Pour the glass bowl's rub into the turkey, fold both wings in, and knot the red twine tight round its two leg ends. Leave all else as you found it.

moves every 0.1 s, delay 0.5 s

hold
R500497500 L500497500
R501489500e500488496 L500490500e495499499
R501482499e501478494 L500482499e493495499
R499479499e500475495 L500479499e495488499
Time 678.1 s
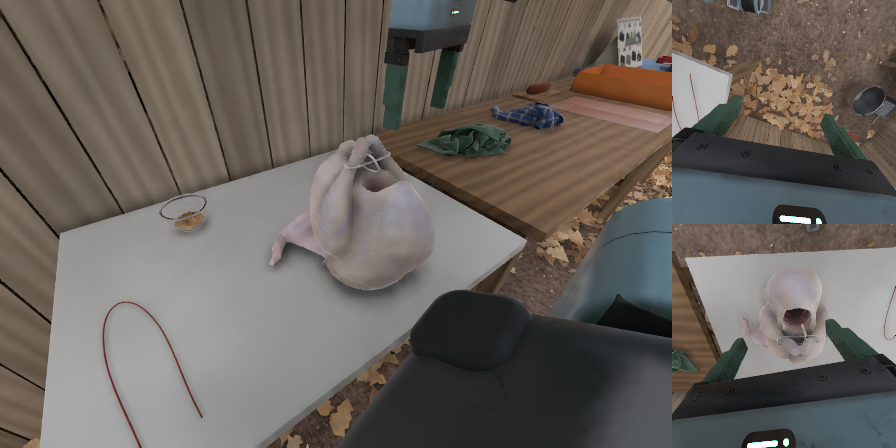C540 R528534351499600501430500429110e596500321 L406555204500600499430500428110e412503127 E454540

R499483500500500500500e500478497 L500483500e497485500
R500491501e500485498 L500490501e497490501
R500498501 L500498501e498498501
hold
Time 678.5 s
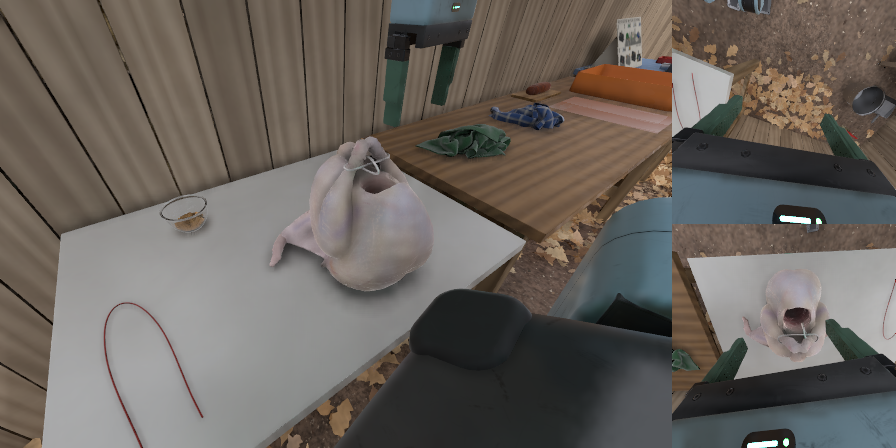C540 R528533352499600501430500429110e595499320 L406553204500600499430500428110e410505127 E454540

hold
R500499500
L500499500
hold
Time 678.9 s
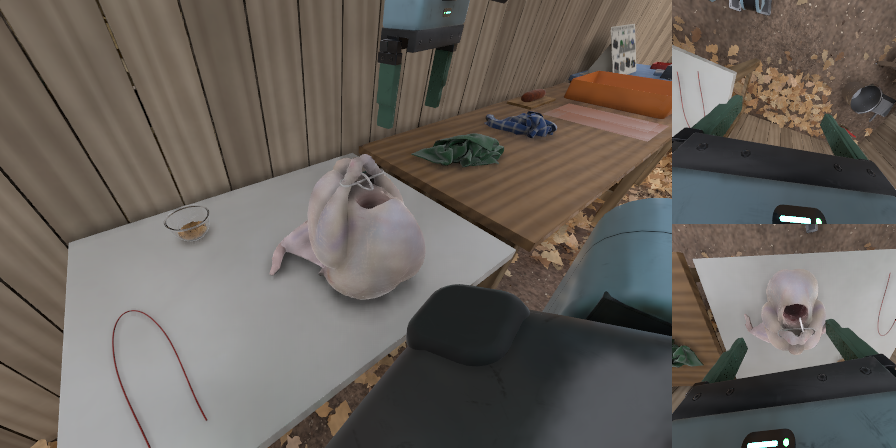C540 R527535353499600501430500429110e594498320 L404555205500600499430500428110e408507129 E454540

L501500501501499499500
L504500504503497496500
L506500506506495493500e500504496
L508499509508493491500e501505493
L511498512510490489500e501508492
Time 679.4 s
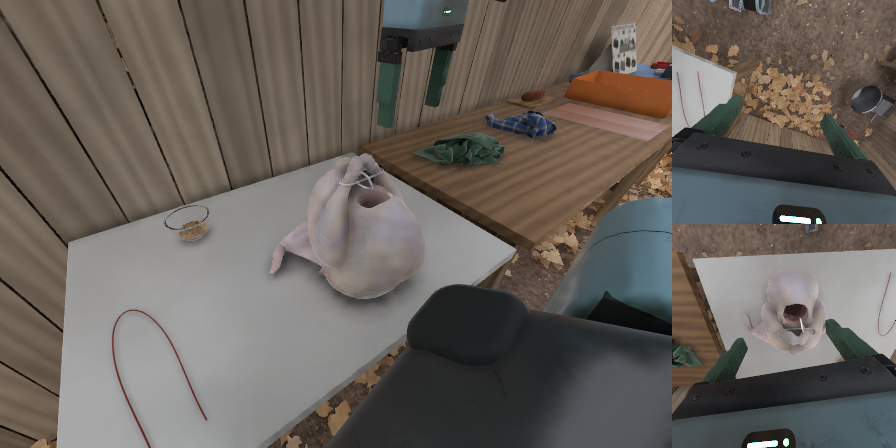C540 R527534353499600501430500429110e594498320 L404554205500600499430500428110e408507129 E454540

L513495516513488486500e502510491
L514491519515486482500e502512490
L514487521516484479500e501514490
L512481524517482476500e500517489
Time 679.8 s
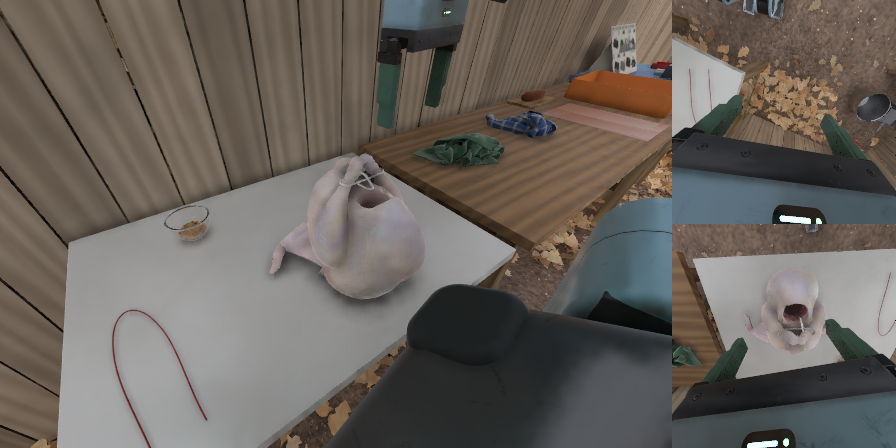C540 R527534353499600501430500429110e594498321 L407555208509599507436512424110e408509127 E454540

L509474527518480473500e499519490
L505468528519478469500e499522490
L500461527519477465500e499524490
L492455526519477461500e498525492
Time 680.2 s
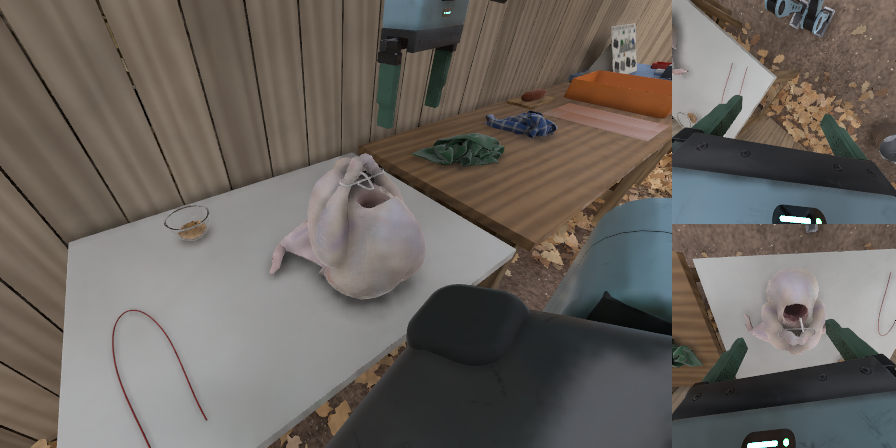C540 R527534353499600501430500429110e594498320 L413551216530590531460542418110e409514123 E454540

L482451523518478458500e497526493
L472449519517478455500e495529496
L461450515516479451500e494530498
L451455511515481448500e493529501
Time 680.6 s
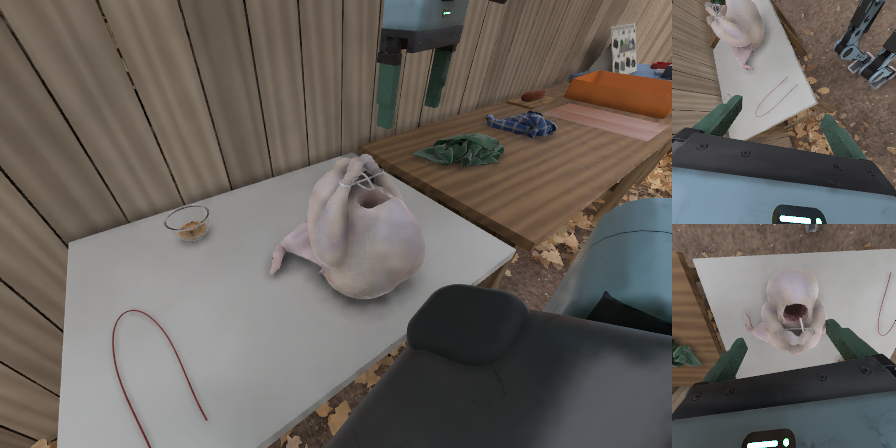C540 R527534353499600501430500429110e594498320 L415537228548558566513569429110e408522119 E454540

L442464509514483445500e492528503
L437475507512485443500e490526507
L433489507510488442500e489527510
Re501498499 L432503509508491441500e488525514
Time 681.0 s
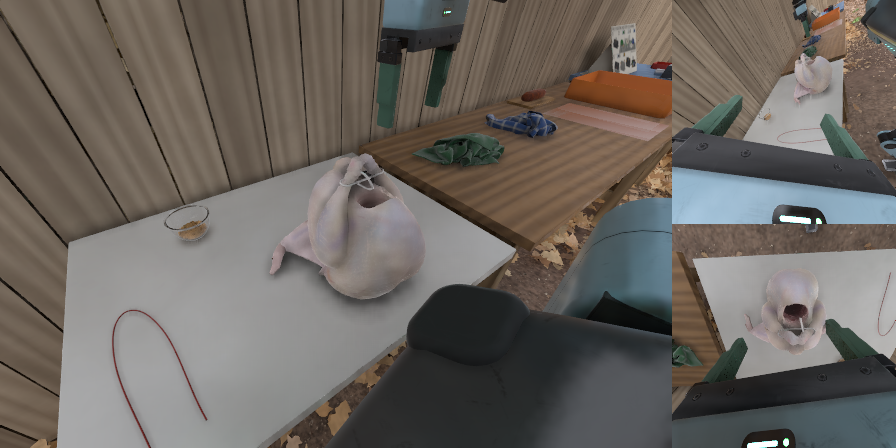C540 R527534353499600501430500429110e594498320 L403516237542506590576552461110e407533117 E454540

L436517512506493441500e487522517
L444530517503495442500
L453542522501497442500
L465550526499499444500
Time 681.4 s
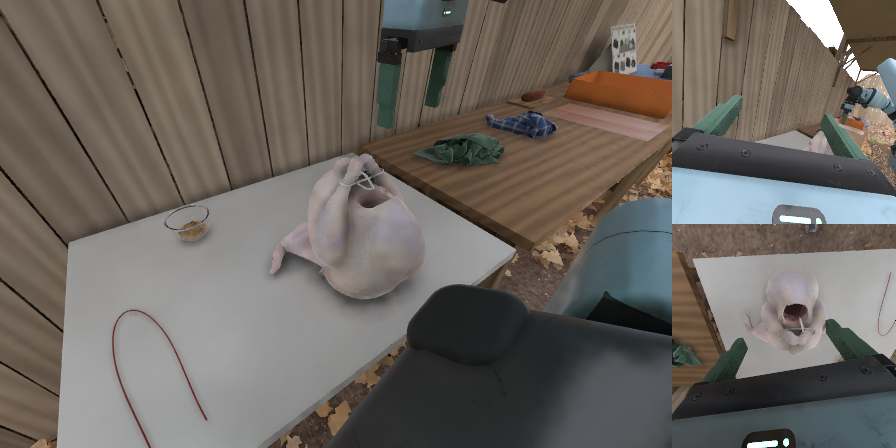C540 R527535353499600501430500429110e594498321 L377505240507468594596478485110e403545120 E454540

L478557529496500446500
L491558531494501449500
L503557530492501452500e488507525
L511551525490501456500e490499520
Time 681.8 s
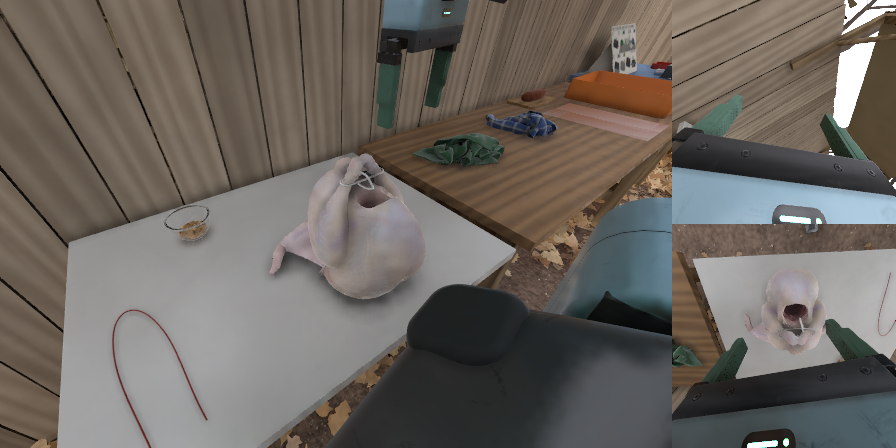C540 R527534353499600501430500429110e594498320 L352517246470474592545412489110e397553128 E454540

L514540517490500460500e492496516
L516531510491498464500e493495515
L515524505491496469500e494492513
L515519502490496473500e495492511
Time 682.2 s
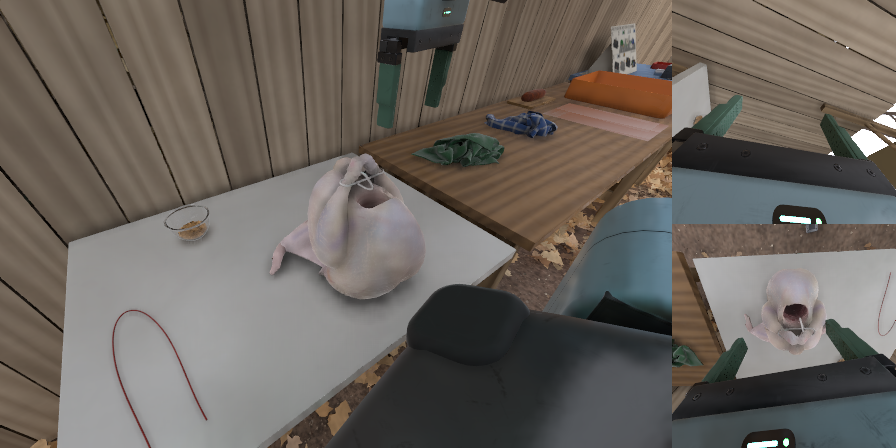C540 R527534353499600501430500429110e594498320 L348545260464513592462407499110e392557138 E454540

L515515501491496476500e496494509
L515513500491496479500e496494509
L514510498492496482500e497494507
L512508498493497486500e498496505
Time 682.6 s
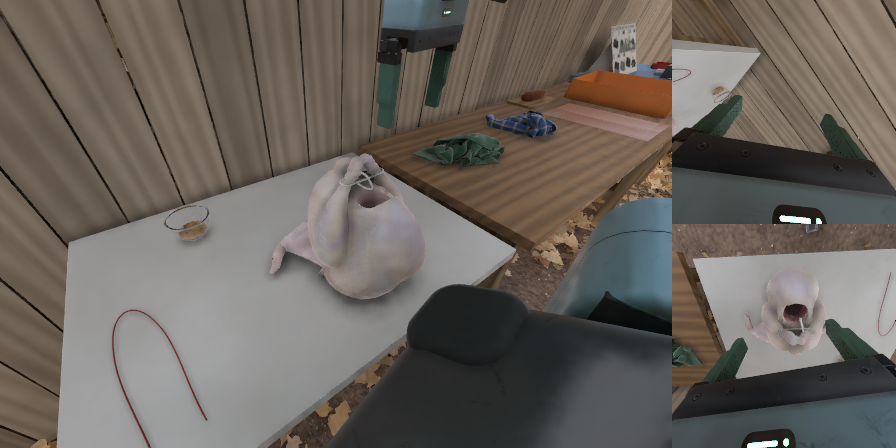C540 R527534353499600501430500429110e594498320 L355558264475542587421439507110e389555144 E454540

L510506498494498489500e498495505
L508505498495498491500
L505503499497499494500
hold
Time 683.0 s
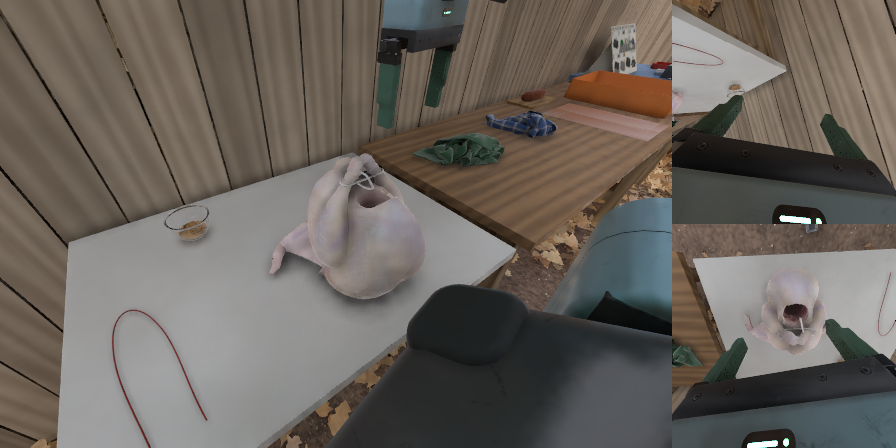C540 R527534353499600501430500429110e594498320 L361563264484558580407464507110e387552148 E454540

hold
hold
E514501
E541502
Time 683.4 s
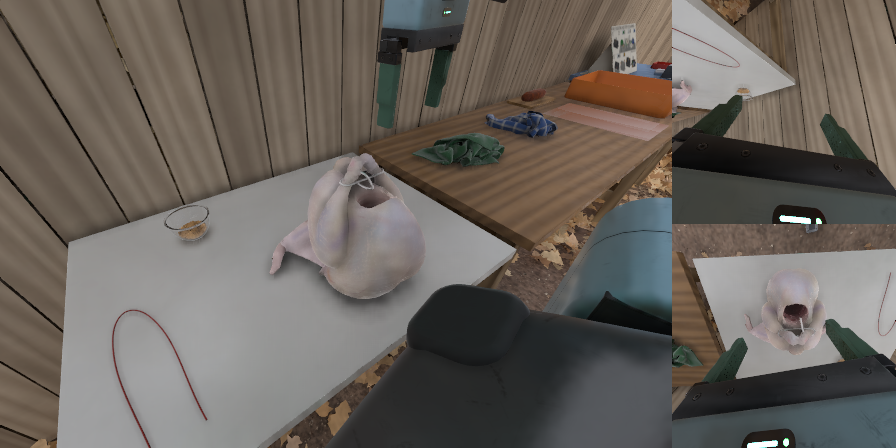C540 R527534353499600501430500429110e594498320 L364565263490565575403477507110e387551150 E454540

E575504
E605505
E623506
E624506
L500500499 E607505
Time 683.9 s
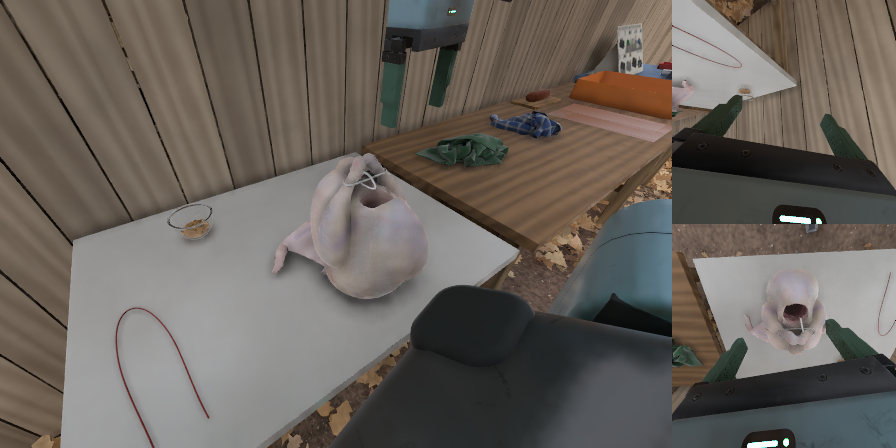C540 R533534352499600501426500432110e599498315 L366565270495565576403477512110e382551156 E457540

E575503
hold
hold
hold
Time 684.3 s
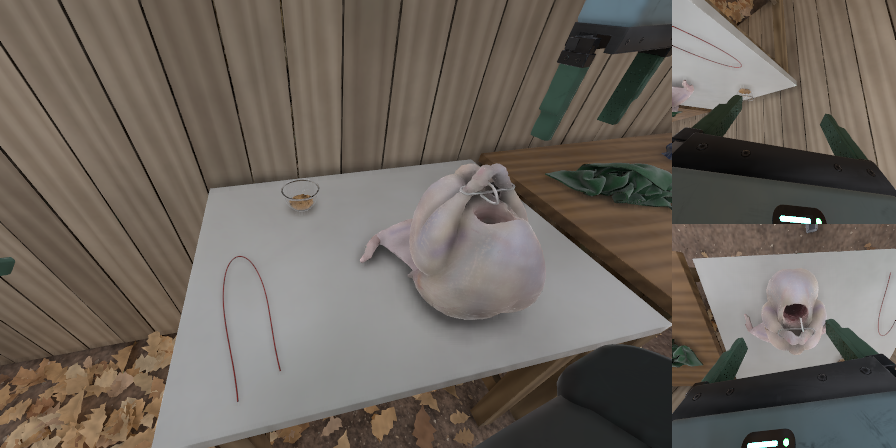C541 R586534322500600501403500474110e627497259 L400564328530565570420477556110e362550219 E485541

hold
hold
hold
hold
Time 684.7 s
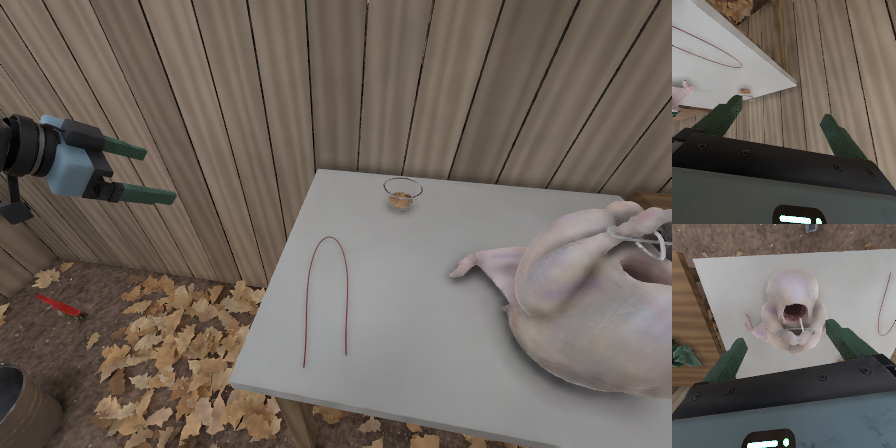C542 R607533297500600501400500500110e631497226 L428564350547565560437477574110e363550254 E500542

B500499500
B500496499
B501492497
B502488496
B502485495
B502481494
B502477493
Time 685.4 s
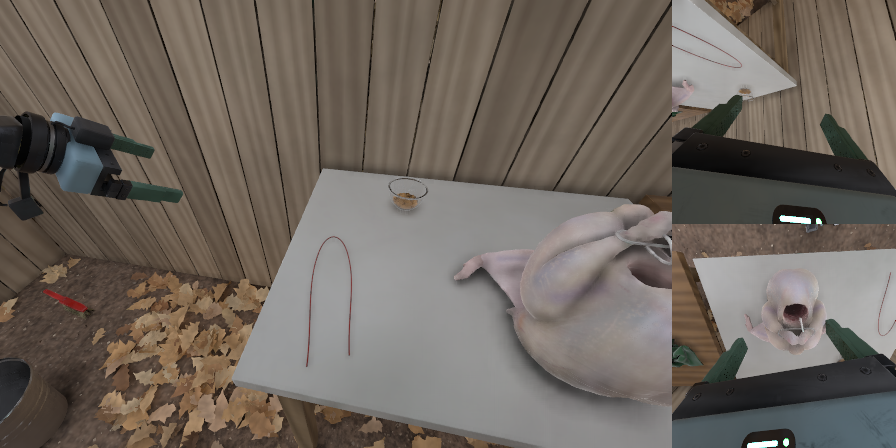C542 R607533297500600501400500500110e631497226 L429564350547565560437477575110e364550255 E500542

B503474492
B503471491
B503468490
B503466490
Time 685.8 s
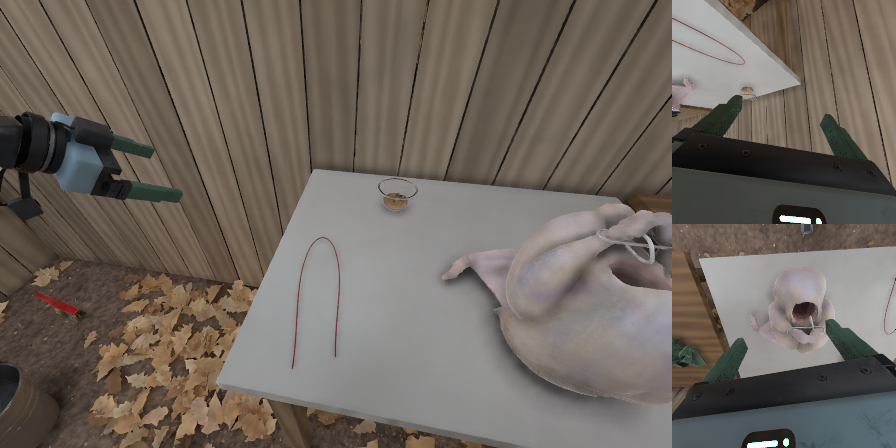C542 R607533297500600501400500500110e631497225 L429564350547565560437477575110e364550255 E500542

B504465489
B504464488
B504462488
B504461488
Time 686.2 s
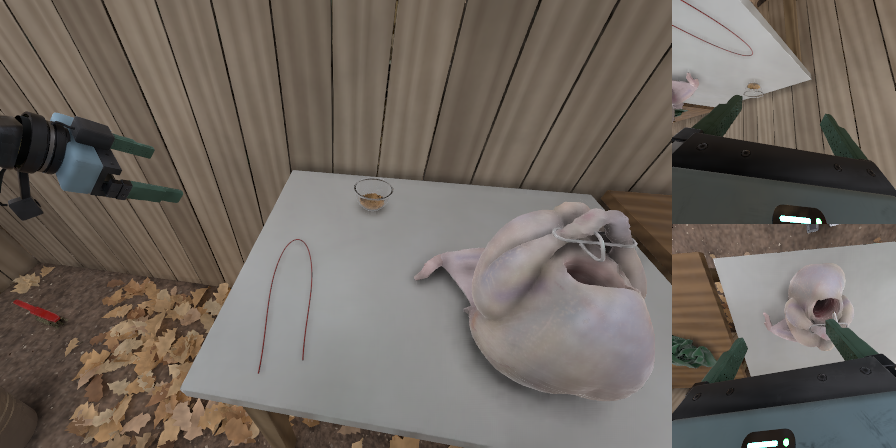C542 R607533297500600501400500500110e631497225 L429564350547565560437477575110e364550255 E500542

B504462488
B504463488
B503463489
B503464489
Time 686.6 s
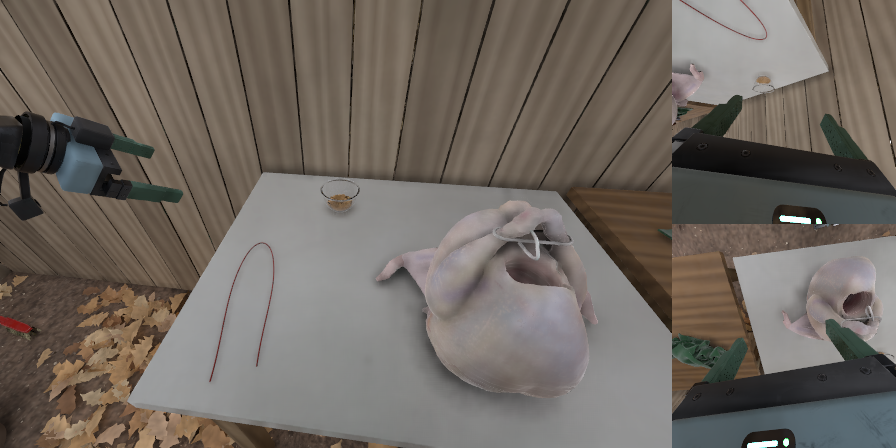C542 R607533297500600501400500500110e631497225 L429564350547565560437477575110e364550255 E500542

B504465489
B504468490
B503470491
B503473492
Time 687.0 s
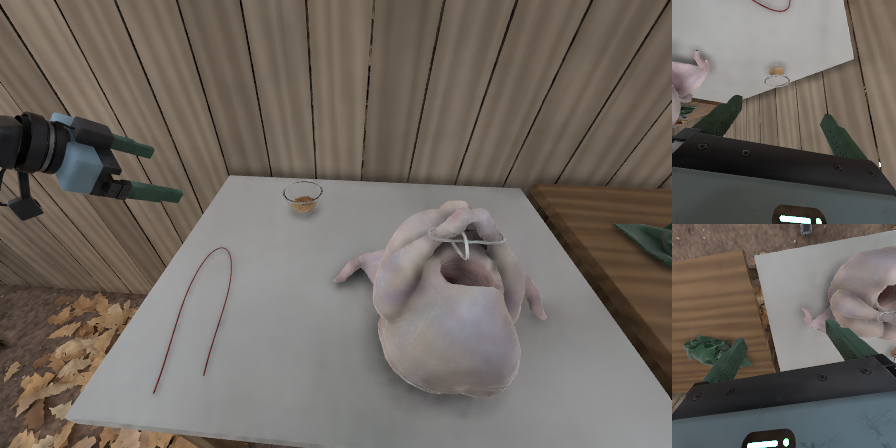C542 R607533297500600501400500500110e631497225 L429564350547565560437477575110e364550255 E500542

B502476492
B502479493
B502483495
B502487496
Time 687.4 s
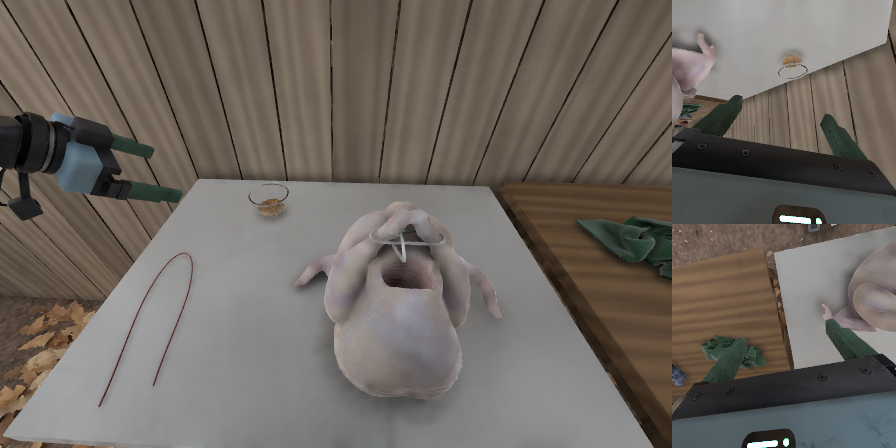C542 R607534297500600501400500500110e630497225 L429564350547565560437477574110e363550255 E500542

B501491497
B500495498
hold
hold
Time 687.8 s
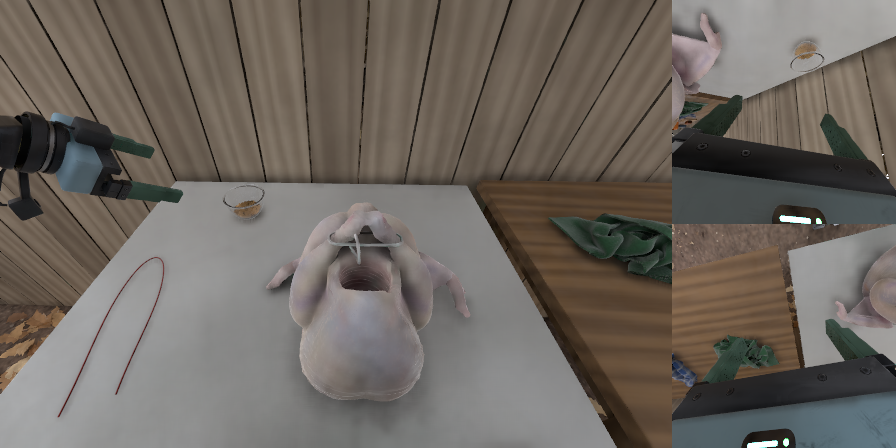C542 R607534297500600501400500500110e629497226 L429564350547565560437477574110e363550255 E500542

hold
hold
hold
hold
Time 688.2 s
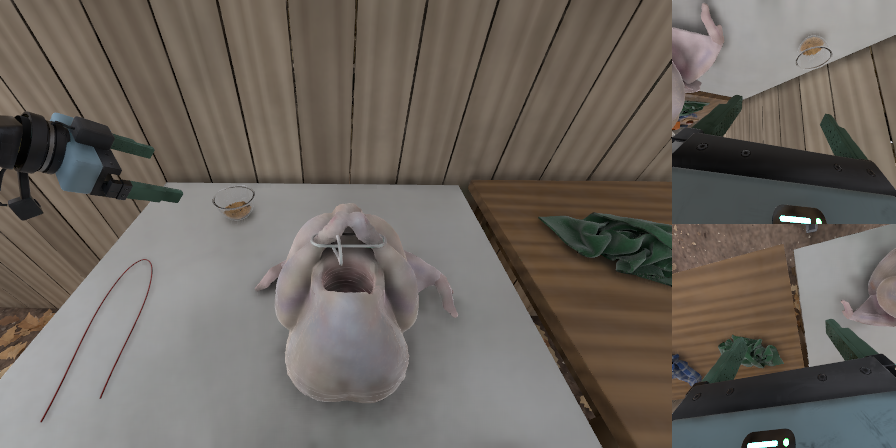C542 R607533297500600501400500500110e630497226 L429564350547565560437477574110e364550255 E500542

L500500500
hold
hold
hold
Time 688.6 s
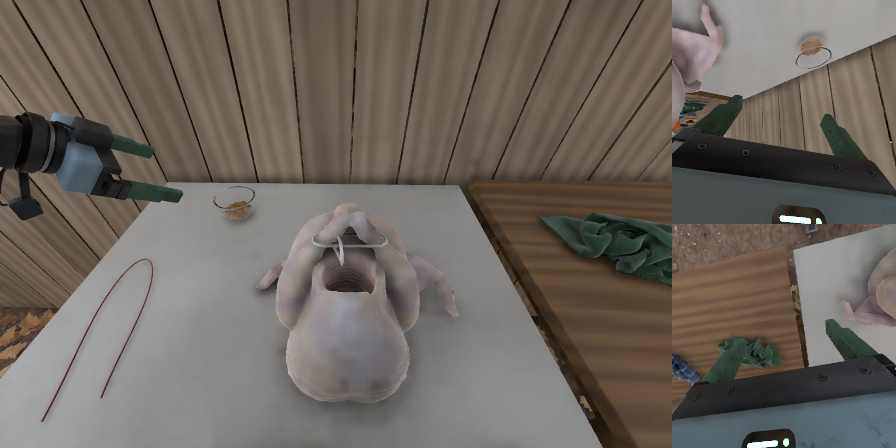C542 R607533297500600501400500500110e630497226 L429564350547565560437477574110e364550255 E500542

R501500500
R503501499501501501500
R507502497501502501500
R510502496501502502500e504505492
R511503496502503503500e505506490
R512504495502504503500e507509489
R515506494502504503500e509512488
R516508494503504504500e510515487
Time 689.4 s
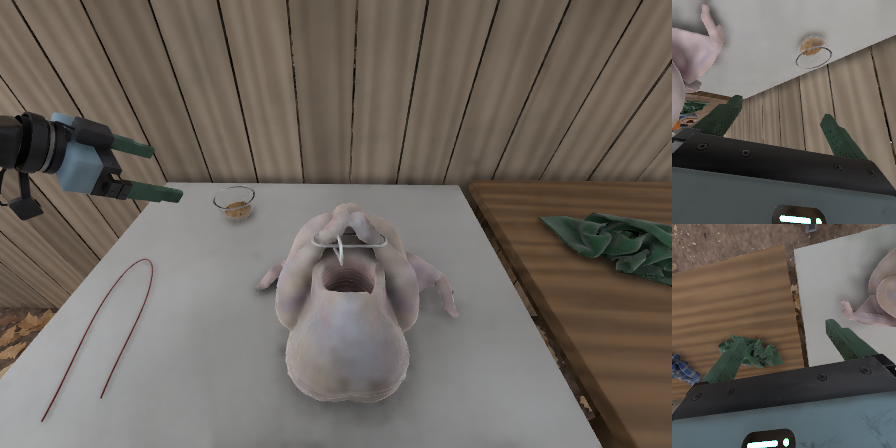C542 R608534297499600502400499501110e632499224 L429564350547565560437477575110e364550255 E500542

R516510495503504505500e510518487
R515513495503504506500e510520488
R514515496503503507500e511523489
R512516497503502507500e511525491
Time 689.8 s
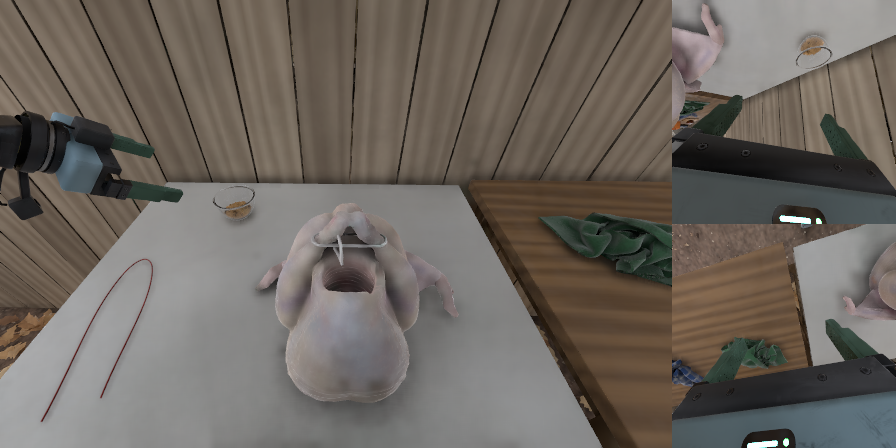C542 R614536294495600505400494507110e635503220 L429564350547565560437477575110e364550255 E500542

R509518498502502507500e510527493
R506520501502502507500e509527496
R502521504503500507500e509530499
R498521506503499507500e508530502
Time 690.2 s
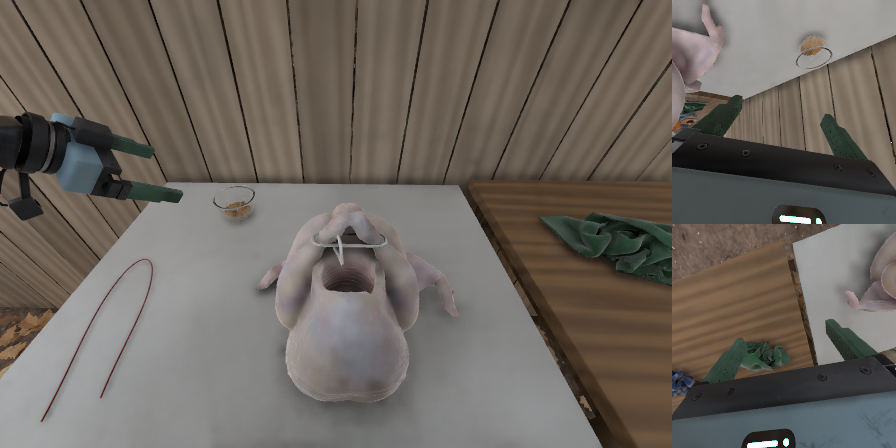C542 R620540292487599510402486511110e639511214 L429564350547565560437477575110e364550255 E500542

R493521509503498507500e506528506
R489521512503496507500e505528510
R485519514502495506500e504528515
R481517516502494505500e503525518
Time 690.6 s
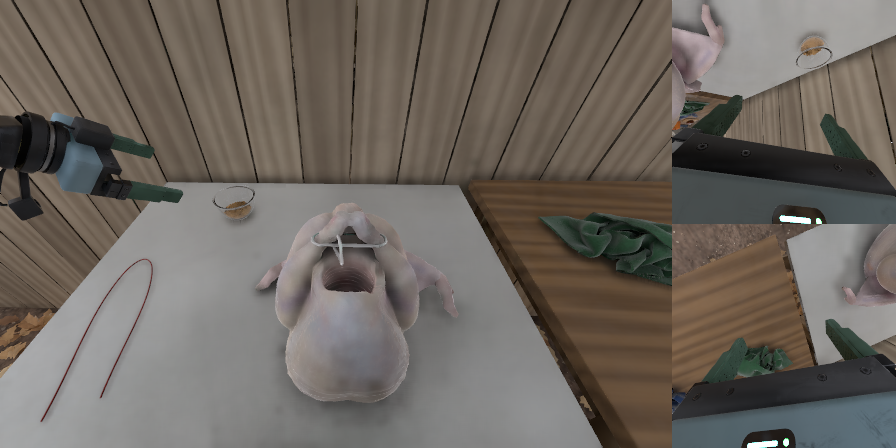C542 R623548292477596514404475513110e644524212 L429564350547565560437477575110e364550255 E500542

R478515517503493504500
R474512518503493504500e500520522
R472509519503492503500e498516525 Le499498499
R470507519503492502500e497512527
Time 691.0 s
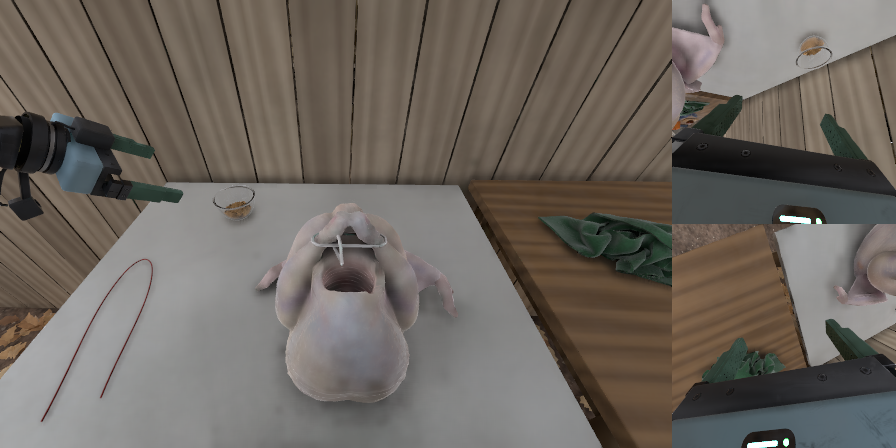C542 R619558297466592517407464507110e646536217 L429564350547565560437477574110e364550255 E500542

R468505519502492501500e495509530
R467504518502492501500e494506528
R467502518502493500500e493503527
R467502516501494500500e492499527
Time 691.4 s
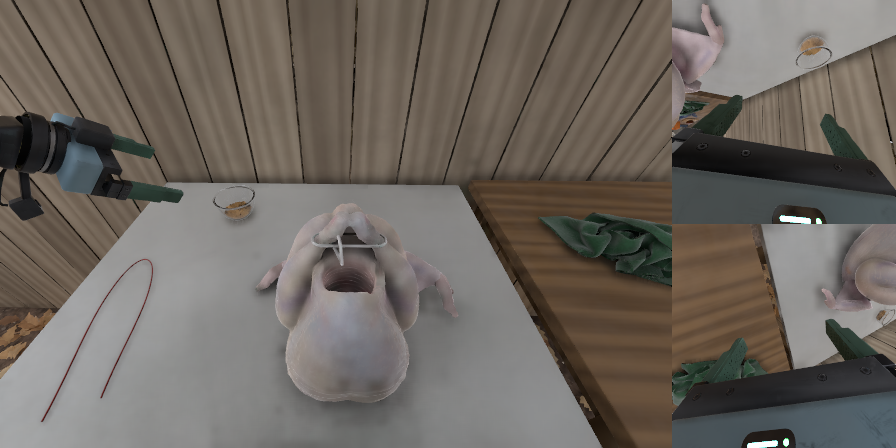C542 R609564304458589517409458496110e646545227 L429564350547565560437477574110e364550255 E500542

R468501515500495499500e491496527
R470500513500495499500e490496526
R472500512500496499500e491495522
R475501510500497498500e490494521
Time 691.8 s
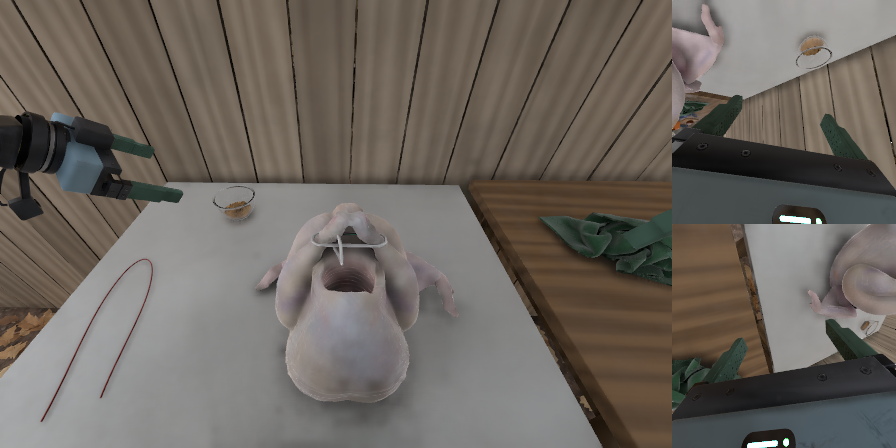C542 R595565312455588514411458484110e643548239 L429564350547565560437477574110e364550255 E500542

R479500508500498498500e492494516
R482500506500498498500e492494515
R486500504e494496511
R490500503500499499500e496496507
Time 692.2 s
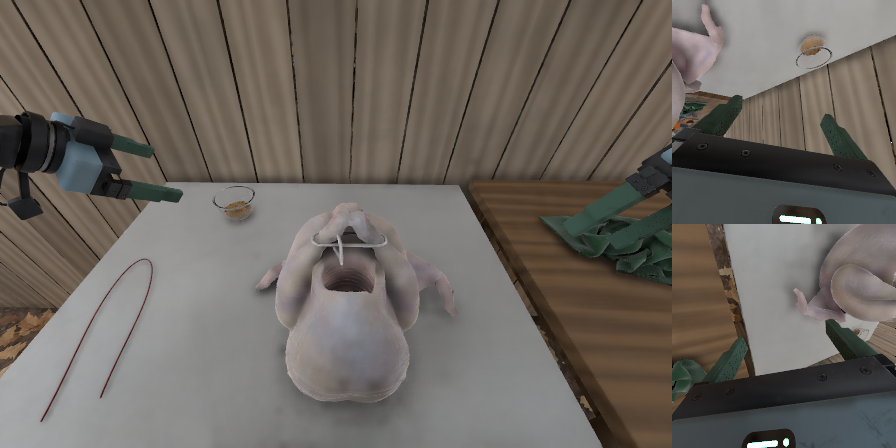C542 R582566319456589511412459476110e639546250 L429564350547565560437477574110e364550255 E500542

R495500502
R498500501
hold
hold
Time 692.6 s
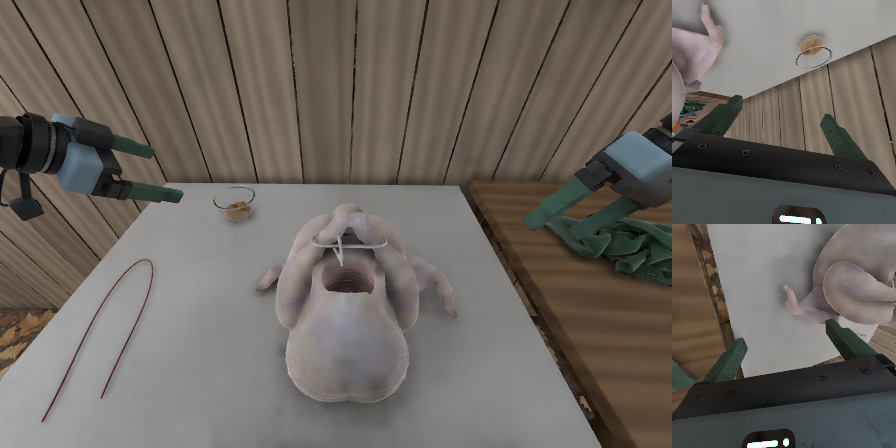C542 R573566322459591509411462473110e635543257 L429564350547565559437477575110e364550255 E500542

L500505504500500500481
L501511509500500500462
L502519515
L503526521500500500466
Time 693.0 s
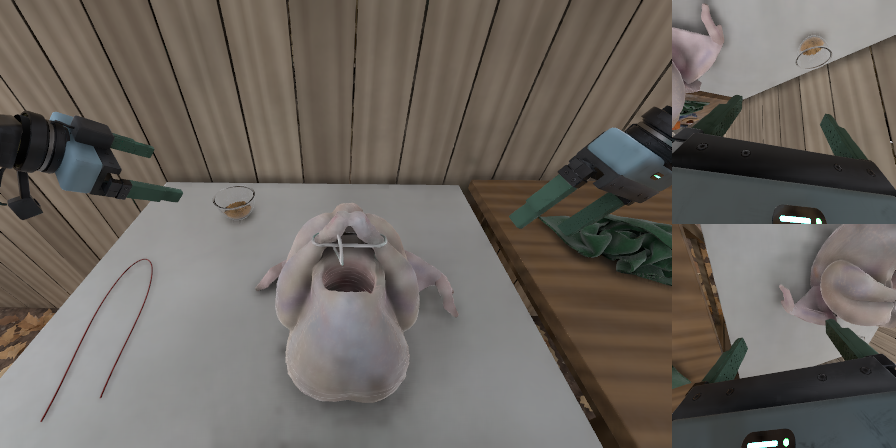C542 R571566323459591509411463473110e634543258 L429564350547565560437477574110e364550255 E500542

L504534527
L505539531500500500477
L505541533
L505540533
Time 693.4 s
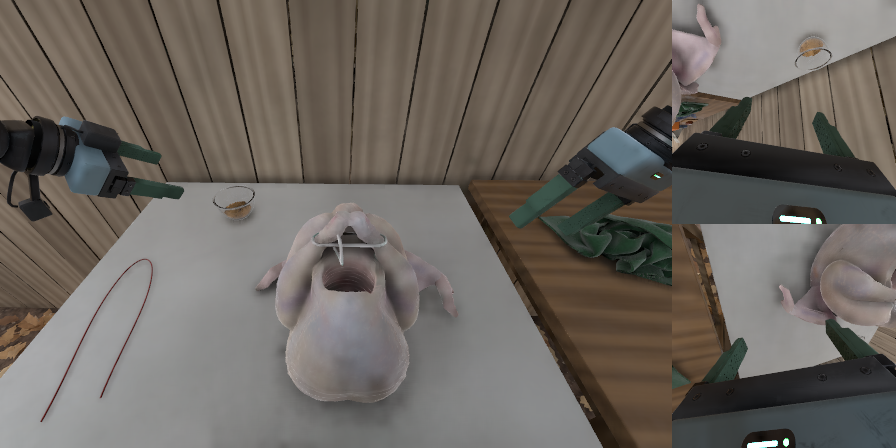C542 R571566323459591509411463473110e635543258 L429568354547565560437477575072e365552257 E500542

L504536529e520513520
L503530524e517509516
L502521517
L502514510
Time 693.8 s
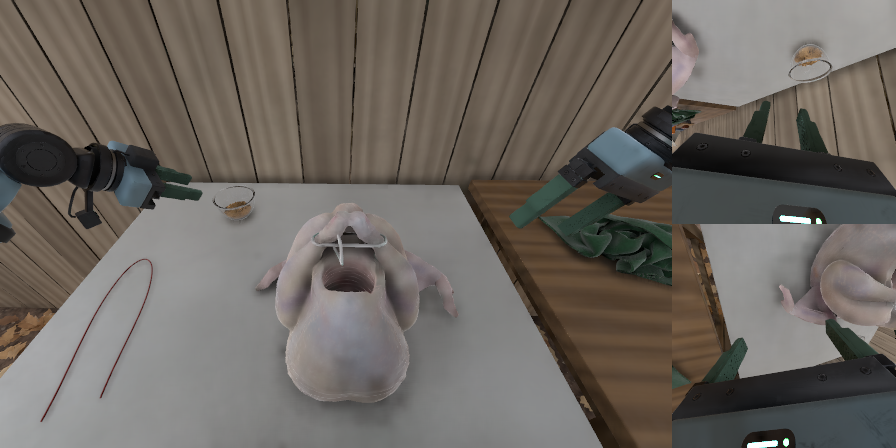C542 R571566323459591509411463473110e635543258 L431584366548565559438478575036e372559266 E500542

L501505505
L499502502
hold
hold
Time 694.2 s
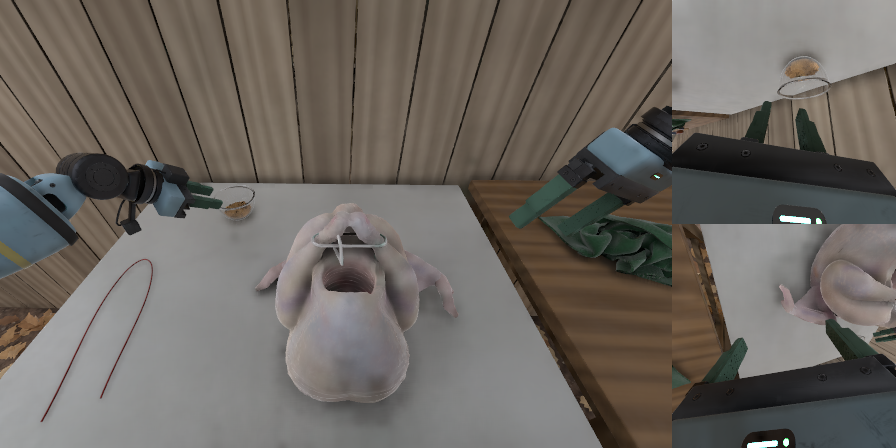C542 R571566323459591509411463473110e635543258 L433598377548565559438478575036e379564273 E500542

L505502502
L509505504
L515510507
L518515509
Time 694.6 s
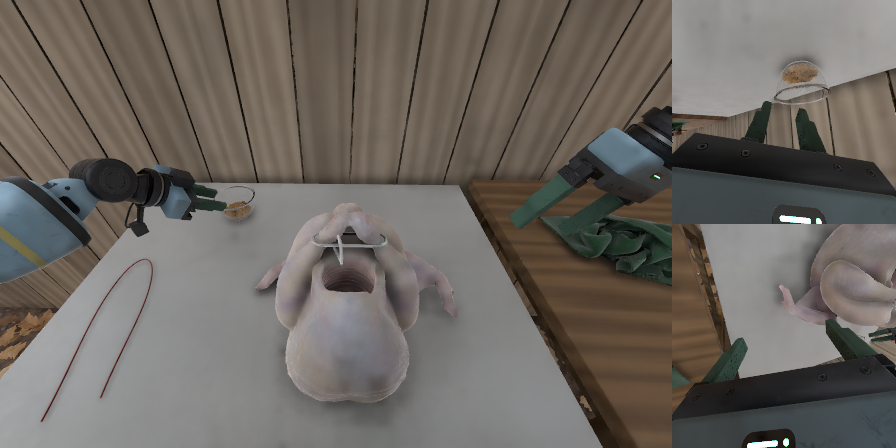C542 R571566323459591509411463473110e635543258 L433599378548565559438478575036e380565274 E500542

L519518511
L515519511
L510519510
L506517509
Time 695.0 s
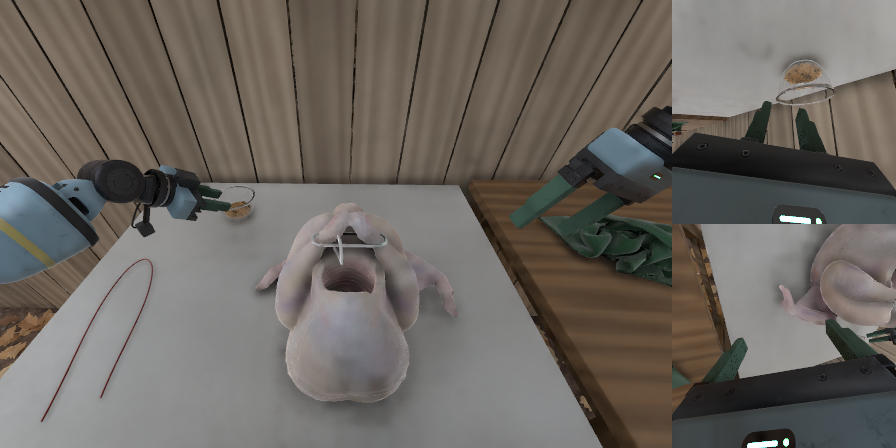C542 R571566323459591509411463473110e635543258 L437602380548565559437478575036e383566276 E500542

L504513506
L503509504
L501504502
hold
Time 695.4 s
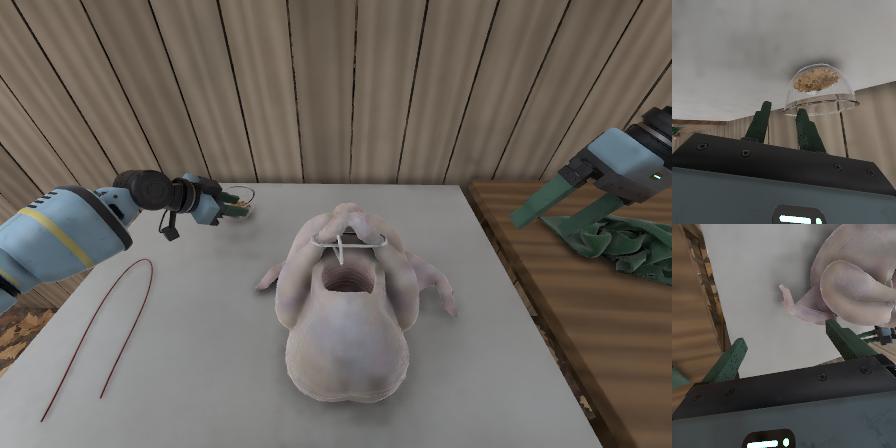C542 R571566323459591509411463473110e635543258 L443610384548565559438478575036e390570280 E500542

hold
L500500500500500501464
hold
L500499500500500500500
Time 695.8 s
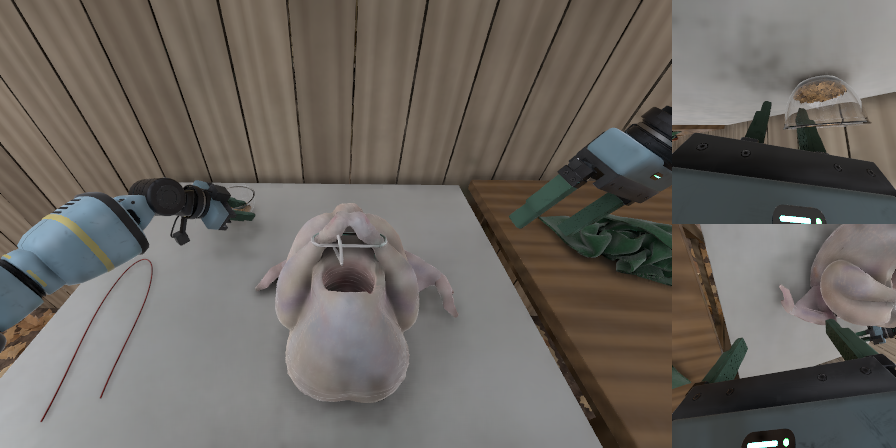C542 R571566323459591509411463473110e635543258 L445614386548565559438478575036e394572281 E500542

hold
hold
hold
hold
hold
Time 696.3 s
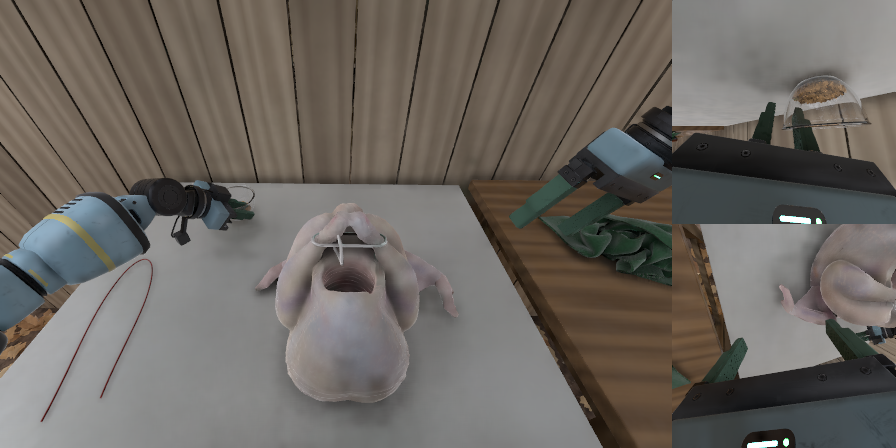C542 R571566323459591509411463473110e635543258 L445614386547565559438477575011e394571281 E500542

L499497499
L499491498
L498480496
L499470493500501500500
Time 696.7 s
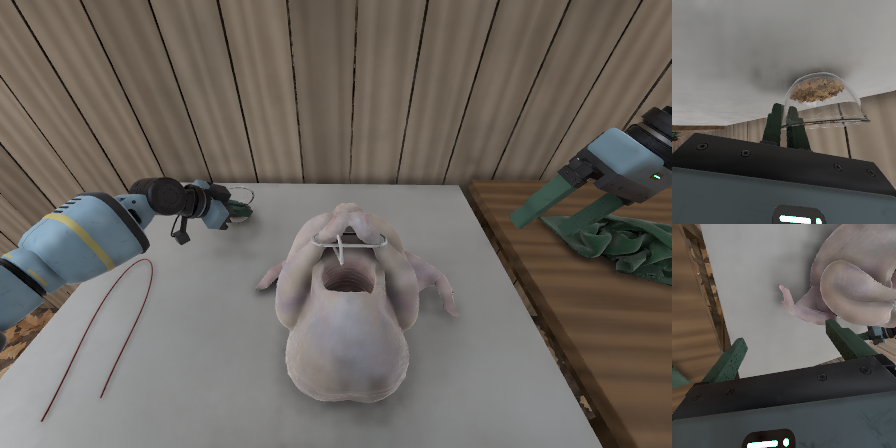C542 R571566323459591509411463473110e635543258 L445613386547565559438477575009e393571281 E500542

L501463486e484482495
L505460479499502499500e481480492
L509459471499504499500e480482489
L513459466499505499500e481484488
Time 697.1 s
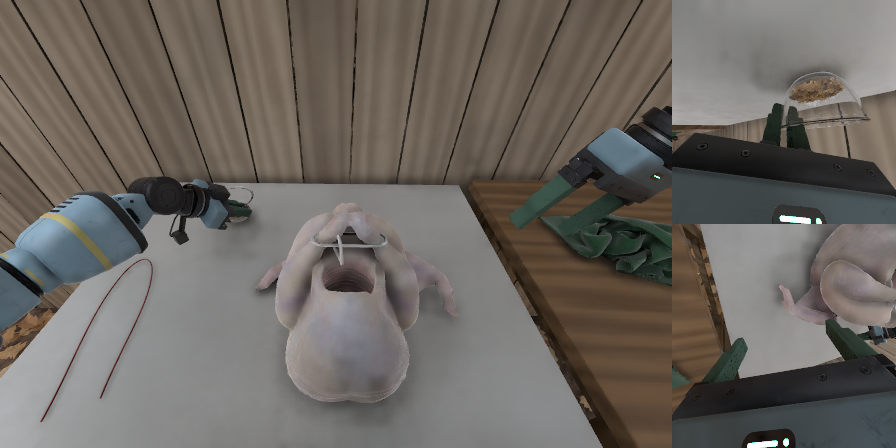C542 R571566323459591509411463473110e635543258 L444611385547565559438478575009e392570281 E500542

L516458463499505499500e482483488
L517458461498505499500
L516458461498505499500
L516458461499505499500
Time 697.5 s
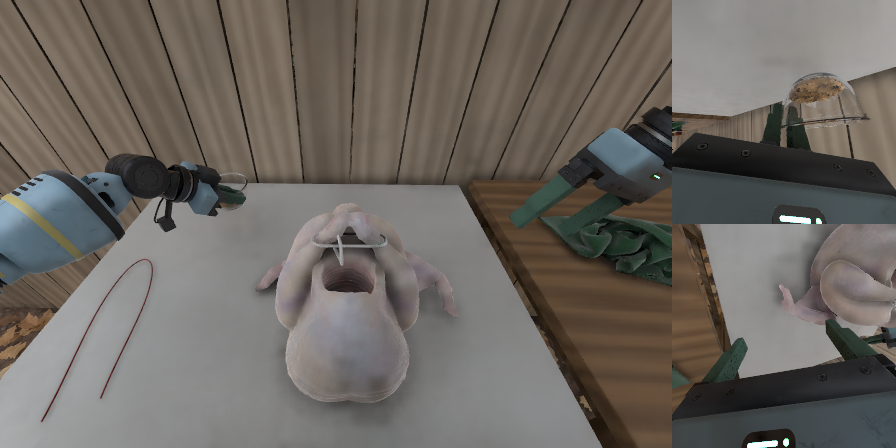C542 R571566323459591509411462473110e635543258 L445596379549566558439479576009e384562277 E500542

L517459461499505499500
L518459461498505498500
L520461459497505498500e496482497
L522465458497506498500e497482498
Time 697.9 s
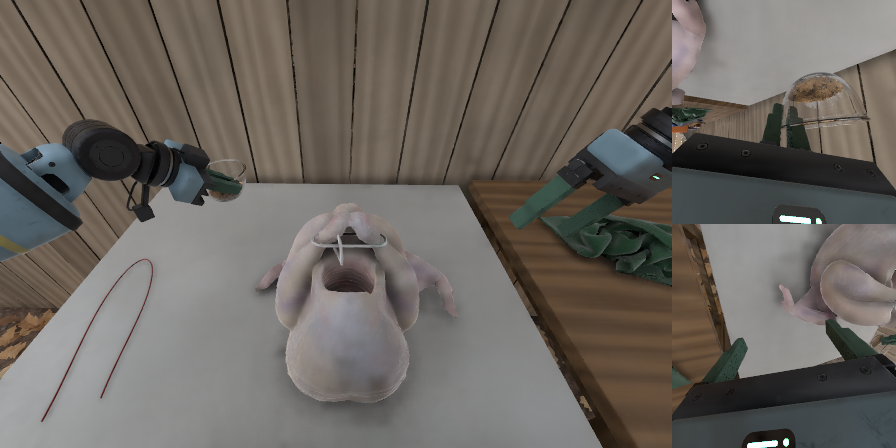C542 R571566323459591509411462473110e635543258 L452577363553566553444481580009e377555273 E500542

L525469456495506498500
L528473455494506497500
L531474454493506497500
L532476453493507497500
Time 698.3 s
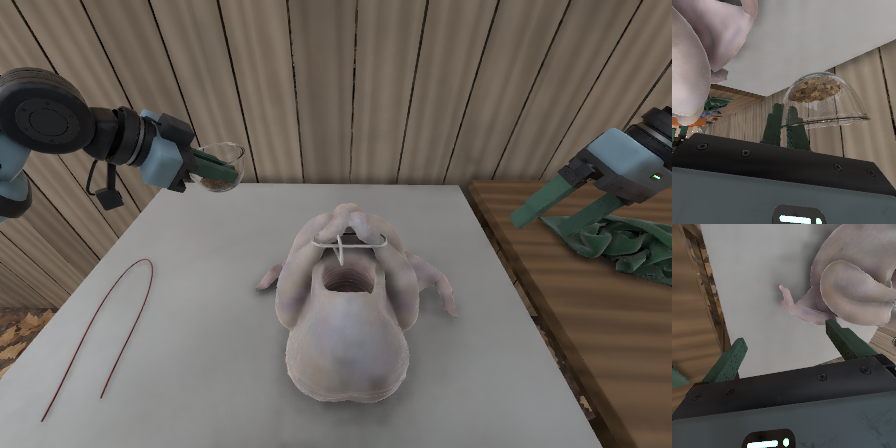C542 R571566323459591509411462473110e635543258 L459560346558566548449484584009e374548270 E500542

L532476453493507497500
L531477453493507496500e512484510
L531478452492507496500e512483510
L532480452491507496500
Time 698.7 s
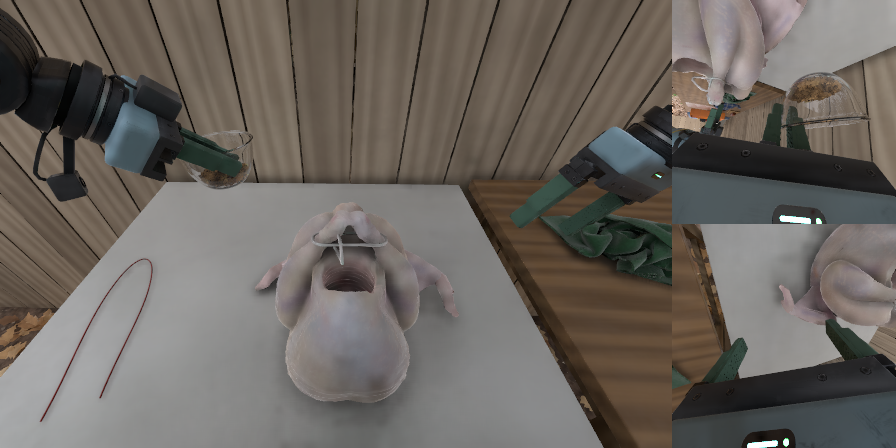C542 R571565323459591509411463473110e635543258 L471546324564567536456494590009e376542272 E500542

L534486453489508496500
L535494455486509496500
L534503459482510495500
L531511465480511495500e522514517
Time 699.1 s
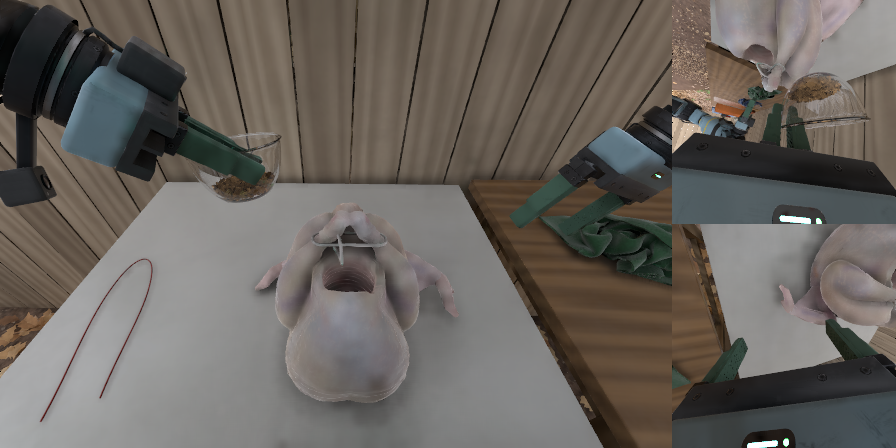C542 R571566323459591509411463473110e635543258 L485536304570567523465506593009e381536276 E500542

L525515475481510496500e518519514
L519515484484508496500
L512513492488505497500
L506509498492503499500
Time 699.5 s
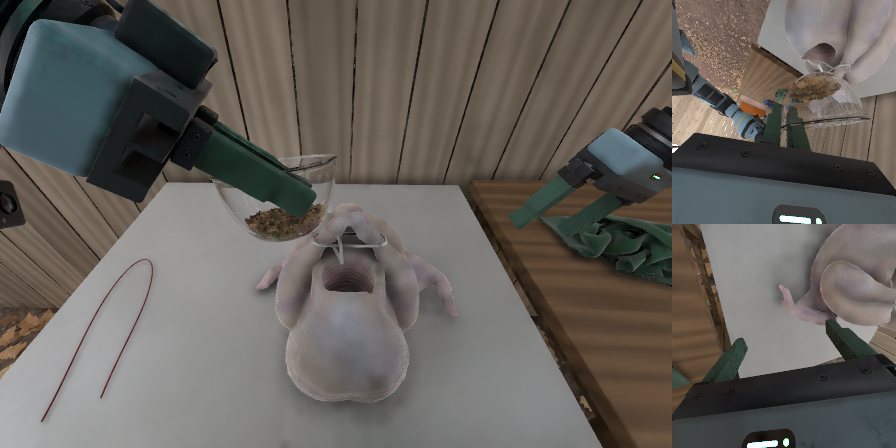C542 R571566323459591509411463473110e634543258 L498533287575566503475523594009e390534284 E500542

L502504501
L500502501499500500500
hold
hold
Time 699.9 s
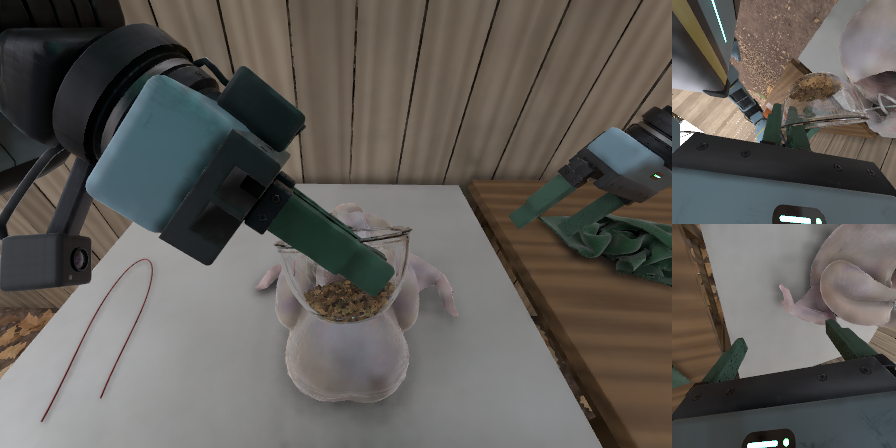C542 R571566323459591509411463473110e634543258 L508539277578559477490548587009e397543289 E500542

hold
L500500501498500500500
L500501503495500499500
L500502505491500499500
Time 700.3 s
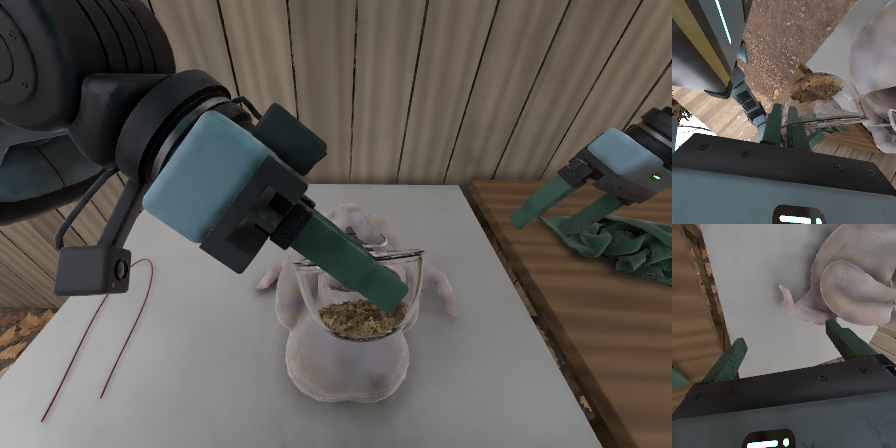C542 R571566323459591509411463473110e635543258 L508541277578557472491553584009e398544289 E500542

L500503507488500499500
L500503508486500498500
L500503509485500498500
L499501510485500498500
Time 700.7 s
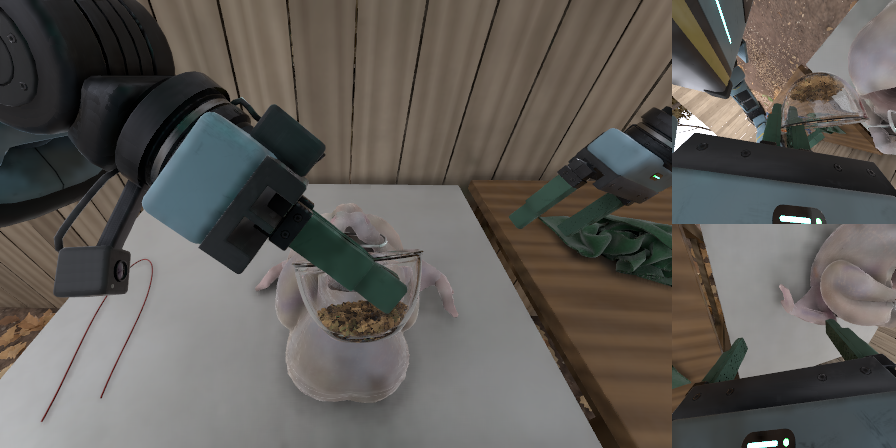C542 R571566323459591509411463473110e635543258 L508541277578555470491556582009e398546289 E500542

L499500510486500498500e503511500
L499499509487500499500e502508500
L500499508488500499500e503508500
L500498508489500499500
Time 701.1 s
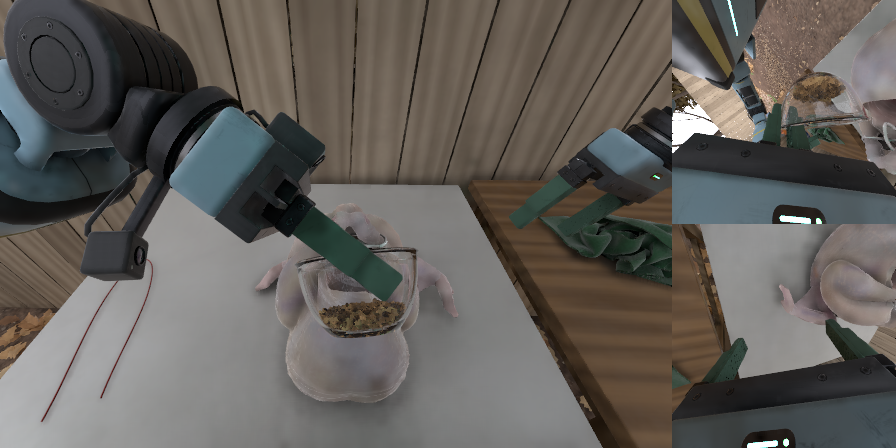C542 R571566323459591509411463473110e635543258 L508542280579548461492570571009e399552289 E500542

L499498507490500499500
L499499507491500499500
L499499506492500499500
L500499505493500499500
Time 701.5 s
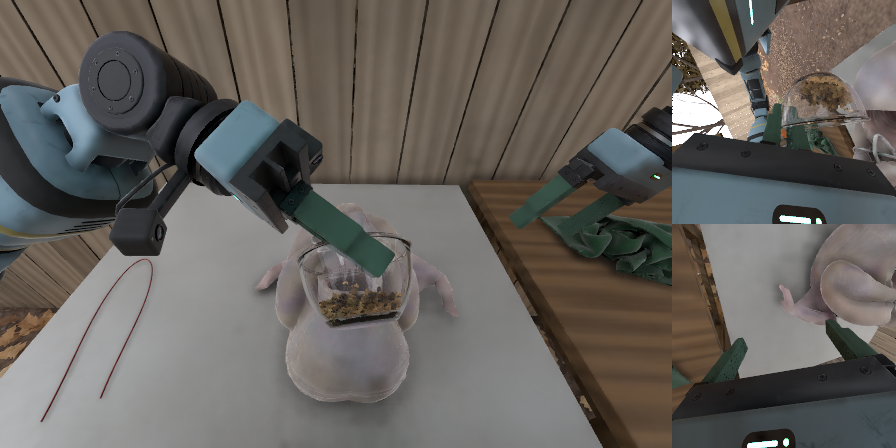C542 R571566323459591509411463473110e635543258 L508542284580538452494583555009e400557289 E500542

L500498505493500499500
L499498505494500499500
L499499505494500499500
L500499505493500499500
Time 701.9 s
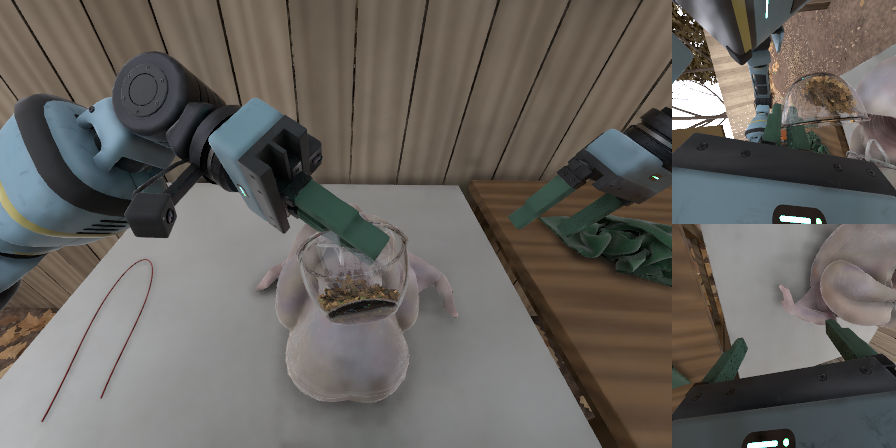C542 R571566323459591509411463473110e635543258 L508542287580529447495590543009e401560289 E500542

L500499505493500499500
L500499505494500499500
L499499505494500500500
L499499505493500500500
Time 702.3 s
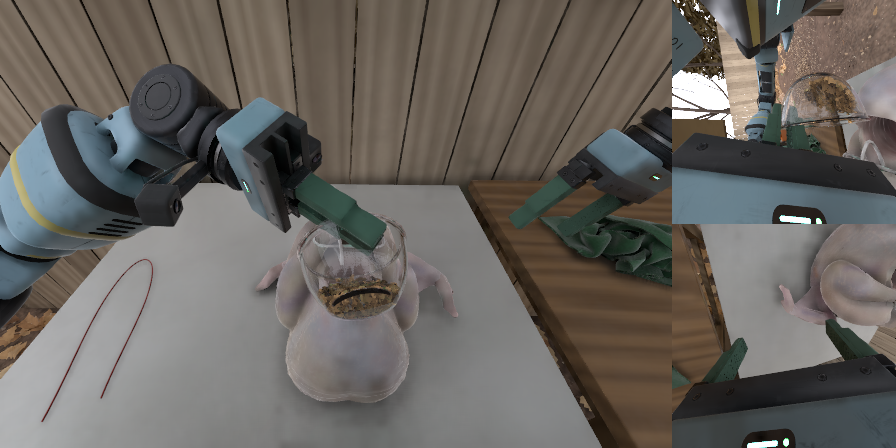C542 R571566323459591509411463473110e635543258 L507541289580523445497594534009e402563289 E500542

L499499505493500499500
L500499505494500499500e505510500
L500498505494500499500e507512500
L500498505494500499500e507511499
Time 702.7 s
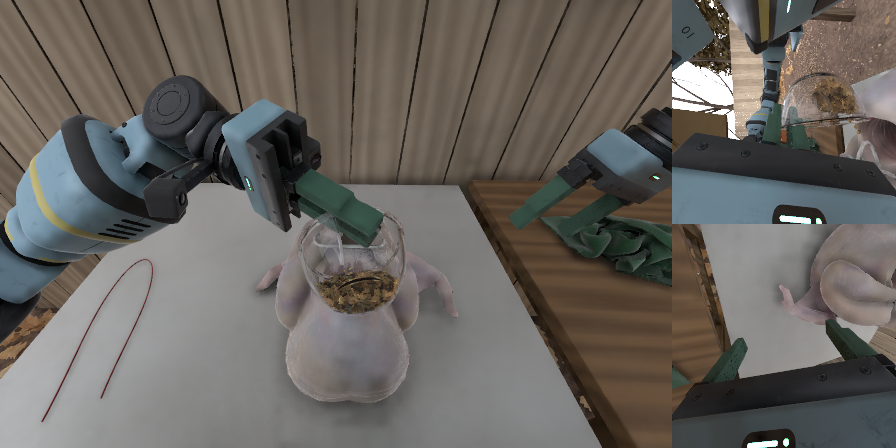C542 R571566323459591509411463473110e635543258 L508541291581516443498597524009e403565289 E500542

L499499505493500499500e506510499
L499499505493500499500e506510499
L500499506493500499500e507511499
L500498505494500499500e507510499
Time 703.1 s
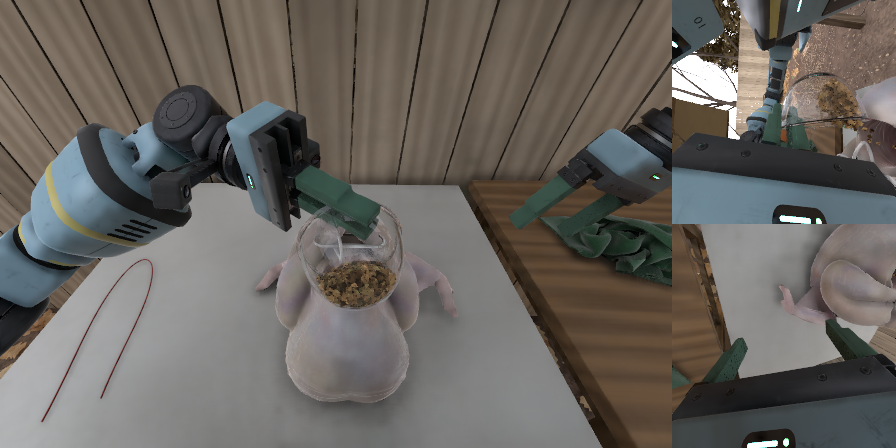C542 R571566323459591509411463473110e635543258 L507540294581509442499599514009e405568289 E500542

L499499505494500500500e506509499
L499499506493500500500e507509499
L500499506493500499500e507510498
L500499505493500499500e507511498
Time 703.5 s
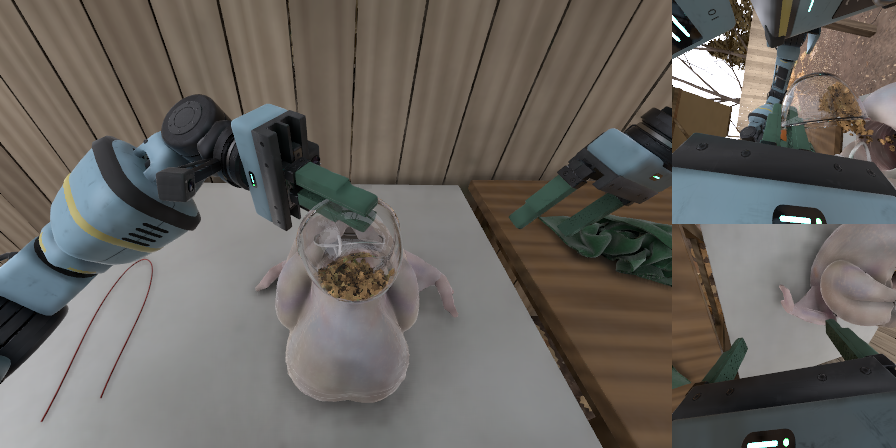C542 R571566323459591509411463473110e635543258 L507540296581503441500600505009e408573288 E500542

L499500505492500499500e507511497
L499501506492500499500e507511497
L499501507491500499500e507511497
L500501506492500499500e507511497
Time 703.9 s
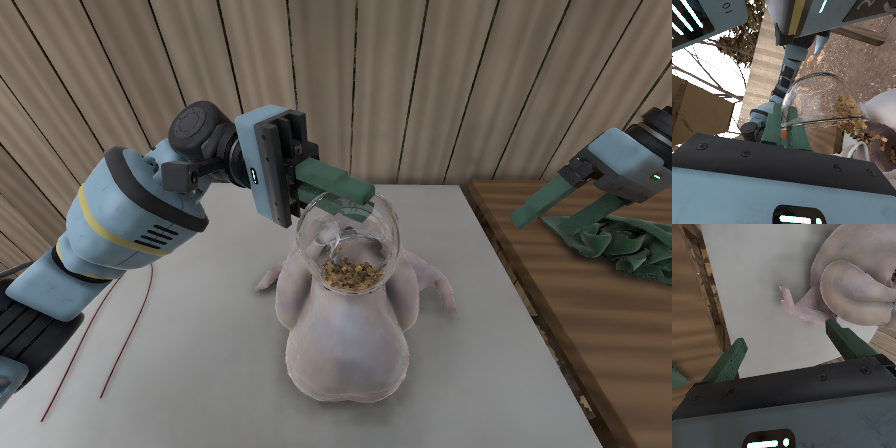C542 R571566323459591509411463473110e635543258 L507539298581497441500600495009e411577288 E500542

L500501504493500499500e507510497
L500500503495500499500e506509497
L499500502497500499500
Le504504499
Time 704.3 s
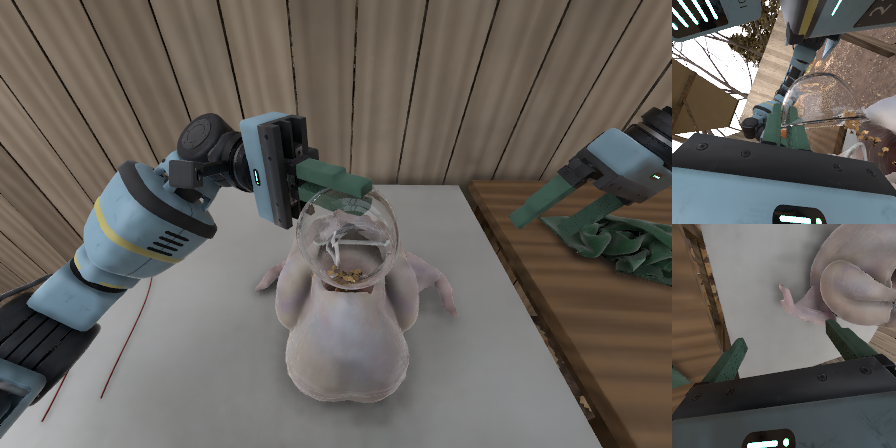C542 R571566323459591509411463473110e635543258 L506540301581489442501599484009e413582286 E500542

L500500500499500500500
hold
hold
hold
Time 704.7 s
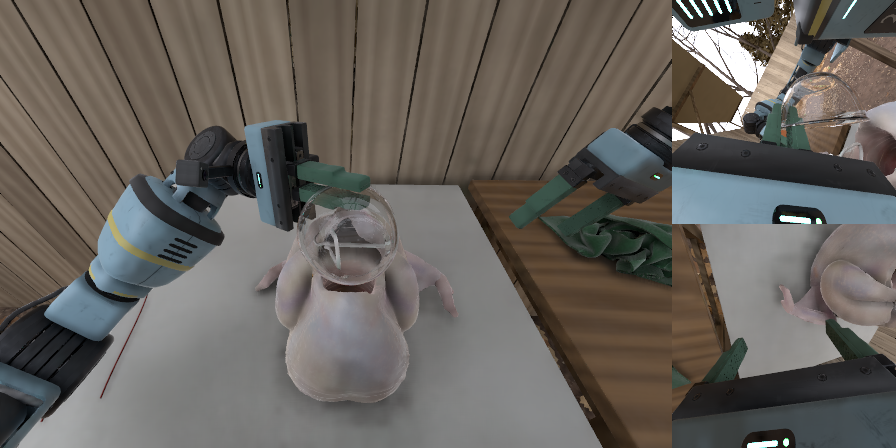C542 R571566323459591509411463473110e635543258 L506540303580483443503597475009e416585285 E500542

L499495497504499501500
L498490493509499501500
L495483487517498502500
L493477483523497503500
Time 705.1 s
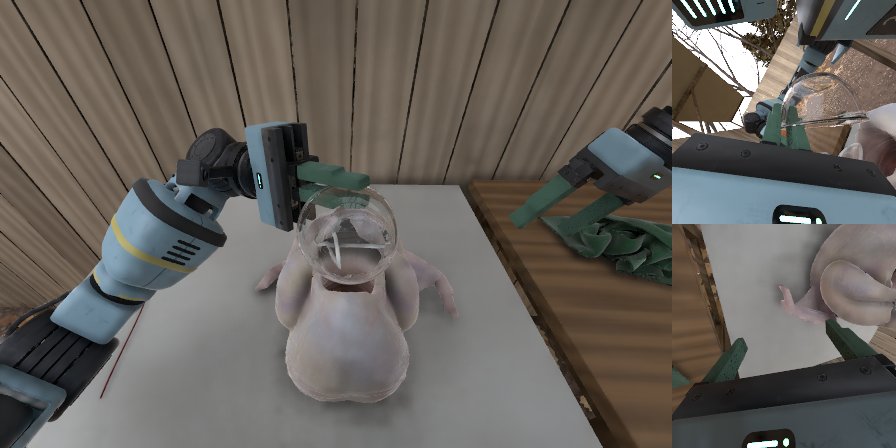C542 R571566323459591509411463473110e635543258 L506540303580482443503597474009e416586285 E500542

L491473481529496505500
L489474483533495506500
L487481491535494507500
L485489499535494508500
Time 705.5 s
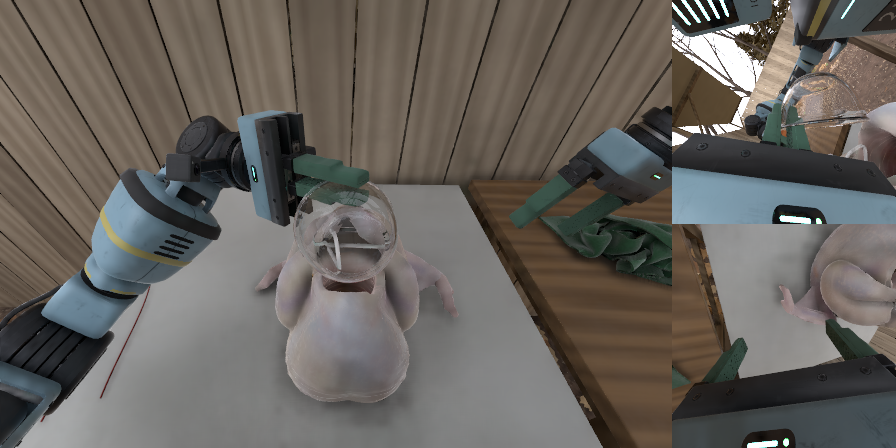C542 R571566323459591509411463473110e635543258 L505536300582492443501599488009e414582287 E500542

L483496507534493509500e480465499
L481502514533492509500e478472495
L478509520531492509500e478481492
L476514526529493509500e478488490
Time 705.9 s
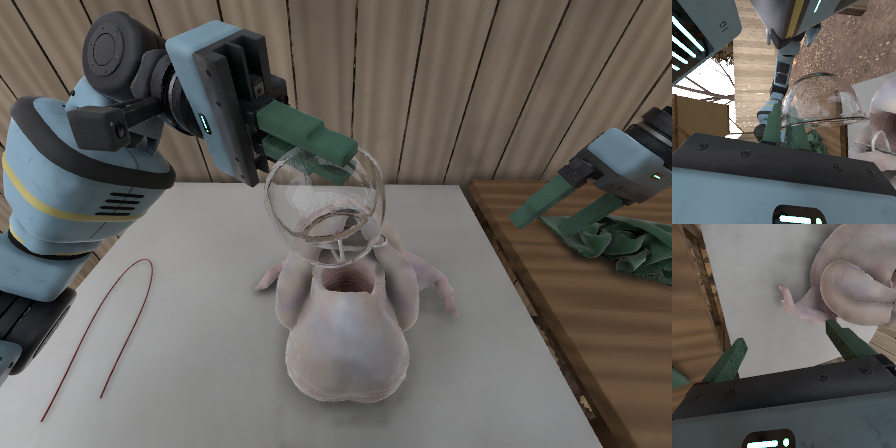C542 R571566323459591509411462473110e635543258 L501526294585525453492593535009e407566291 E500542

L473519533526494509500
L471524537523494509500
L469528541521494509500
L468529543520494509500
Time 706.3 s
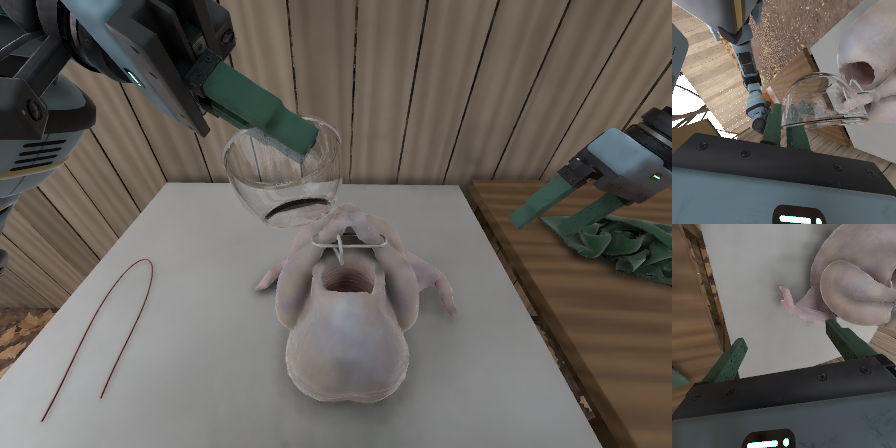C542 R571566323459591509411463473110e635543258 L492527299583553483475563573009e399554289 E500542

L468529543520494510500
L468528543520494510500
L470529543518495508500
L472531543515495507500
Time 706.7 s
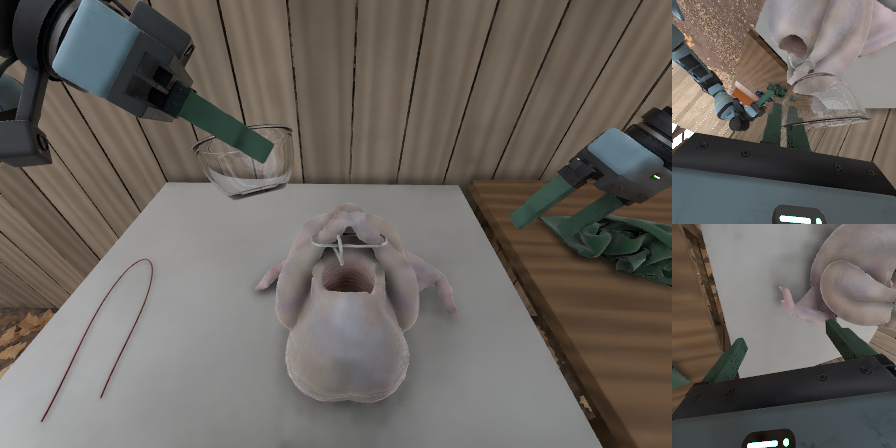C542 R571566323459591509411463473110e635543258 L480537315575565511462529588009e390554283 E500542

L475534542512495506500
L478536540509495504500
L481538539505495502500e499512495
L483539539502495501500
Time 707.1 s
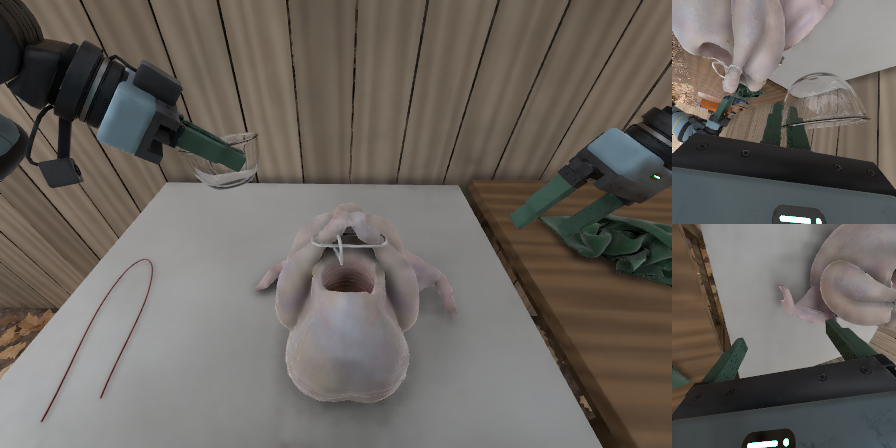C542 R571566323459591509411463473110e635543258 L465551336563567538453495588009e383559277 E500542

L485539539502495501500
L486541538502495501500
L485540538501495500500
L485541538501495500500
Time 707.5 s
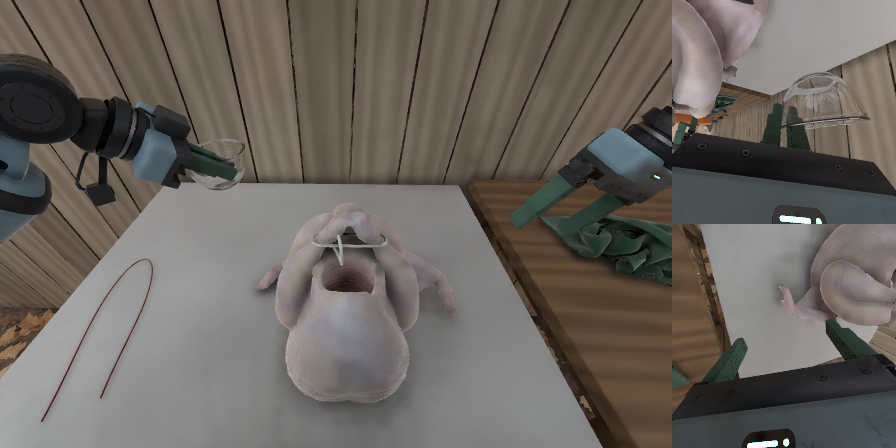C542 R571566323459591509411463473110e635543258 L456565351557566548448483584009e381566274 E500542

L486540537502495501500
L488540535502495501500
L491538529501496500500
L495536523501497500500
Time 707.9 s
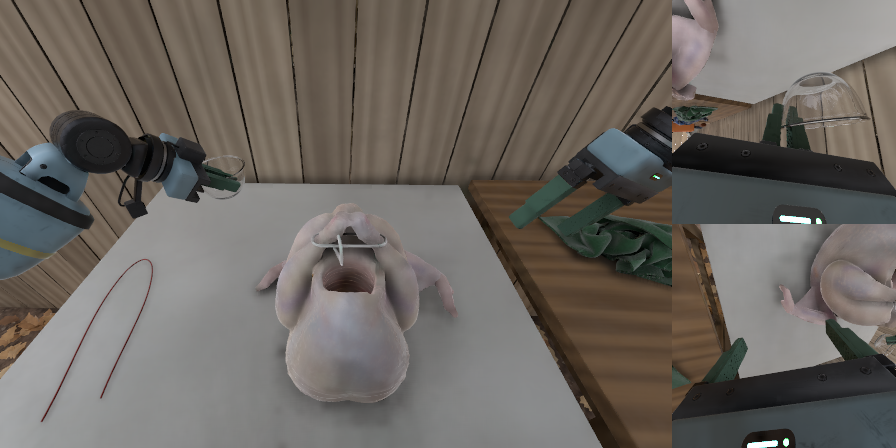C542 R571566323459591509411463473110e635543258 L449583368553566553443480580009e385572275 E500542

L500531515
L503526509
L503519504
L503514502500499500500
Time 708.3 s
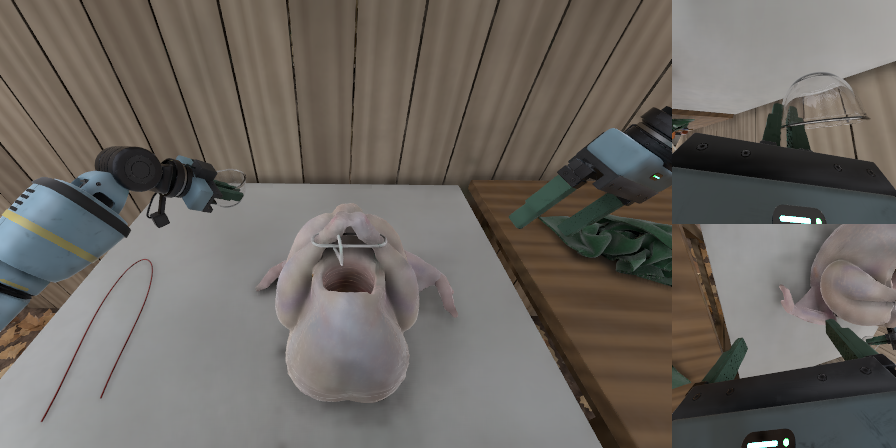C542 R571566323459591509411463473110e635543258 L444600382549566558439478576009e393577279 E500542

L502508501
L501504500
hold
hold
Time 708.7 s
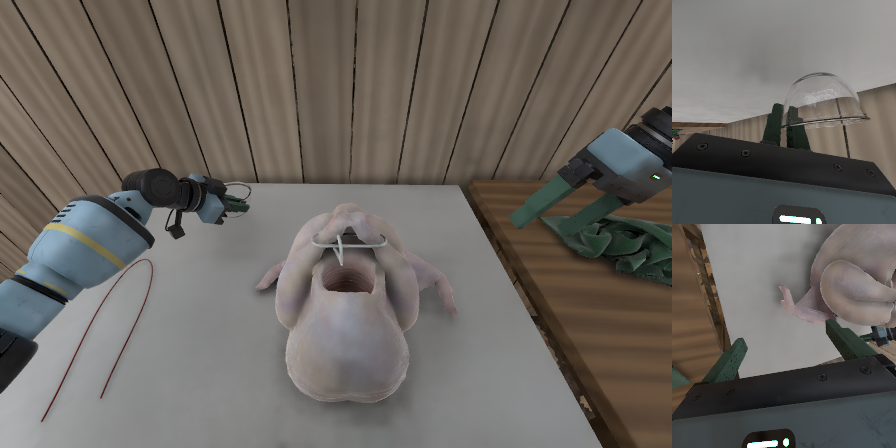C542 R571566323459591509411463473110e635543258 L444612387548565559438477575009e398580280 E500542

hold
L500503500499500499525
hold
hold
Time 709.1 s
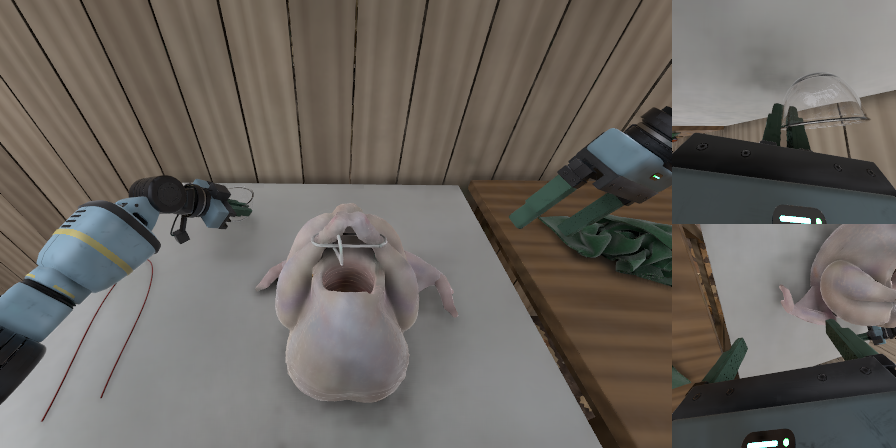C542 R571566323459591509411463473110e635543258 L444613387547565559438477575009e399581280 E500542

hold
R500502502500500500460 L500497499
R499506507500500500460 L498494498
R495513513500500500460 L496488495
R489521519500500500460 L494481491e485493495
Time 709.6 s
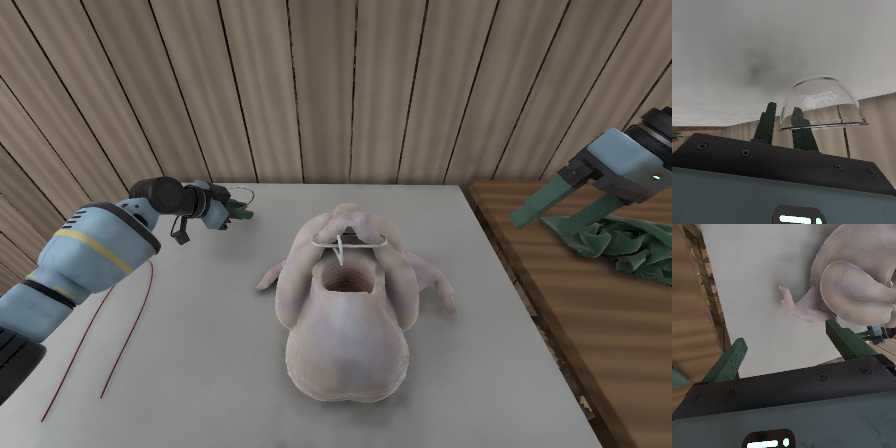C542 R571566323459591509411463473110e635543258 L444614387547565559438478575034e399581280 E500542

R482528524500500500460 L496478488498498500490e484490495
R475534528500500500460 L502478484493496499500
R470537529500501500460 L512483481487494497483
R468539529501501500464 L522490478482490496500
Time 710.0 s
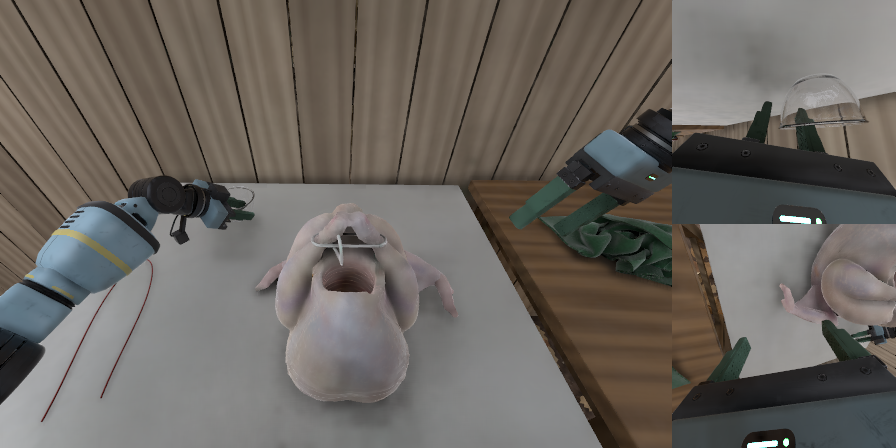C542 R570569326459591509411462473079e633544260 L443611386547565559438478575034e397581280 E500542

R468538526 L534496475476487496493
R471537521 L541500473472485496500
R476536513 L544502473470484495494
R481535505e488513508 L545504473470484495500
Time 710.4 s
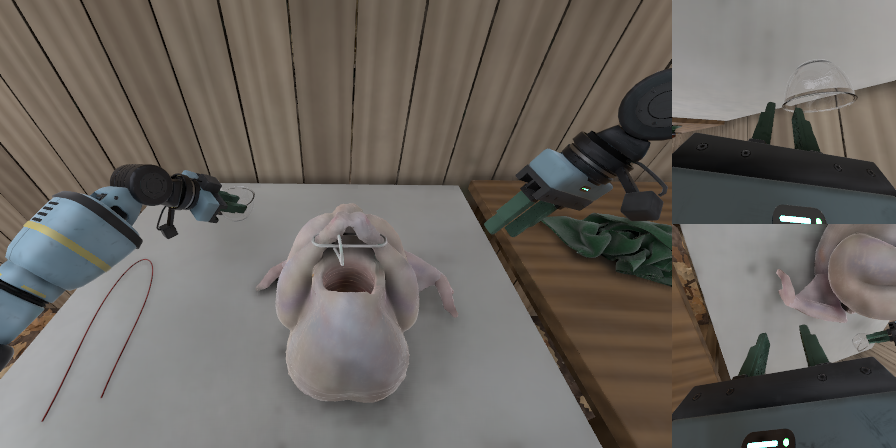C542 R562581336459591508411462473028e626549270 L443603380545569556434484573017e392577278 E500542

R486531499e494510503 L541506474473485495500
R490527495 L536510477478488496500
R492521494500500500500 L528516481484491497500
R495514495 L521521485490495499500
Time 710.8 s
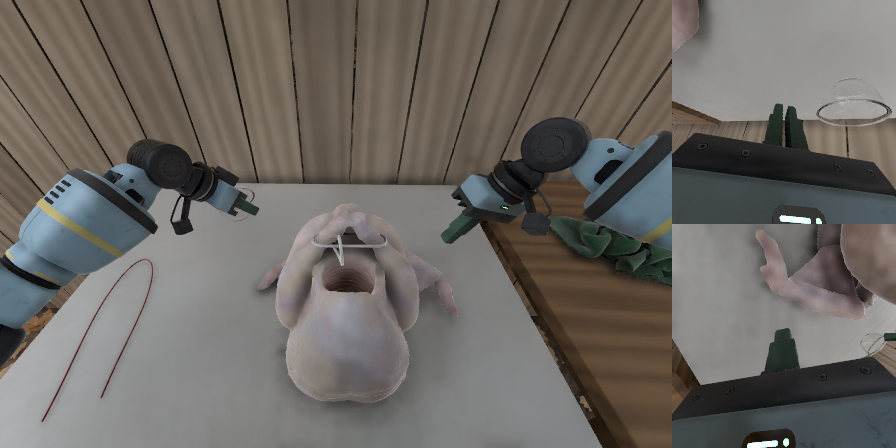C542 R549597346459591509411463473000e616556279 L458602369540584537420512559000e401574285 E500542

R497508497 L514524488495498499500
L510523492
L507518495500500500500e499507497
L505512496
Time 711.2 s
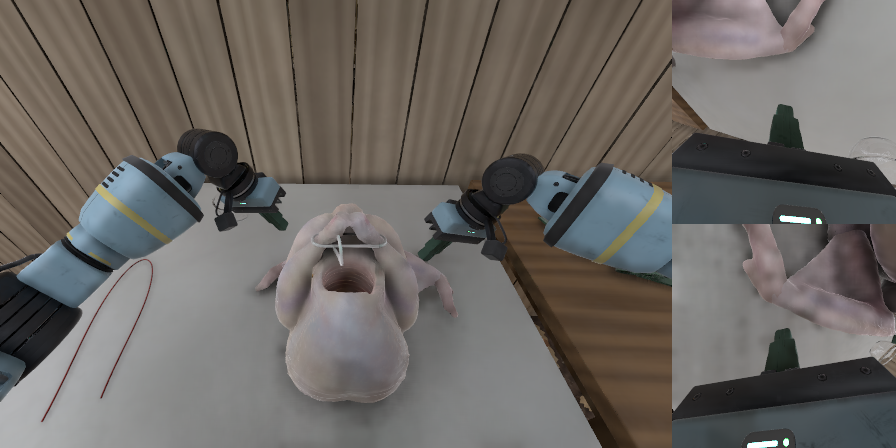C542 R543610345459591509411463473000e614561279 L475605359541590514412535532000e412574289 E500542

L502507498
hold
hold
hold
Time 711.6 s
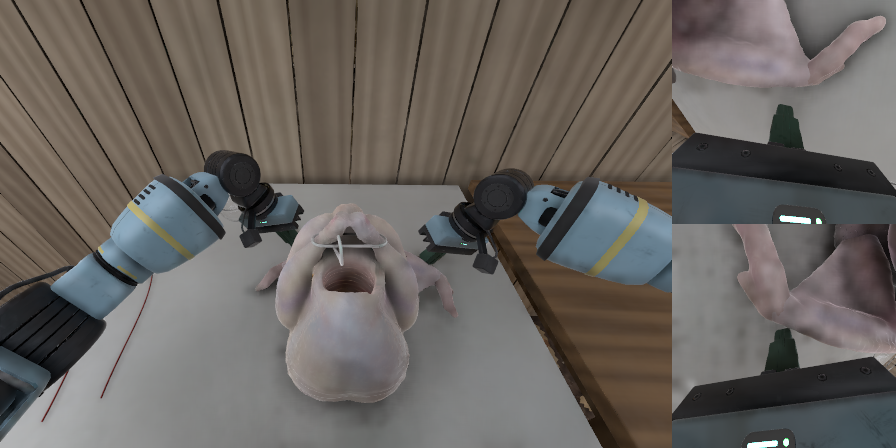C542 R542613344459591509411463473000e614562279 L481615354541591509411538527000e414579288 E500542

R499500498 L499500498
R499499495 L498500496
R498498490 L498500492
R498497487 L497500489
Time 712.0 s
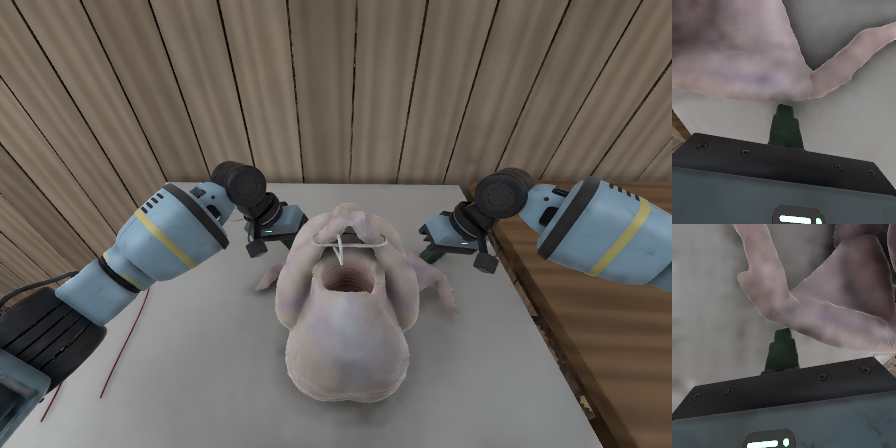C542 R542613344459591509411463473000e614562279 L482617353541591509411537527000e414579288 E500542

R498497486 L495500489
R500497487 L493499490
R500497486499500500500 L490498491
R500497486 L487497492
R501497486 L484497490
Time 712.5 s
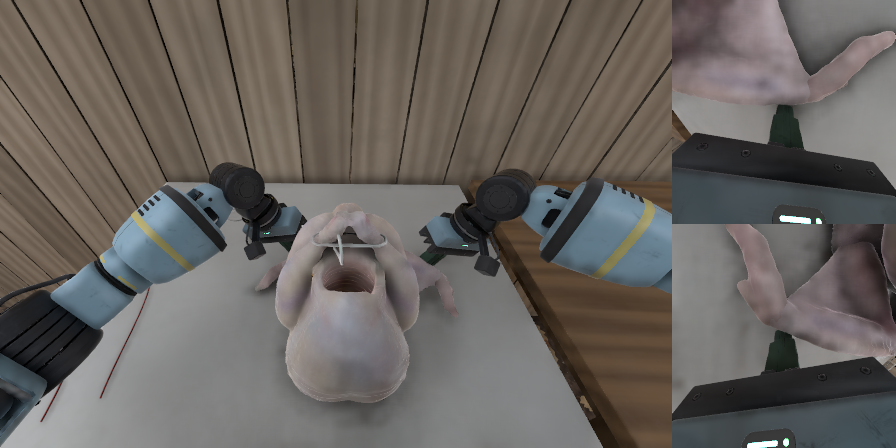C542 R541612341459591509411463473000e616562278 L481617351541591509411537527000e411581286 E500542

R502497485e508496493 L482496488
R503497485e509495492 L480495485
R503496485e510495491 L480496483
R503496485 L482496480
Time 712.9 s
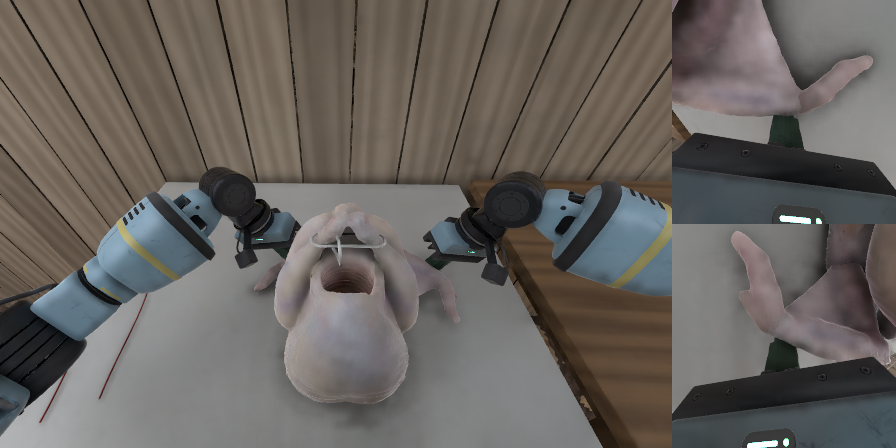C542 R542610336459591510411463474000e619561275 L477616347541591509411537527000e406582283 E500542

R503495485 L483496478
R503495485 L485495477
R502495485 L487495476
R501495485 L490496474
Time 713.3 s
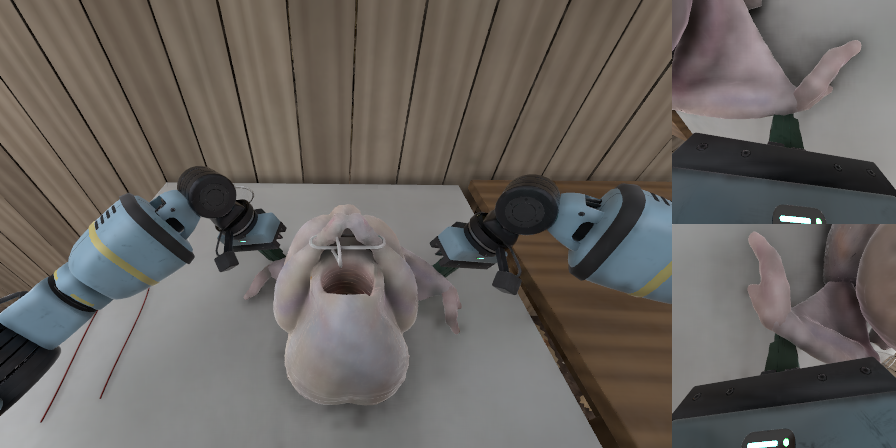C542 R544609331459591509411463474000e622559272 L470613343541591510411537527000e399582280 E500542

R500496484 L493496473
R499496484 L495496472
R498496484 L498496472
R498496485 L500496472
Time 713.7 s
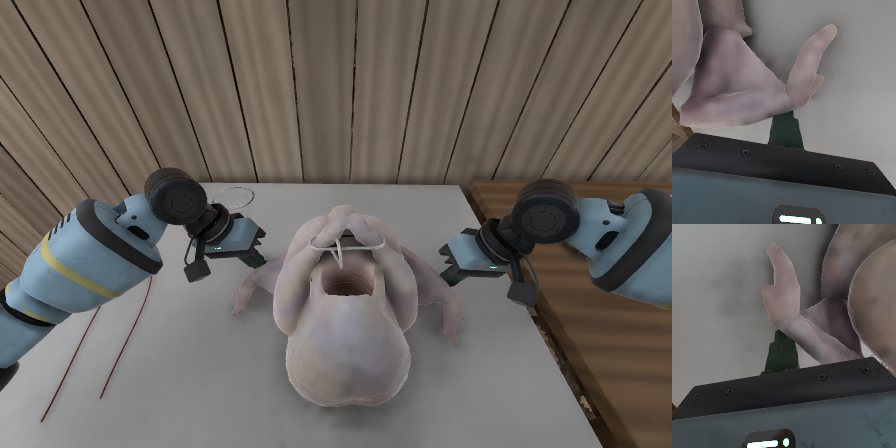C542 R545607325459591509411463474000e626558268 L463610335541591510411537527000e391581274 E500542

R497496485 L503497472
R496497485 L506497474
R495497485 L508498475
R493497485 L511498479
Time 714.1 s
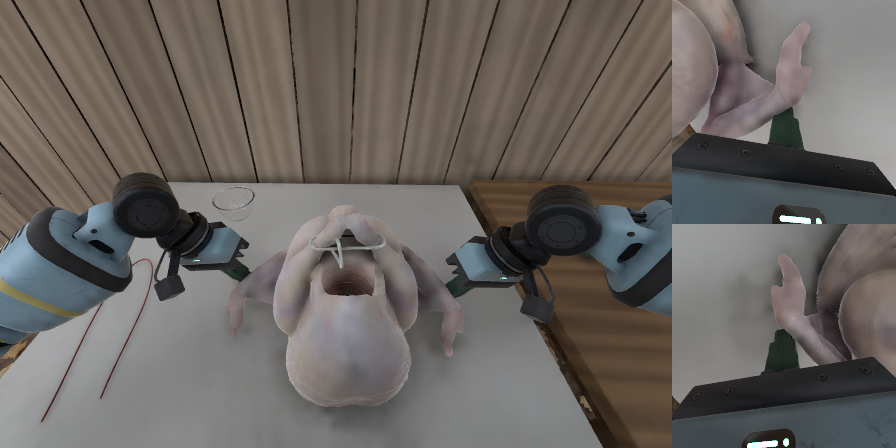C542 R545606319459591509411463474000e628558265 L460607325541591510411537527000e384581269 E500542

R491497486 L512498482
R489497488 L514499486
R488496490 L515499489
R489496494 L514499493
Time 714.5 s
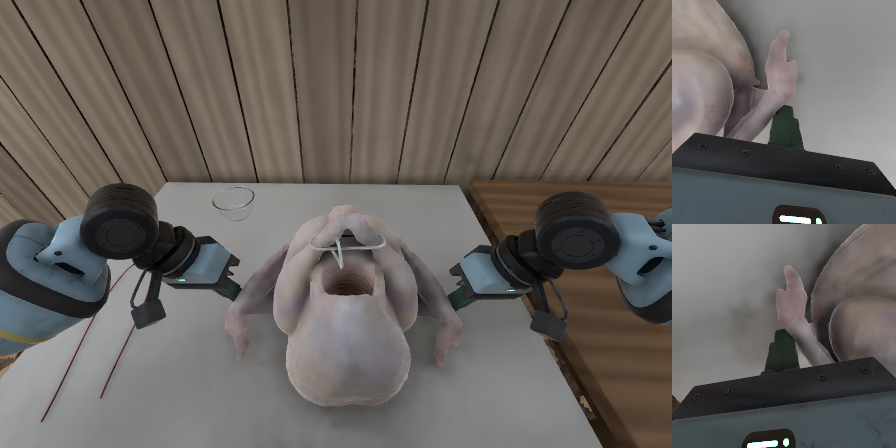C542 R544605313459591509411463474000e630557263 L461605314540591510411537527000e381581265 E500542

R490496496 L512499497
L509497500
hold
R492496500
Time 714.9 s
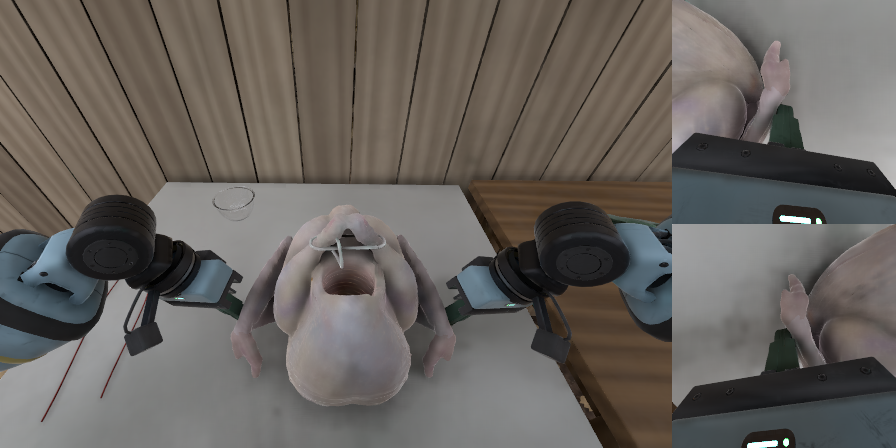C542 R541604307460591509411464474000e630557264 L464604308539591509411536527000e382582266 E500542

hold
hold
R495494500 L502495500
R500490500 L497491500e494493498
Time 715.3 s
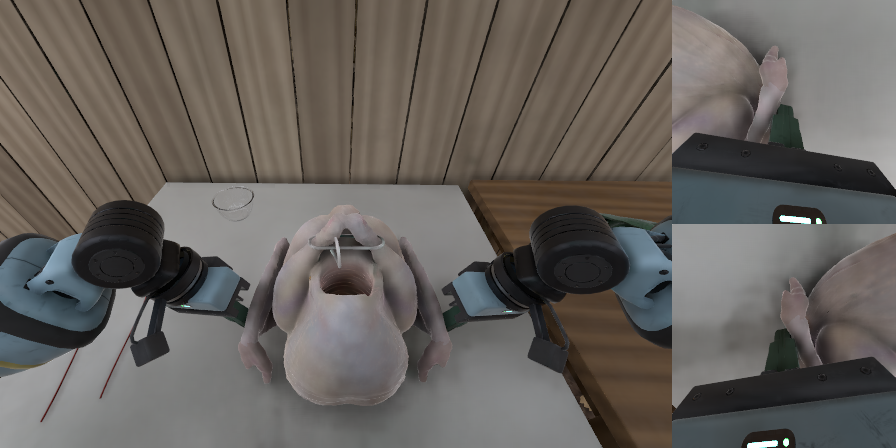C542 R540604306461592509410464474000e629557264 L466604306539592509410535527000e383582266 E500542

R509483500 L488484500
R517477500502499502510 L480479499501502498510
R523478500504495499506 L476483498502507501507
R524477502506489497504e510485486 L477485500504514503507
R522476502511480494500 L482488501507525505500
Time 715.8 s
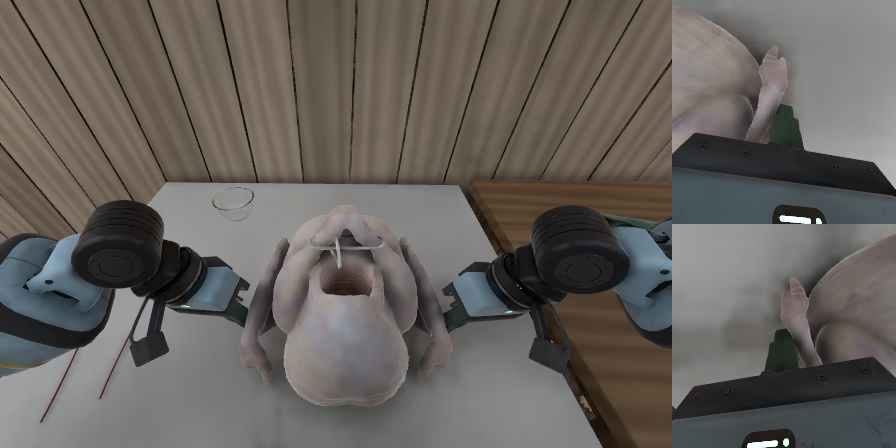C542 R541604306461592509410464474000e630557263 L465604306539591509411536527000e381581265 E500542

R518474502517473492506 L487492500509535507504
R513474502521466489500 L492496500510542508500
R511473503523462487500 L495498501511546508503
R509474503523460486500 L496499500511548507500
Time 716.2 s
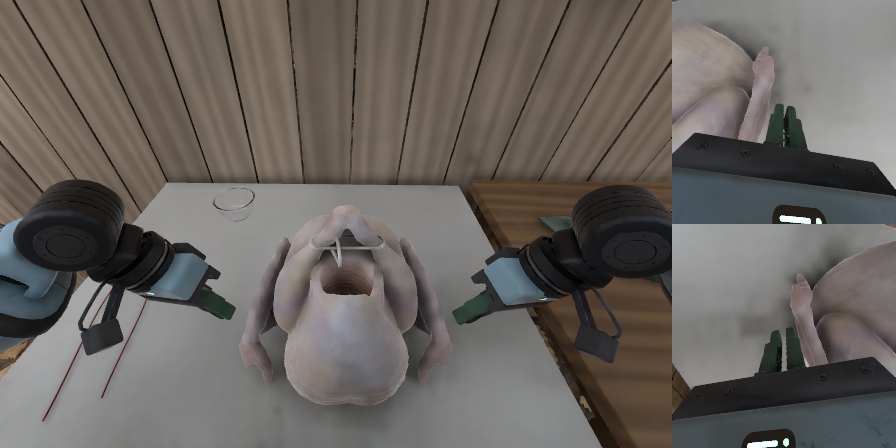C542 R549594306461591511413467464003e635552257 L456596306540591508414534538007e375576263 E500542

R509473503523459485505e502488496 L496499500510550507503e504486512
R508473503522459483500e501488498 L495498500509550505500e502481511
R507473505521460481500e499489502 L495498500508550504504e501479510
R503474508519460479500e496490508 L495499501506550503500e502477510
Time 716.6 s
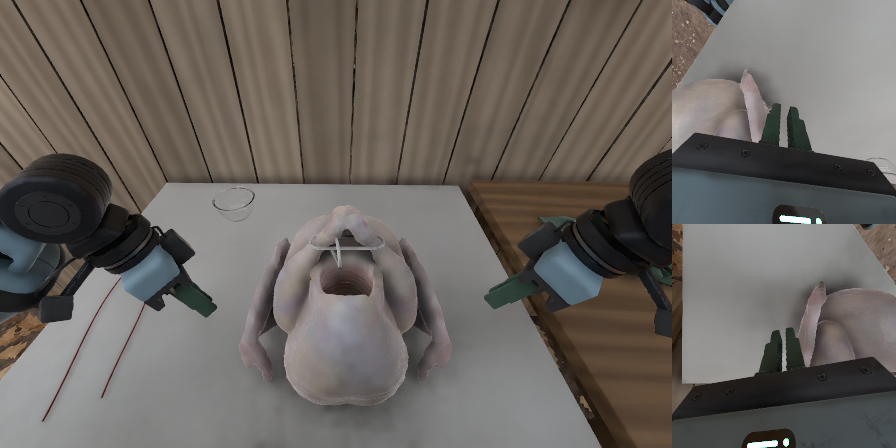C542 R556581307468592523444501417007e637548254 L452593306531595498457516589014e377573266 E500542

R500474510518460478505 L495498501505551502503e504479510
R497475512517461477500 L495498501503551501500e504481509
R495475514517461475500 L496498500502550500500e506480510
R495475515516461473500 L496498500501545500500e504480508
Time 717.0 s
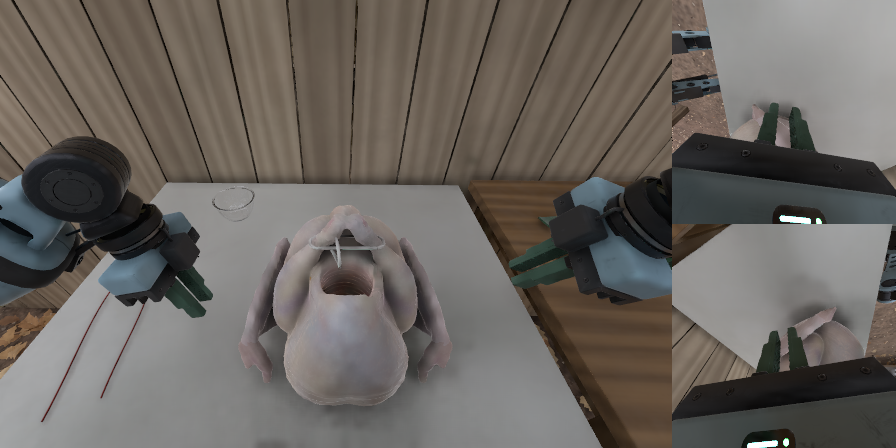C542 R559570309475591534497534406012e637543253 L450593306522597491520504598021e378566271 E500542

R494475515515462472504 L496498500500539499500e503481506
R494475514513463472500 L497499501500528499500e503489504
R494474514512463471503 L498499501500518500500e501493502
R494475514512464469500 L499500500500509500500
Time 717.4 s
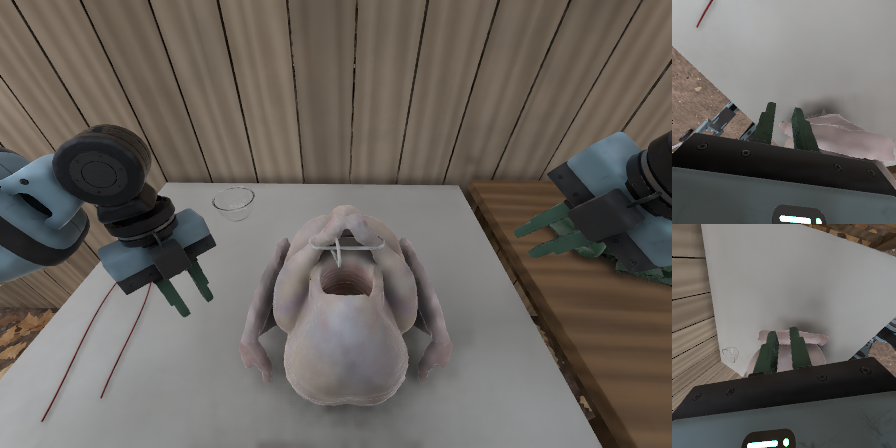C542 R558559314483588545561545435017e633538259 L448592306511598483582501557024e380557275 E500542

R495475514511466468500
R495477513509469471500
R495481511507474476500
R497487508506481482500
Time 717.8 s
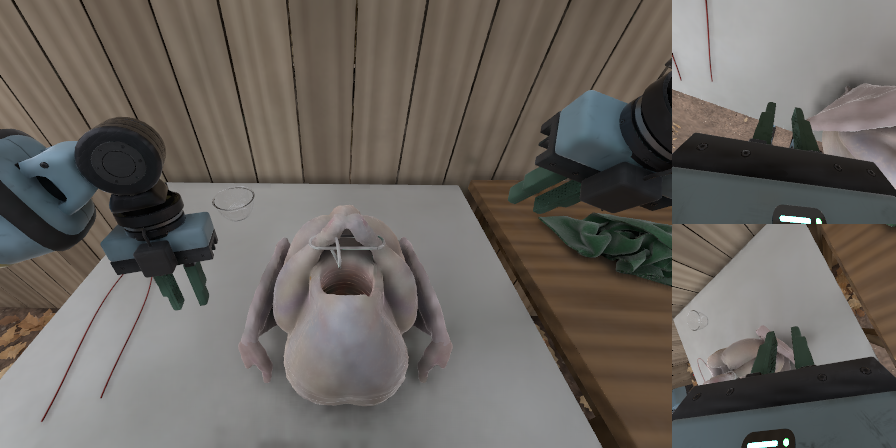C542 R556548320492583555598517489024e628532266 L447591307503598479599500516024e381551277 E500542

R498491505504488488500e496492501
R499496502502494494500e500494498
Re500498499
R500500500
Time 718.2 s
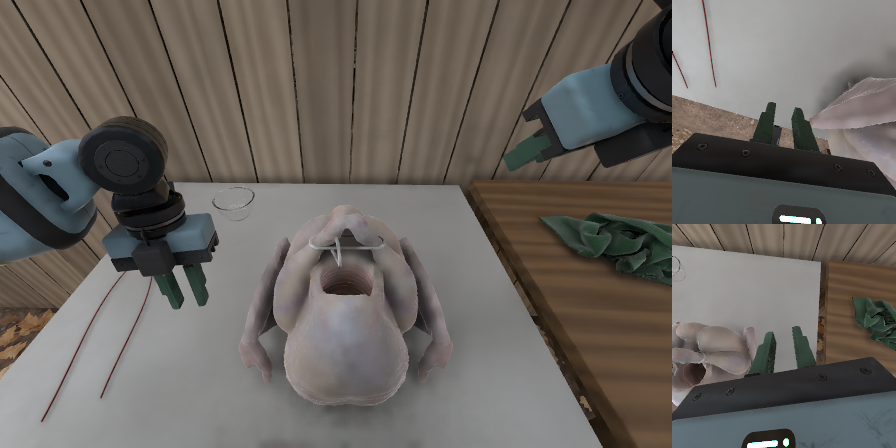C542 R554538325499577564591473533024e623527270 L447591307503598479599500514024e381551277 E500542

hold
hold
B500502500
B500504500
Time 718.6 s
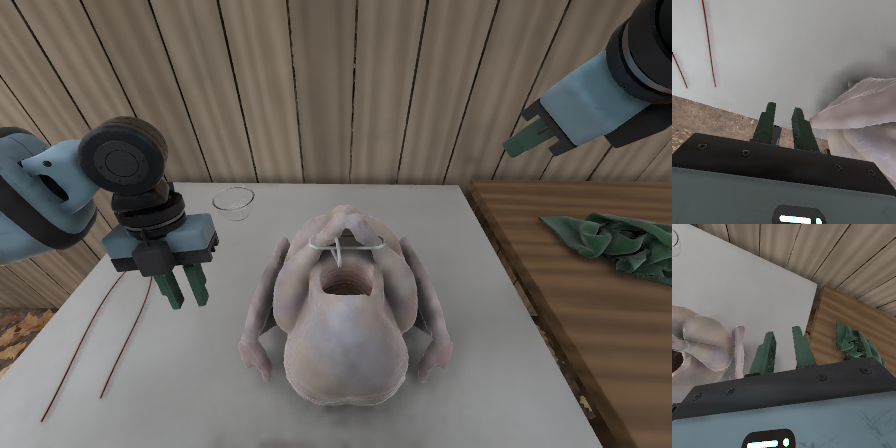C542 R553536327500574567582462542024e622524270 L447591306503598479599500514024e381551277 E500542

B500507500
B500510500
B499514500
B499516501
B500519501
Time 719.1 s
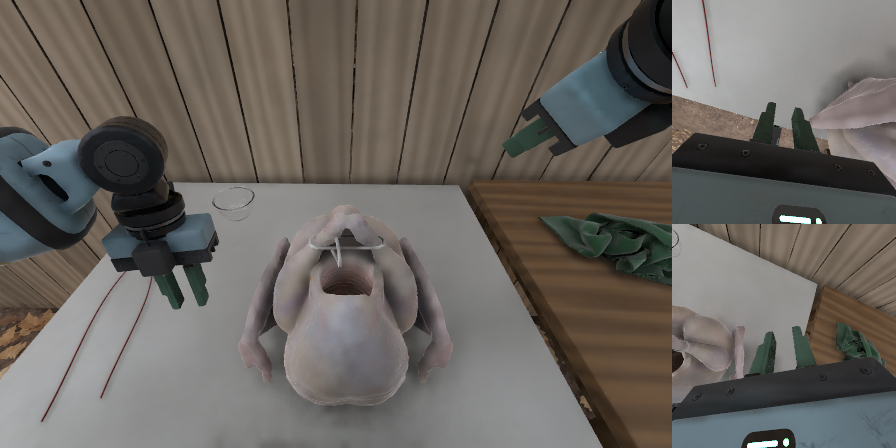C542 R553536327500574567583462542024e622524271 L446591306503598479599500514024e381551277 E500542

B500521501
B499524500
B499526500
B499528501
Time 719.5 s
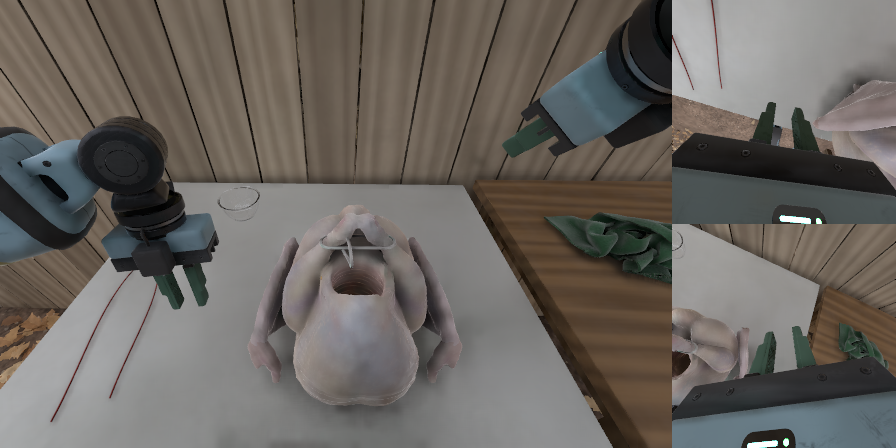C542 R553536327500574567583462542024e621524271 L446591306503598479599500514024e380551277 E500542

B499530501
B500533501
B500534501
B499535501
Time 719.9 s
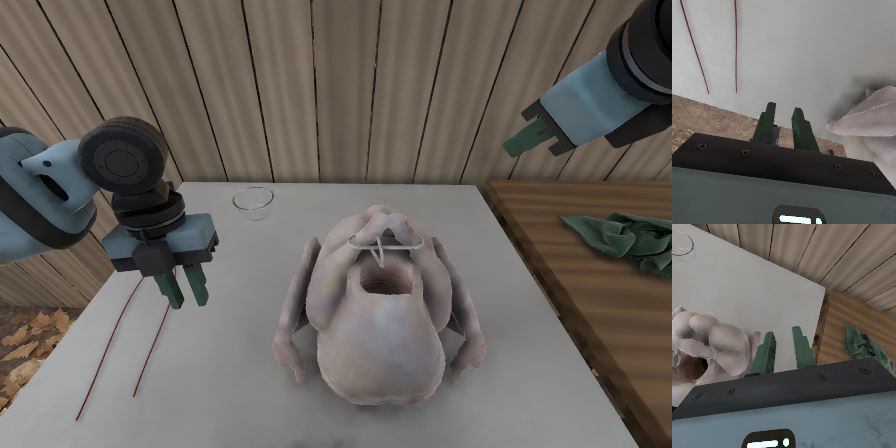C542 R553536327500574567583462542024e620524270 L446591306503598479599500514024e379551277 E500542

B499537501
B499538500
B499538501
B499539501
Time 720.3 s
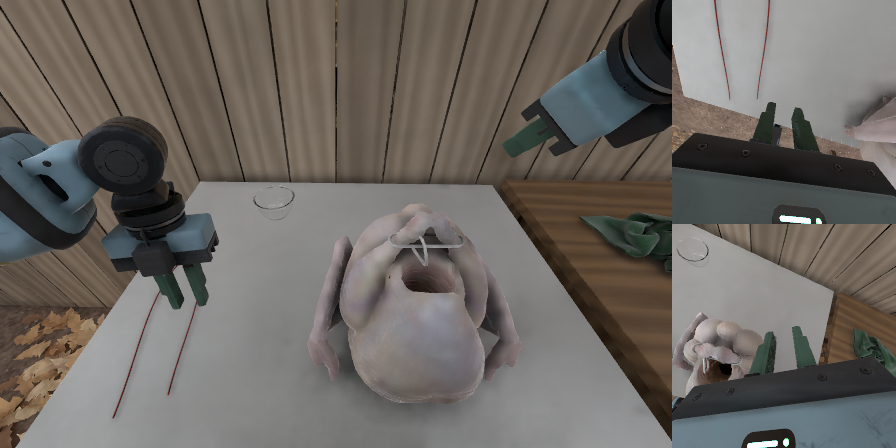C542 R553536327500574567583462542024e620524271 L446591307503598479599500514024e379551277 E500542

B499540501
B499540501
B499539501
B499539501
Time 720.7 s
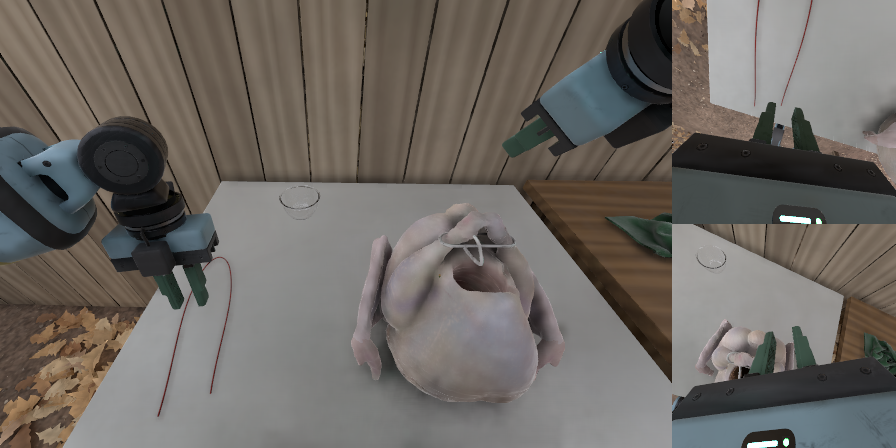C542 R553536327500574567583462542024e620524271 L447591307503598479599500514024e379551277 E500542

B499539501
B499538501
B499537501
B499535501
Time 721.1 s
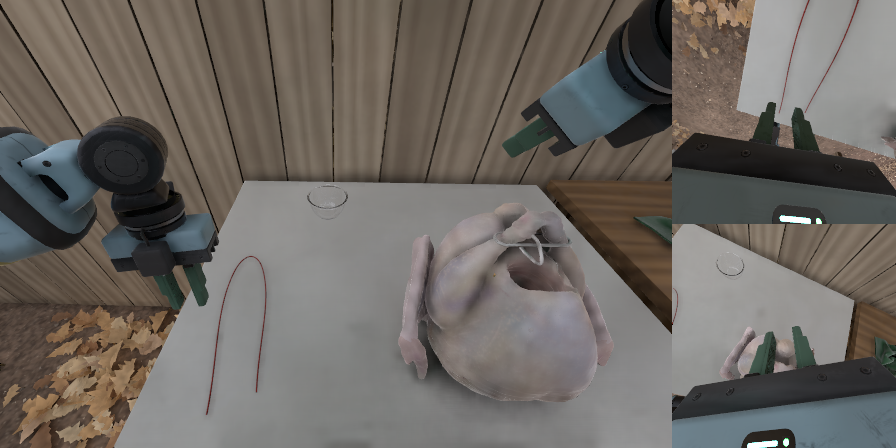C542 R553536327500574567583462542024e620524271 L447591307503598479599500514024e379551277 E500542

B499534500
B499532500
B499530501
B500528501
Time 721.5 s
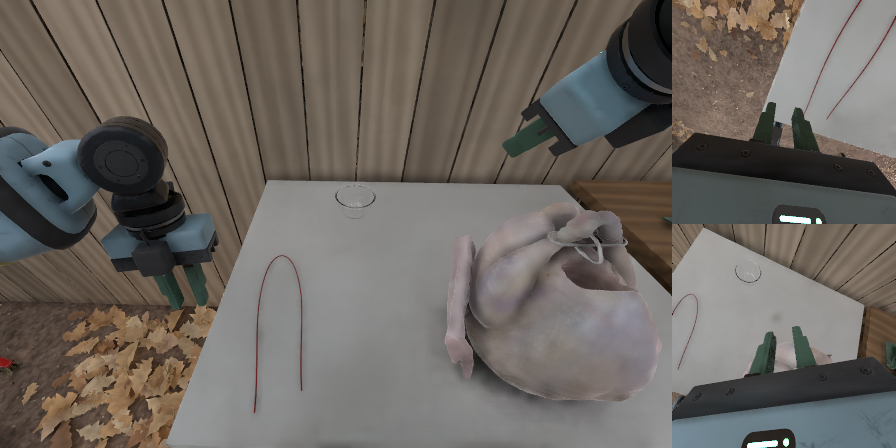C542 R553536327500574567583462542024e620524271 L447591307503598479599500514024e379551277 E500542

B500527501
B499524500
B499521500
R501500499 B500519500
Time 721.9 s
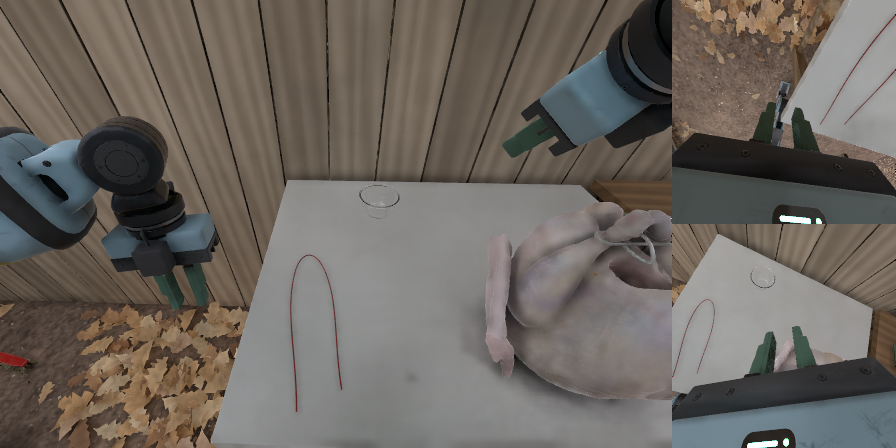C542 R553536327500574567583462542024e622524271 L447591307503598479599500514024e381551277 E500542

B500516501
B500513501
B499510500
B499507500
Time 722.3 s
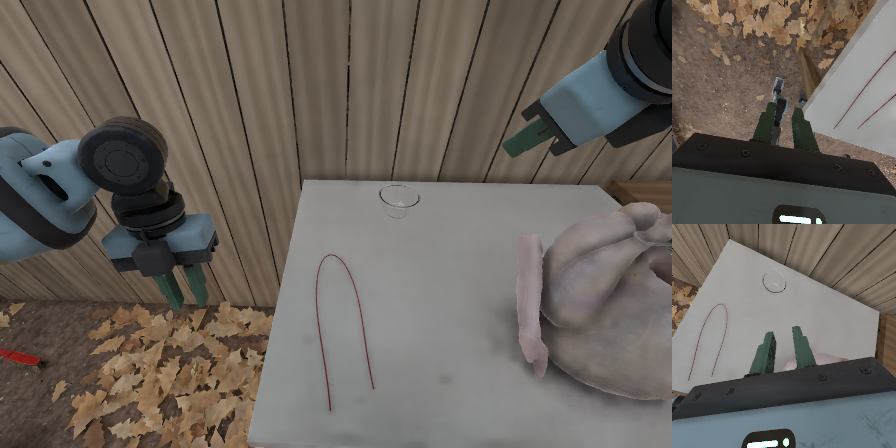C542 R553536327500574567583462542024e621524270 L447591306503598479599500514024e380551277 E500542

B500504500
hold
hold
hold
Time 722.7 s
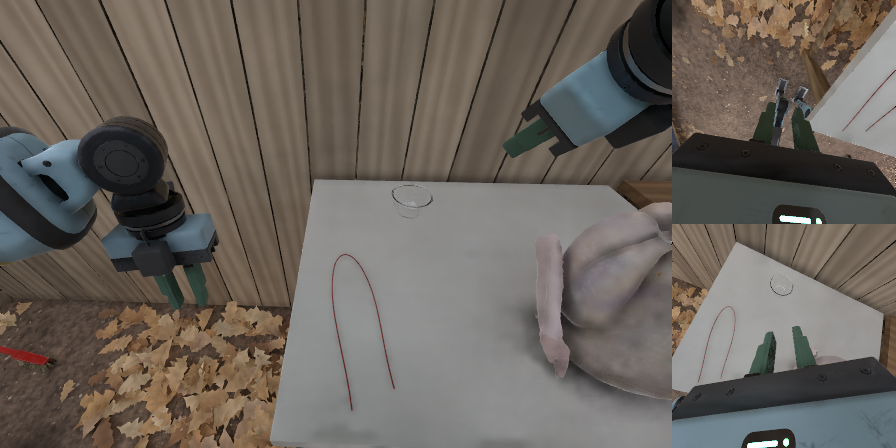C542 R553536327500574567583462542024e622524270 L447591306503598479599500514024e381551277 E500542

hold
hold
hold
hold
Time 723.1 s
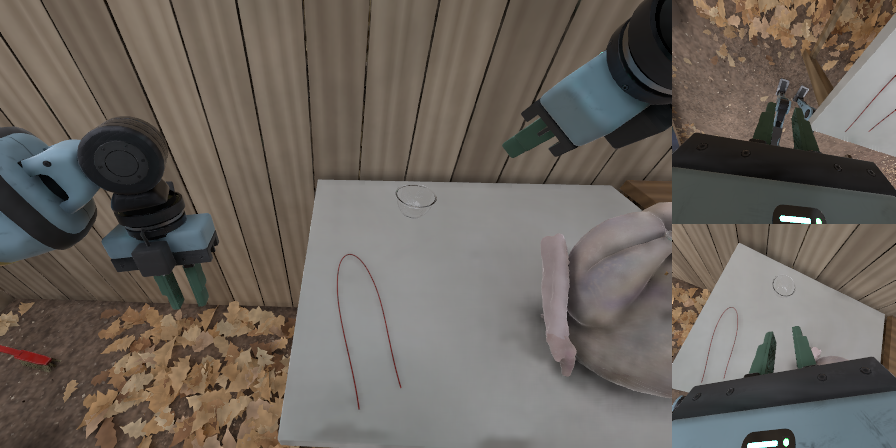C542 R553536327500574567583462542024e622524270 L447591306503598479599500514024e381551277 E500542

L506502500
L514504500
L524506500
L533509500
L543511500
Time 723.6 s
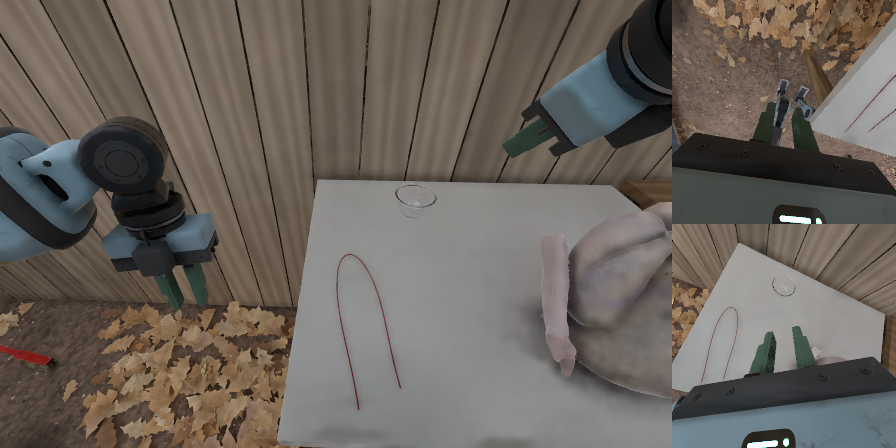C542 R553536327500574567583462542024e622524271 L447591307503598479599500514024e381551277 E500542

L550513500
L552514500500501500500e541505522
L553514500e543504520
L553514501e544505517
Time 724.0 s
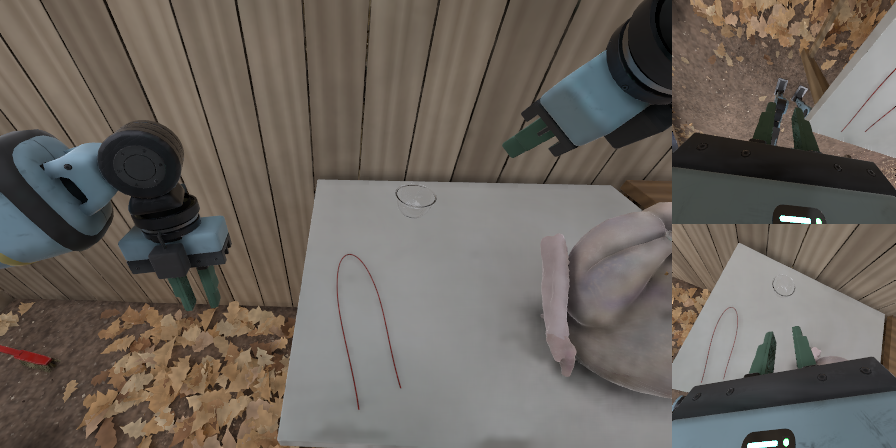C542 R553536327500574567583462542024e622524271 L454593307503598479599500514024e388553282 E500542

L551514500
L545512500
L538510500
L527507500
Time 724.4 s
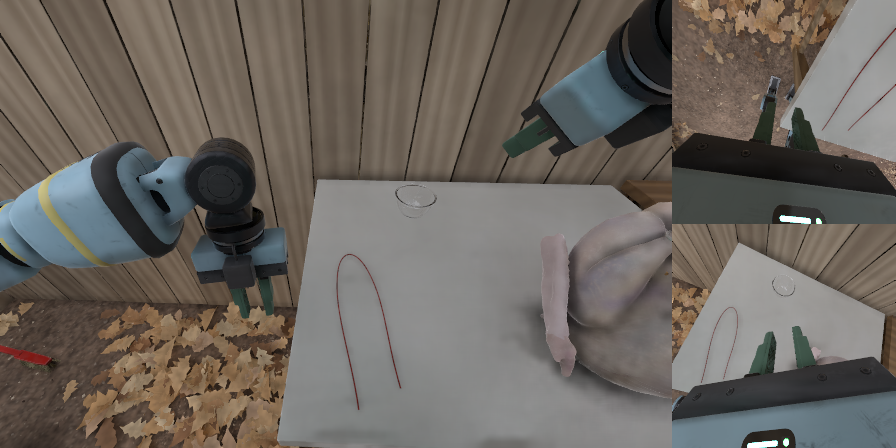C542 R553536327500574567583462542024e622525271 L475599307502598479599500513024e405555292 E500542

L517505500
L508502500
hold
hold
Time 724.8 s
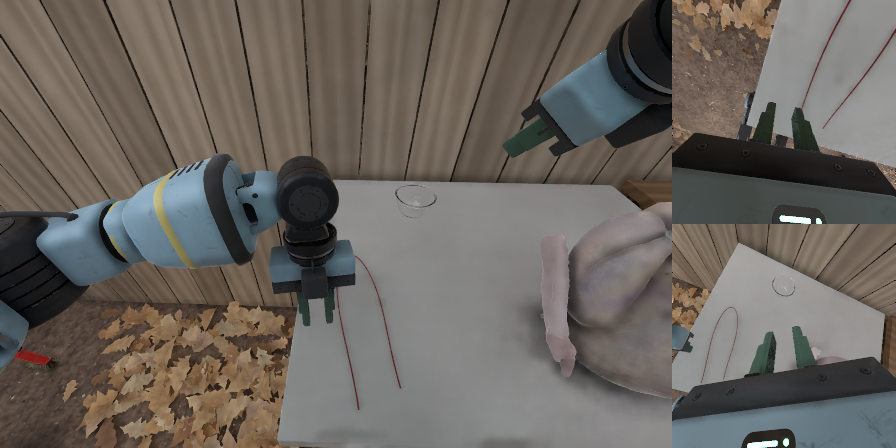C542 R553536327500574567583462542024e622524271 L496604307502598479599500513024e423558296 E500542

hold
L500504498
L501509496500499500500
L501515493500497500500
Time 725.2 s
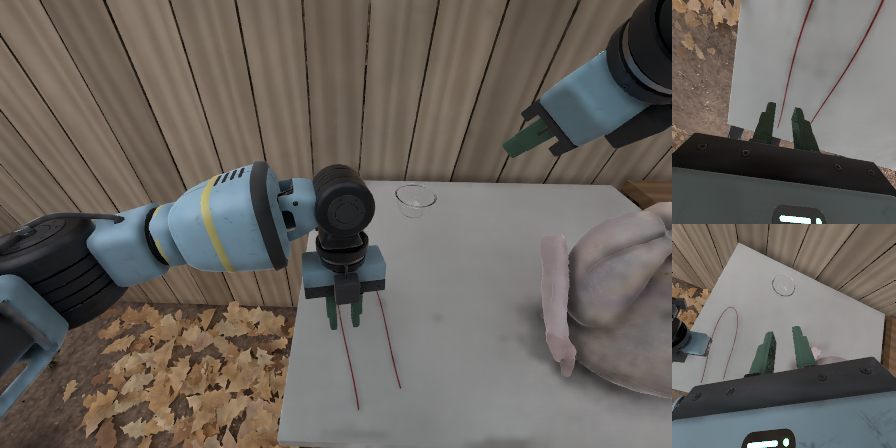C542 R553536327500574567583462542024e622524271 L503606307503598479599500513024e428559297 E500542

L501520490500496500500
L500522491500496500500
L500521493500497500500
L500516496e499504499
L500513498e500503499
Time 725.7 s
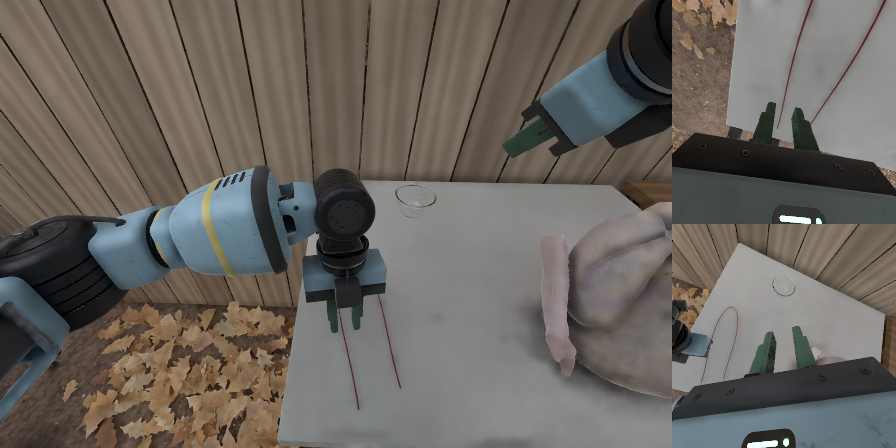C542 R553536327500574567583462542024e622524271 L503609305503598479599500514024e427561296 E500542

L500509500
L500506500
hold
hold
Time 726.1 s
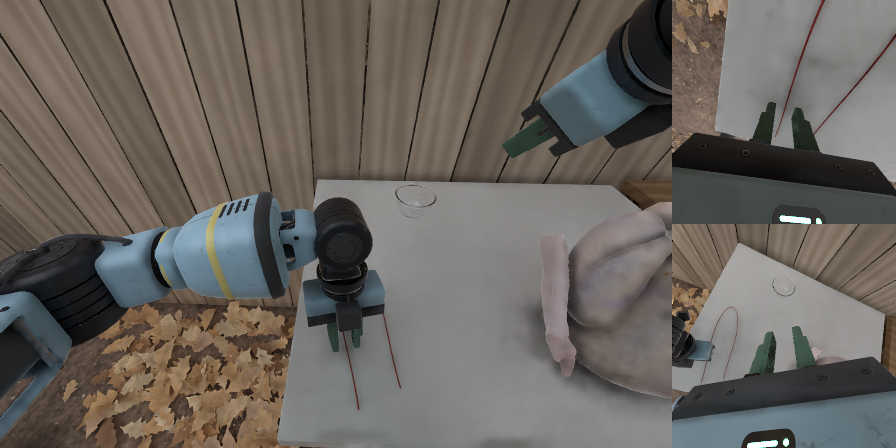C542 R553536327500574567583462542024e622525271 L503618302504598479598500519024e426566295 E500542

L500502500500500500476
hold
hold
hold
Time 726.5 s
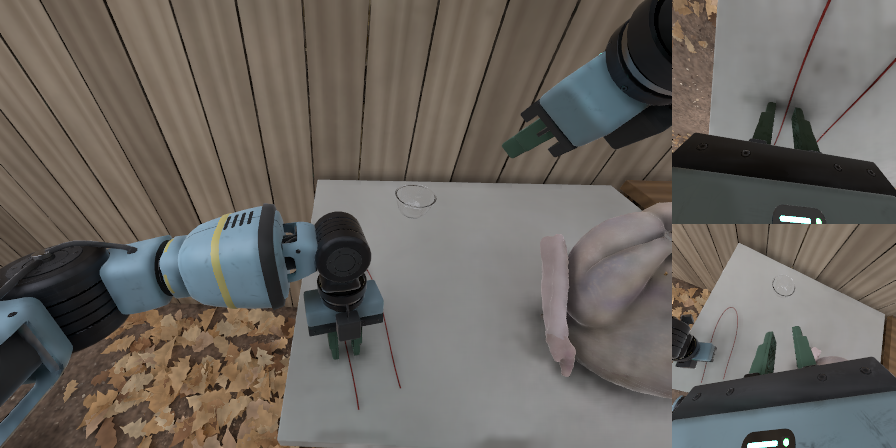C542 R553536327500574567583462542024e622525271 L503621302504598480598500519024e426567295 E500542

hold
hold
L501499500
L501495500500499500500
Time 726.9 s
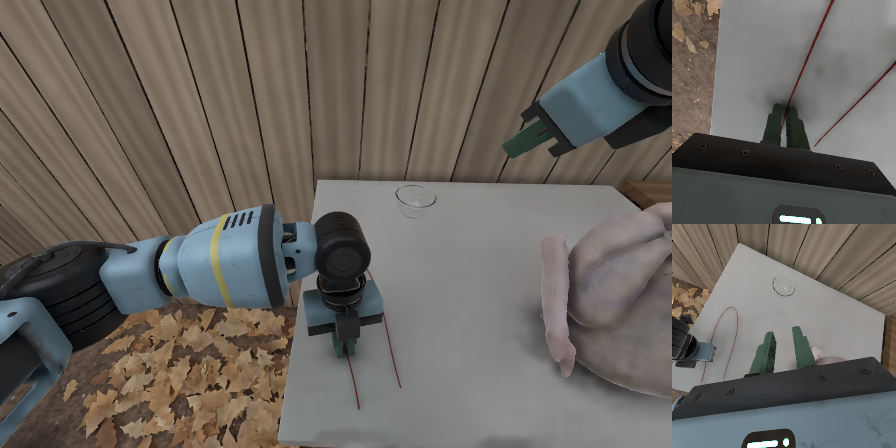C542 R553536327500574567583462542024e622525271 L503621302504598480598500520000e426567295 E500542

L503488498499495500500
L506482495498489499500
L510479493498481498500
L514479491497472497500
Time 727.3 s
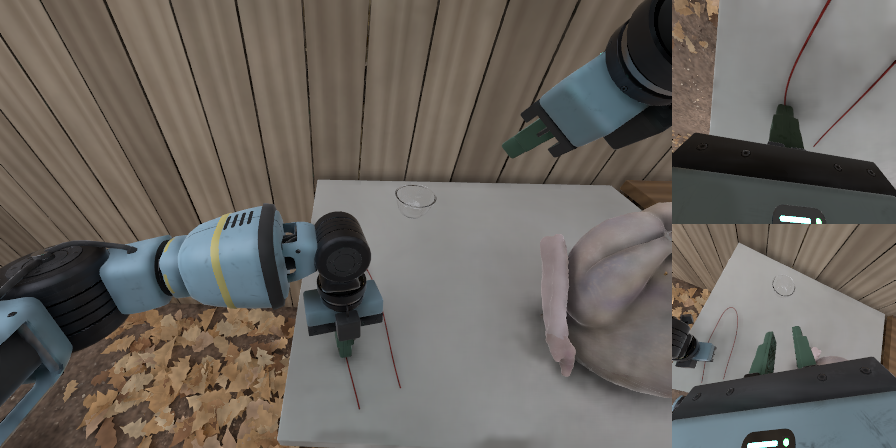C542 R553536327500574567583462542024e622525271 L503621302504598480598500519000e426567295 E500542

L518482491495464497500
L520488492495459496500e496503499
L521492496496457495500e494505498
L520495500496456495500e497507498
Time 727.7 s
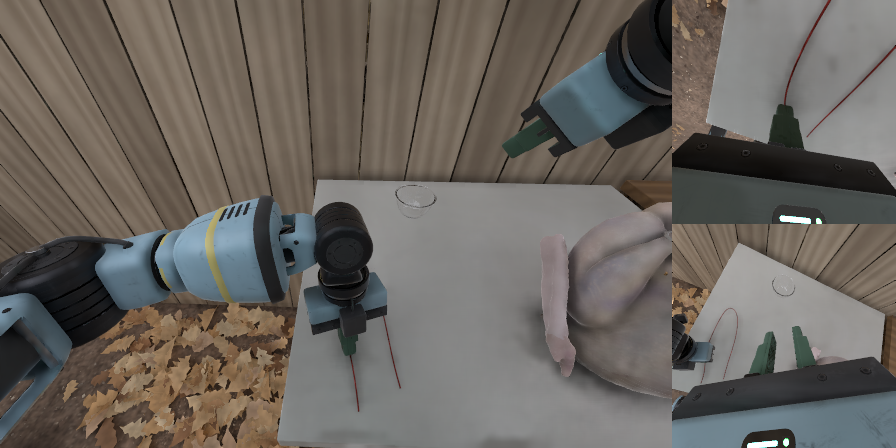C542 R553536327500574567583462542024e622525271 L506614300509597479593500536000e426565295 E500542

L519498503497456495500e500508498
L518500505498456496500e503508498
L517500507499456496500e509507499
L516501508499456497500e515506500
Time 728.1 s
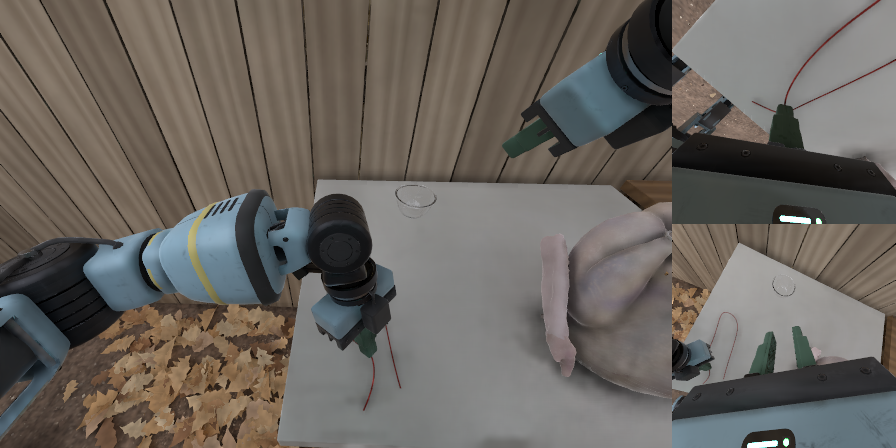C542 R553536327500574567583462542024e622525271 L514608297526595484558499581000e425566295 E500542

R499504501499500500500 L515503509499455499500
R497509503498500500500 L514503510499455500500
R494520506495500500500 L512504510500455500500
R490531509492500500500 L510505511500455499500
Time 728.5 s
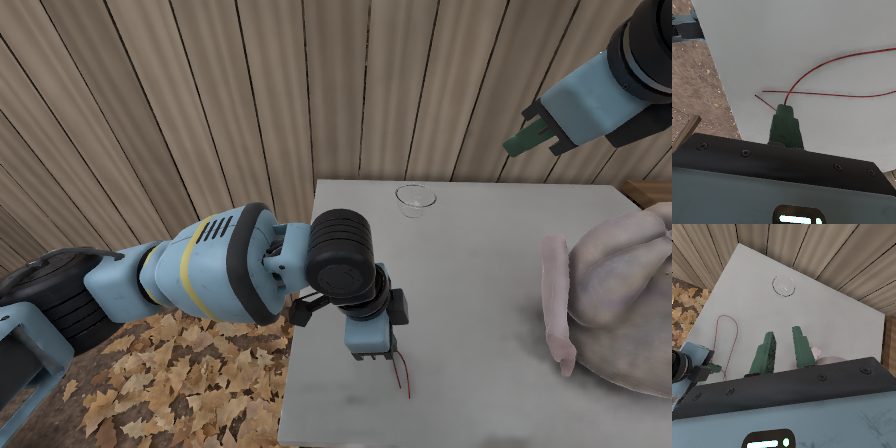C542 R553536327500574567583462542024e622524271 L522607299536593502496499600000e426569294 E500542

R486541512490500500500 L509508511500458499500
R483548514488500500500 L508512510500461500500e531507494
R482552515486500500500 L506516509500467500500e526507493
R481553515486500501500 L504518507500476500500
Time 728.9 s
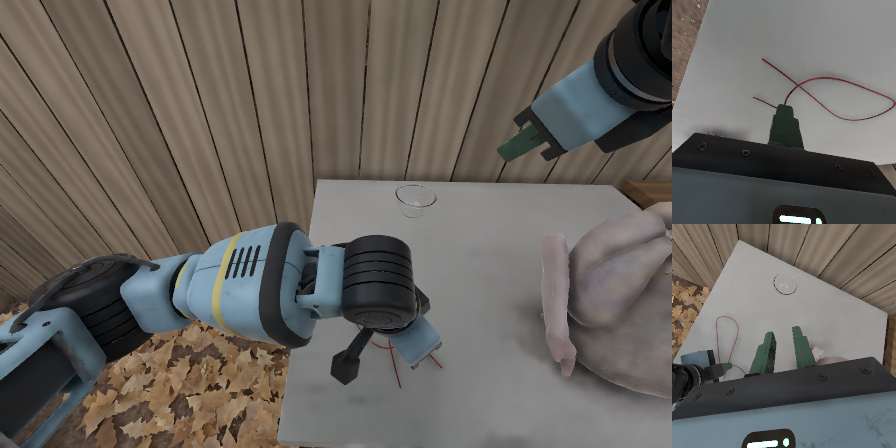C542 R552540328500577564583464543024e621526272 L528609303527593525434500575000e438572294 E500542

R481554515486500501500 L502517505500486500500
R481553515487500500500 L501513502
R481552514487500500500e476519516 L500508501501499500500
R480551513487500500500
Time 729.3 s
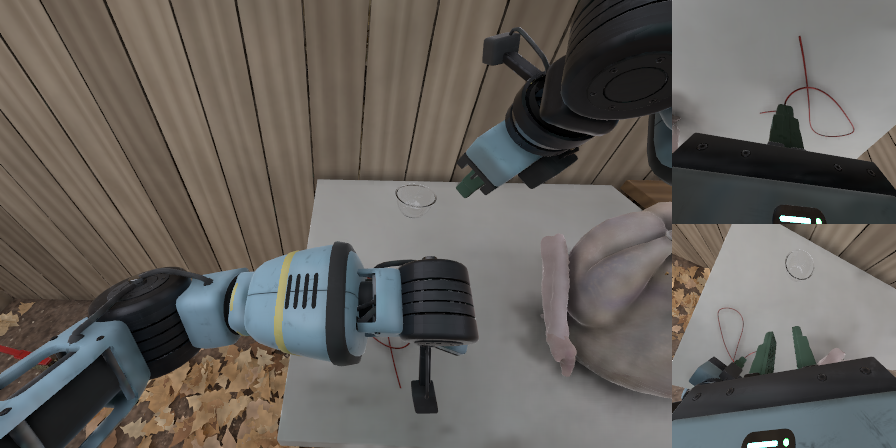C542 R545560334501587549583472549024e614533280 L531614308510593536404500527000e450576292 E500542

R476548509486500500500
R470542502486500501500
R465533497488500501500
R464525492489500500500
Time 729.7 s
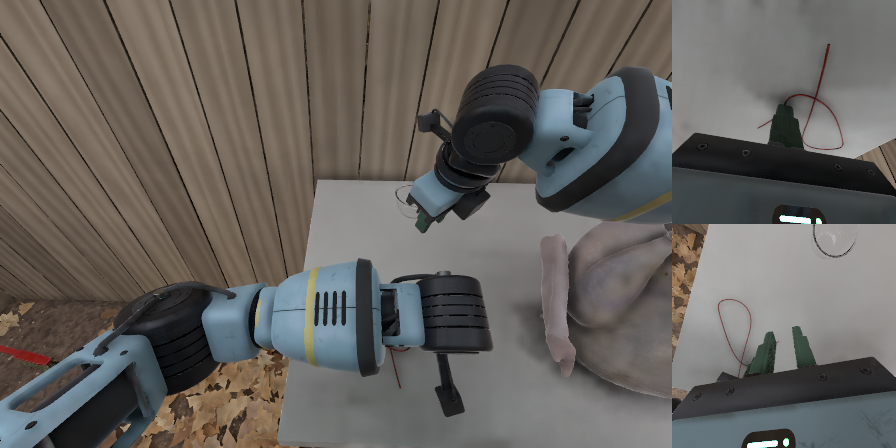C542 R537584340500595530583483553024e604543288 L532620309505593537401500514000e453579290 E500542

R470517491491500500500
R479511493494500500500
R488505496
R495502498
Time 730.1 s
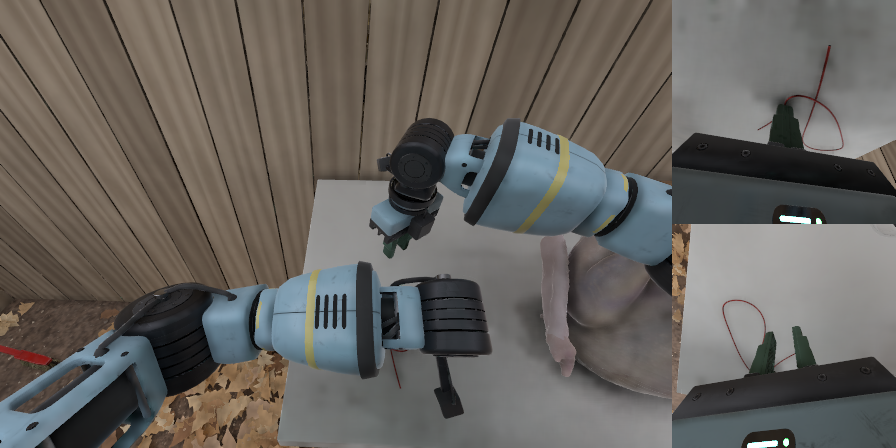C542 R524602342500600510583495556024e589551294 L532620309505593537401499514000e453579290 E500542

R499500499500500500500
hold
hold
Re501492501
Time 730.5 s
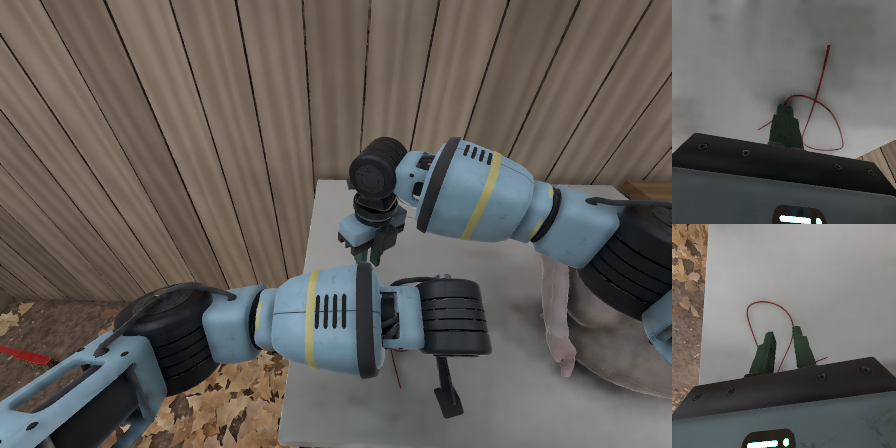C542 R514608339500600500583500556024e579555297 L532620309505593537401500514000e453579290 E500542

R499500500e500481502
Re500477501
Re498477501
Re497477501
Re497477500
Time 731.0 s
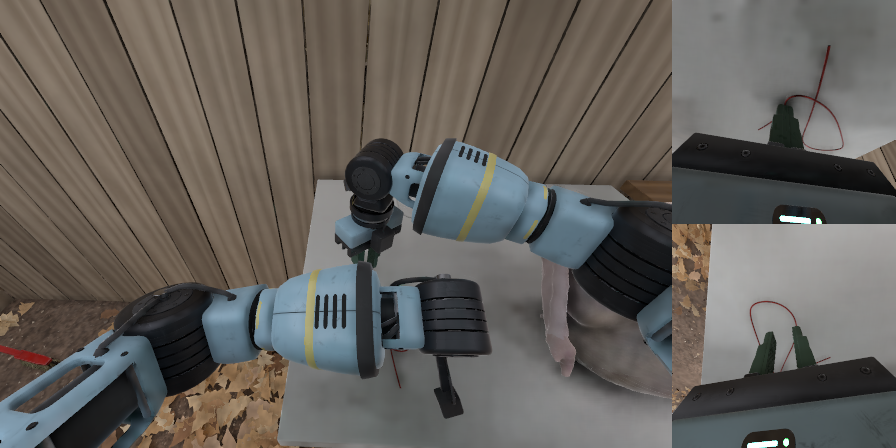C542 R514608339500600500583500556024e579553297 L532620309505593537401500514000e453579290 E500542

R500500500e497478499
Re496481499
hold
hold
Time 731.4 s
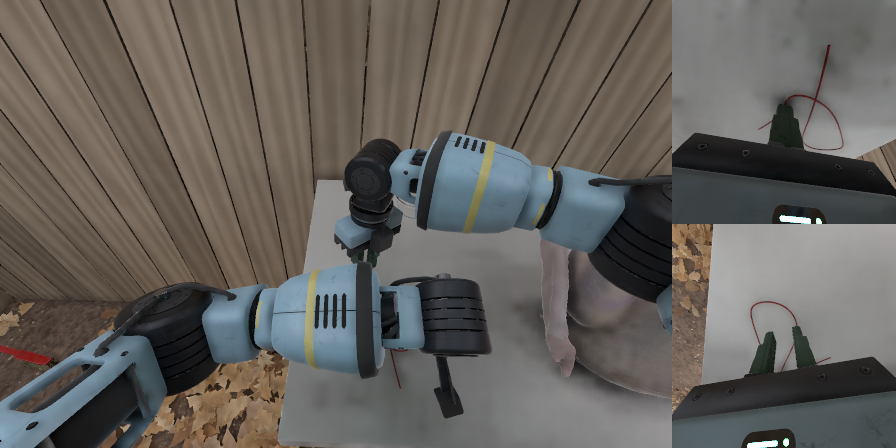C542 R514608339500600500583500556024e578543297 L532620309505593537401500514000e453579290 E500542

hold
R503503500500502500500
R506508499500504500500
R510515499500506500500e507504499
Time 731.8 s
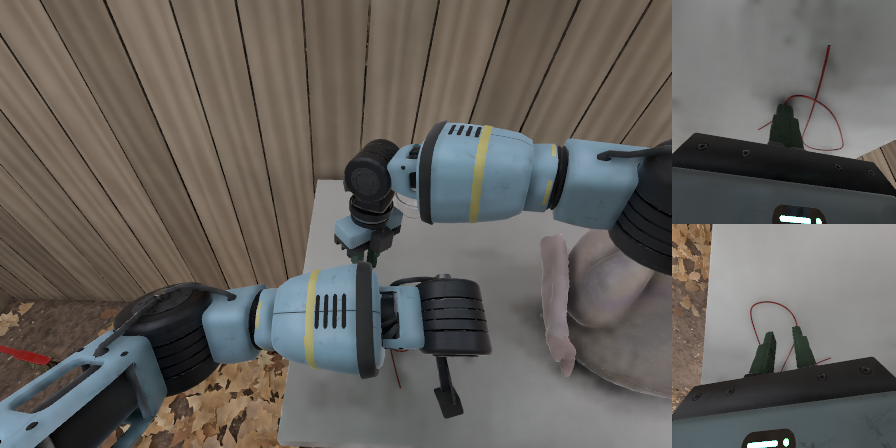C542 R514608339500600501583499556024e577536297 L532620309505593537401500514000e453579290 E500542

R512520499500508500500e508506499
R512522499499508500500e508510499
R509521498499506500500e506509499
R505516500
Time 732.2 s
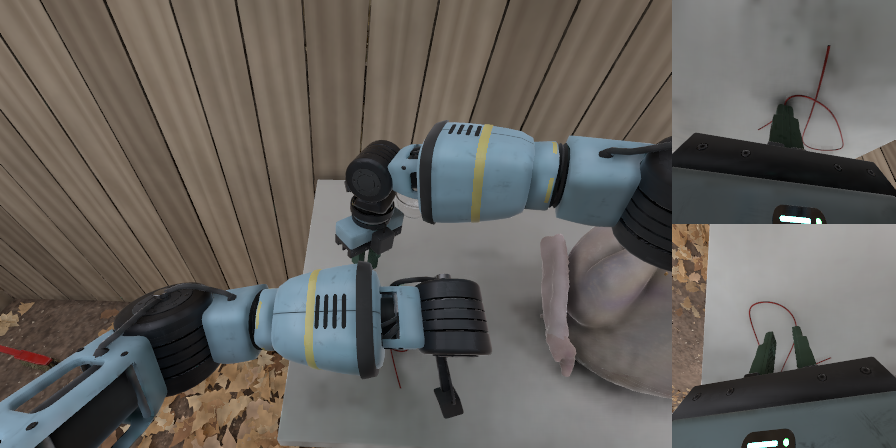C542 R515609339500600500585500553024e578537297 L532620309505593537401500514000e453579290 E500542

R502513500501501500500
R501510500
R501510500
hold
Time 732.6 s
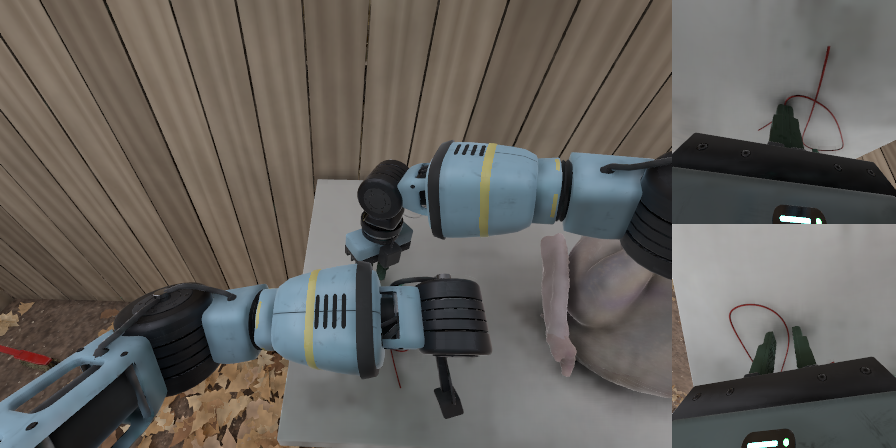C542 R520618338500600500590500544024e580540297 L532619309505593537401500514000e453579290 E500542

R501511499
hold
hold
R501507500
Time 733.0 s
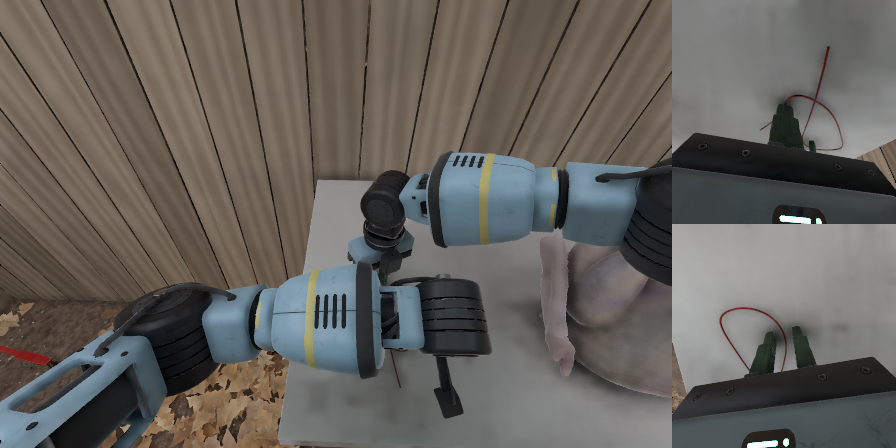C542 R520620339500600501590499543024e581541297 L532620309505593537401500514000e453579290 E500542

R501504500499500500476
R501503499
R501503499499500501500
R500503499
R499502499
R499498499
R500492499
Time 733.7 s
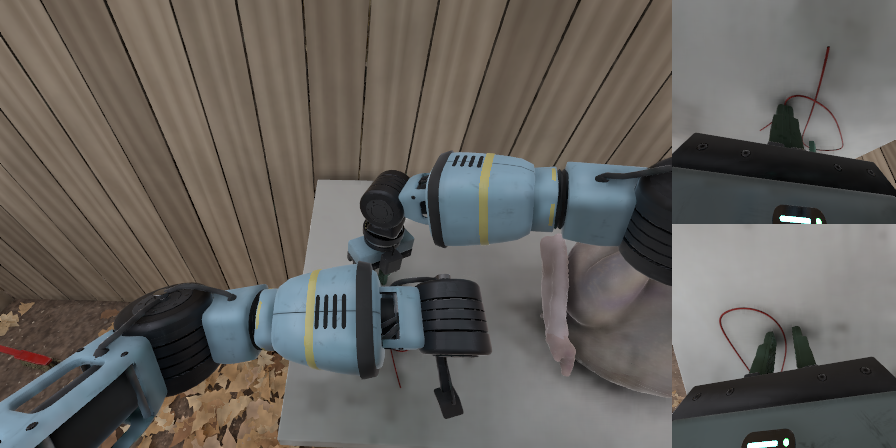C542 R520620339501600501590499543018e581541297 L532620309505593537401500514000e453579290 E500542

R502481500500502500500
R506474501500504500500
R512472500500508500500e511483496
R520474499499513500500e517480493
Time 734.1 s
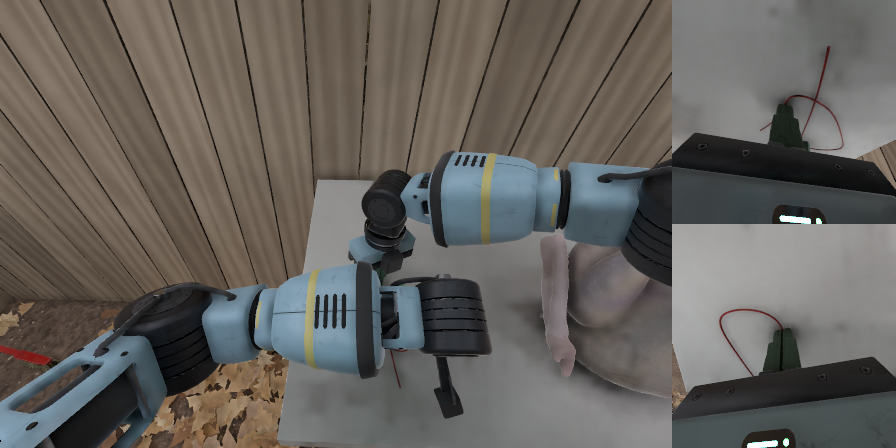C542 R521620339500600500590500543001e581541297 L532620309505593537401500514000e453579290 E500542

R527481497499519500500e524486491
R534489494500524499500e529491488
R537498489500525499500e532494486
R536504487500523500500e532497485
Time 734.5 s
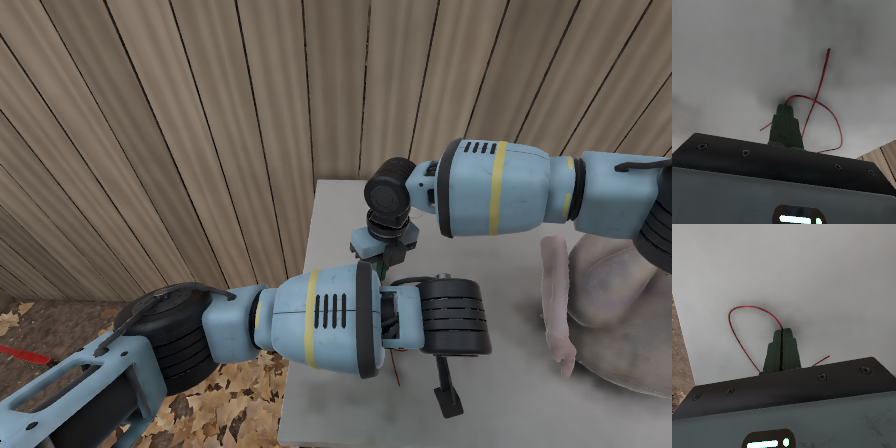C542 R522612338500600500592500539001e585536295 L532620309505593537401500514000e453579290 E500542

R534511484500520500500e530502485
R530518482499516500500e526504486
R525522482499511499500
R519523486500507500500
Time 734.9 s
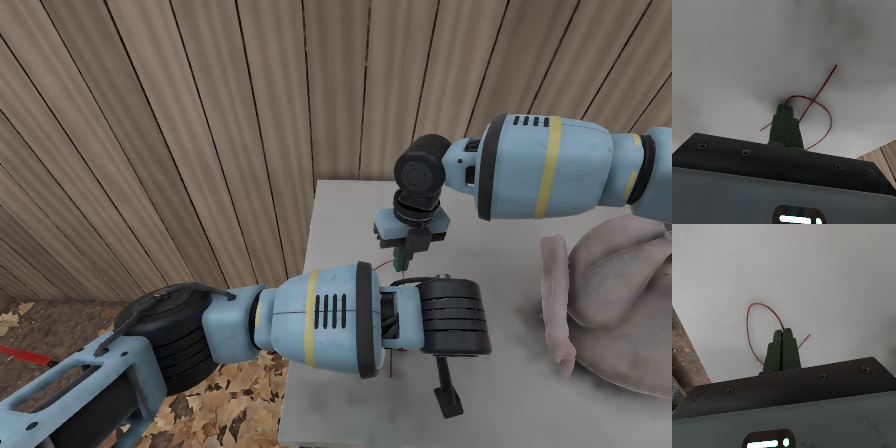C542 R535604336500600500600500510001e597531290 L532619309505593537401500514000e453579290 E500542

R513525488500504500500
R508520492500502500500
R503513496
R501507499500501500515
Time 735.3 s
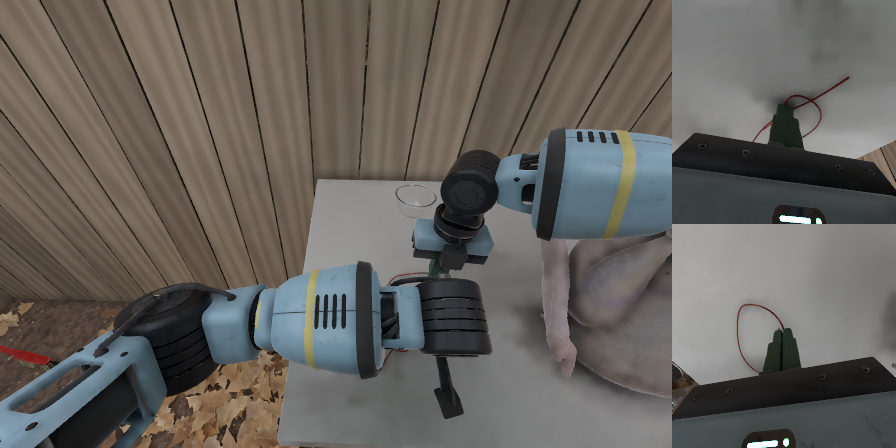C542 R549610329500600500598500482001e608532284 L532619309505593537401500514000e453578290 E500542

R500503500
hold
hold
R502502499
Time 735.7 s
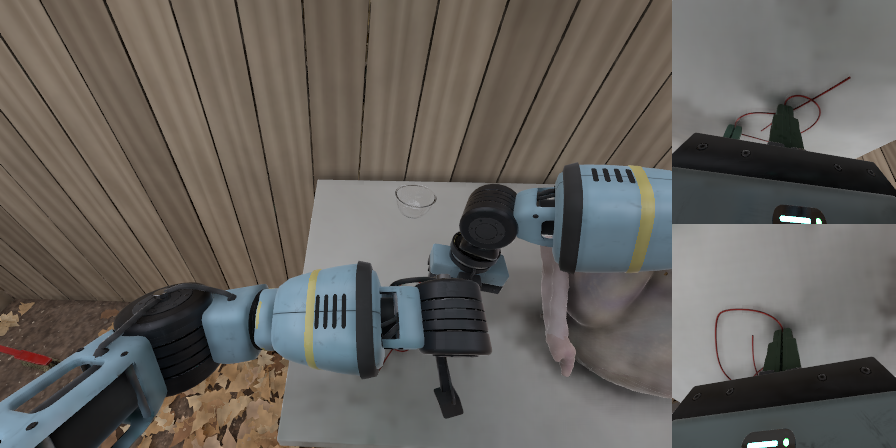C542 R554620325500600500597500477001e612537282 L532620309505593537401500514000e453579290 E500542

R502498499
R501491499499500499503
R495482500500503500500
R488478500500508500503e493486502
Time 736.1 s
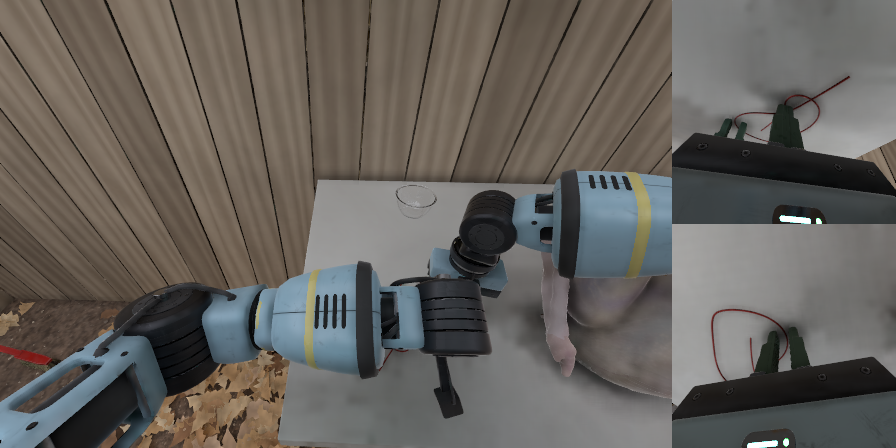C542 R554620325499600501597501476015e612537282 L532620309505593537401500514000e453579290 E500542

R480480499500515500500
R473484498499519499500
R476490498499517500500
R483494500500512500500
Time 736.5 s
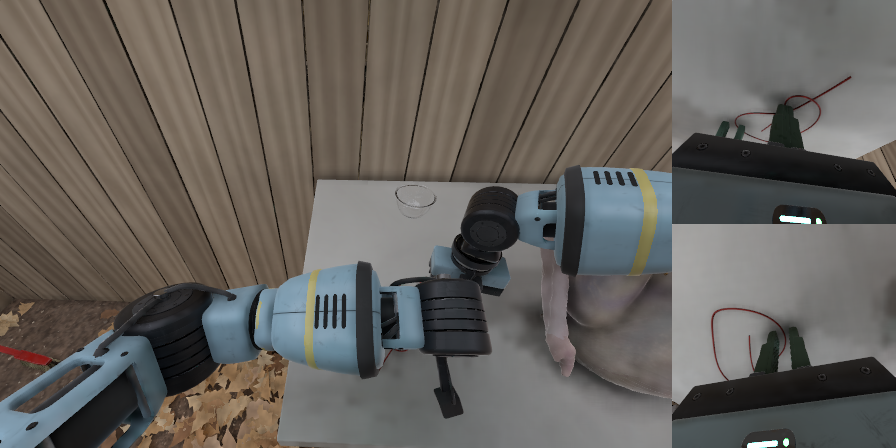C542 R553616325500600500597500474018e612535282 L532620309505593537401500514000e453579290 E500542

R492498500
hold
hold
R500500500500500500500
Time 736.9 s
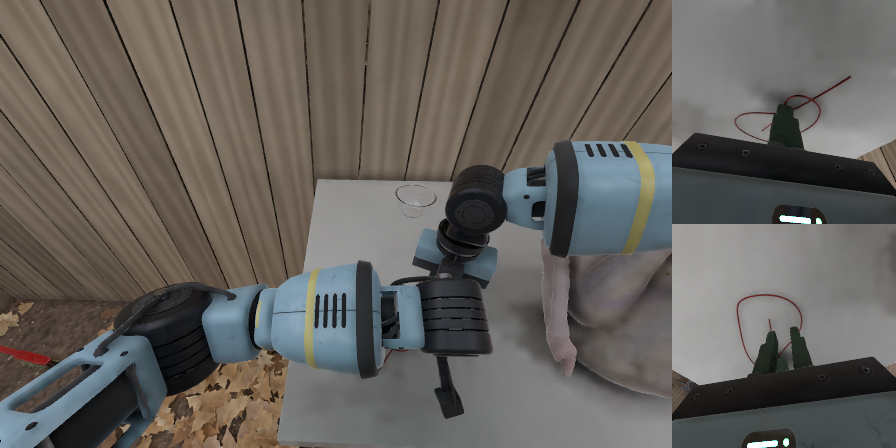C542 R543609324500600500588500452019e606530285 L532619309505593537401500514000e453579290 E500542

R500501500
R499505502500501500500
R498510505
R497516507500501500500
R497520508500501500500
R498520506500501500500e493508505
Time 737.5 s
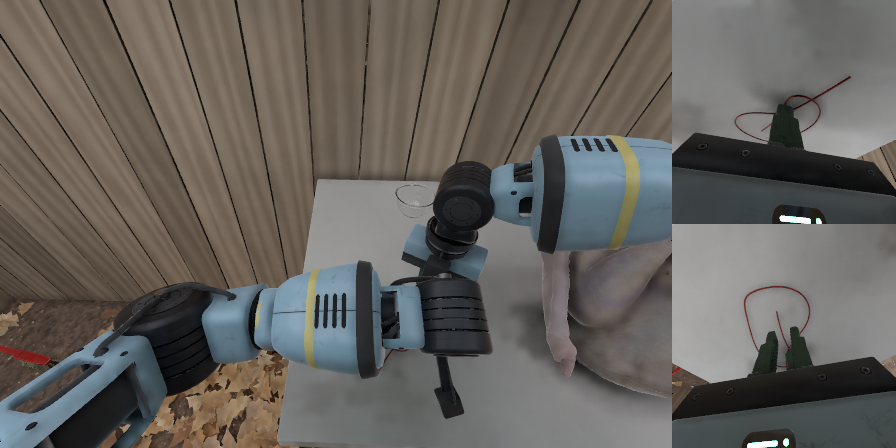C542 R541608324500600500585500447019e604530286 L532619309505593537401500514000e453579290 E500542

R499517503
R500512501
R501508500
hold
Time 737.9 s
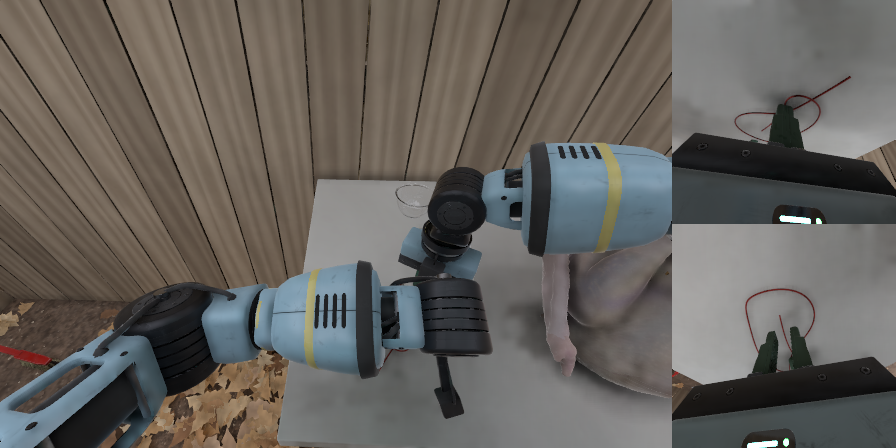C542 R540614326500600500584500446019e602534288 L532619309505593537401500514000e453579290 E500542

hold
hold
R501504500500501500495
hold
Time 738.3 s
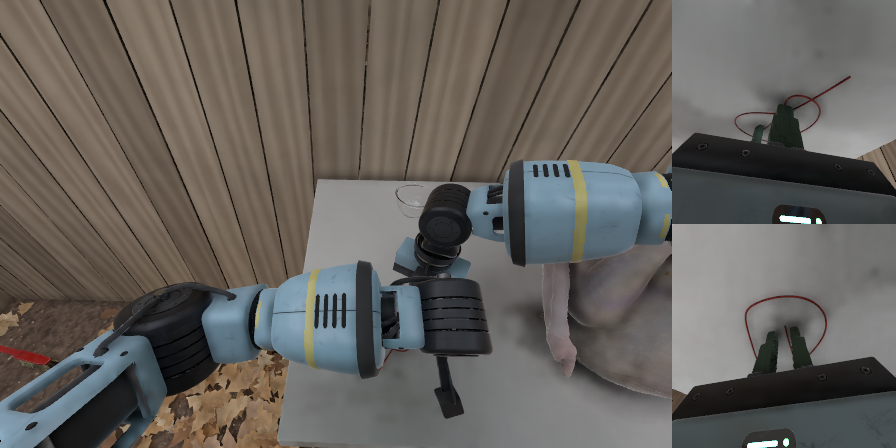C542 R540620327500600500584500446018e600536289 L532619309505593537401500514000e453579290 E500542

R500504500499500500495
hold
R500504500500500500497
hold
R501503499499500500497
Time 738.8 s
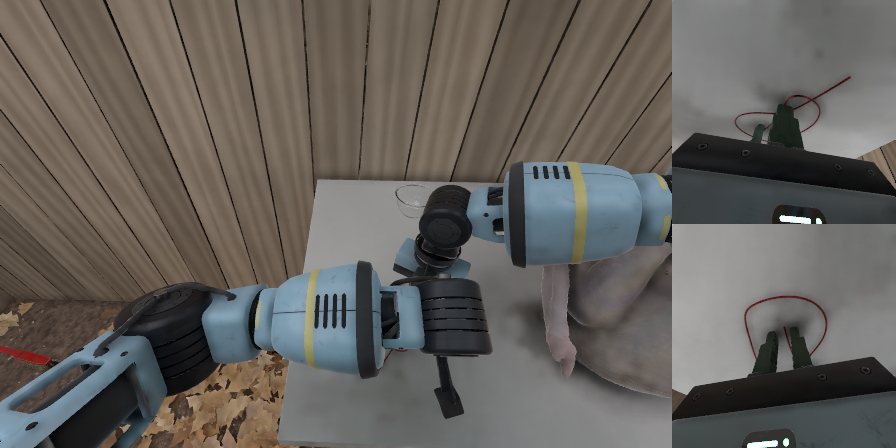C542 R540620328500600501584500445014e601536289 L532619309505593537401500514000e453579290 E500542

hold
hold
hold
L500500500500500500516
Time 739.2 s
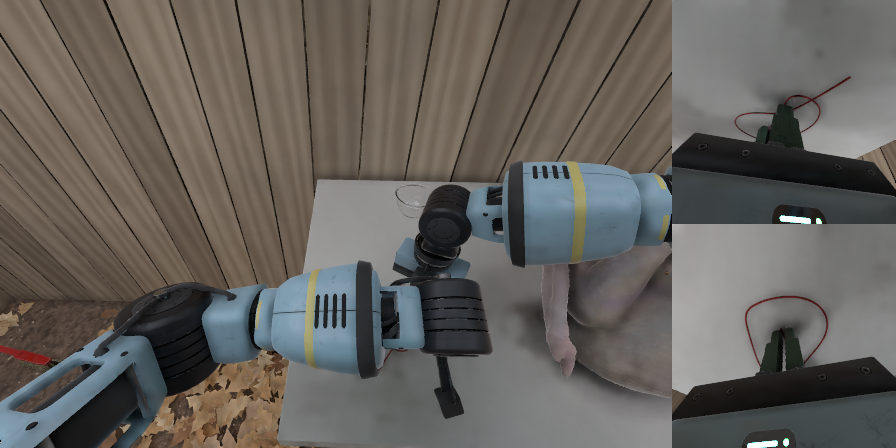C542 R540620328500600501584500445005e600536289 L532619309505593537401500514000e453579290 E500542

hold
hold
hold
L500499500
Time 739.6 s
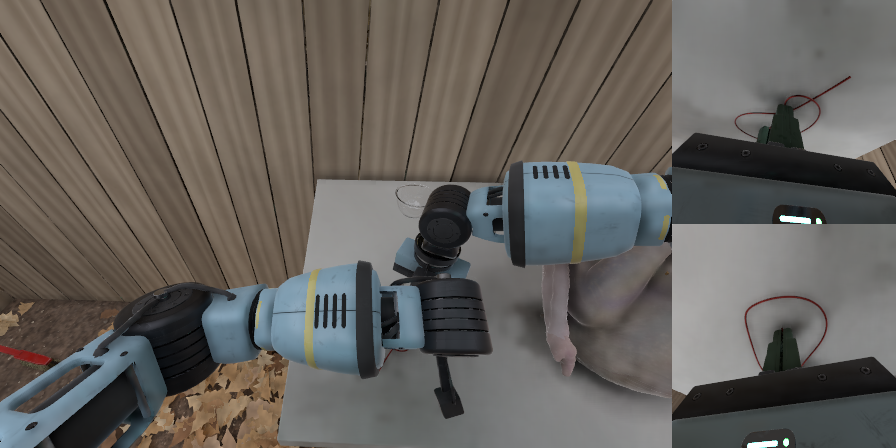C542 R540620328500600500584500445001e600536289 L532619309505593537401500514000e453579290 E500542

L500496499
L498491496498502500504
L495487491496505502500
L490486488492511504504
L486487484487517506500e488482509
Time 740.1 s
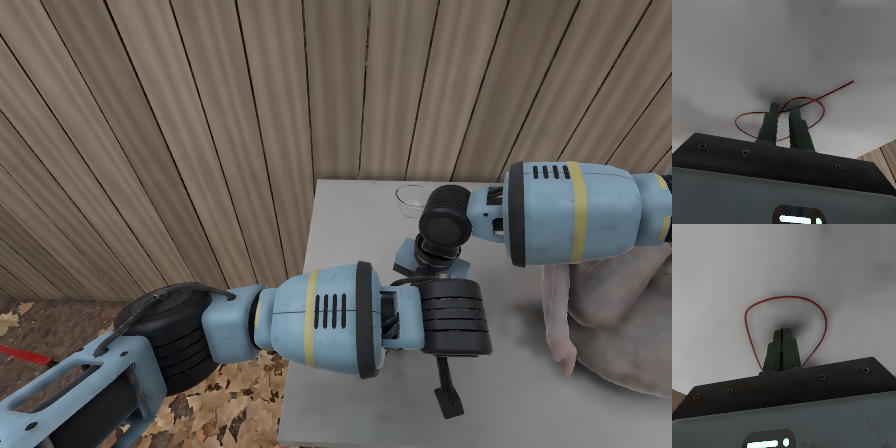C542 R540620328500600500584500445001e600536289 L532619309505593537401500514016e453579290 E500542

L481489482484522508500e483474512
L480491482483524508500e483473511
L483495485484521506500e487482507
L487497489488515504500
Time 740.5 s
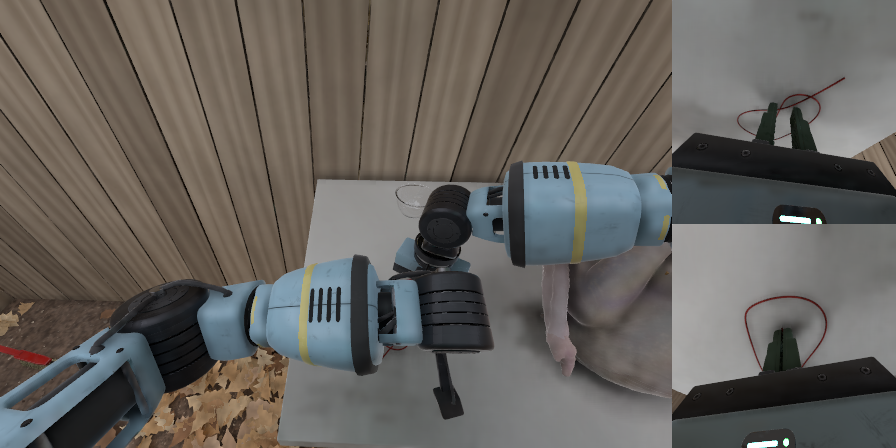C542 R540620328500600500584500445001e600536289 L530615306505594533402498520024e451577291 E500542

L492499494492509502500
hold
hold
L500500500
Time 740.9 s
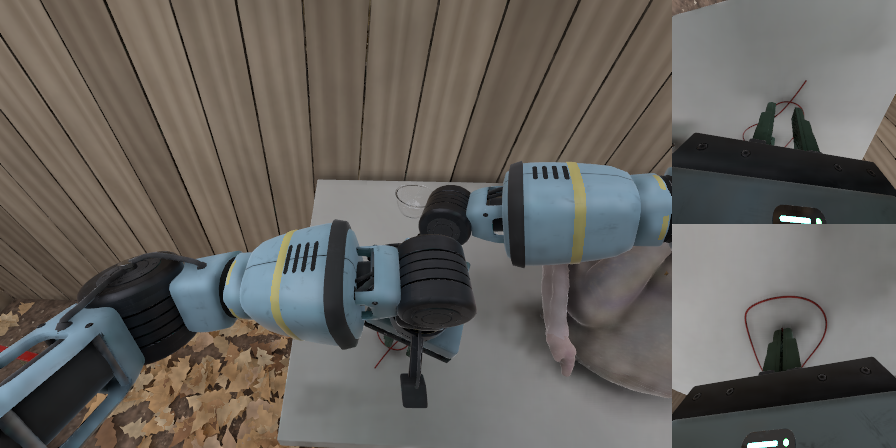C542 R540620328500600500584500445001e600536289 L522610298502600507416498554024e445567295 E500542

hold
L499503500500501500500
L498508501500503500500
L497514502500505500500
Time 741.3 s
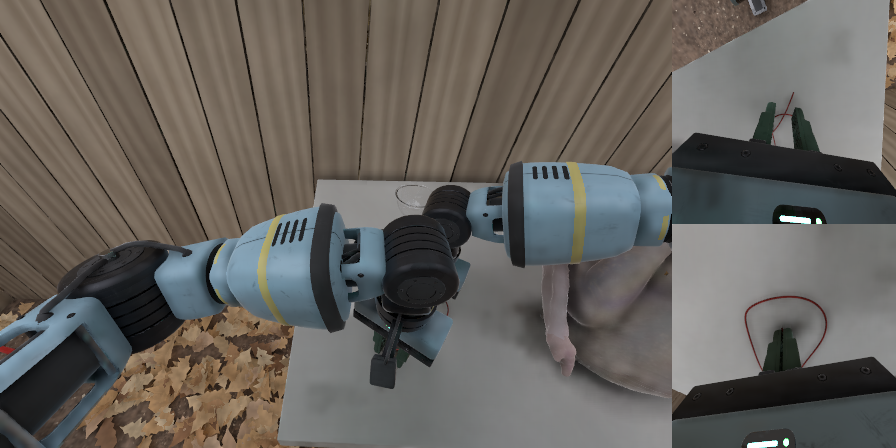C542 R540620328500600500584500445001e600536289 L520610296500600500420500560024e444567296 E500542

L495519503500506500500
L496521503500505500500
L498518502500503500500
L499514500
L500509500
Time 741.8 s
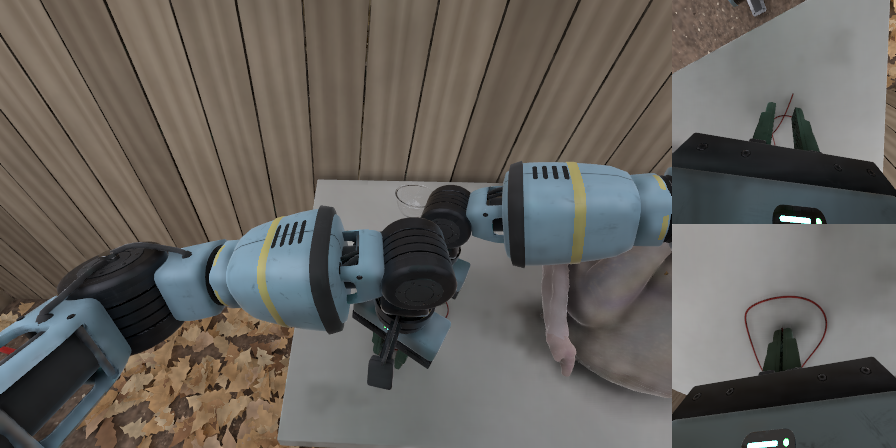C542 R540620328500600500584500445001e600536289 L519612296500600500422500563024e443568295 E500542

L500505500
L500504501
hold
L500504500500500500500
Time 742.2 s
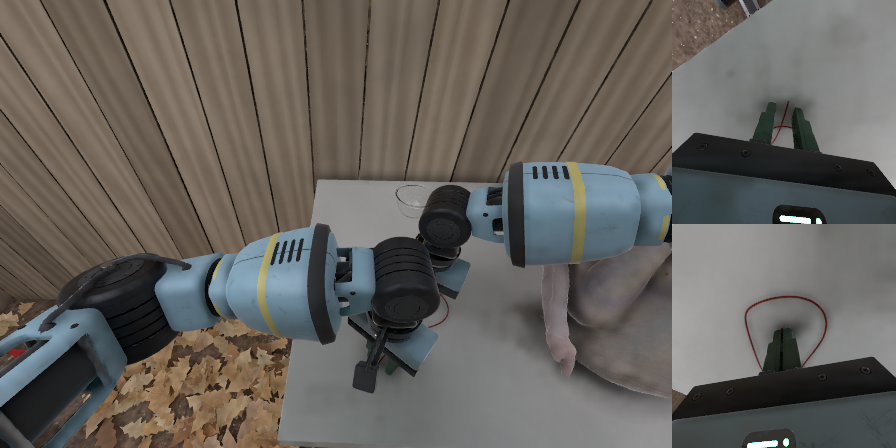C542 R540620328500600500584500445001e600536289 L518620297500600500426500567024e441572294 E500542

hold
L500504500500500500495
hold
L500504501500500500495
hold
L500504500500500500495
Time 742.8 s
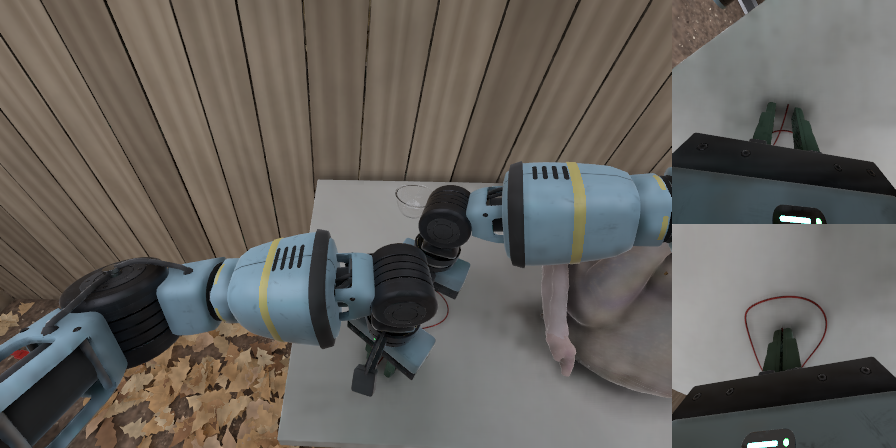C542 R540620328500600500584500445001e600536289 L518621297500600500426500567024e441572294 E500542

hold
L500504500500500500497
hold
L500504500500500500497
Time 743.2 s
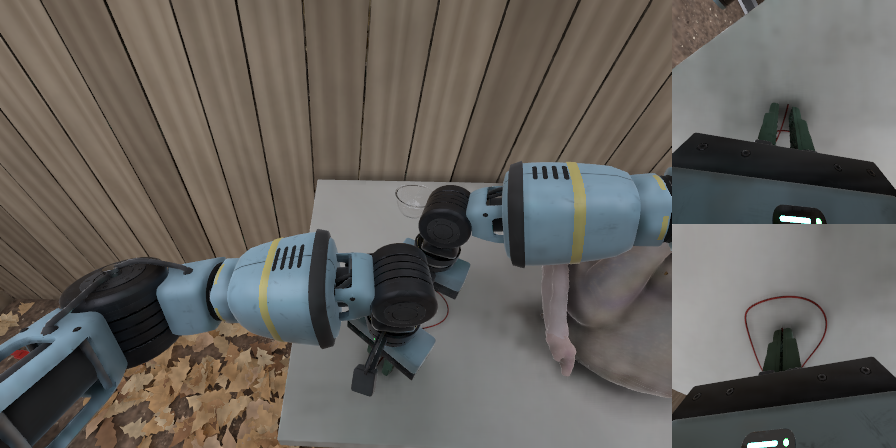C542 R540620328500600500584500445001e600536289 L518621297500600500426500568016e441572294 E500542

hold
L500504501500500500497
hold
hold
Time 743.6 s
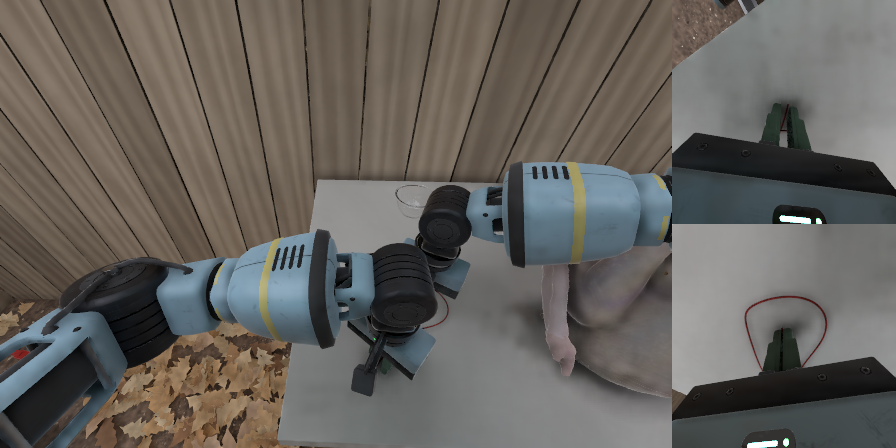C542 R540620328500600500584500445001e600536289 L518621297500600500426500568011e441572294 E500542

hold
R501502500 L500502500
R501499500 L500499500
R501493500500500500500 L500494500
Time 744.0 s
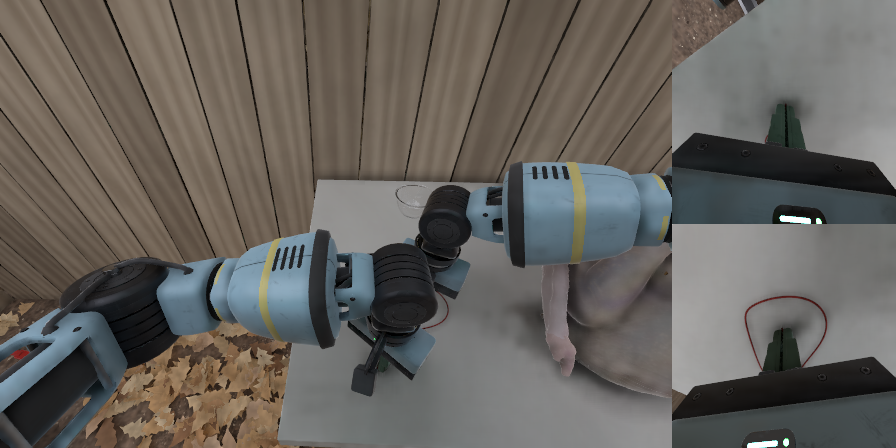C542 R540620328500600500584500445001e600536289 L518621297500600500426500568001e441572294 E500542

R500485500 L500486501
R500477501501501501500 L499477501502502499500
R500471502503503502500e507483493 L498470503503504499500
R500465503505505503500 L497464506505506499500e495477506
R501460505507507504500 L496459509508509498500e492472507
R501457507508509505500 L494456511510511497500e487464507
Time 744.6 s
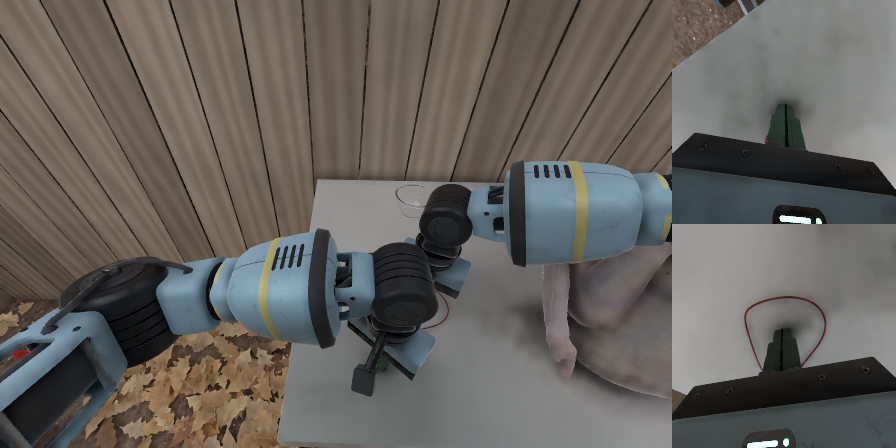C542 R540618327500600500584500445001e601535288 L517619297500600500426500568001e441571294 E500542

R501456508509510506500 L492455513511512497500e483459506
R501454509510511506500 L491453515511512497500e484462503
R502456509509510506500 L490455516511512498500e482471501
R503456510508509507500 L488454518511511498500
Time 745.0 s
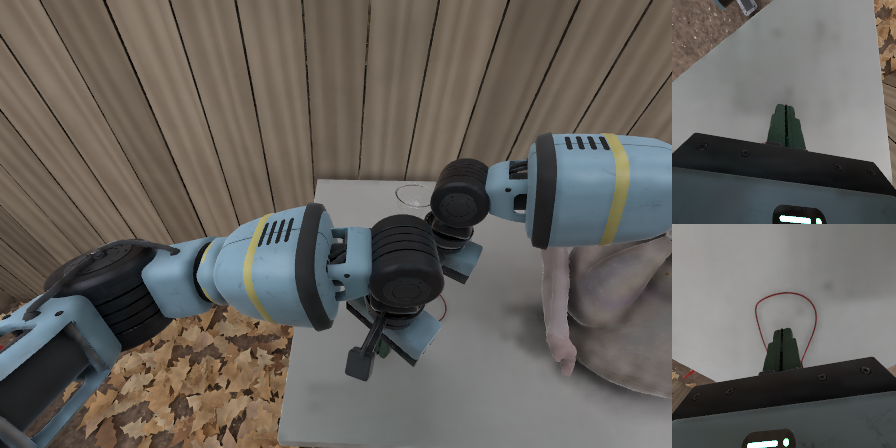C542 R540605329497600506580506441001e605527285 L516606299502600506431497573001e439562297 E500542

R503457510507508507500 L487456519510510499500
R503457511507508506500 L487456520510509499500
R503458511507508506500e506487489 L486456521510509499500
R504459512507508507500e505487489 L485457522510509500500
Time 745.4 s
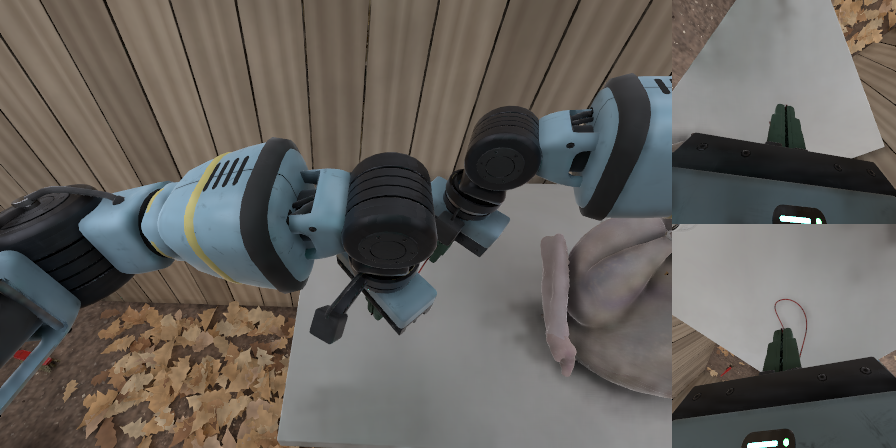C542 R541585332490597521569522431001e611519278 L513586305509597521445487582001e432546299 E500542

R504460512507508507500e506497493 L484459523510509500500
R505462513507508508500e506502495 L482462526511509500500
R505463515507507508500 L480462528512509501500
R505465515507507508500 L479464529512509501500
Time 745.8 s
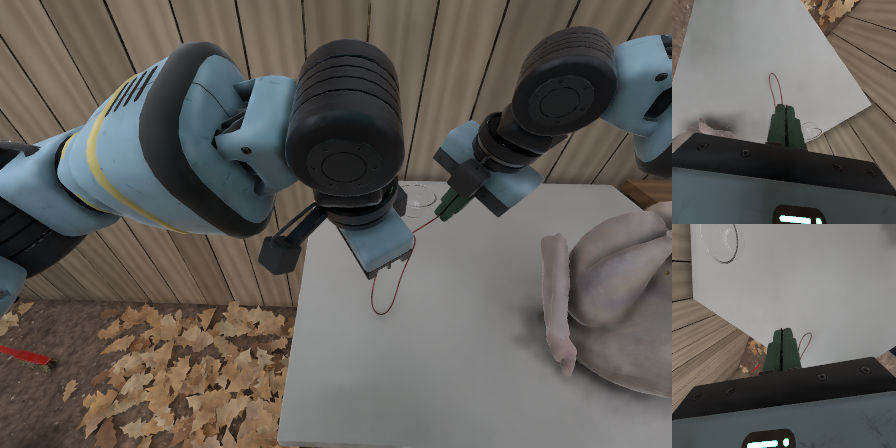C542 R542566336484593533557537427001e615514273 L507566314515593534457475587001e424536297 E500542

R505466515507508509500e504505499 L479465530512509501500
R506468515507508510500 L478466531512509502500
R506471516507508510500 L477469532513509502500
R506472517508508510500 L476472533514509502500
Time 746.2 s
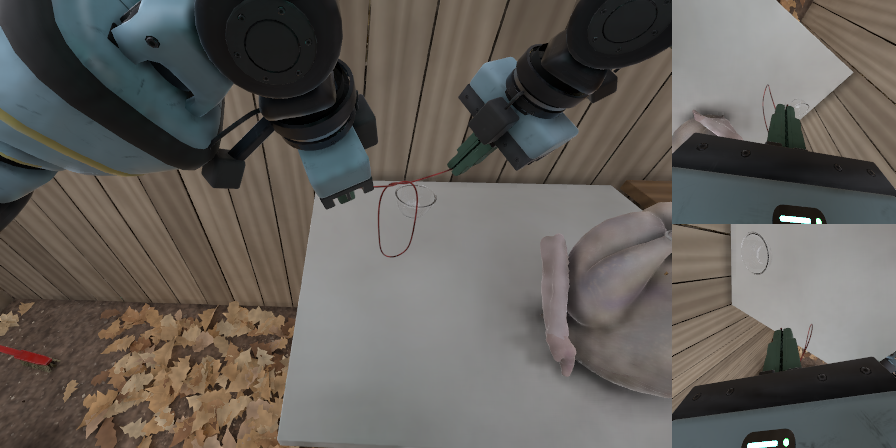C542 R544548342478586545543550425001e617513270 L500549324521586546470461587001e416529294 E500542

R506475517508507511500 L474474535515508503500
R507479517507507511500 L475477534514508503500
R506483515506506510500 L478481530512507503500
R505486512505505508500 L483486523510505502500
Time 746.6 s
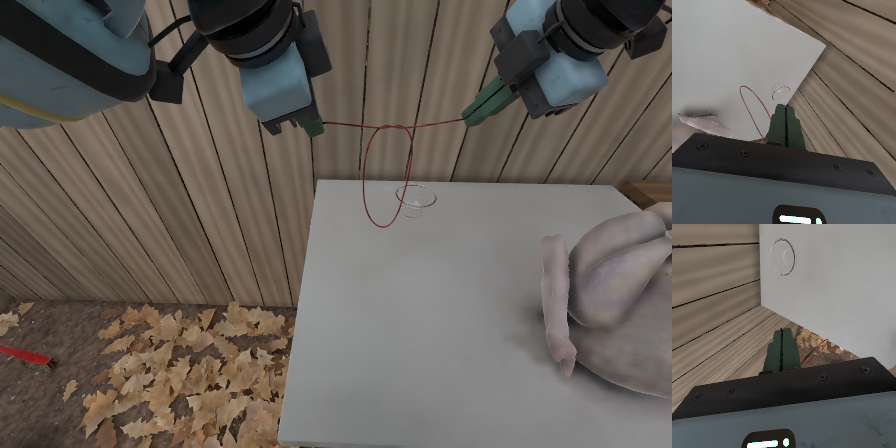C542 R546534348472578557527563427001e618514269 L491534338526578557483446582001e408526291 E500542

R503490508503503506500 L488491515507504501500
R502494504502502503500 L493495509504502501500
R501498501501501501500e500496498
R500500500 L500499501501500500500
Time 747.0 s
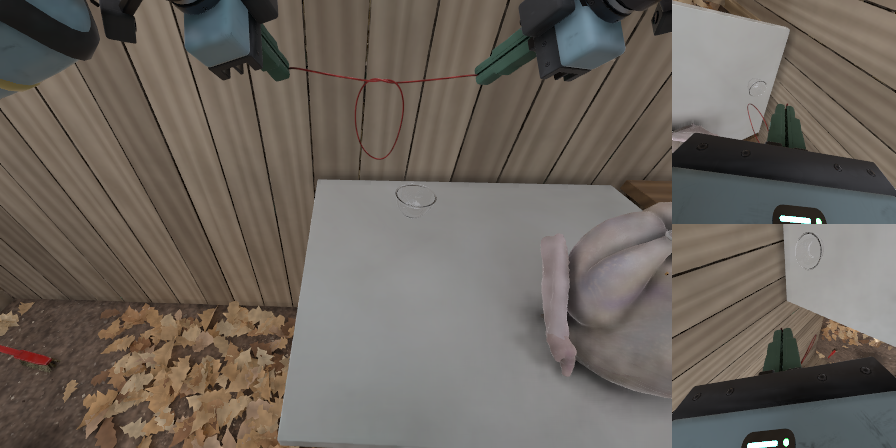C542 R549524355468566568509573432001e620515268 L480523352532566568495430571001e402527289 E500542

hold
hold
hold
hold
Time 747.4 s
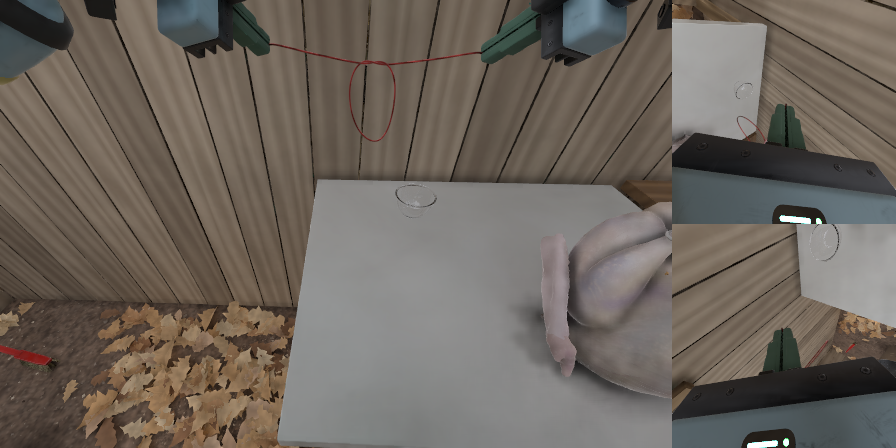C542 R550520358466561572500576435001e620515268 L475520358534561572500424565001e400527288 E500542

B500499500
B499497500
B498494500
L501500499 B497491500
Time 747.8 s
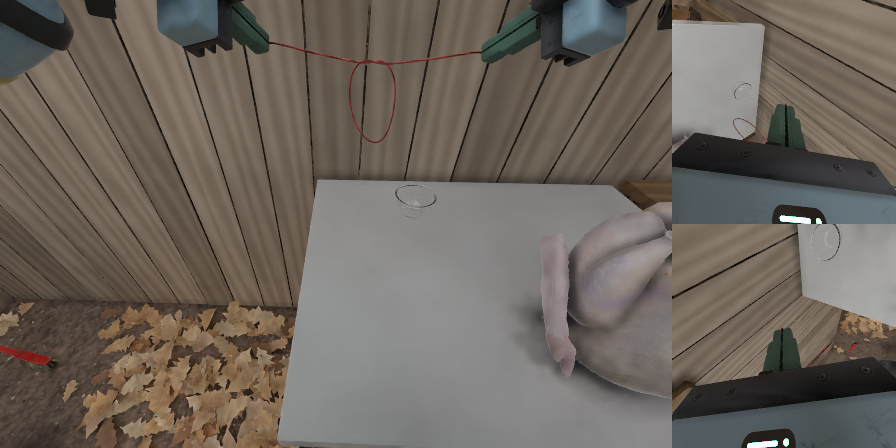C542 R550520358466561572500576436001e620515268 L475520358534560572500423564001e400528288 E500542

B496487500
B495484500
B493481500
B492478500
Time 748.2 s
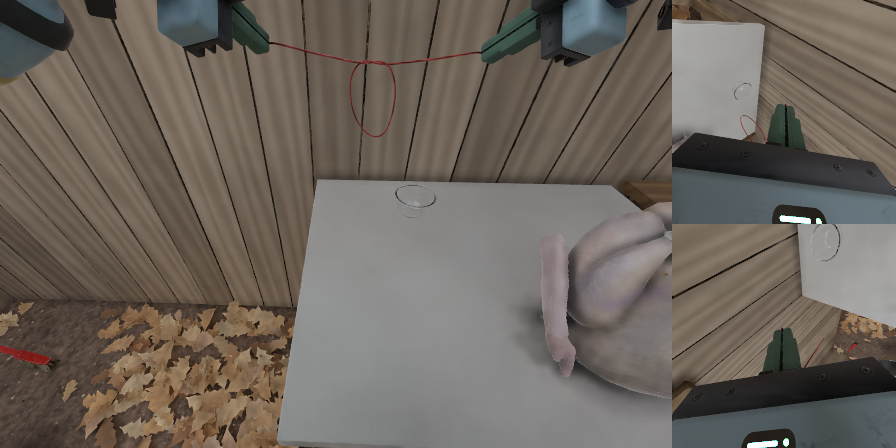C542 R550520358466561572500576436001e621515267 L475520358534560572500423564001e401528288 E500542

B492476500
B492473500
B491471500
B490469500
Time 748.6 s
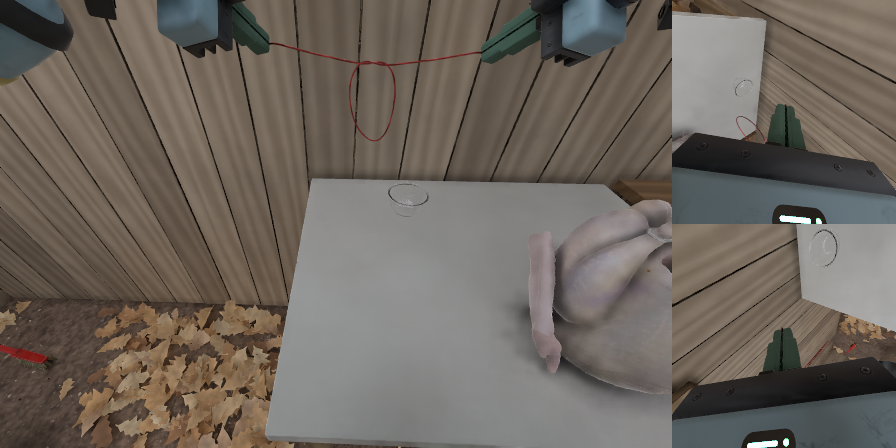C542 R550520358466561572500576435001e620515268 L475520358534560572500423564001e400528288 E500542

B489467500
B488465500
B488464500
B488463500
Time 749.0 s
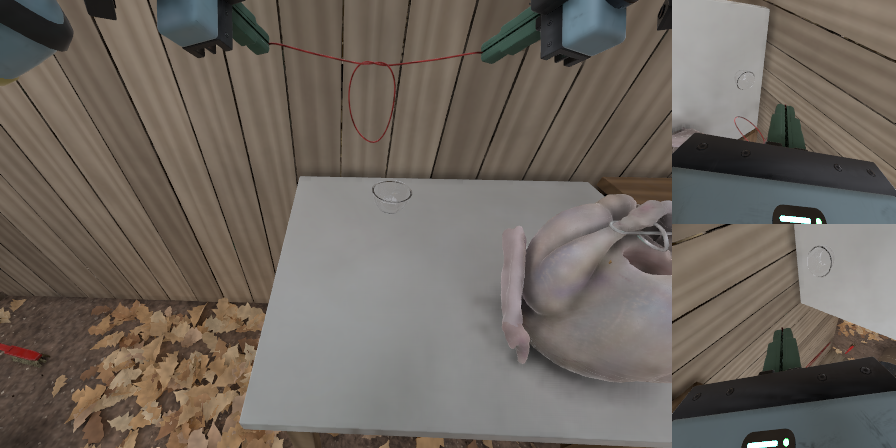C542 R550520358466561572500576435001e620515267 L475520358534560572500423564001e400528288 E500542

B487462500
B487461500
B487461500
B487461499
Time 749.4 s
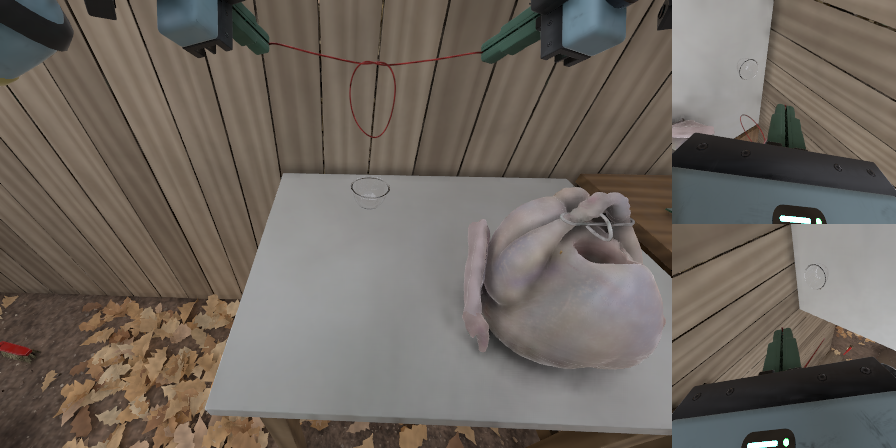C542 R550520358466561572500576436001e622515267 L475520358534560572500423564001e402528287 E500542

B487461499
B487461500
B487462500
B488463500
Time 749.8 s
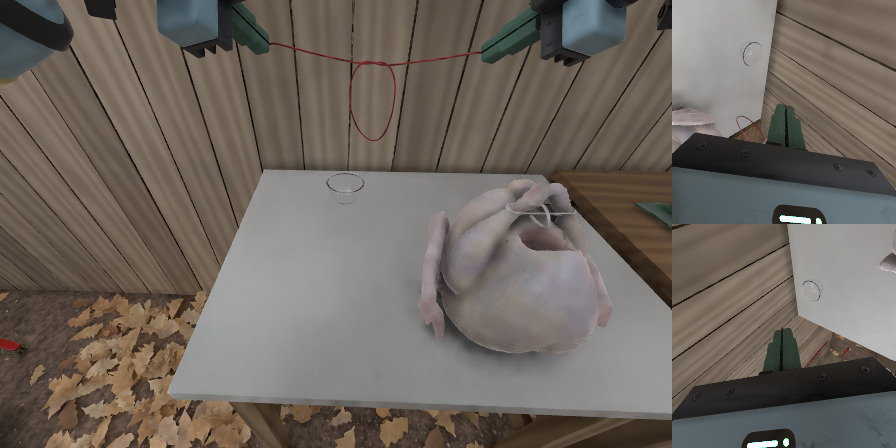C542 R550520358466561572500576436001e622515267 L475520358534560572500423564001e402528287 E500542

B488464500
B489466500
B489467500
B490469500
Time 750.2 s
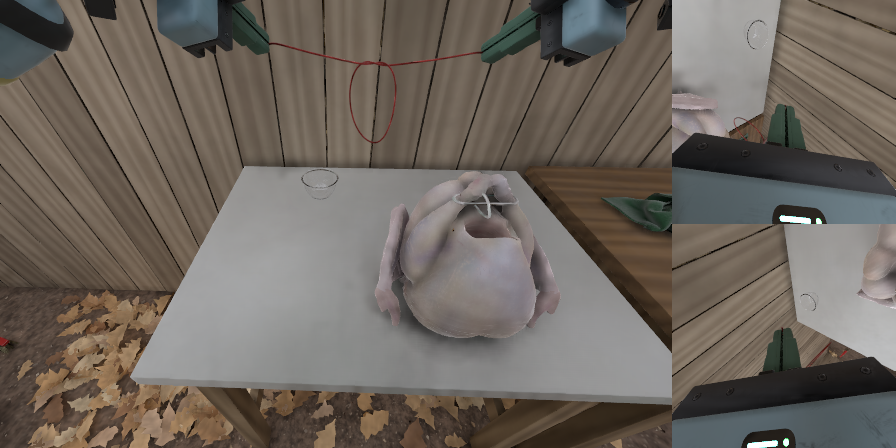C542 R550520358466561572500576436001e622515267 L475520358534560572500423564001e402528287 E500542

B491471500
B492474500
B492477500
B493480500
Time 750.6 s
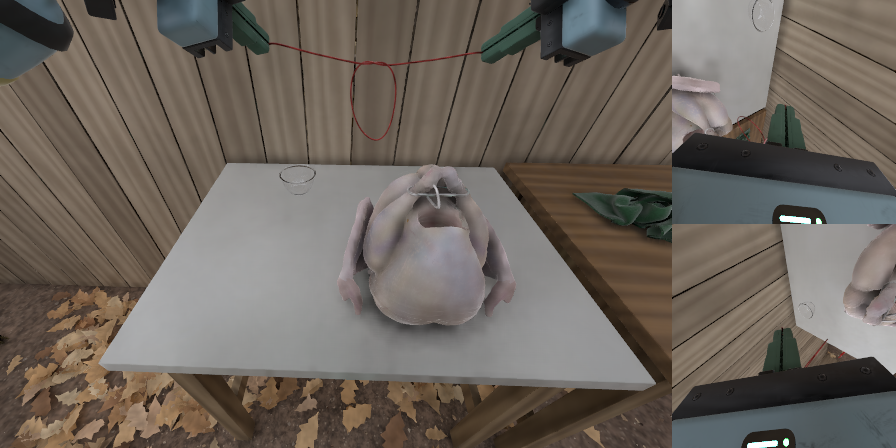C542 R550520358466561572500576436001e622515267 L475520358534560572500423564001e401528287 E500542

B494482500
B495485500
B496488500
B497491500
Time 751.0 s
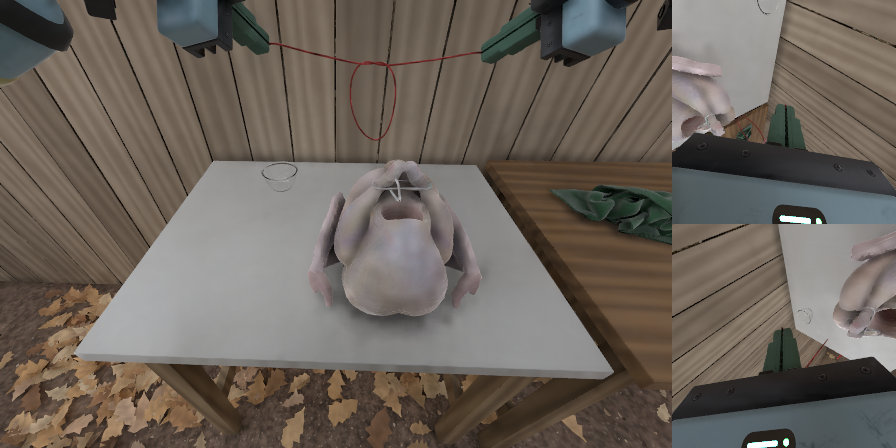C542 R550520358466561572500576436001e621515267 L475520358534560572500423564001e401528288 E500542

B498494500
hold
hold
hold
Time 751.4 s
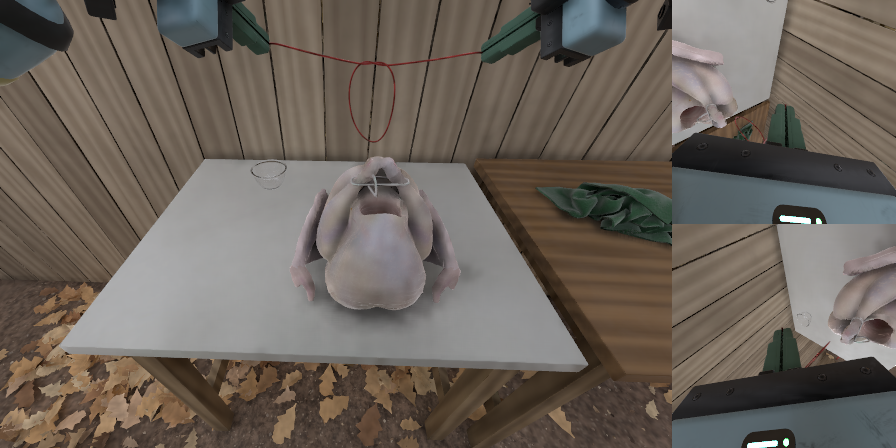C542 R550520358466561572500576436001e620515268 L475520358534560572500423564001e400528288 E500542

hold
hold
hold
hold
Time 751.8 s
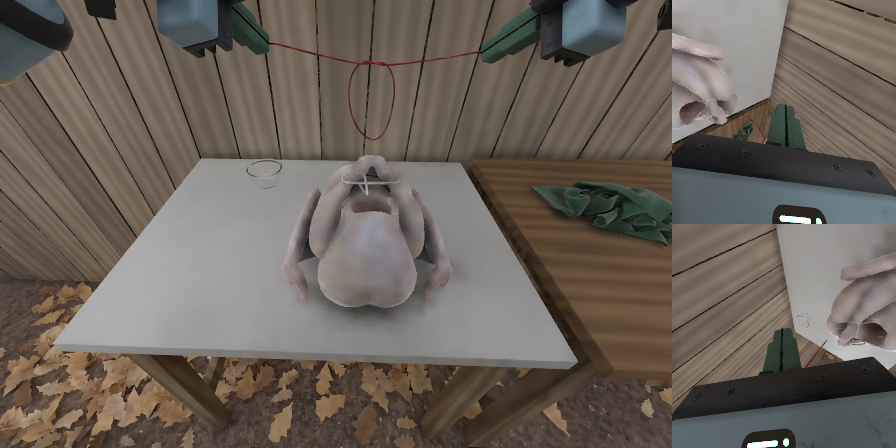C542 R550520358466561572500576436001e620515268 L475520358534560572500423564001e400528288 E500542

hold
hold
hold
hold
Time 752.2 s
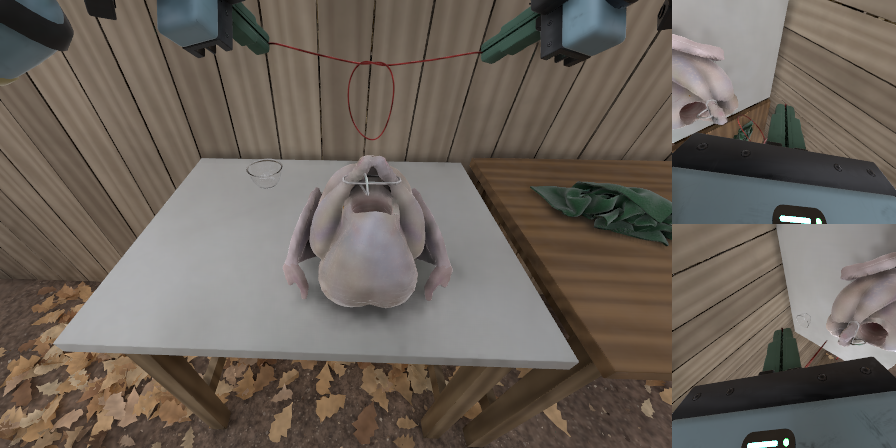C542 R550520358466561572500576436001e620515268 L475520358534560572500423564001e400528288 E500542

hold
hold
hold
hold
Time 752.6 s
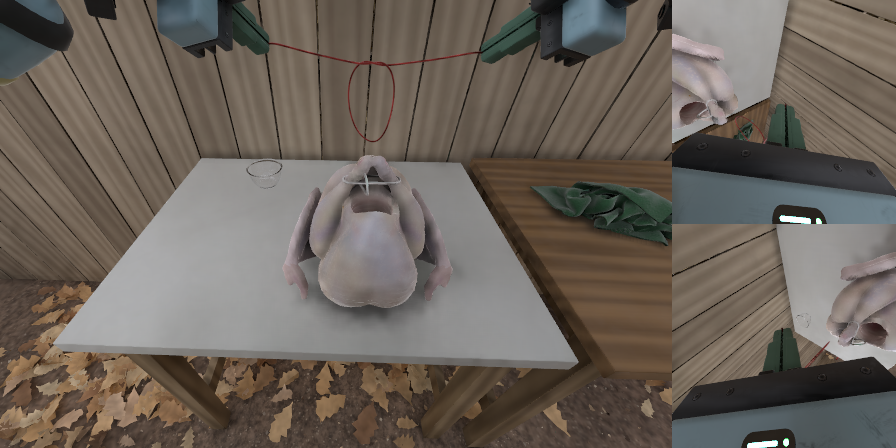C542 R550520358466561572500576436001e620515268 L475520358534560572500423564001e400528288 E500542

hold
R501503501 L501503501
R501506502 L502506502
R502511503 L503512504
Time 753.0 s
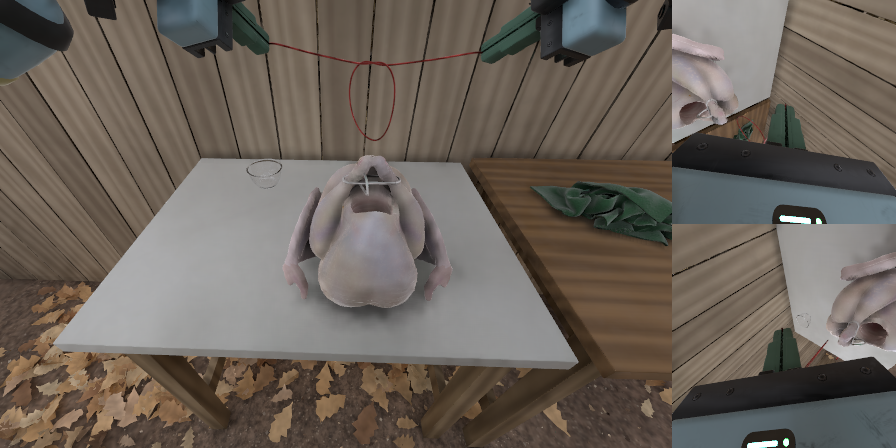C542 R550520358466561572500576436001e620515268 L475520358534560572500423564001e400528288 E500542

R503516503500501500500 L503516505500501500500
R504520503 L503520505
R503523502 L502523503
R501524500 L502524501
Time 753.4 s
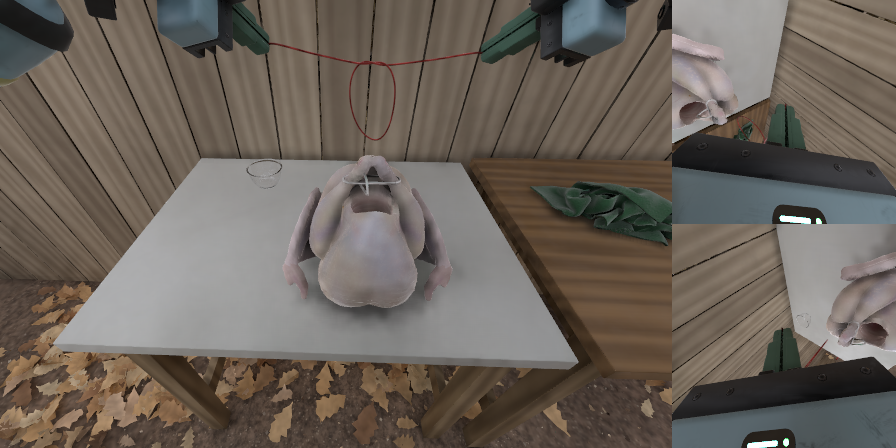C542 R551521359466561572500576436001e620515268 L476521358534560572500423564001e400528288 E500542

R500523499 L501523500
R500521497e506506496 L500522497
R500520494 L500520494
R499517489 L501518490
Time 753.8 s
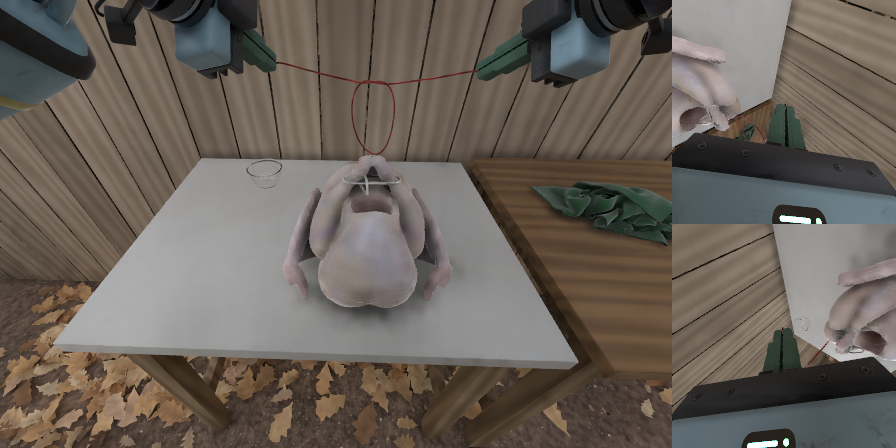C542 R552529360466561572500576436001e622519268 L477529360535560572501423564001e399533289 E500542

R499516486 L501516487
R499514482 L501514482
R499513479 L501512479
R500512477 L500513477
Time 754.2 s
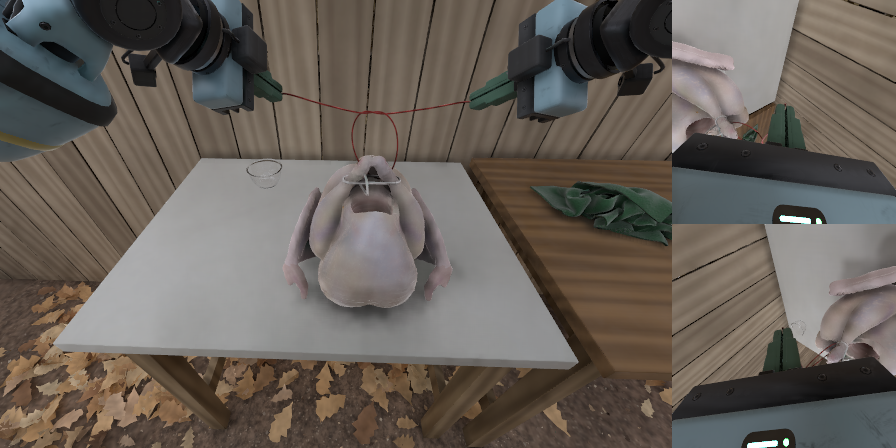C542 R552538359466561572500577436001e625523266 L477538359534560572501423564001e397539288 E500542

R500513476 L500514476e488505493
R500516476 L499516477e489505493
R501519477 L499519478e489508493
R503520479 L497521480
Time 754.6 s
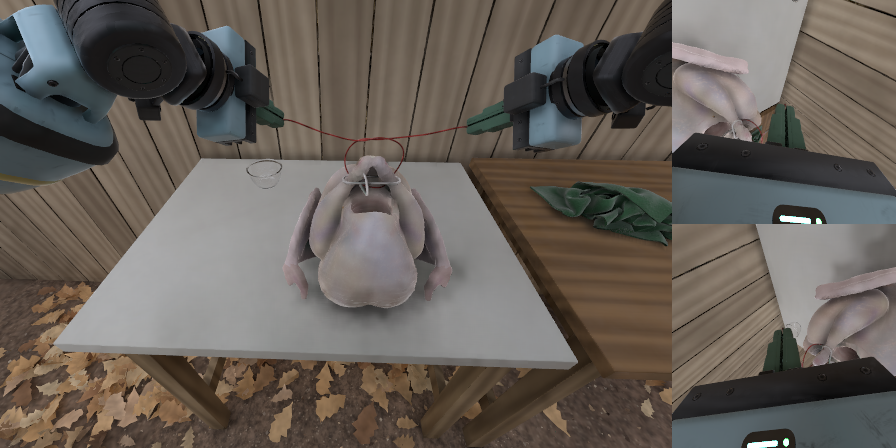C542 R551545352466560572500577436001e629526263 L478545353535560572501423564001e393542286 E500542

R504521481 L496521482
R505519485 L495519485
R505515488 L495516488
R504510492 L495511492
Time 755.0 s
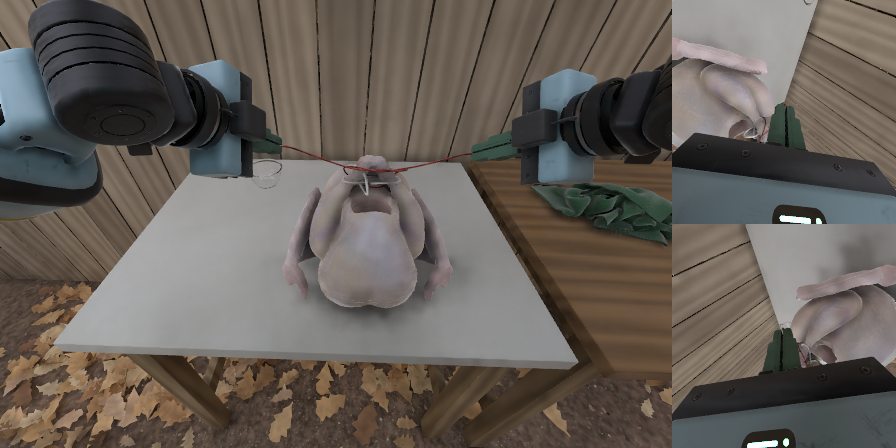C542 R551551342466560572500577436001e633529257 L478551343535560572500423564001e389545283 E500542

R503507495 L497506495
Re502497496 L498503497
R501501499
hold
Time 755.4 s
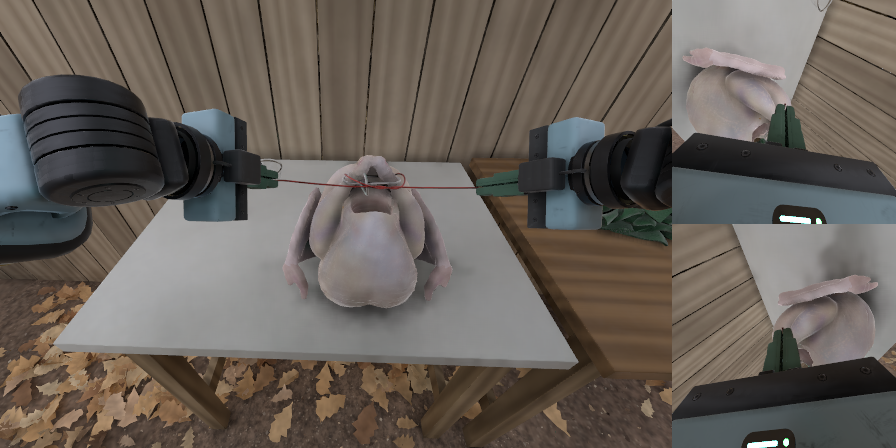C542 R553559334466560572500577436001e637533252 L476560335534560572501423564001e385550280 E500542

hold
R500500500
R501501499 L498501499
R502503497 L495503498
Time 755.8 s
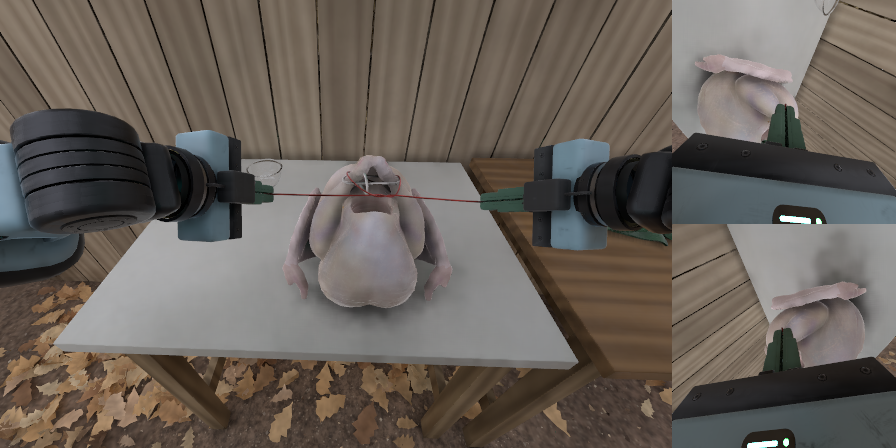C542 R554562332466560572500577436001e638533250 L474562333535560572501423564001e383550279 E500542

R504505495 L491505496
R507506495 L489506495
R508507496 L488507496
R509508497 L488508497
R509508499 L490507499
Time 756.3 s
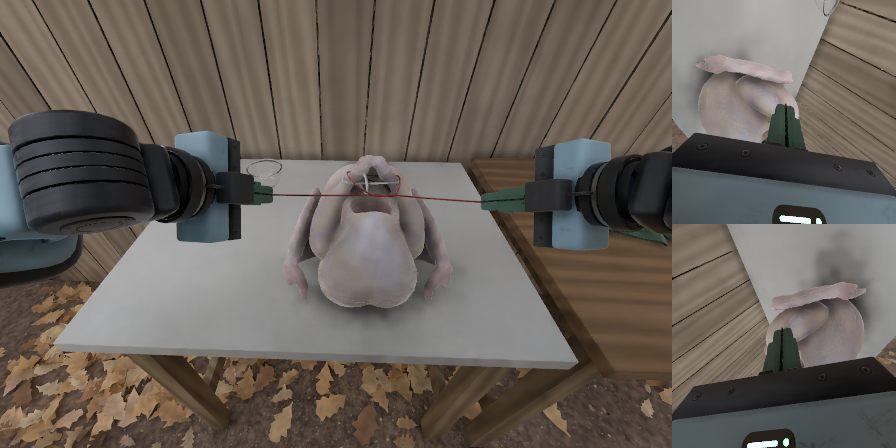C542 R555562332466561572500576436001e638534250 L474562333534560572501423564001e382551278 E500542

R508506500 L492506500
R506505501 L494505501
R504503500 L495503501
R503502500500501500500
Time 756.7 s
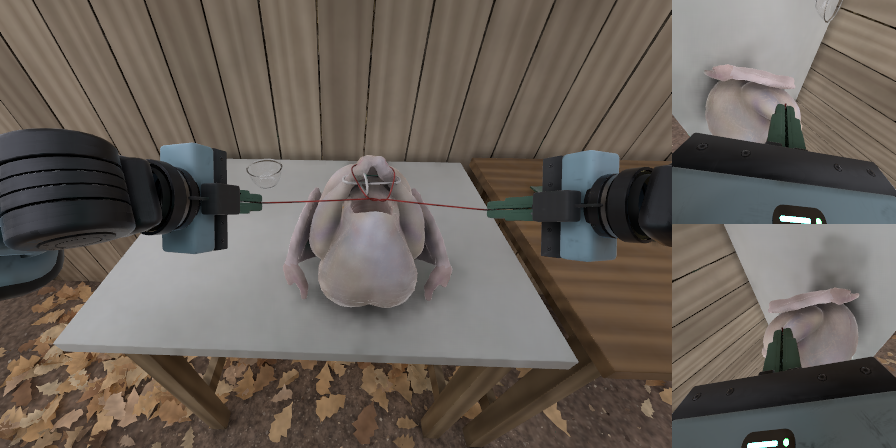C542 R558565330466561572500576436001e640536246 L469565331534560572501423564001e378552274 E500542

hold
hold
hold
R502500500 L497500501
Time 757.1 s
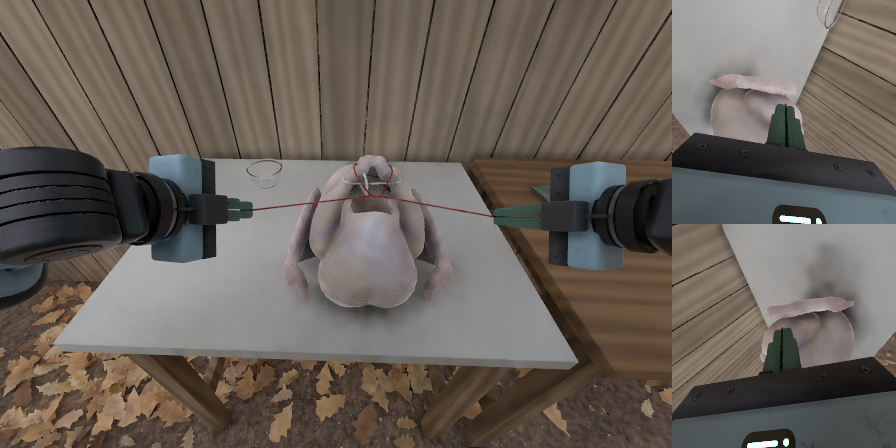C542 R560567330466560572500577436001e641537244 L466568331535560572501423564001e375553271 E500542

R502499501 L495499501
R502498502 L492498502
R503498503 L490498503
R503498503 L489498504
R504498503 L489498504
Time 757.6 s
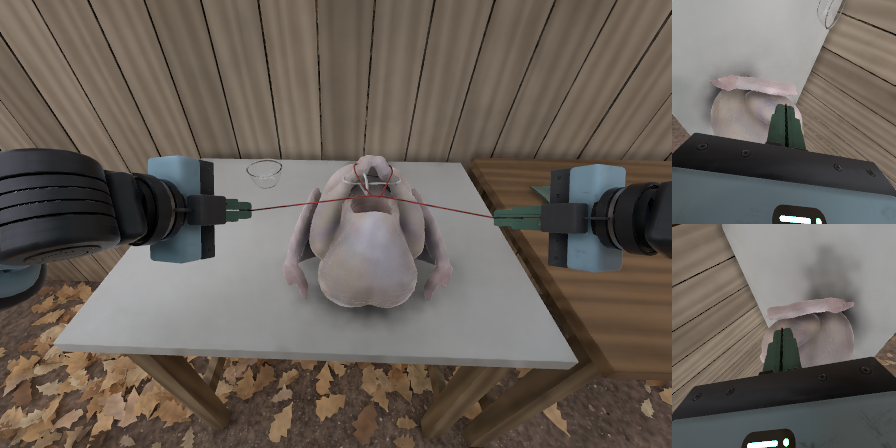C542 R560568330466560572499577436001e641537244 L466568331535560572501423564001e375554271 E500542

R505497504 L489496504
R507496505 L489495505
R508495505 L490495505
R509494505 L490495505
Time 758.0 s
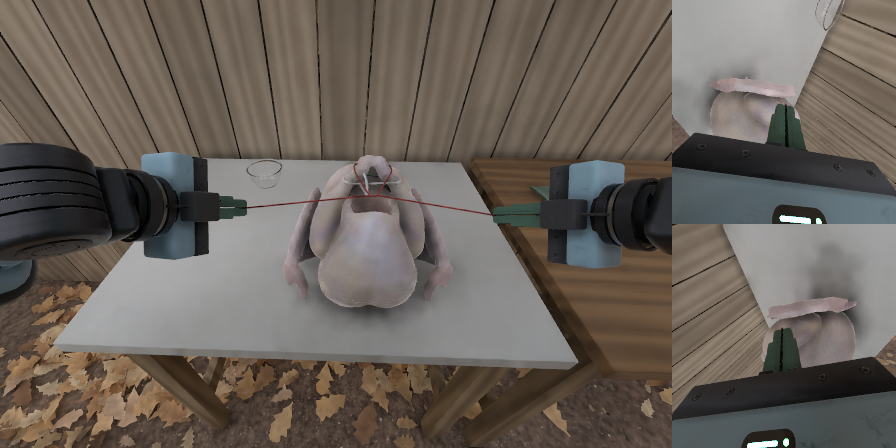C542 R560567331465560572499577436001e641537245 L464567332536560572501423564001e373553269 E500542

R509495505 L490494506
R509496505 L490495506
R509496506 L491496506
R509497506 L491497506
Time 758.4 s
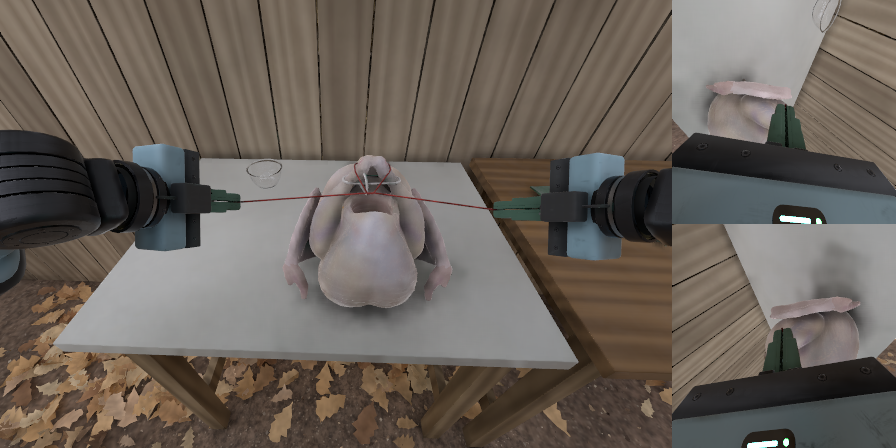C542 R561565333465560572499577436001e640537245 L461565334536560571501423564001e372552268 E500542

R508498506 L492498506
R507499506 L493499506
R506499506 L494499506
R505500505 L494500506
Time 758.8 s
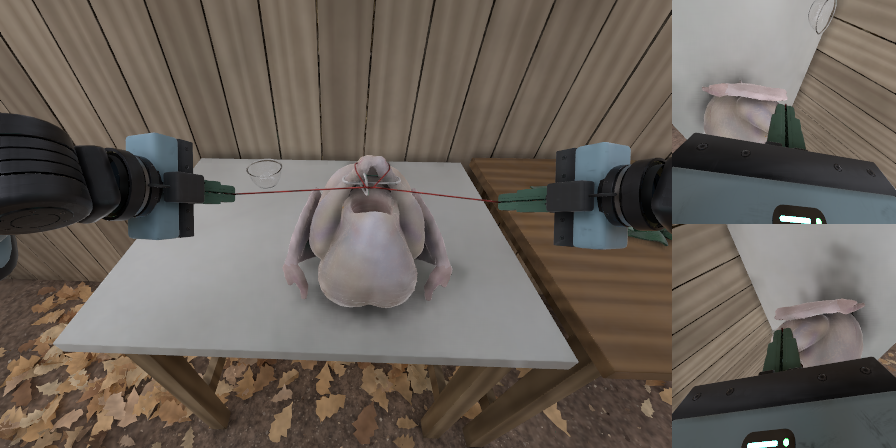C542 R563563335465560572499577436001e640536245 L459563336536560571501423564001e372551267 E500542

R504500505 L496500505
R503500505 L498500505
R501500504 L499500504
R501500503 L500500503
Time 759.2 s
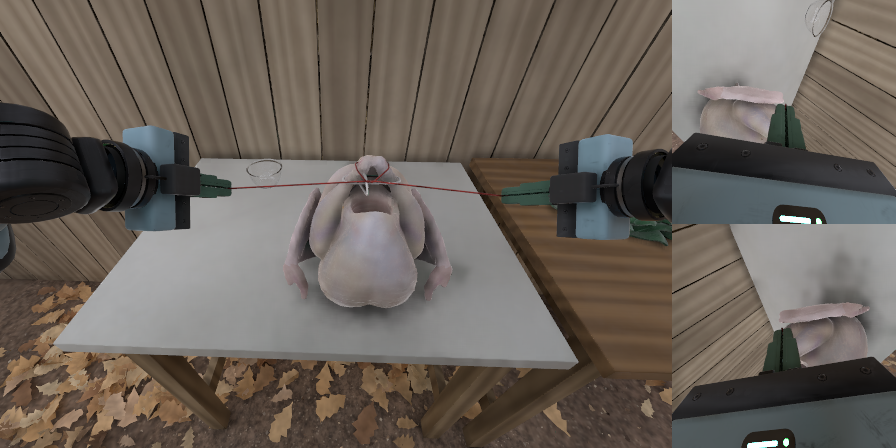C542 R565563338466560572499577436001e640536245 L458563338535560572501423564001e372551267 E500542

hold
hold
hold
R499500501 L499499501
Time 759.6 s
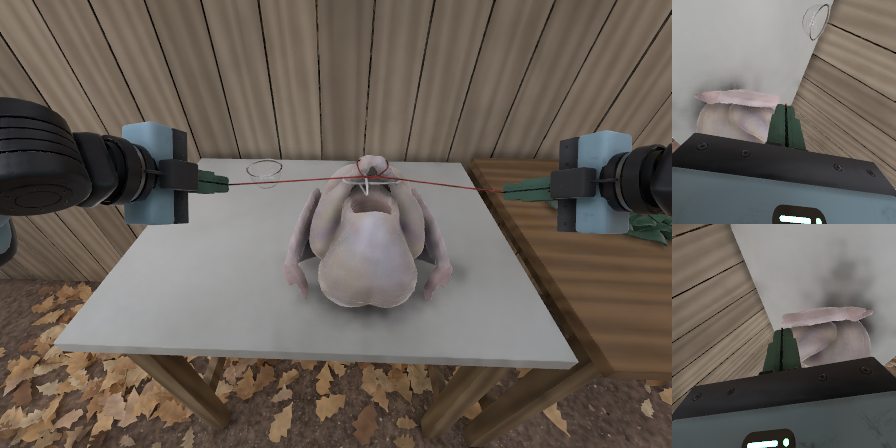C542 R566563340466560572499577436001e640536246 L456563341535560572501423564001e372551267 E500542

R499499503 L500499502
R500498504 L500498504e500496501
R500498505 L500498506
R500498506 L500498506
R500498506 L500499506
R500498507 L500498507
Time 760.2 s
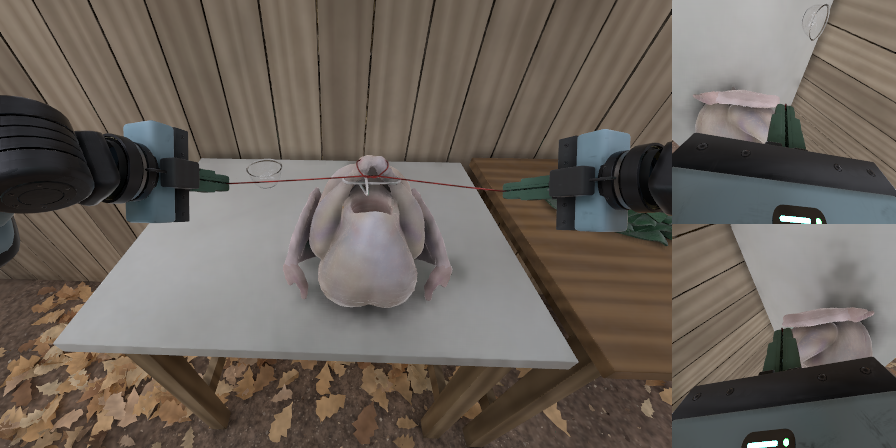C542 R566563340466560572499577436001e640536247 L456563341535560572501423564001e372551268 E500542

R499499507 L501498507
R499499506 L501499506
R500499505 L500499504
L500499502
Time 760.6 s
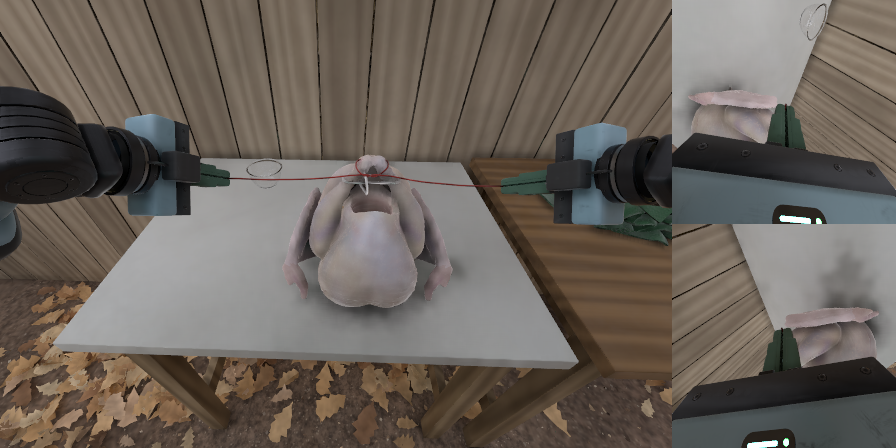C542 R566562343466560572499577436001e639535248 L456562343535560572501423564001e373550269 E500542

hold
hold
R499502502 L501502502
R497504504 L503504504
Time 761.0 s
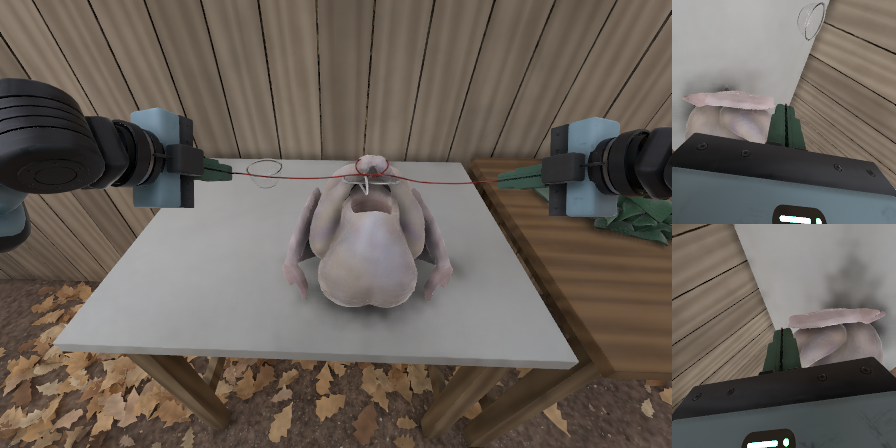C542 R566561345466560572499577436001e638535250 L456561346534561572501423564001e374550270 E500542

R494507508e496495507 L506507508
R492509511e494496511 L508510511
R490513513 L511514513
R487518514 L513518514
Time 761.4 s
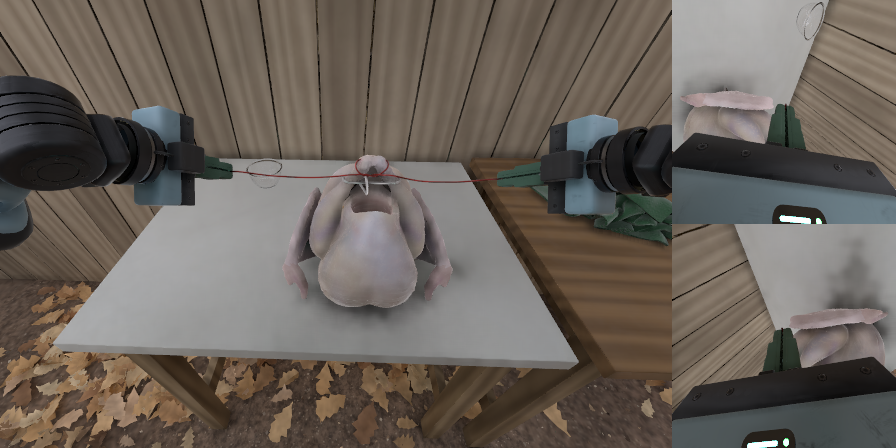C542 R566561346466560572499577436001e638535251 L457561347535560572501423564001e374550270 E500542

R486523515 L514523515
R486524514 L514524514
R487522511 L513522511
R489518509 L511518509
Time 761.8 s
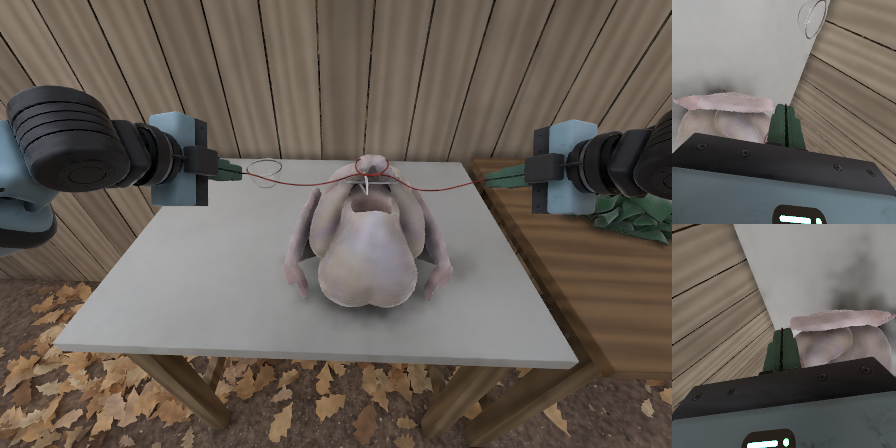C542 R562565350466560572499577436001e635534256 L460565351535560572501423564001e378552274 E500542

R493513506 L508513506
R495509504500500500519 L505509504500500500519
hold
hold
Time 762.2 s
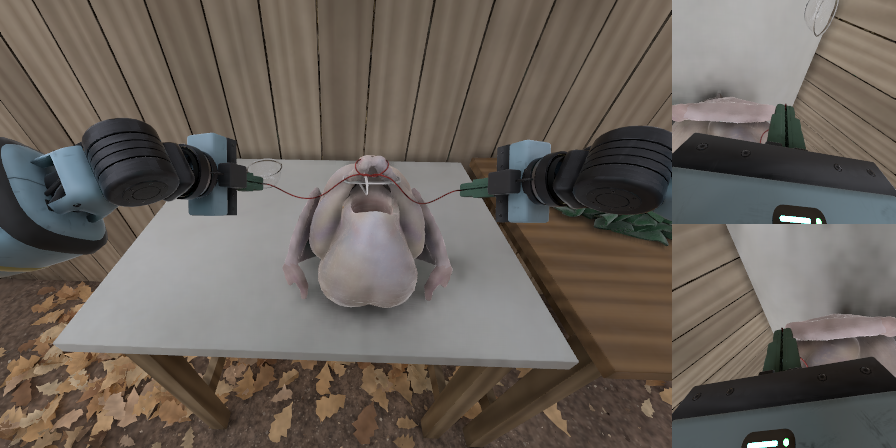C542 R556575356466561572499576436001e631537263 L466575357535561572501423564001e383557278 E500542

R500500500 L500499500
R500500499
R501498496 L499498497
R503495492 L498495492
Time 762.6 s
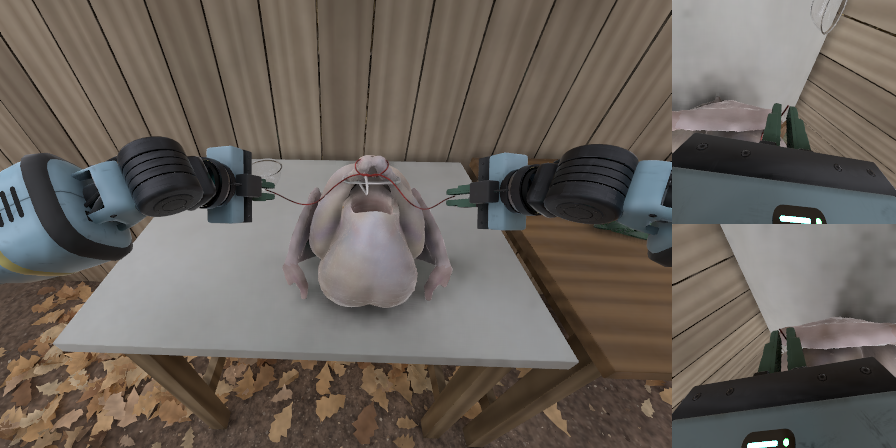C542 R554579358466561572500577436020e629539266 L469579359535561572501424564020e386560279 E500542

R504490486 L496490485
R505487481 L494487480
R506485478 L493486478e488490491
R506486479 L494487479e488490491
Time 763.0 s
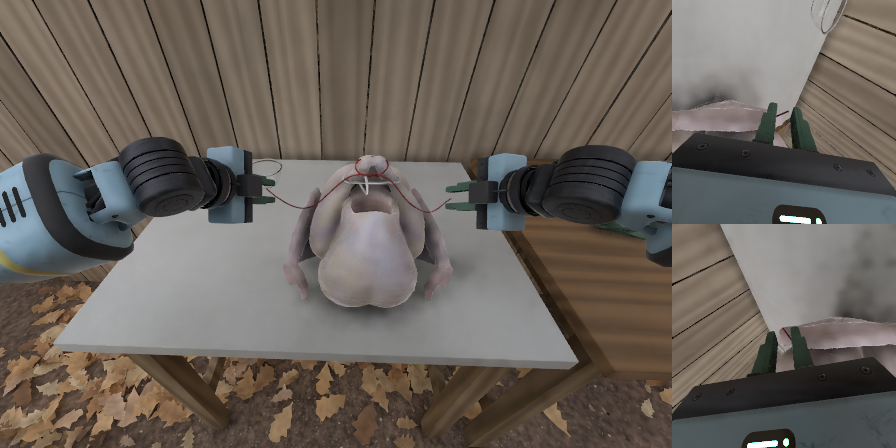C542 R554579357466560572500577436020e629539265 L468579358535561572501423564020e385559279 E500542

R505489484 L496489484
R503494490 L497493490
R501497495 L499497495
hold
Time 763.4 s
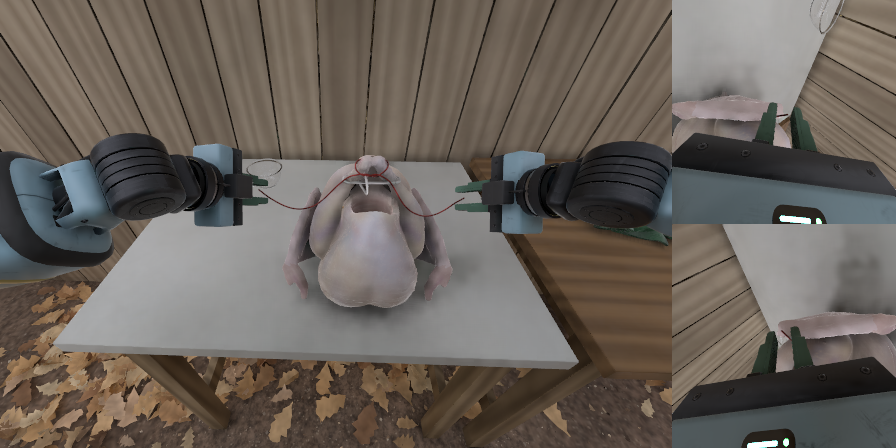C542 R556574350466560572499577436020e633538260 L466574351535560572501423564020e381557276 E500542

hold
hold
hold
hold
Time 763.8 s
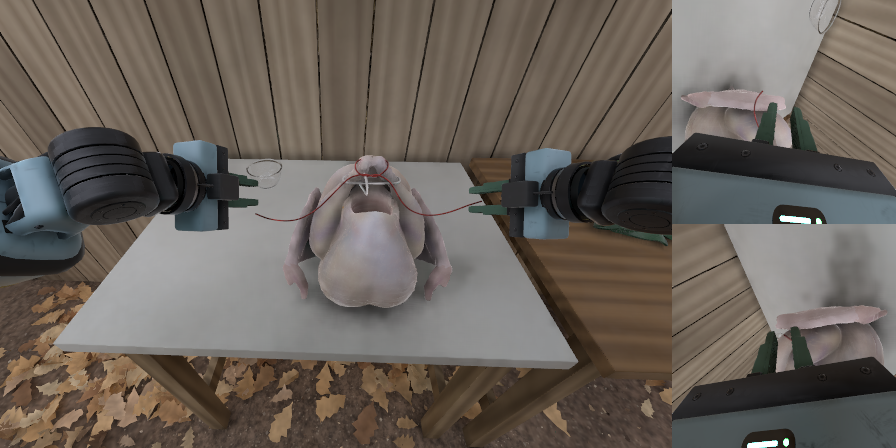C542 R558571345466560572499577436020e635537256 L465571346535560572501423564020e378555274 E500542

R501500500500500500511 L499500500500500500511
R504500500 L497500500
R509500499500500500521 L493500500500500500521
R516500498 L488499499
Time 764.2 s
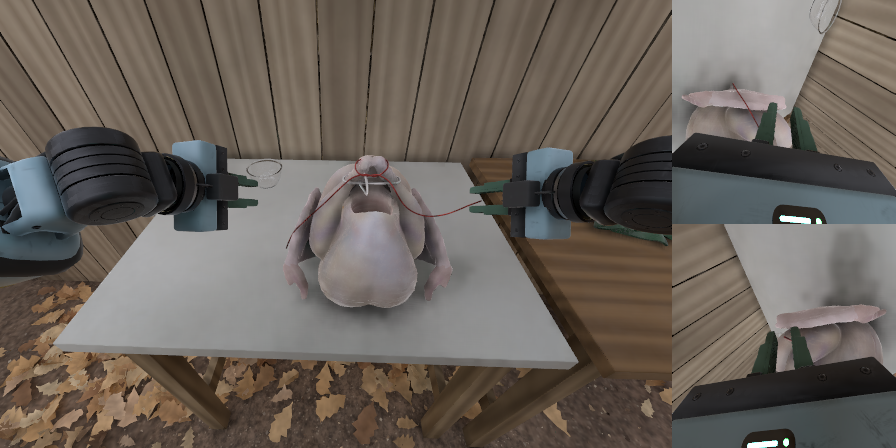C542 R558571345466560572499577436020e635537256 L465571346535560572501423564020e378555274 E500542

R522498497500500500509e508500483 L483498497500500500509
R527494493e510500477 L478494492
R529488487500500500509e512502471 L475488487500500500509
R528481480e512503467 L475480481
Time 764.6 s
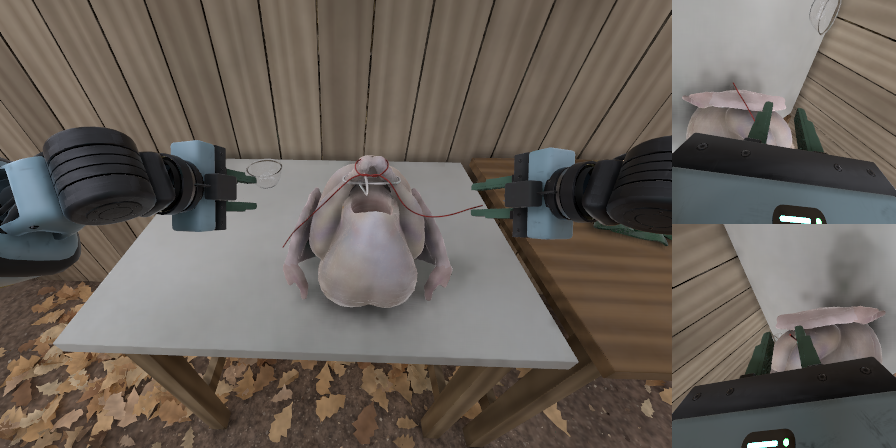C542 R560571345466561572499576436042e636537254 L463571346535561572501423564042e377555273 E500542

R527473477 L476473477
R522472476 L478472476
R518474477 L482475477
R512481483 L487481483
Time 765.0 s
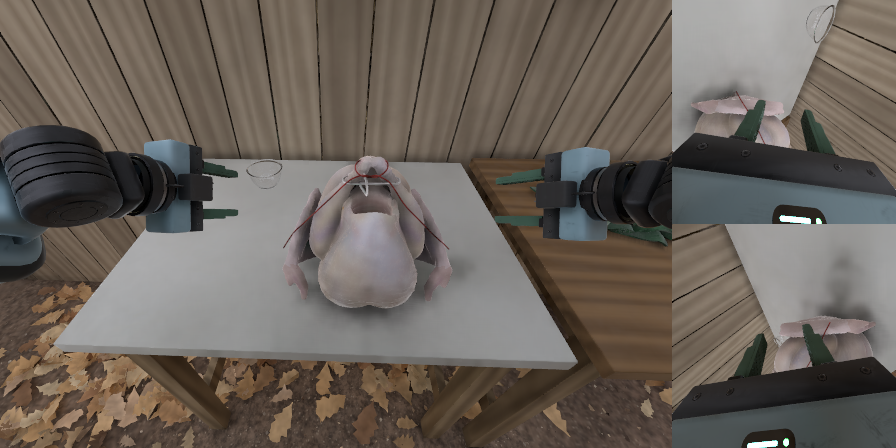C542 R572567340466560572499577436060e641538244 L453567341535561572501423564060e371553266 E500542

R508488490 L492487490
R504495496 L496494496
R501498499
hold
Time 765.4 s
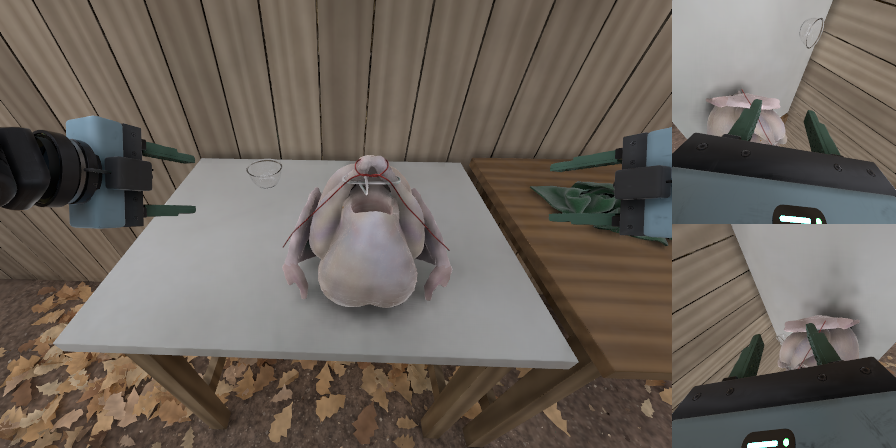C542 R581556331466560572499577436060e645539231 L445557333534560572501423564060e364547255 E500542

hold
hold
hold
hold
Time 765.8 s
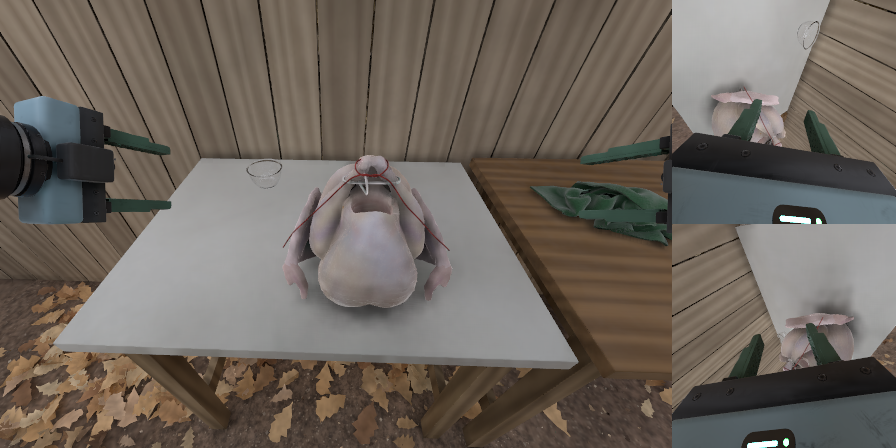C542 R583553328466560572499576436060e645540228 L443553330534561572501423564060e362546253 E500542

hold
hold
hold
hold
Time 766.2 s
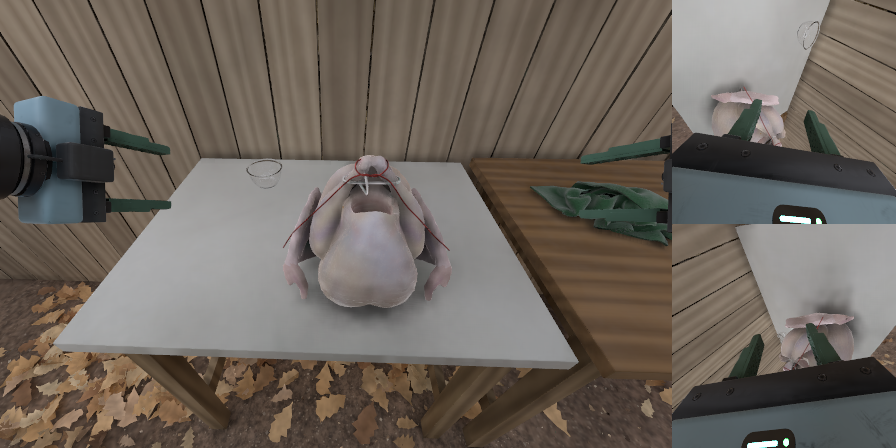C542 R583553328466560572499576436060e645540228 L443553330534561572501423564060e362546253 E500542

hold
hold
hold
hold
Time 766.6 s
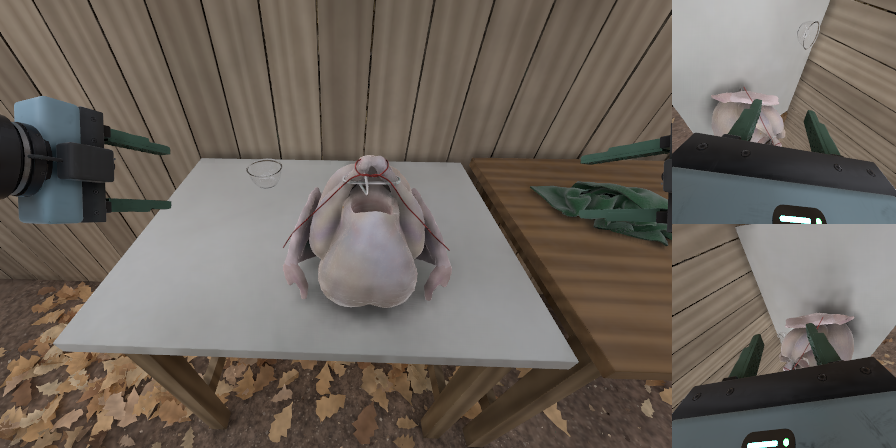C542 R583553329466560572499576436060e645540228 L443553330534561572501423564060e362546253 E500542

done
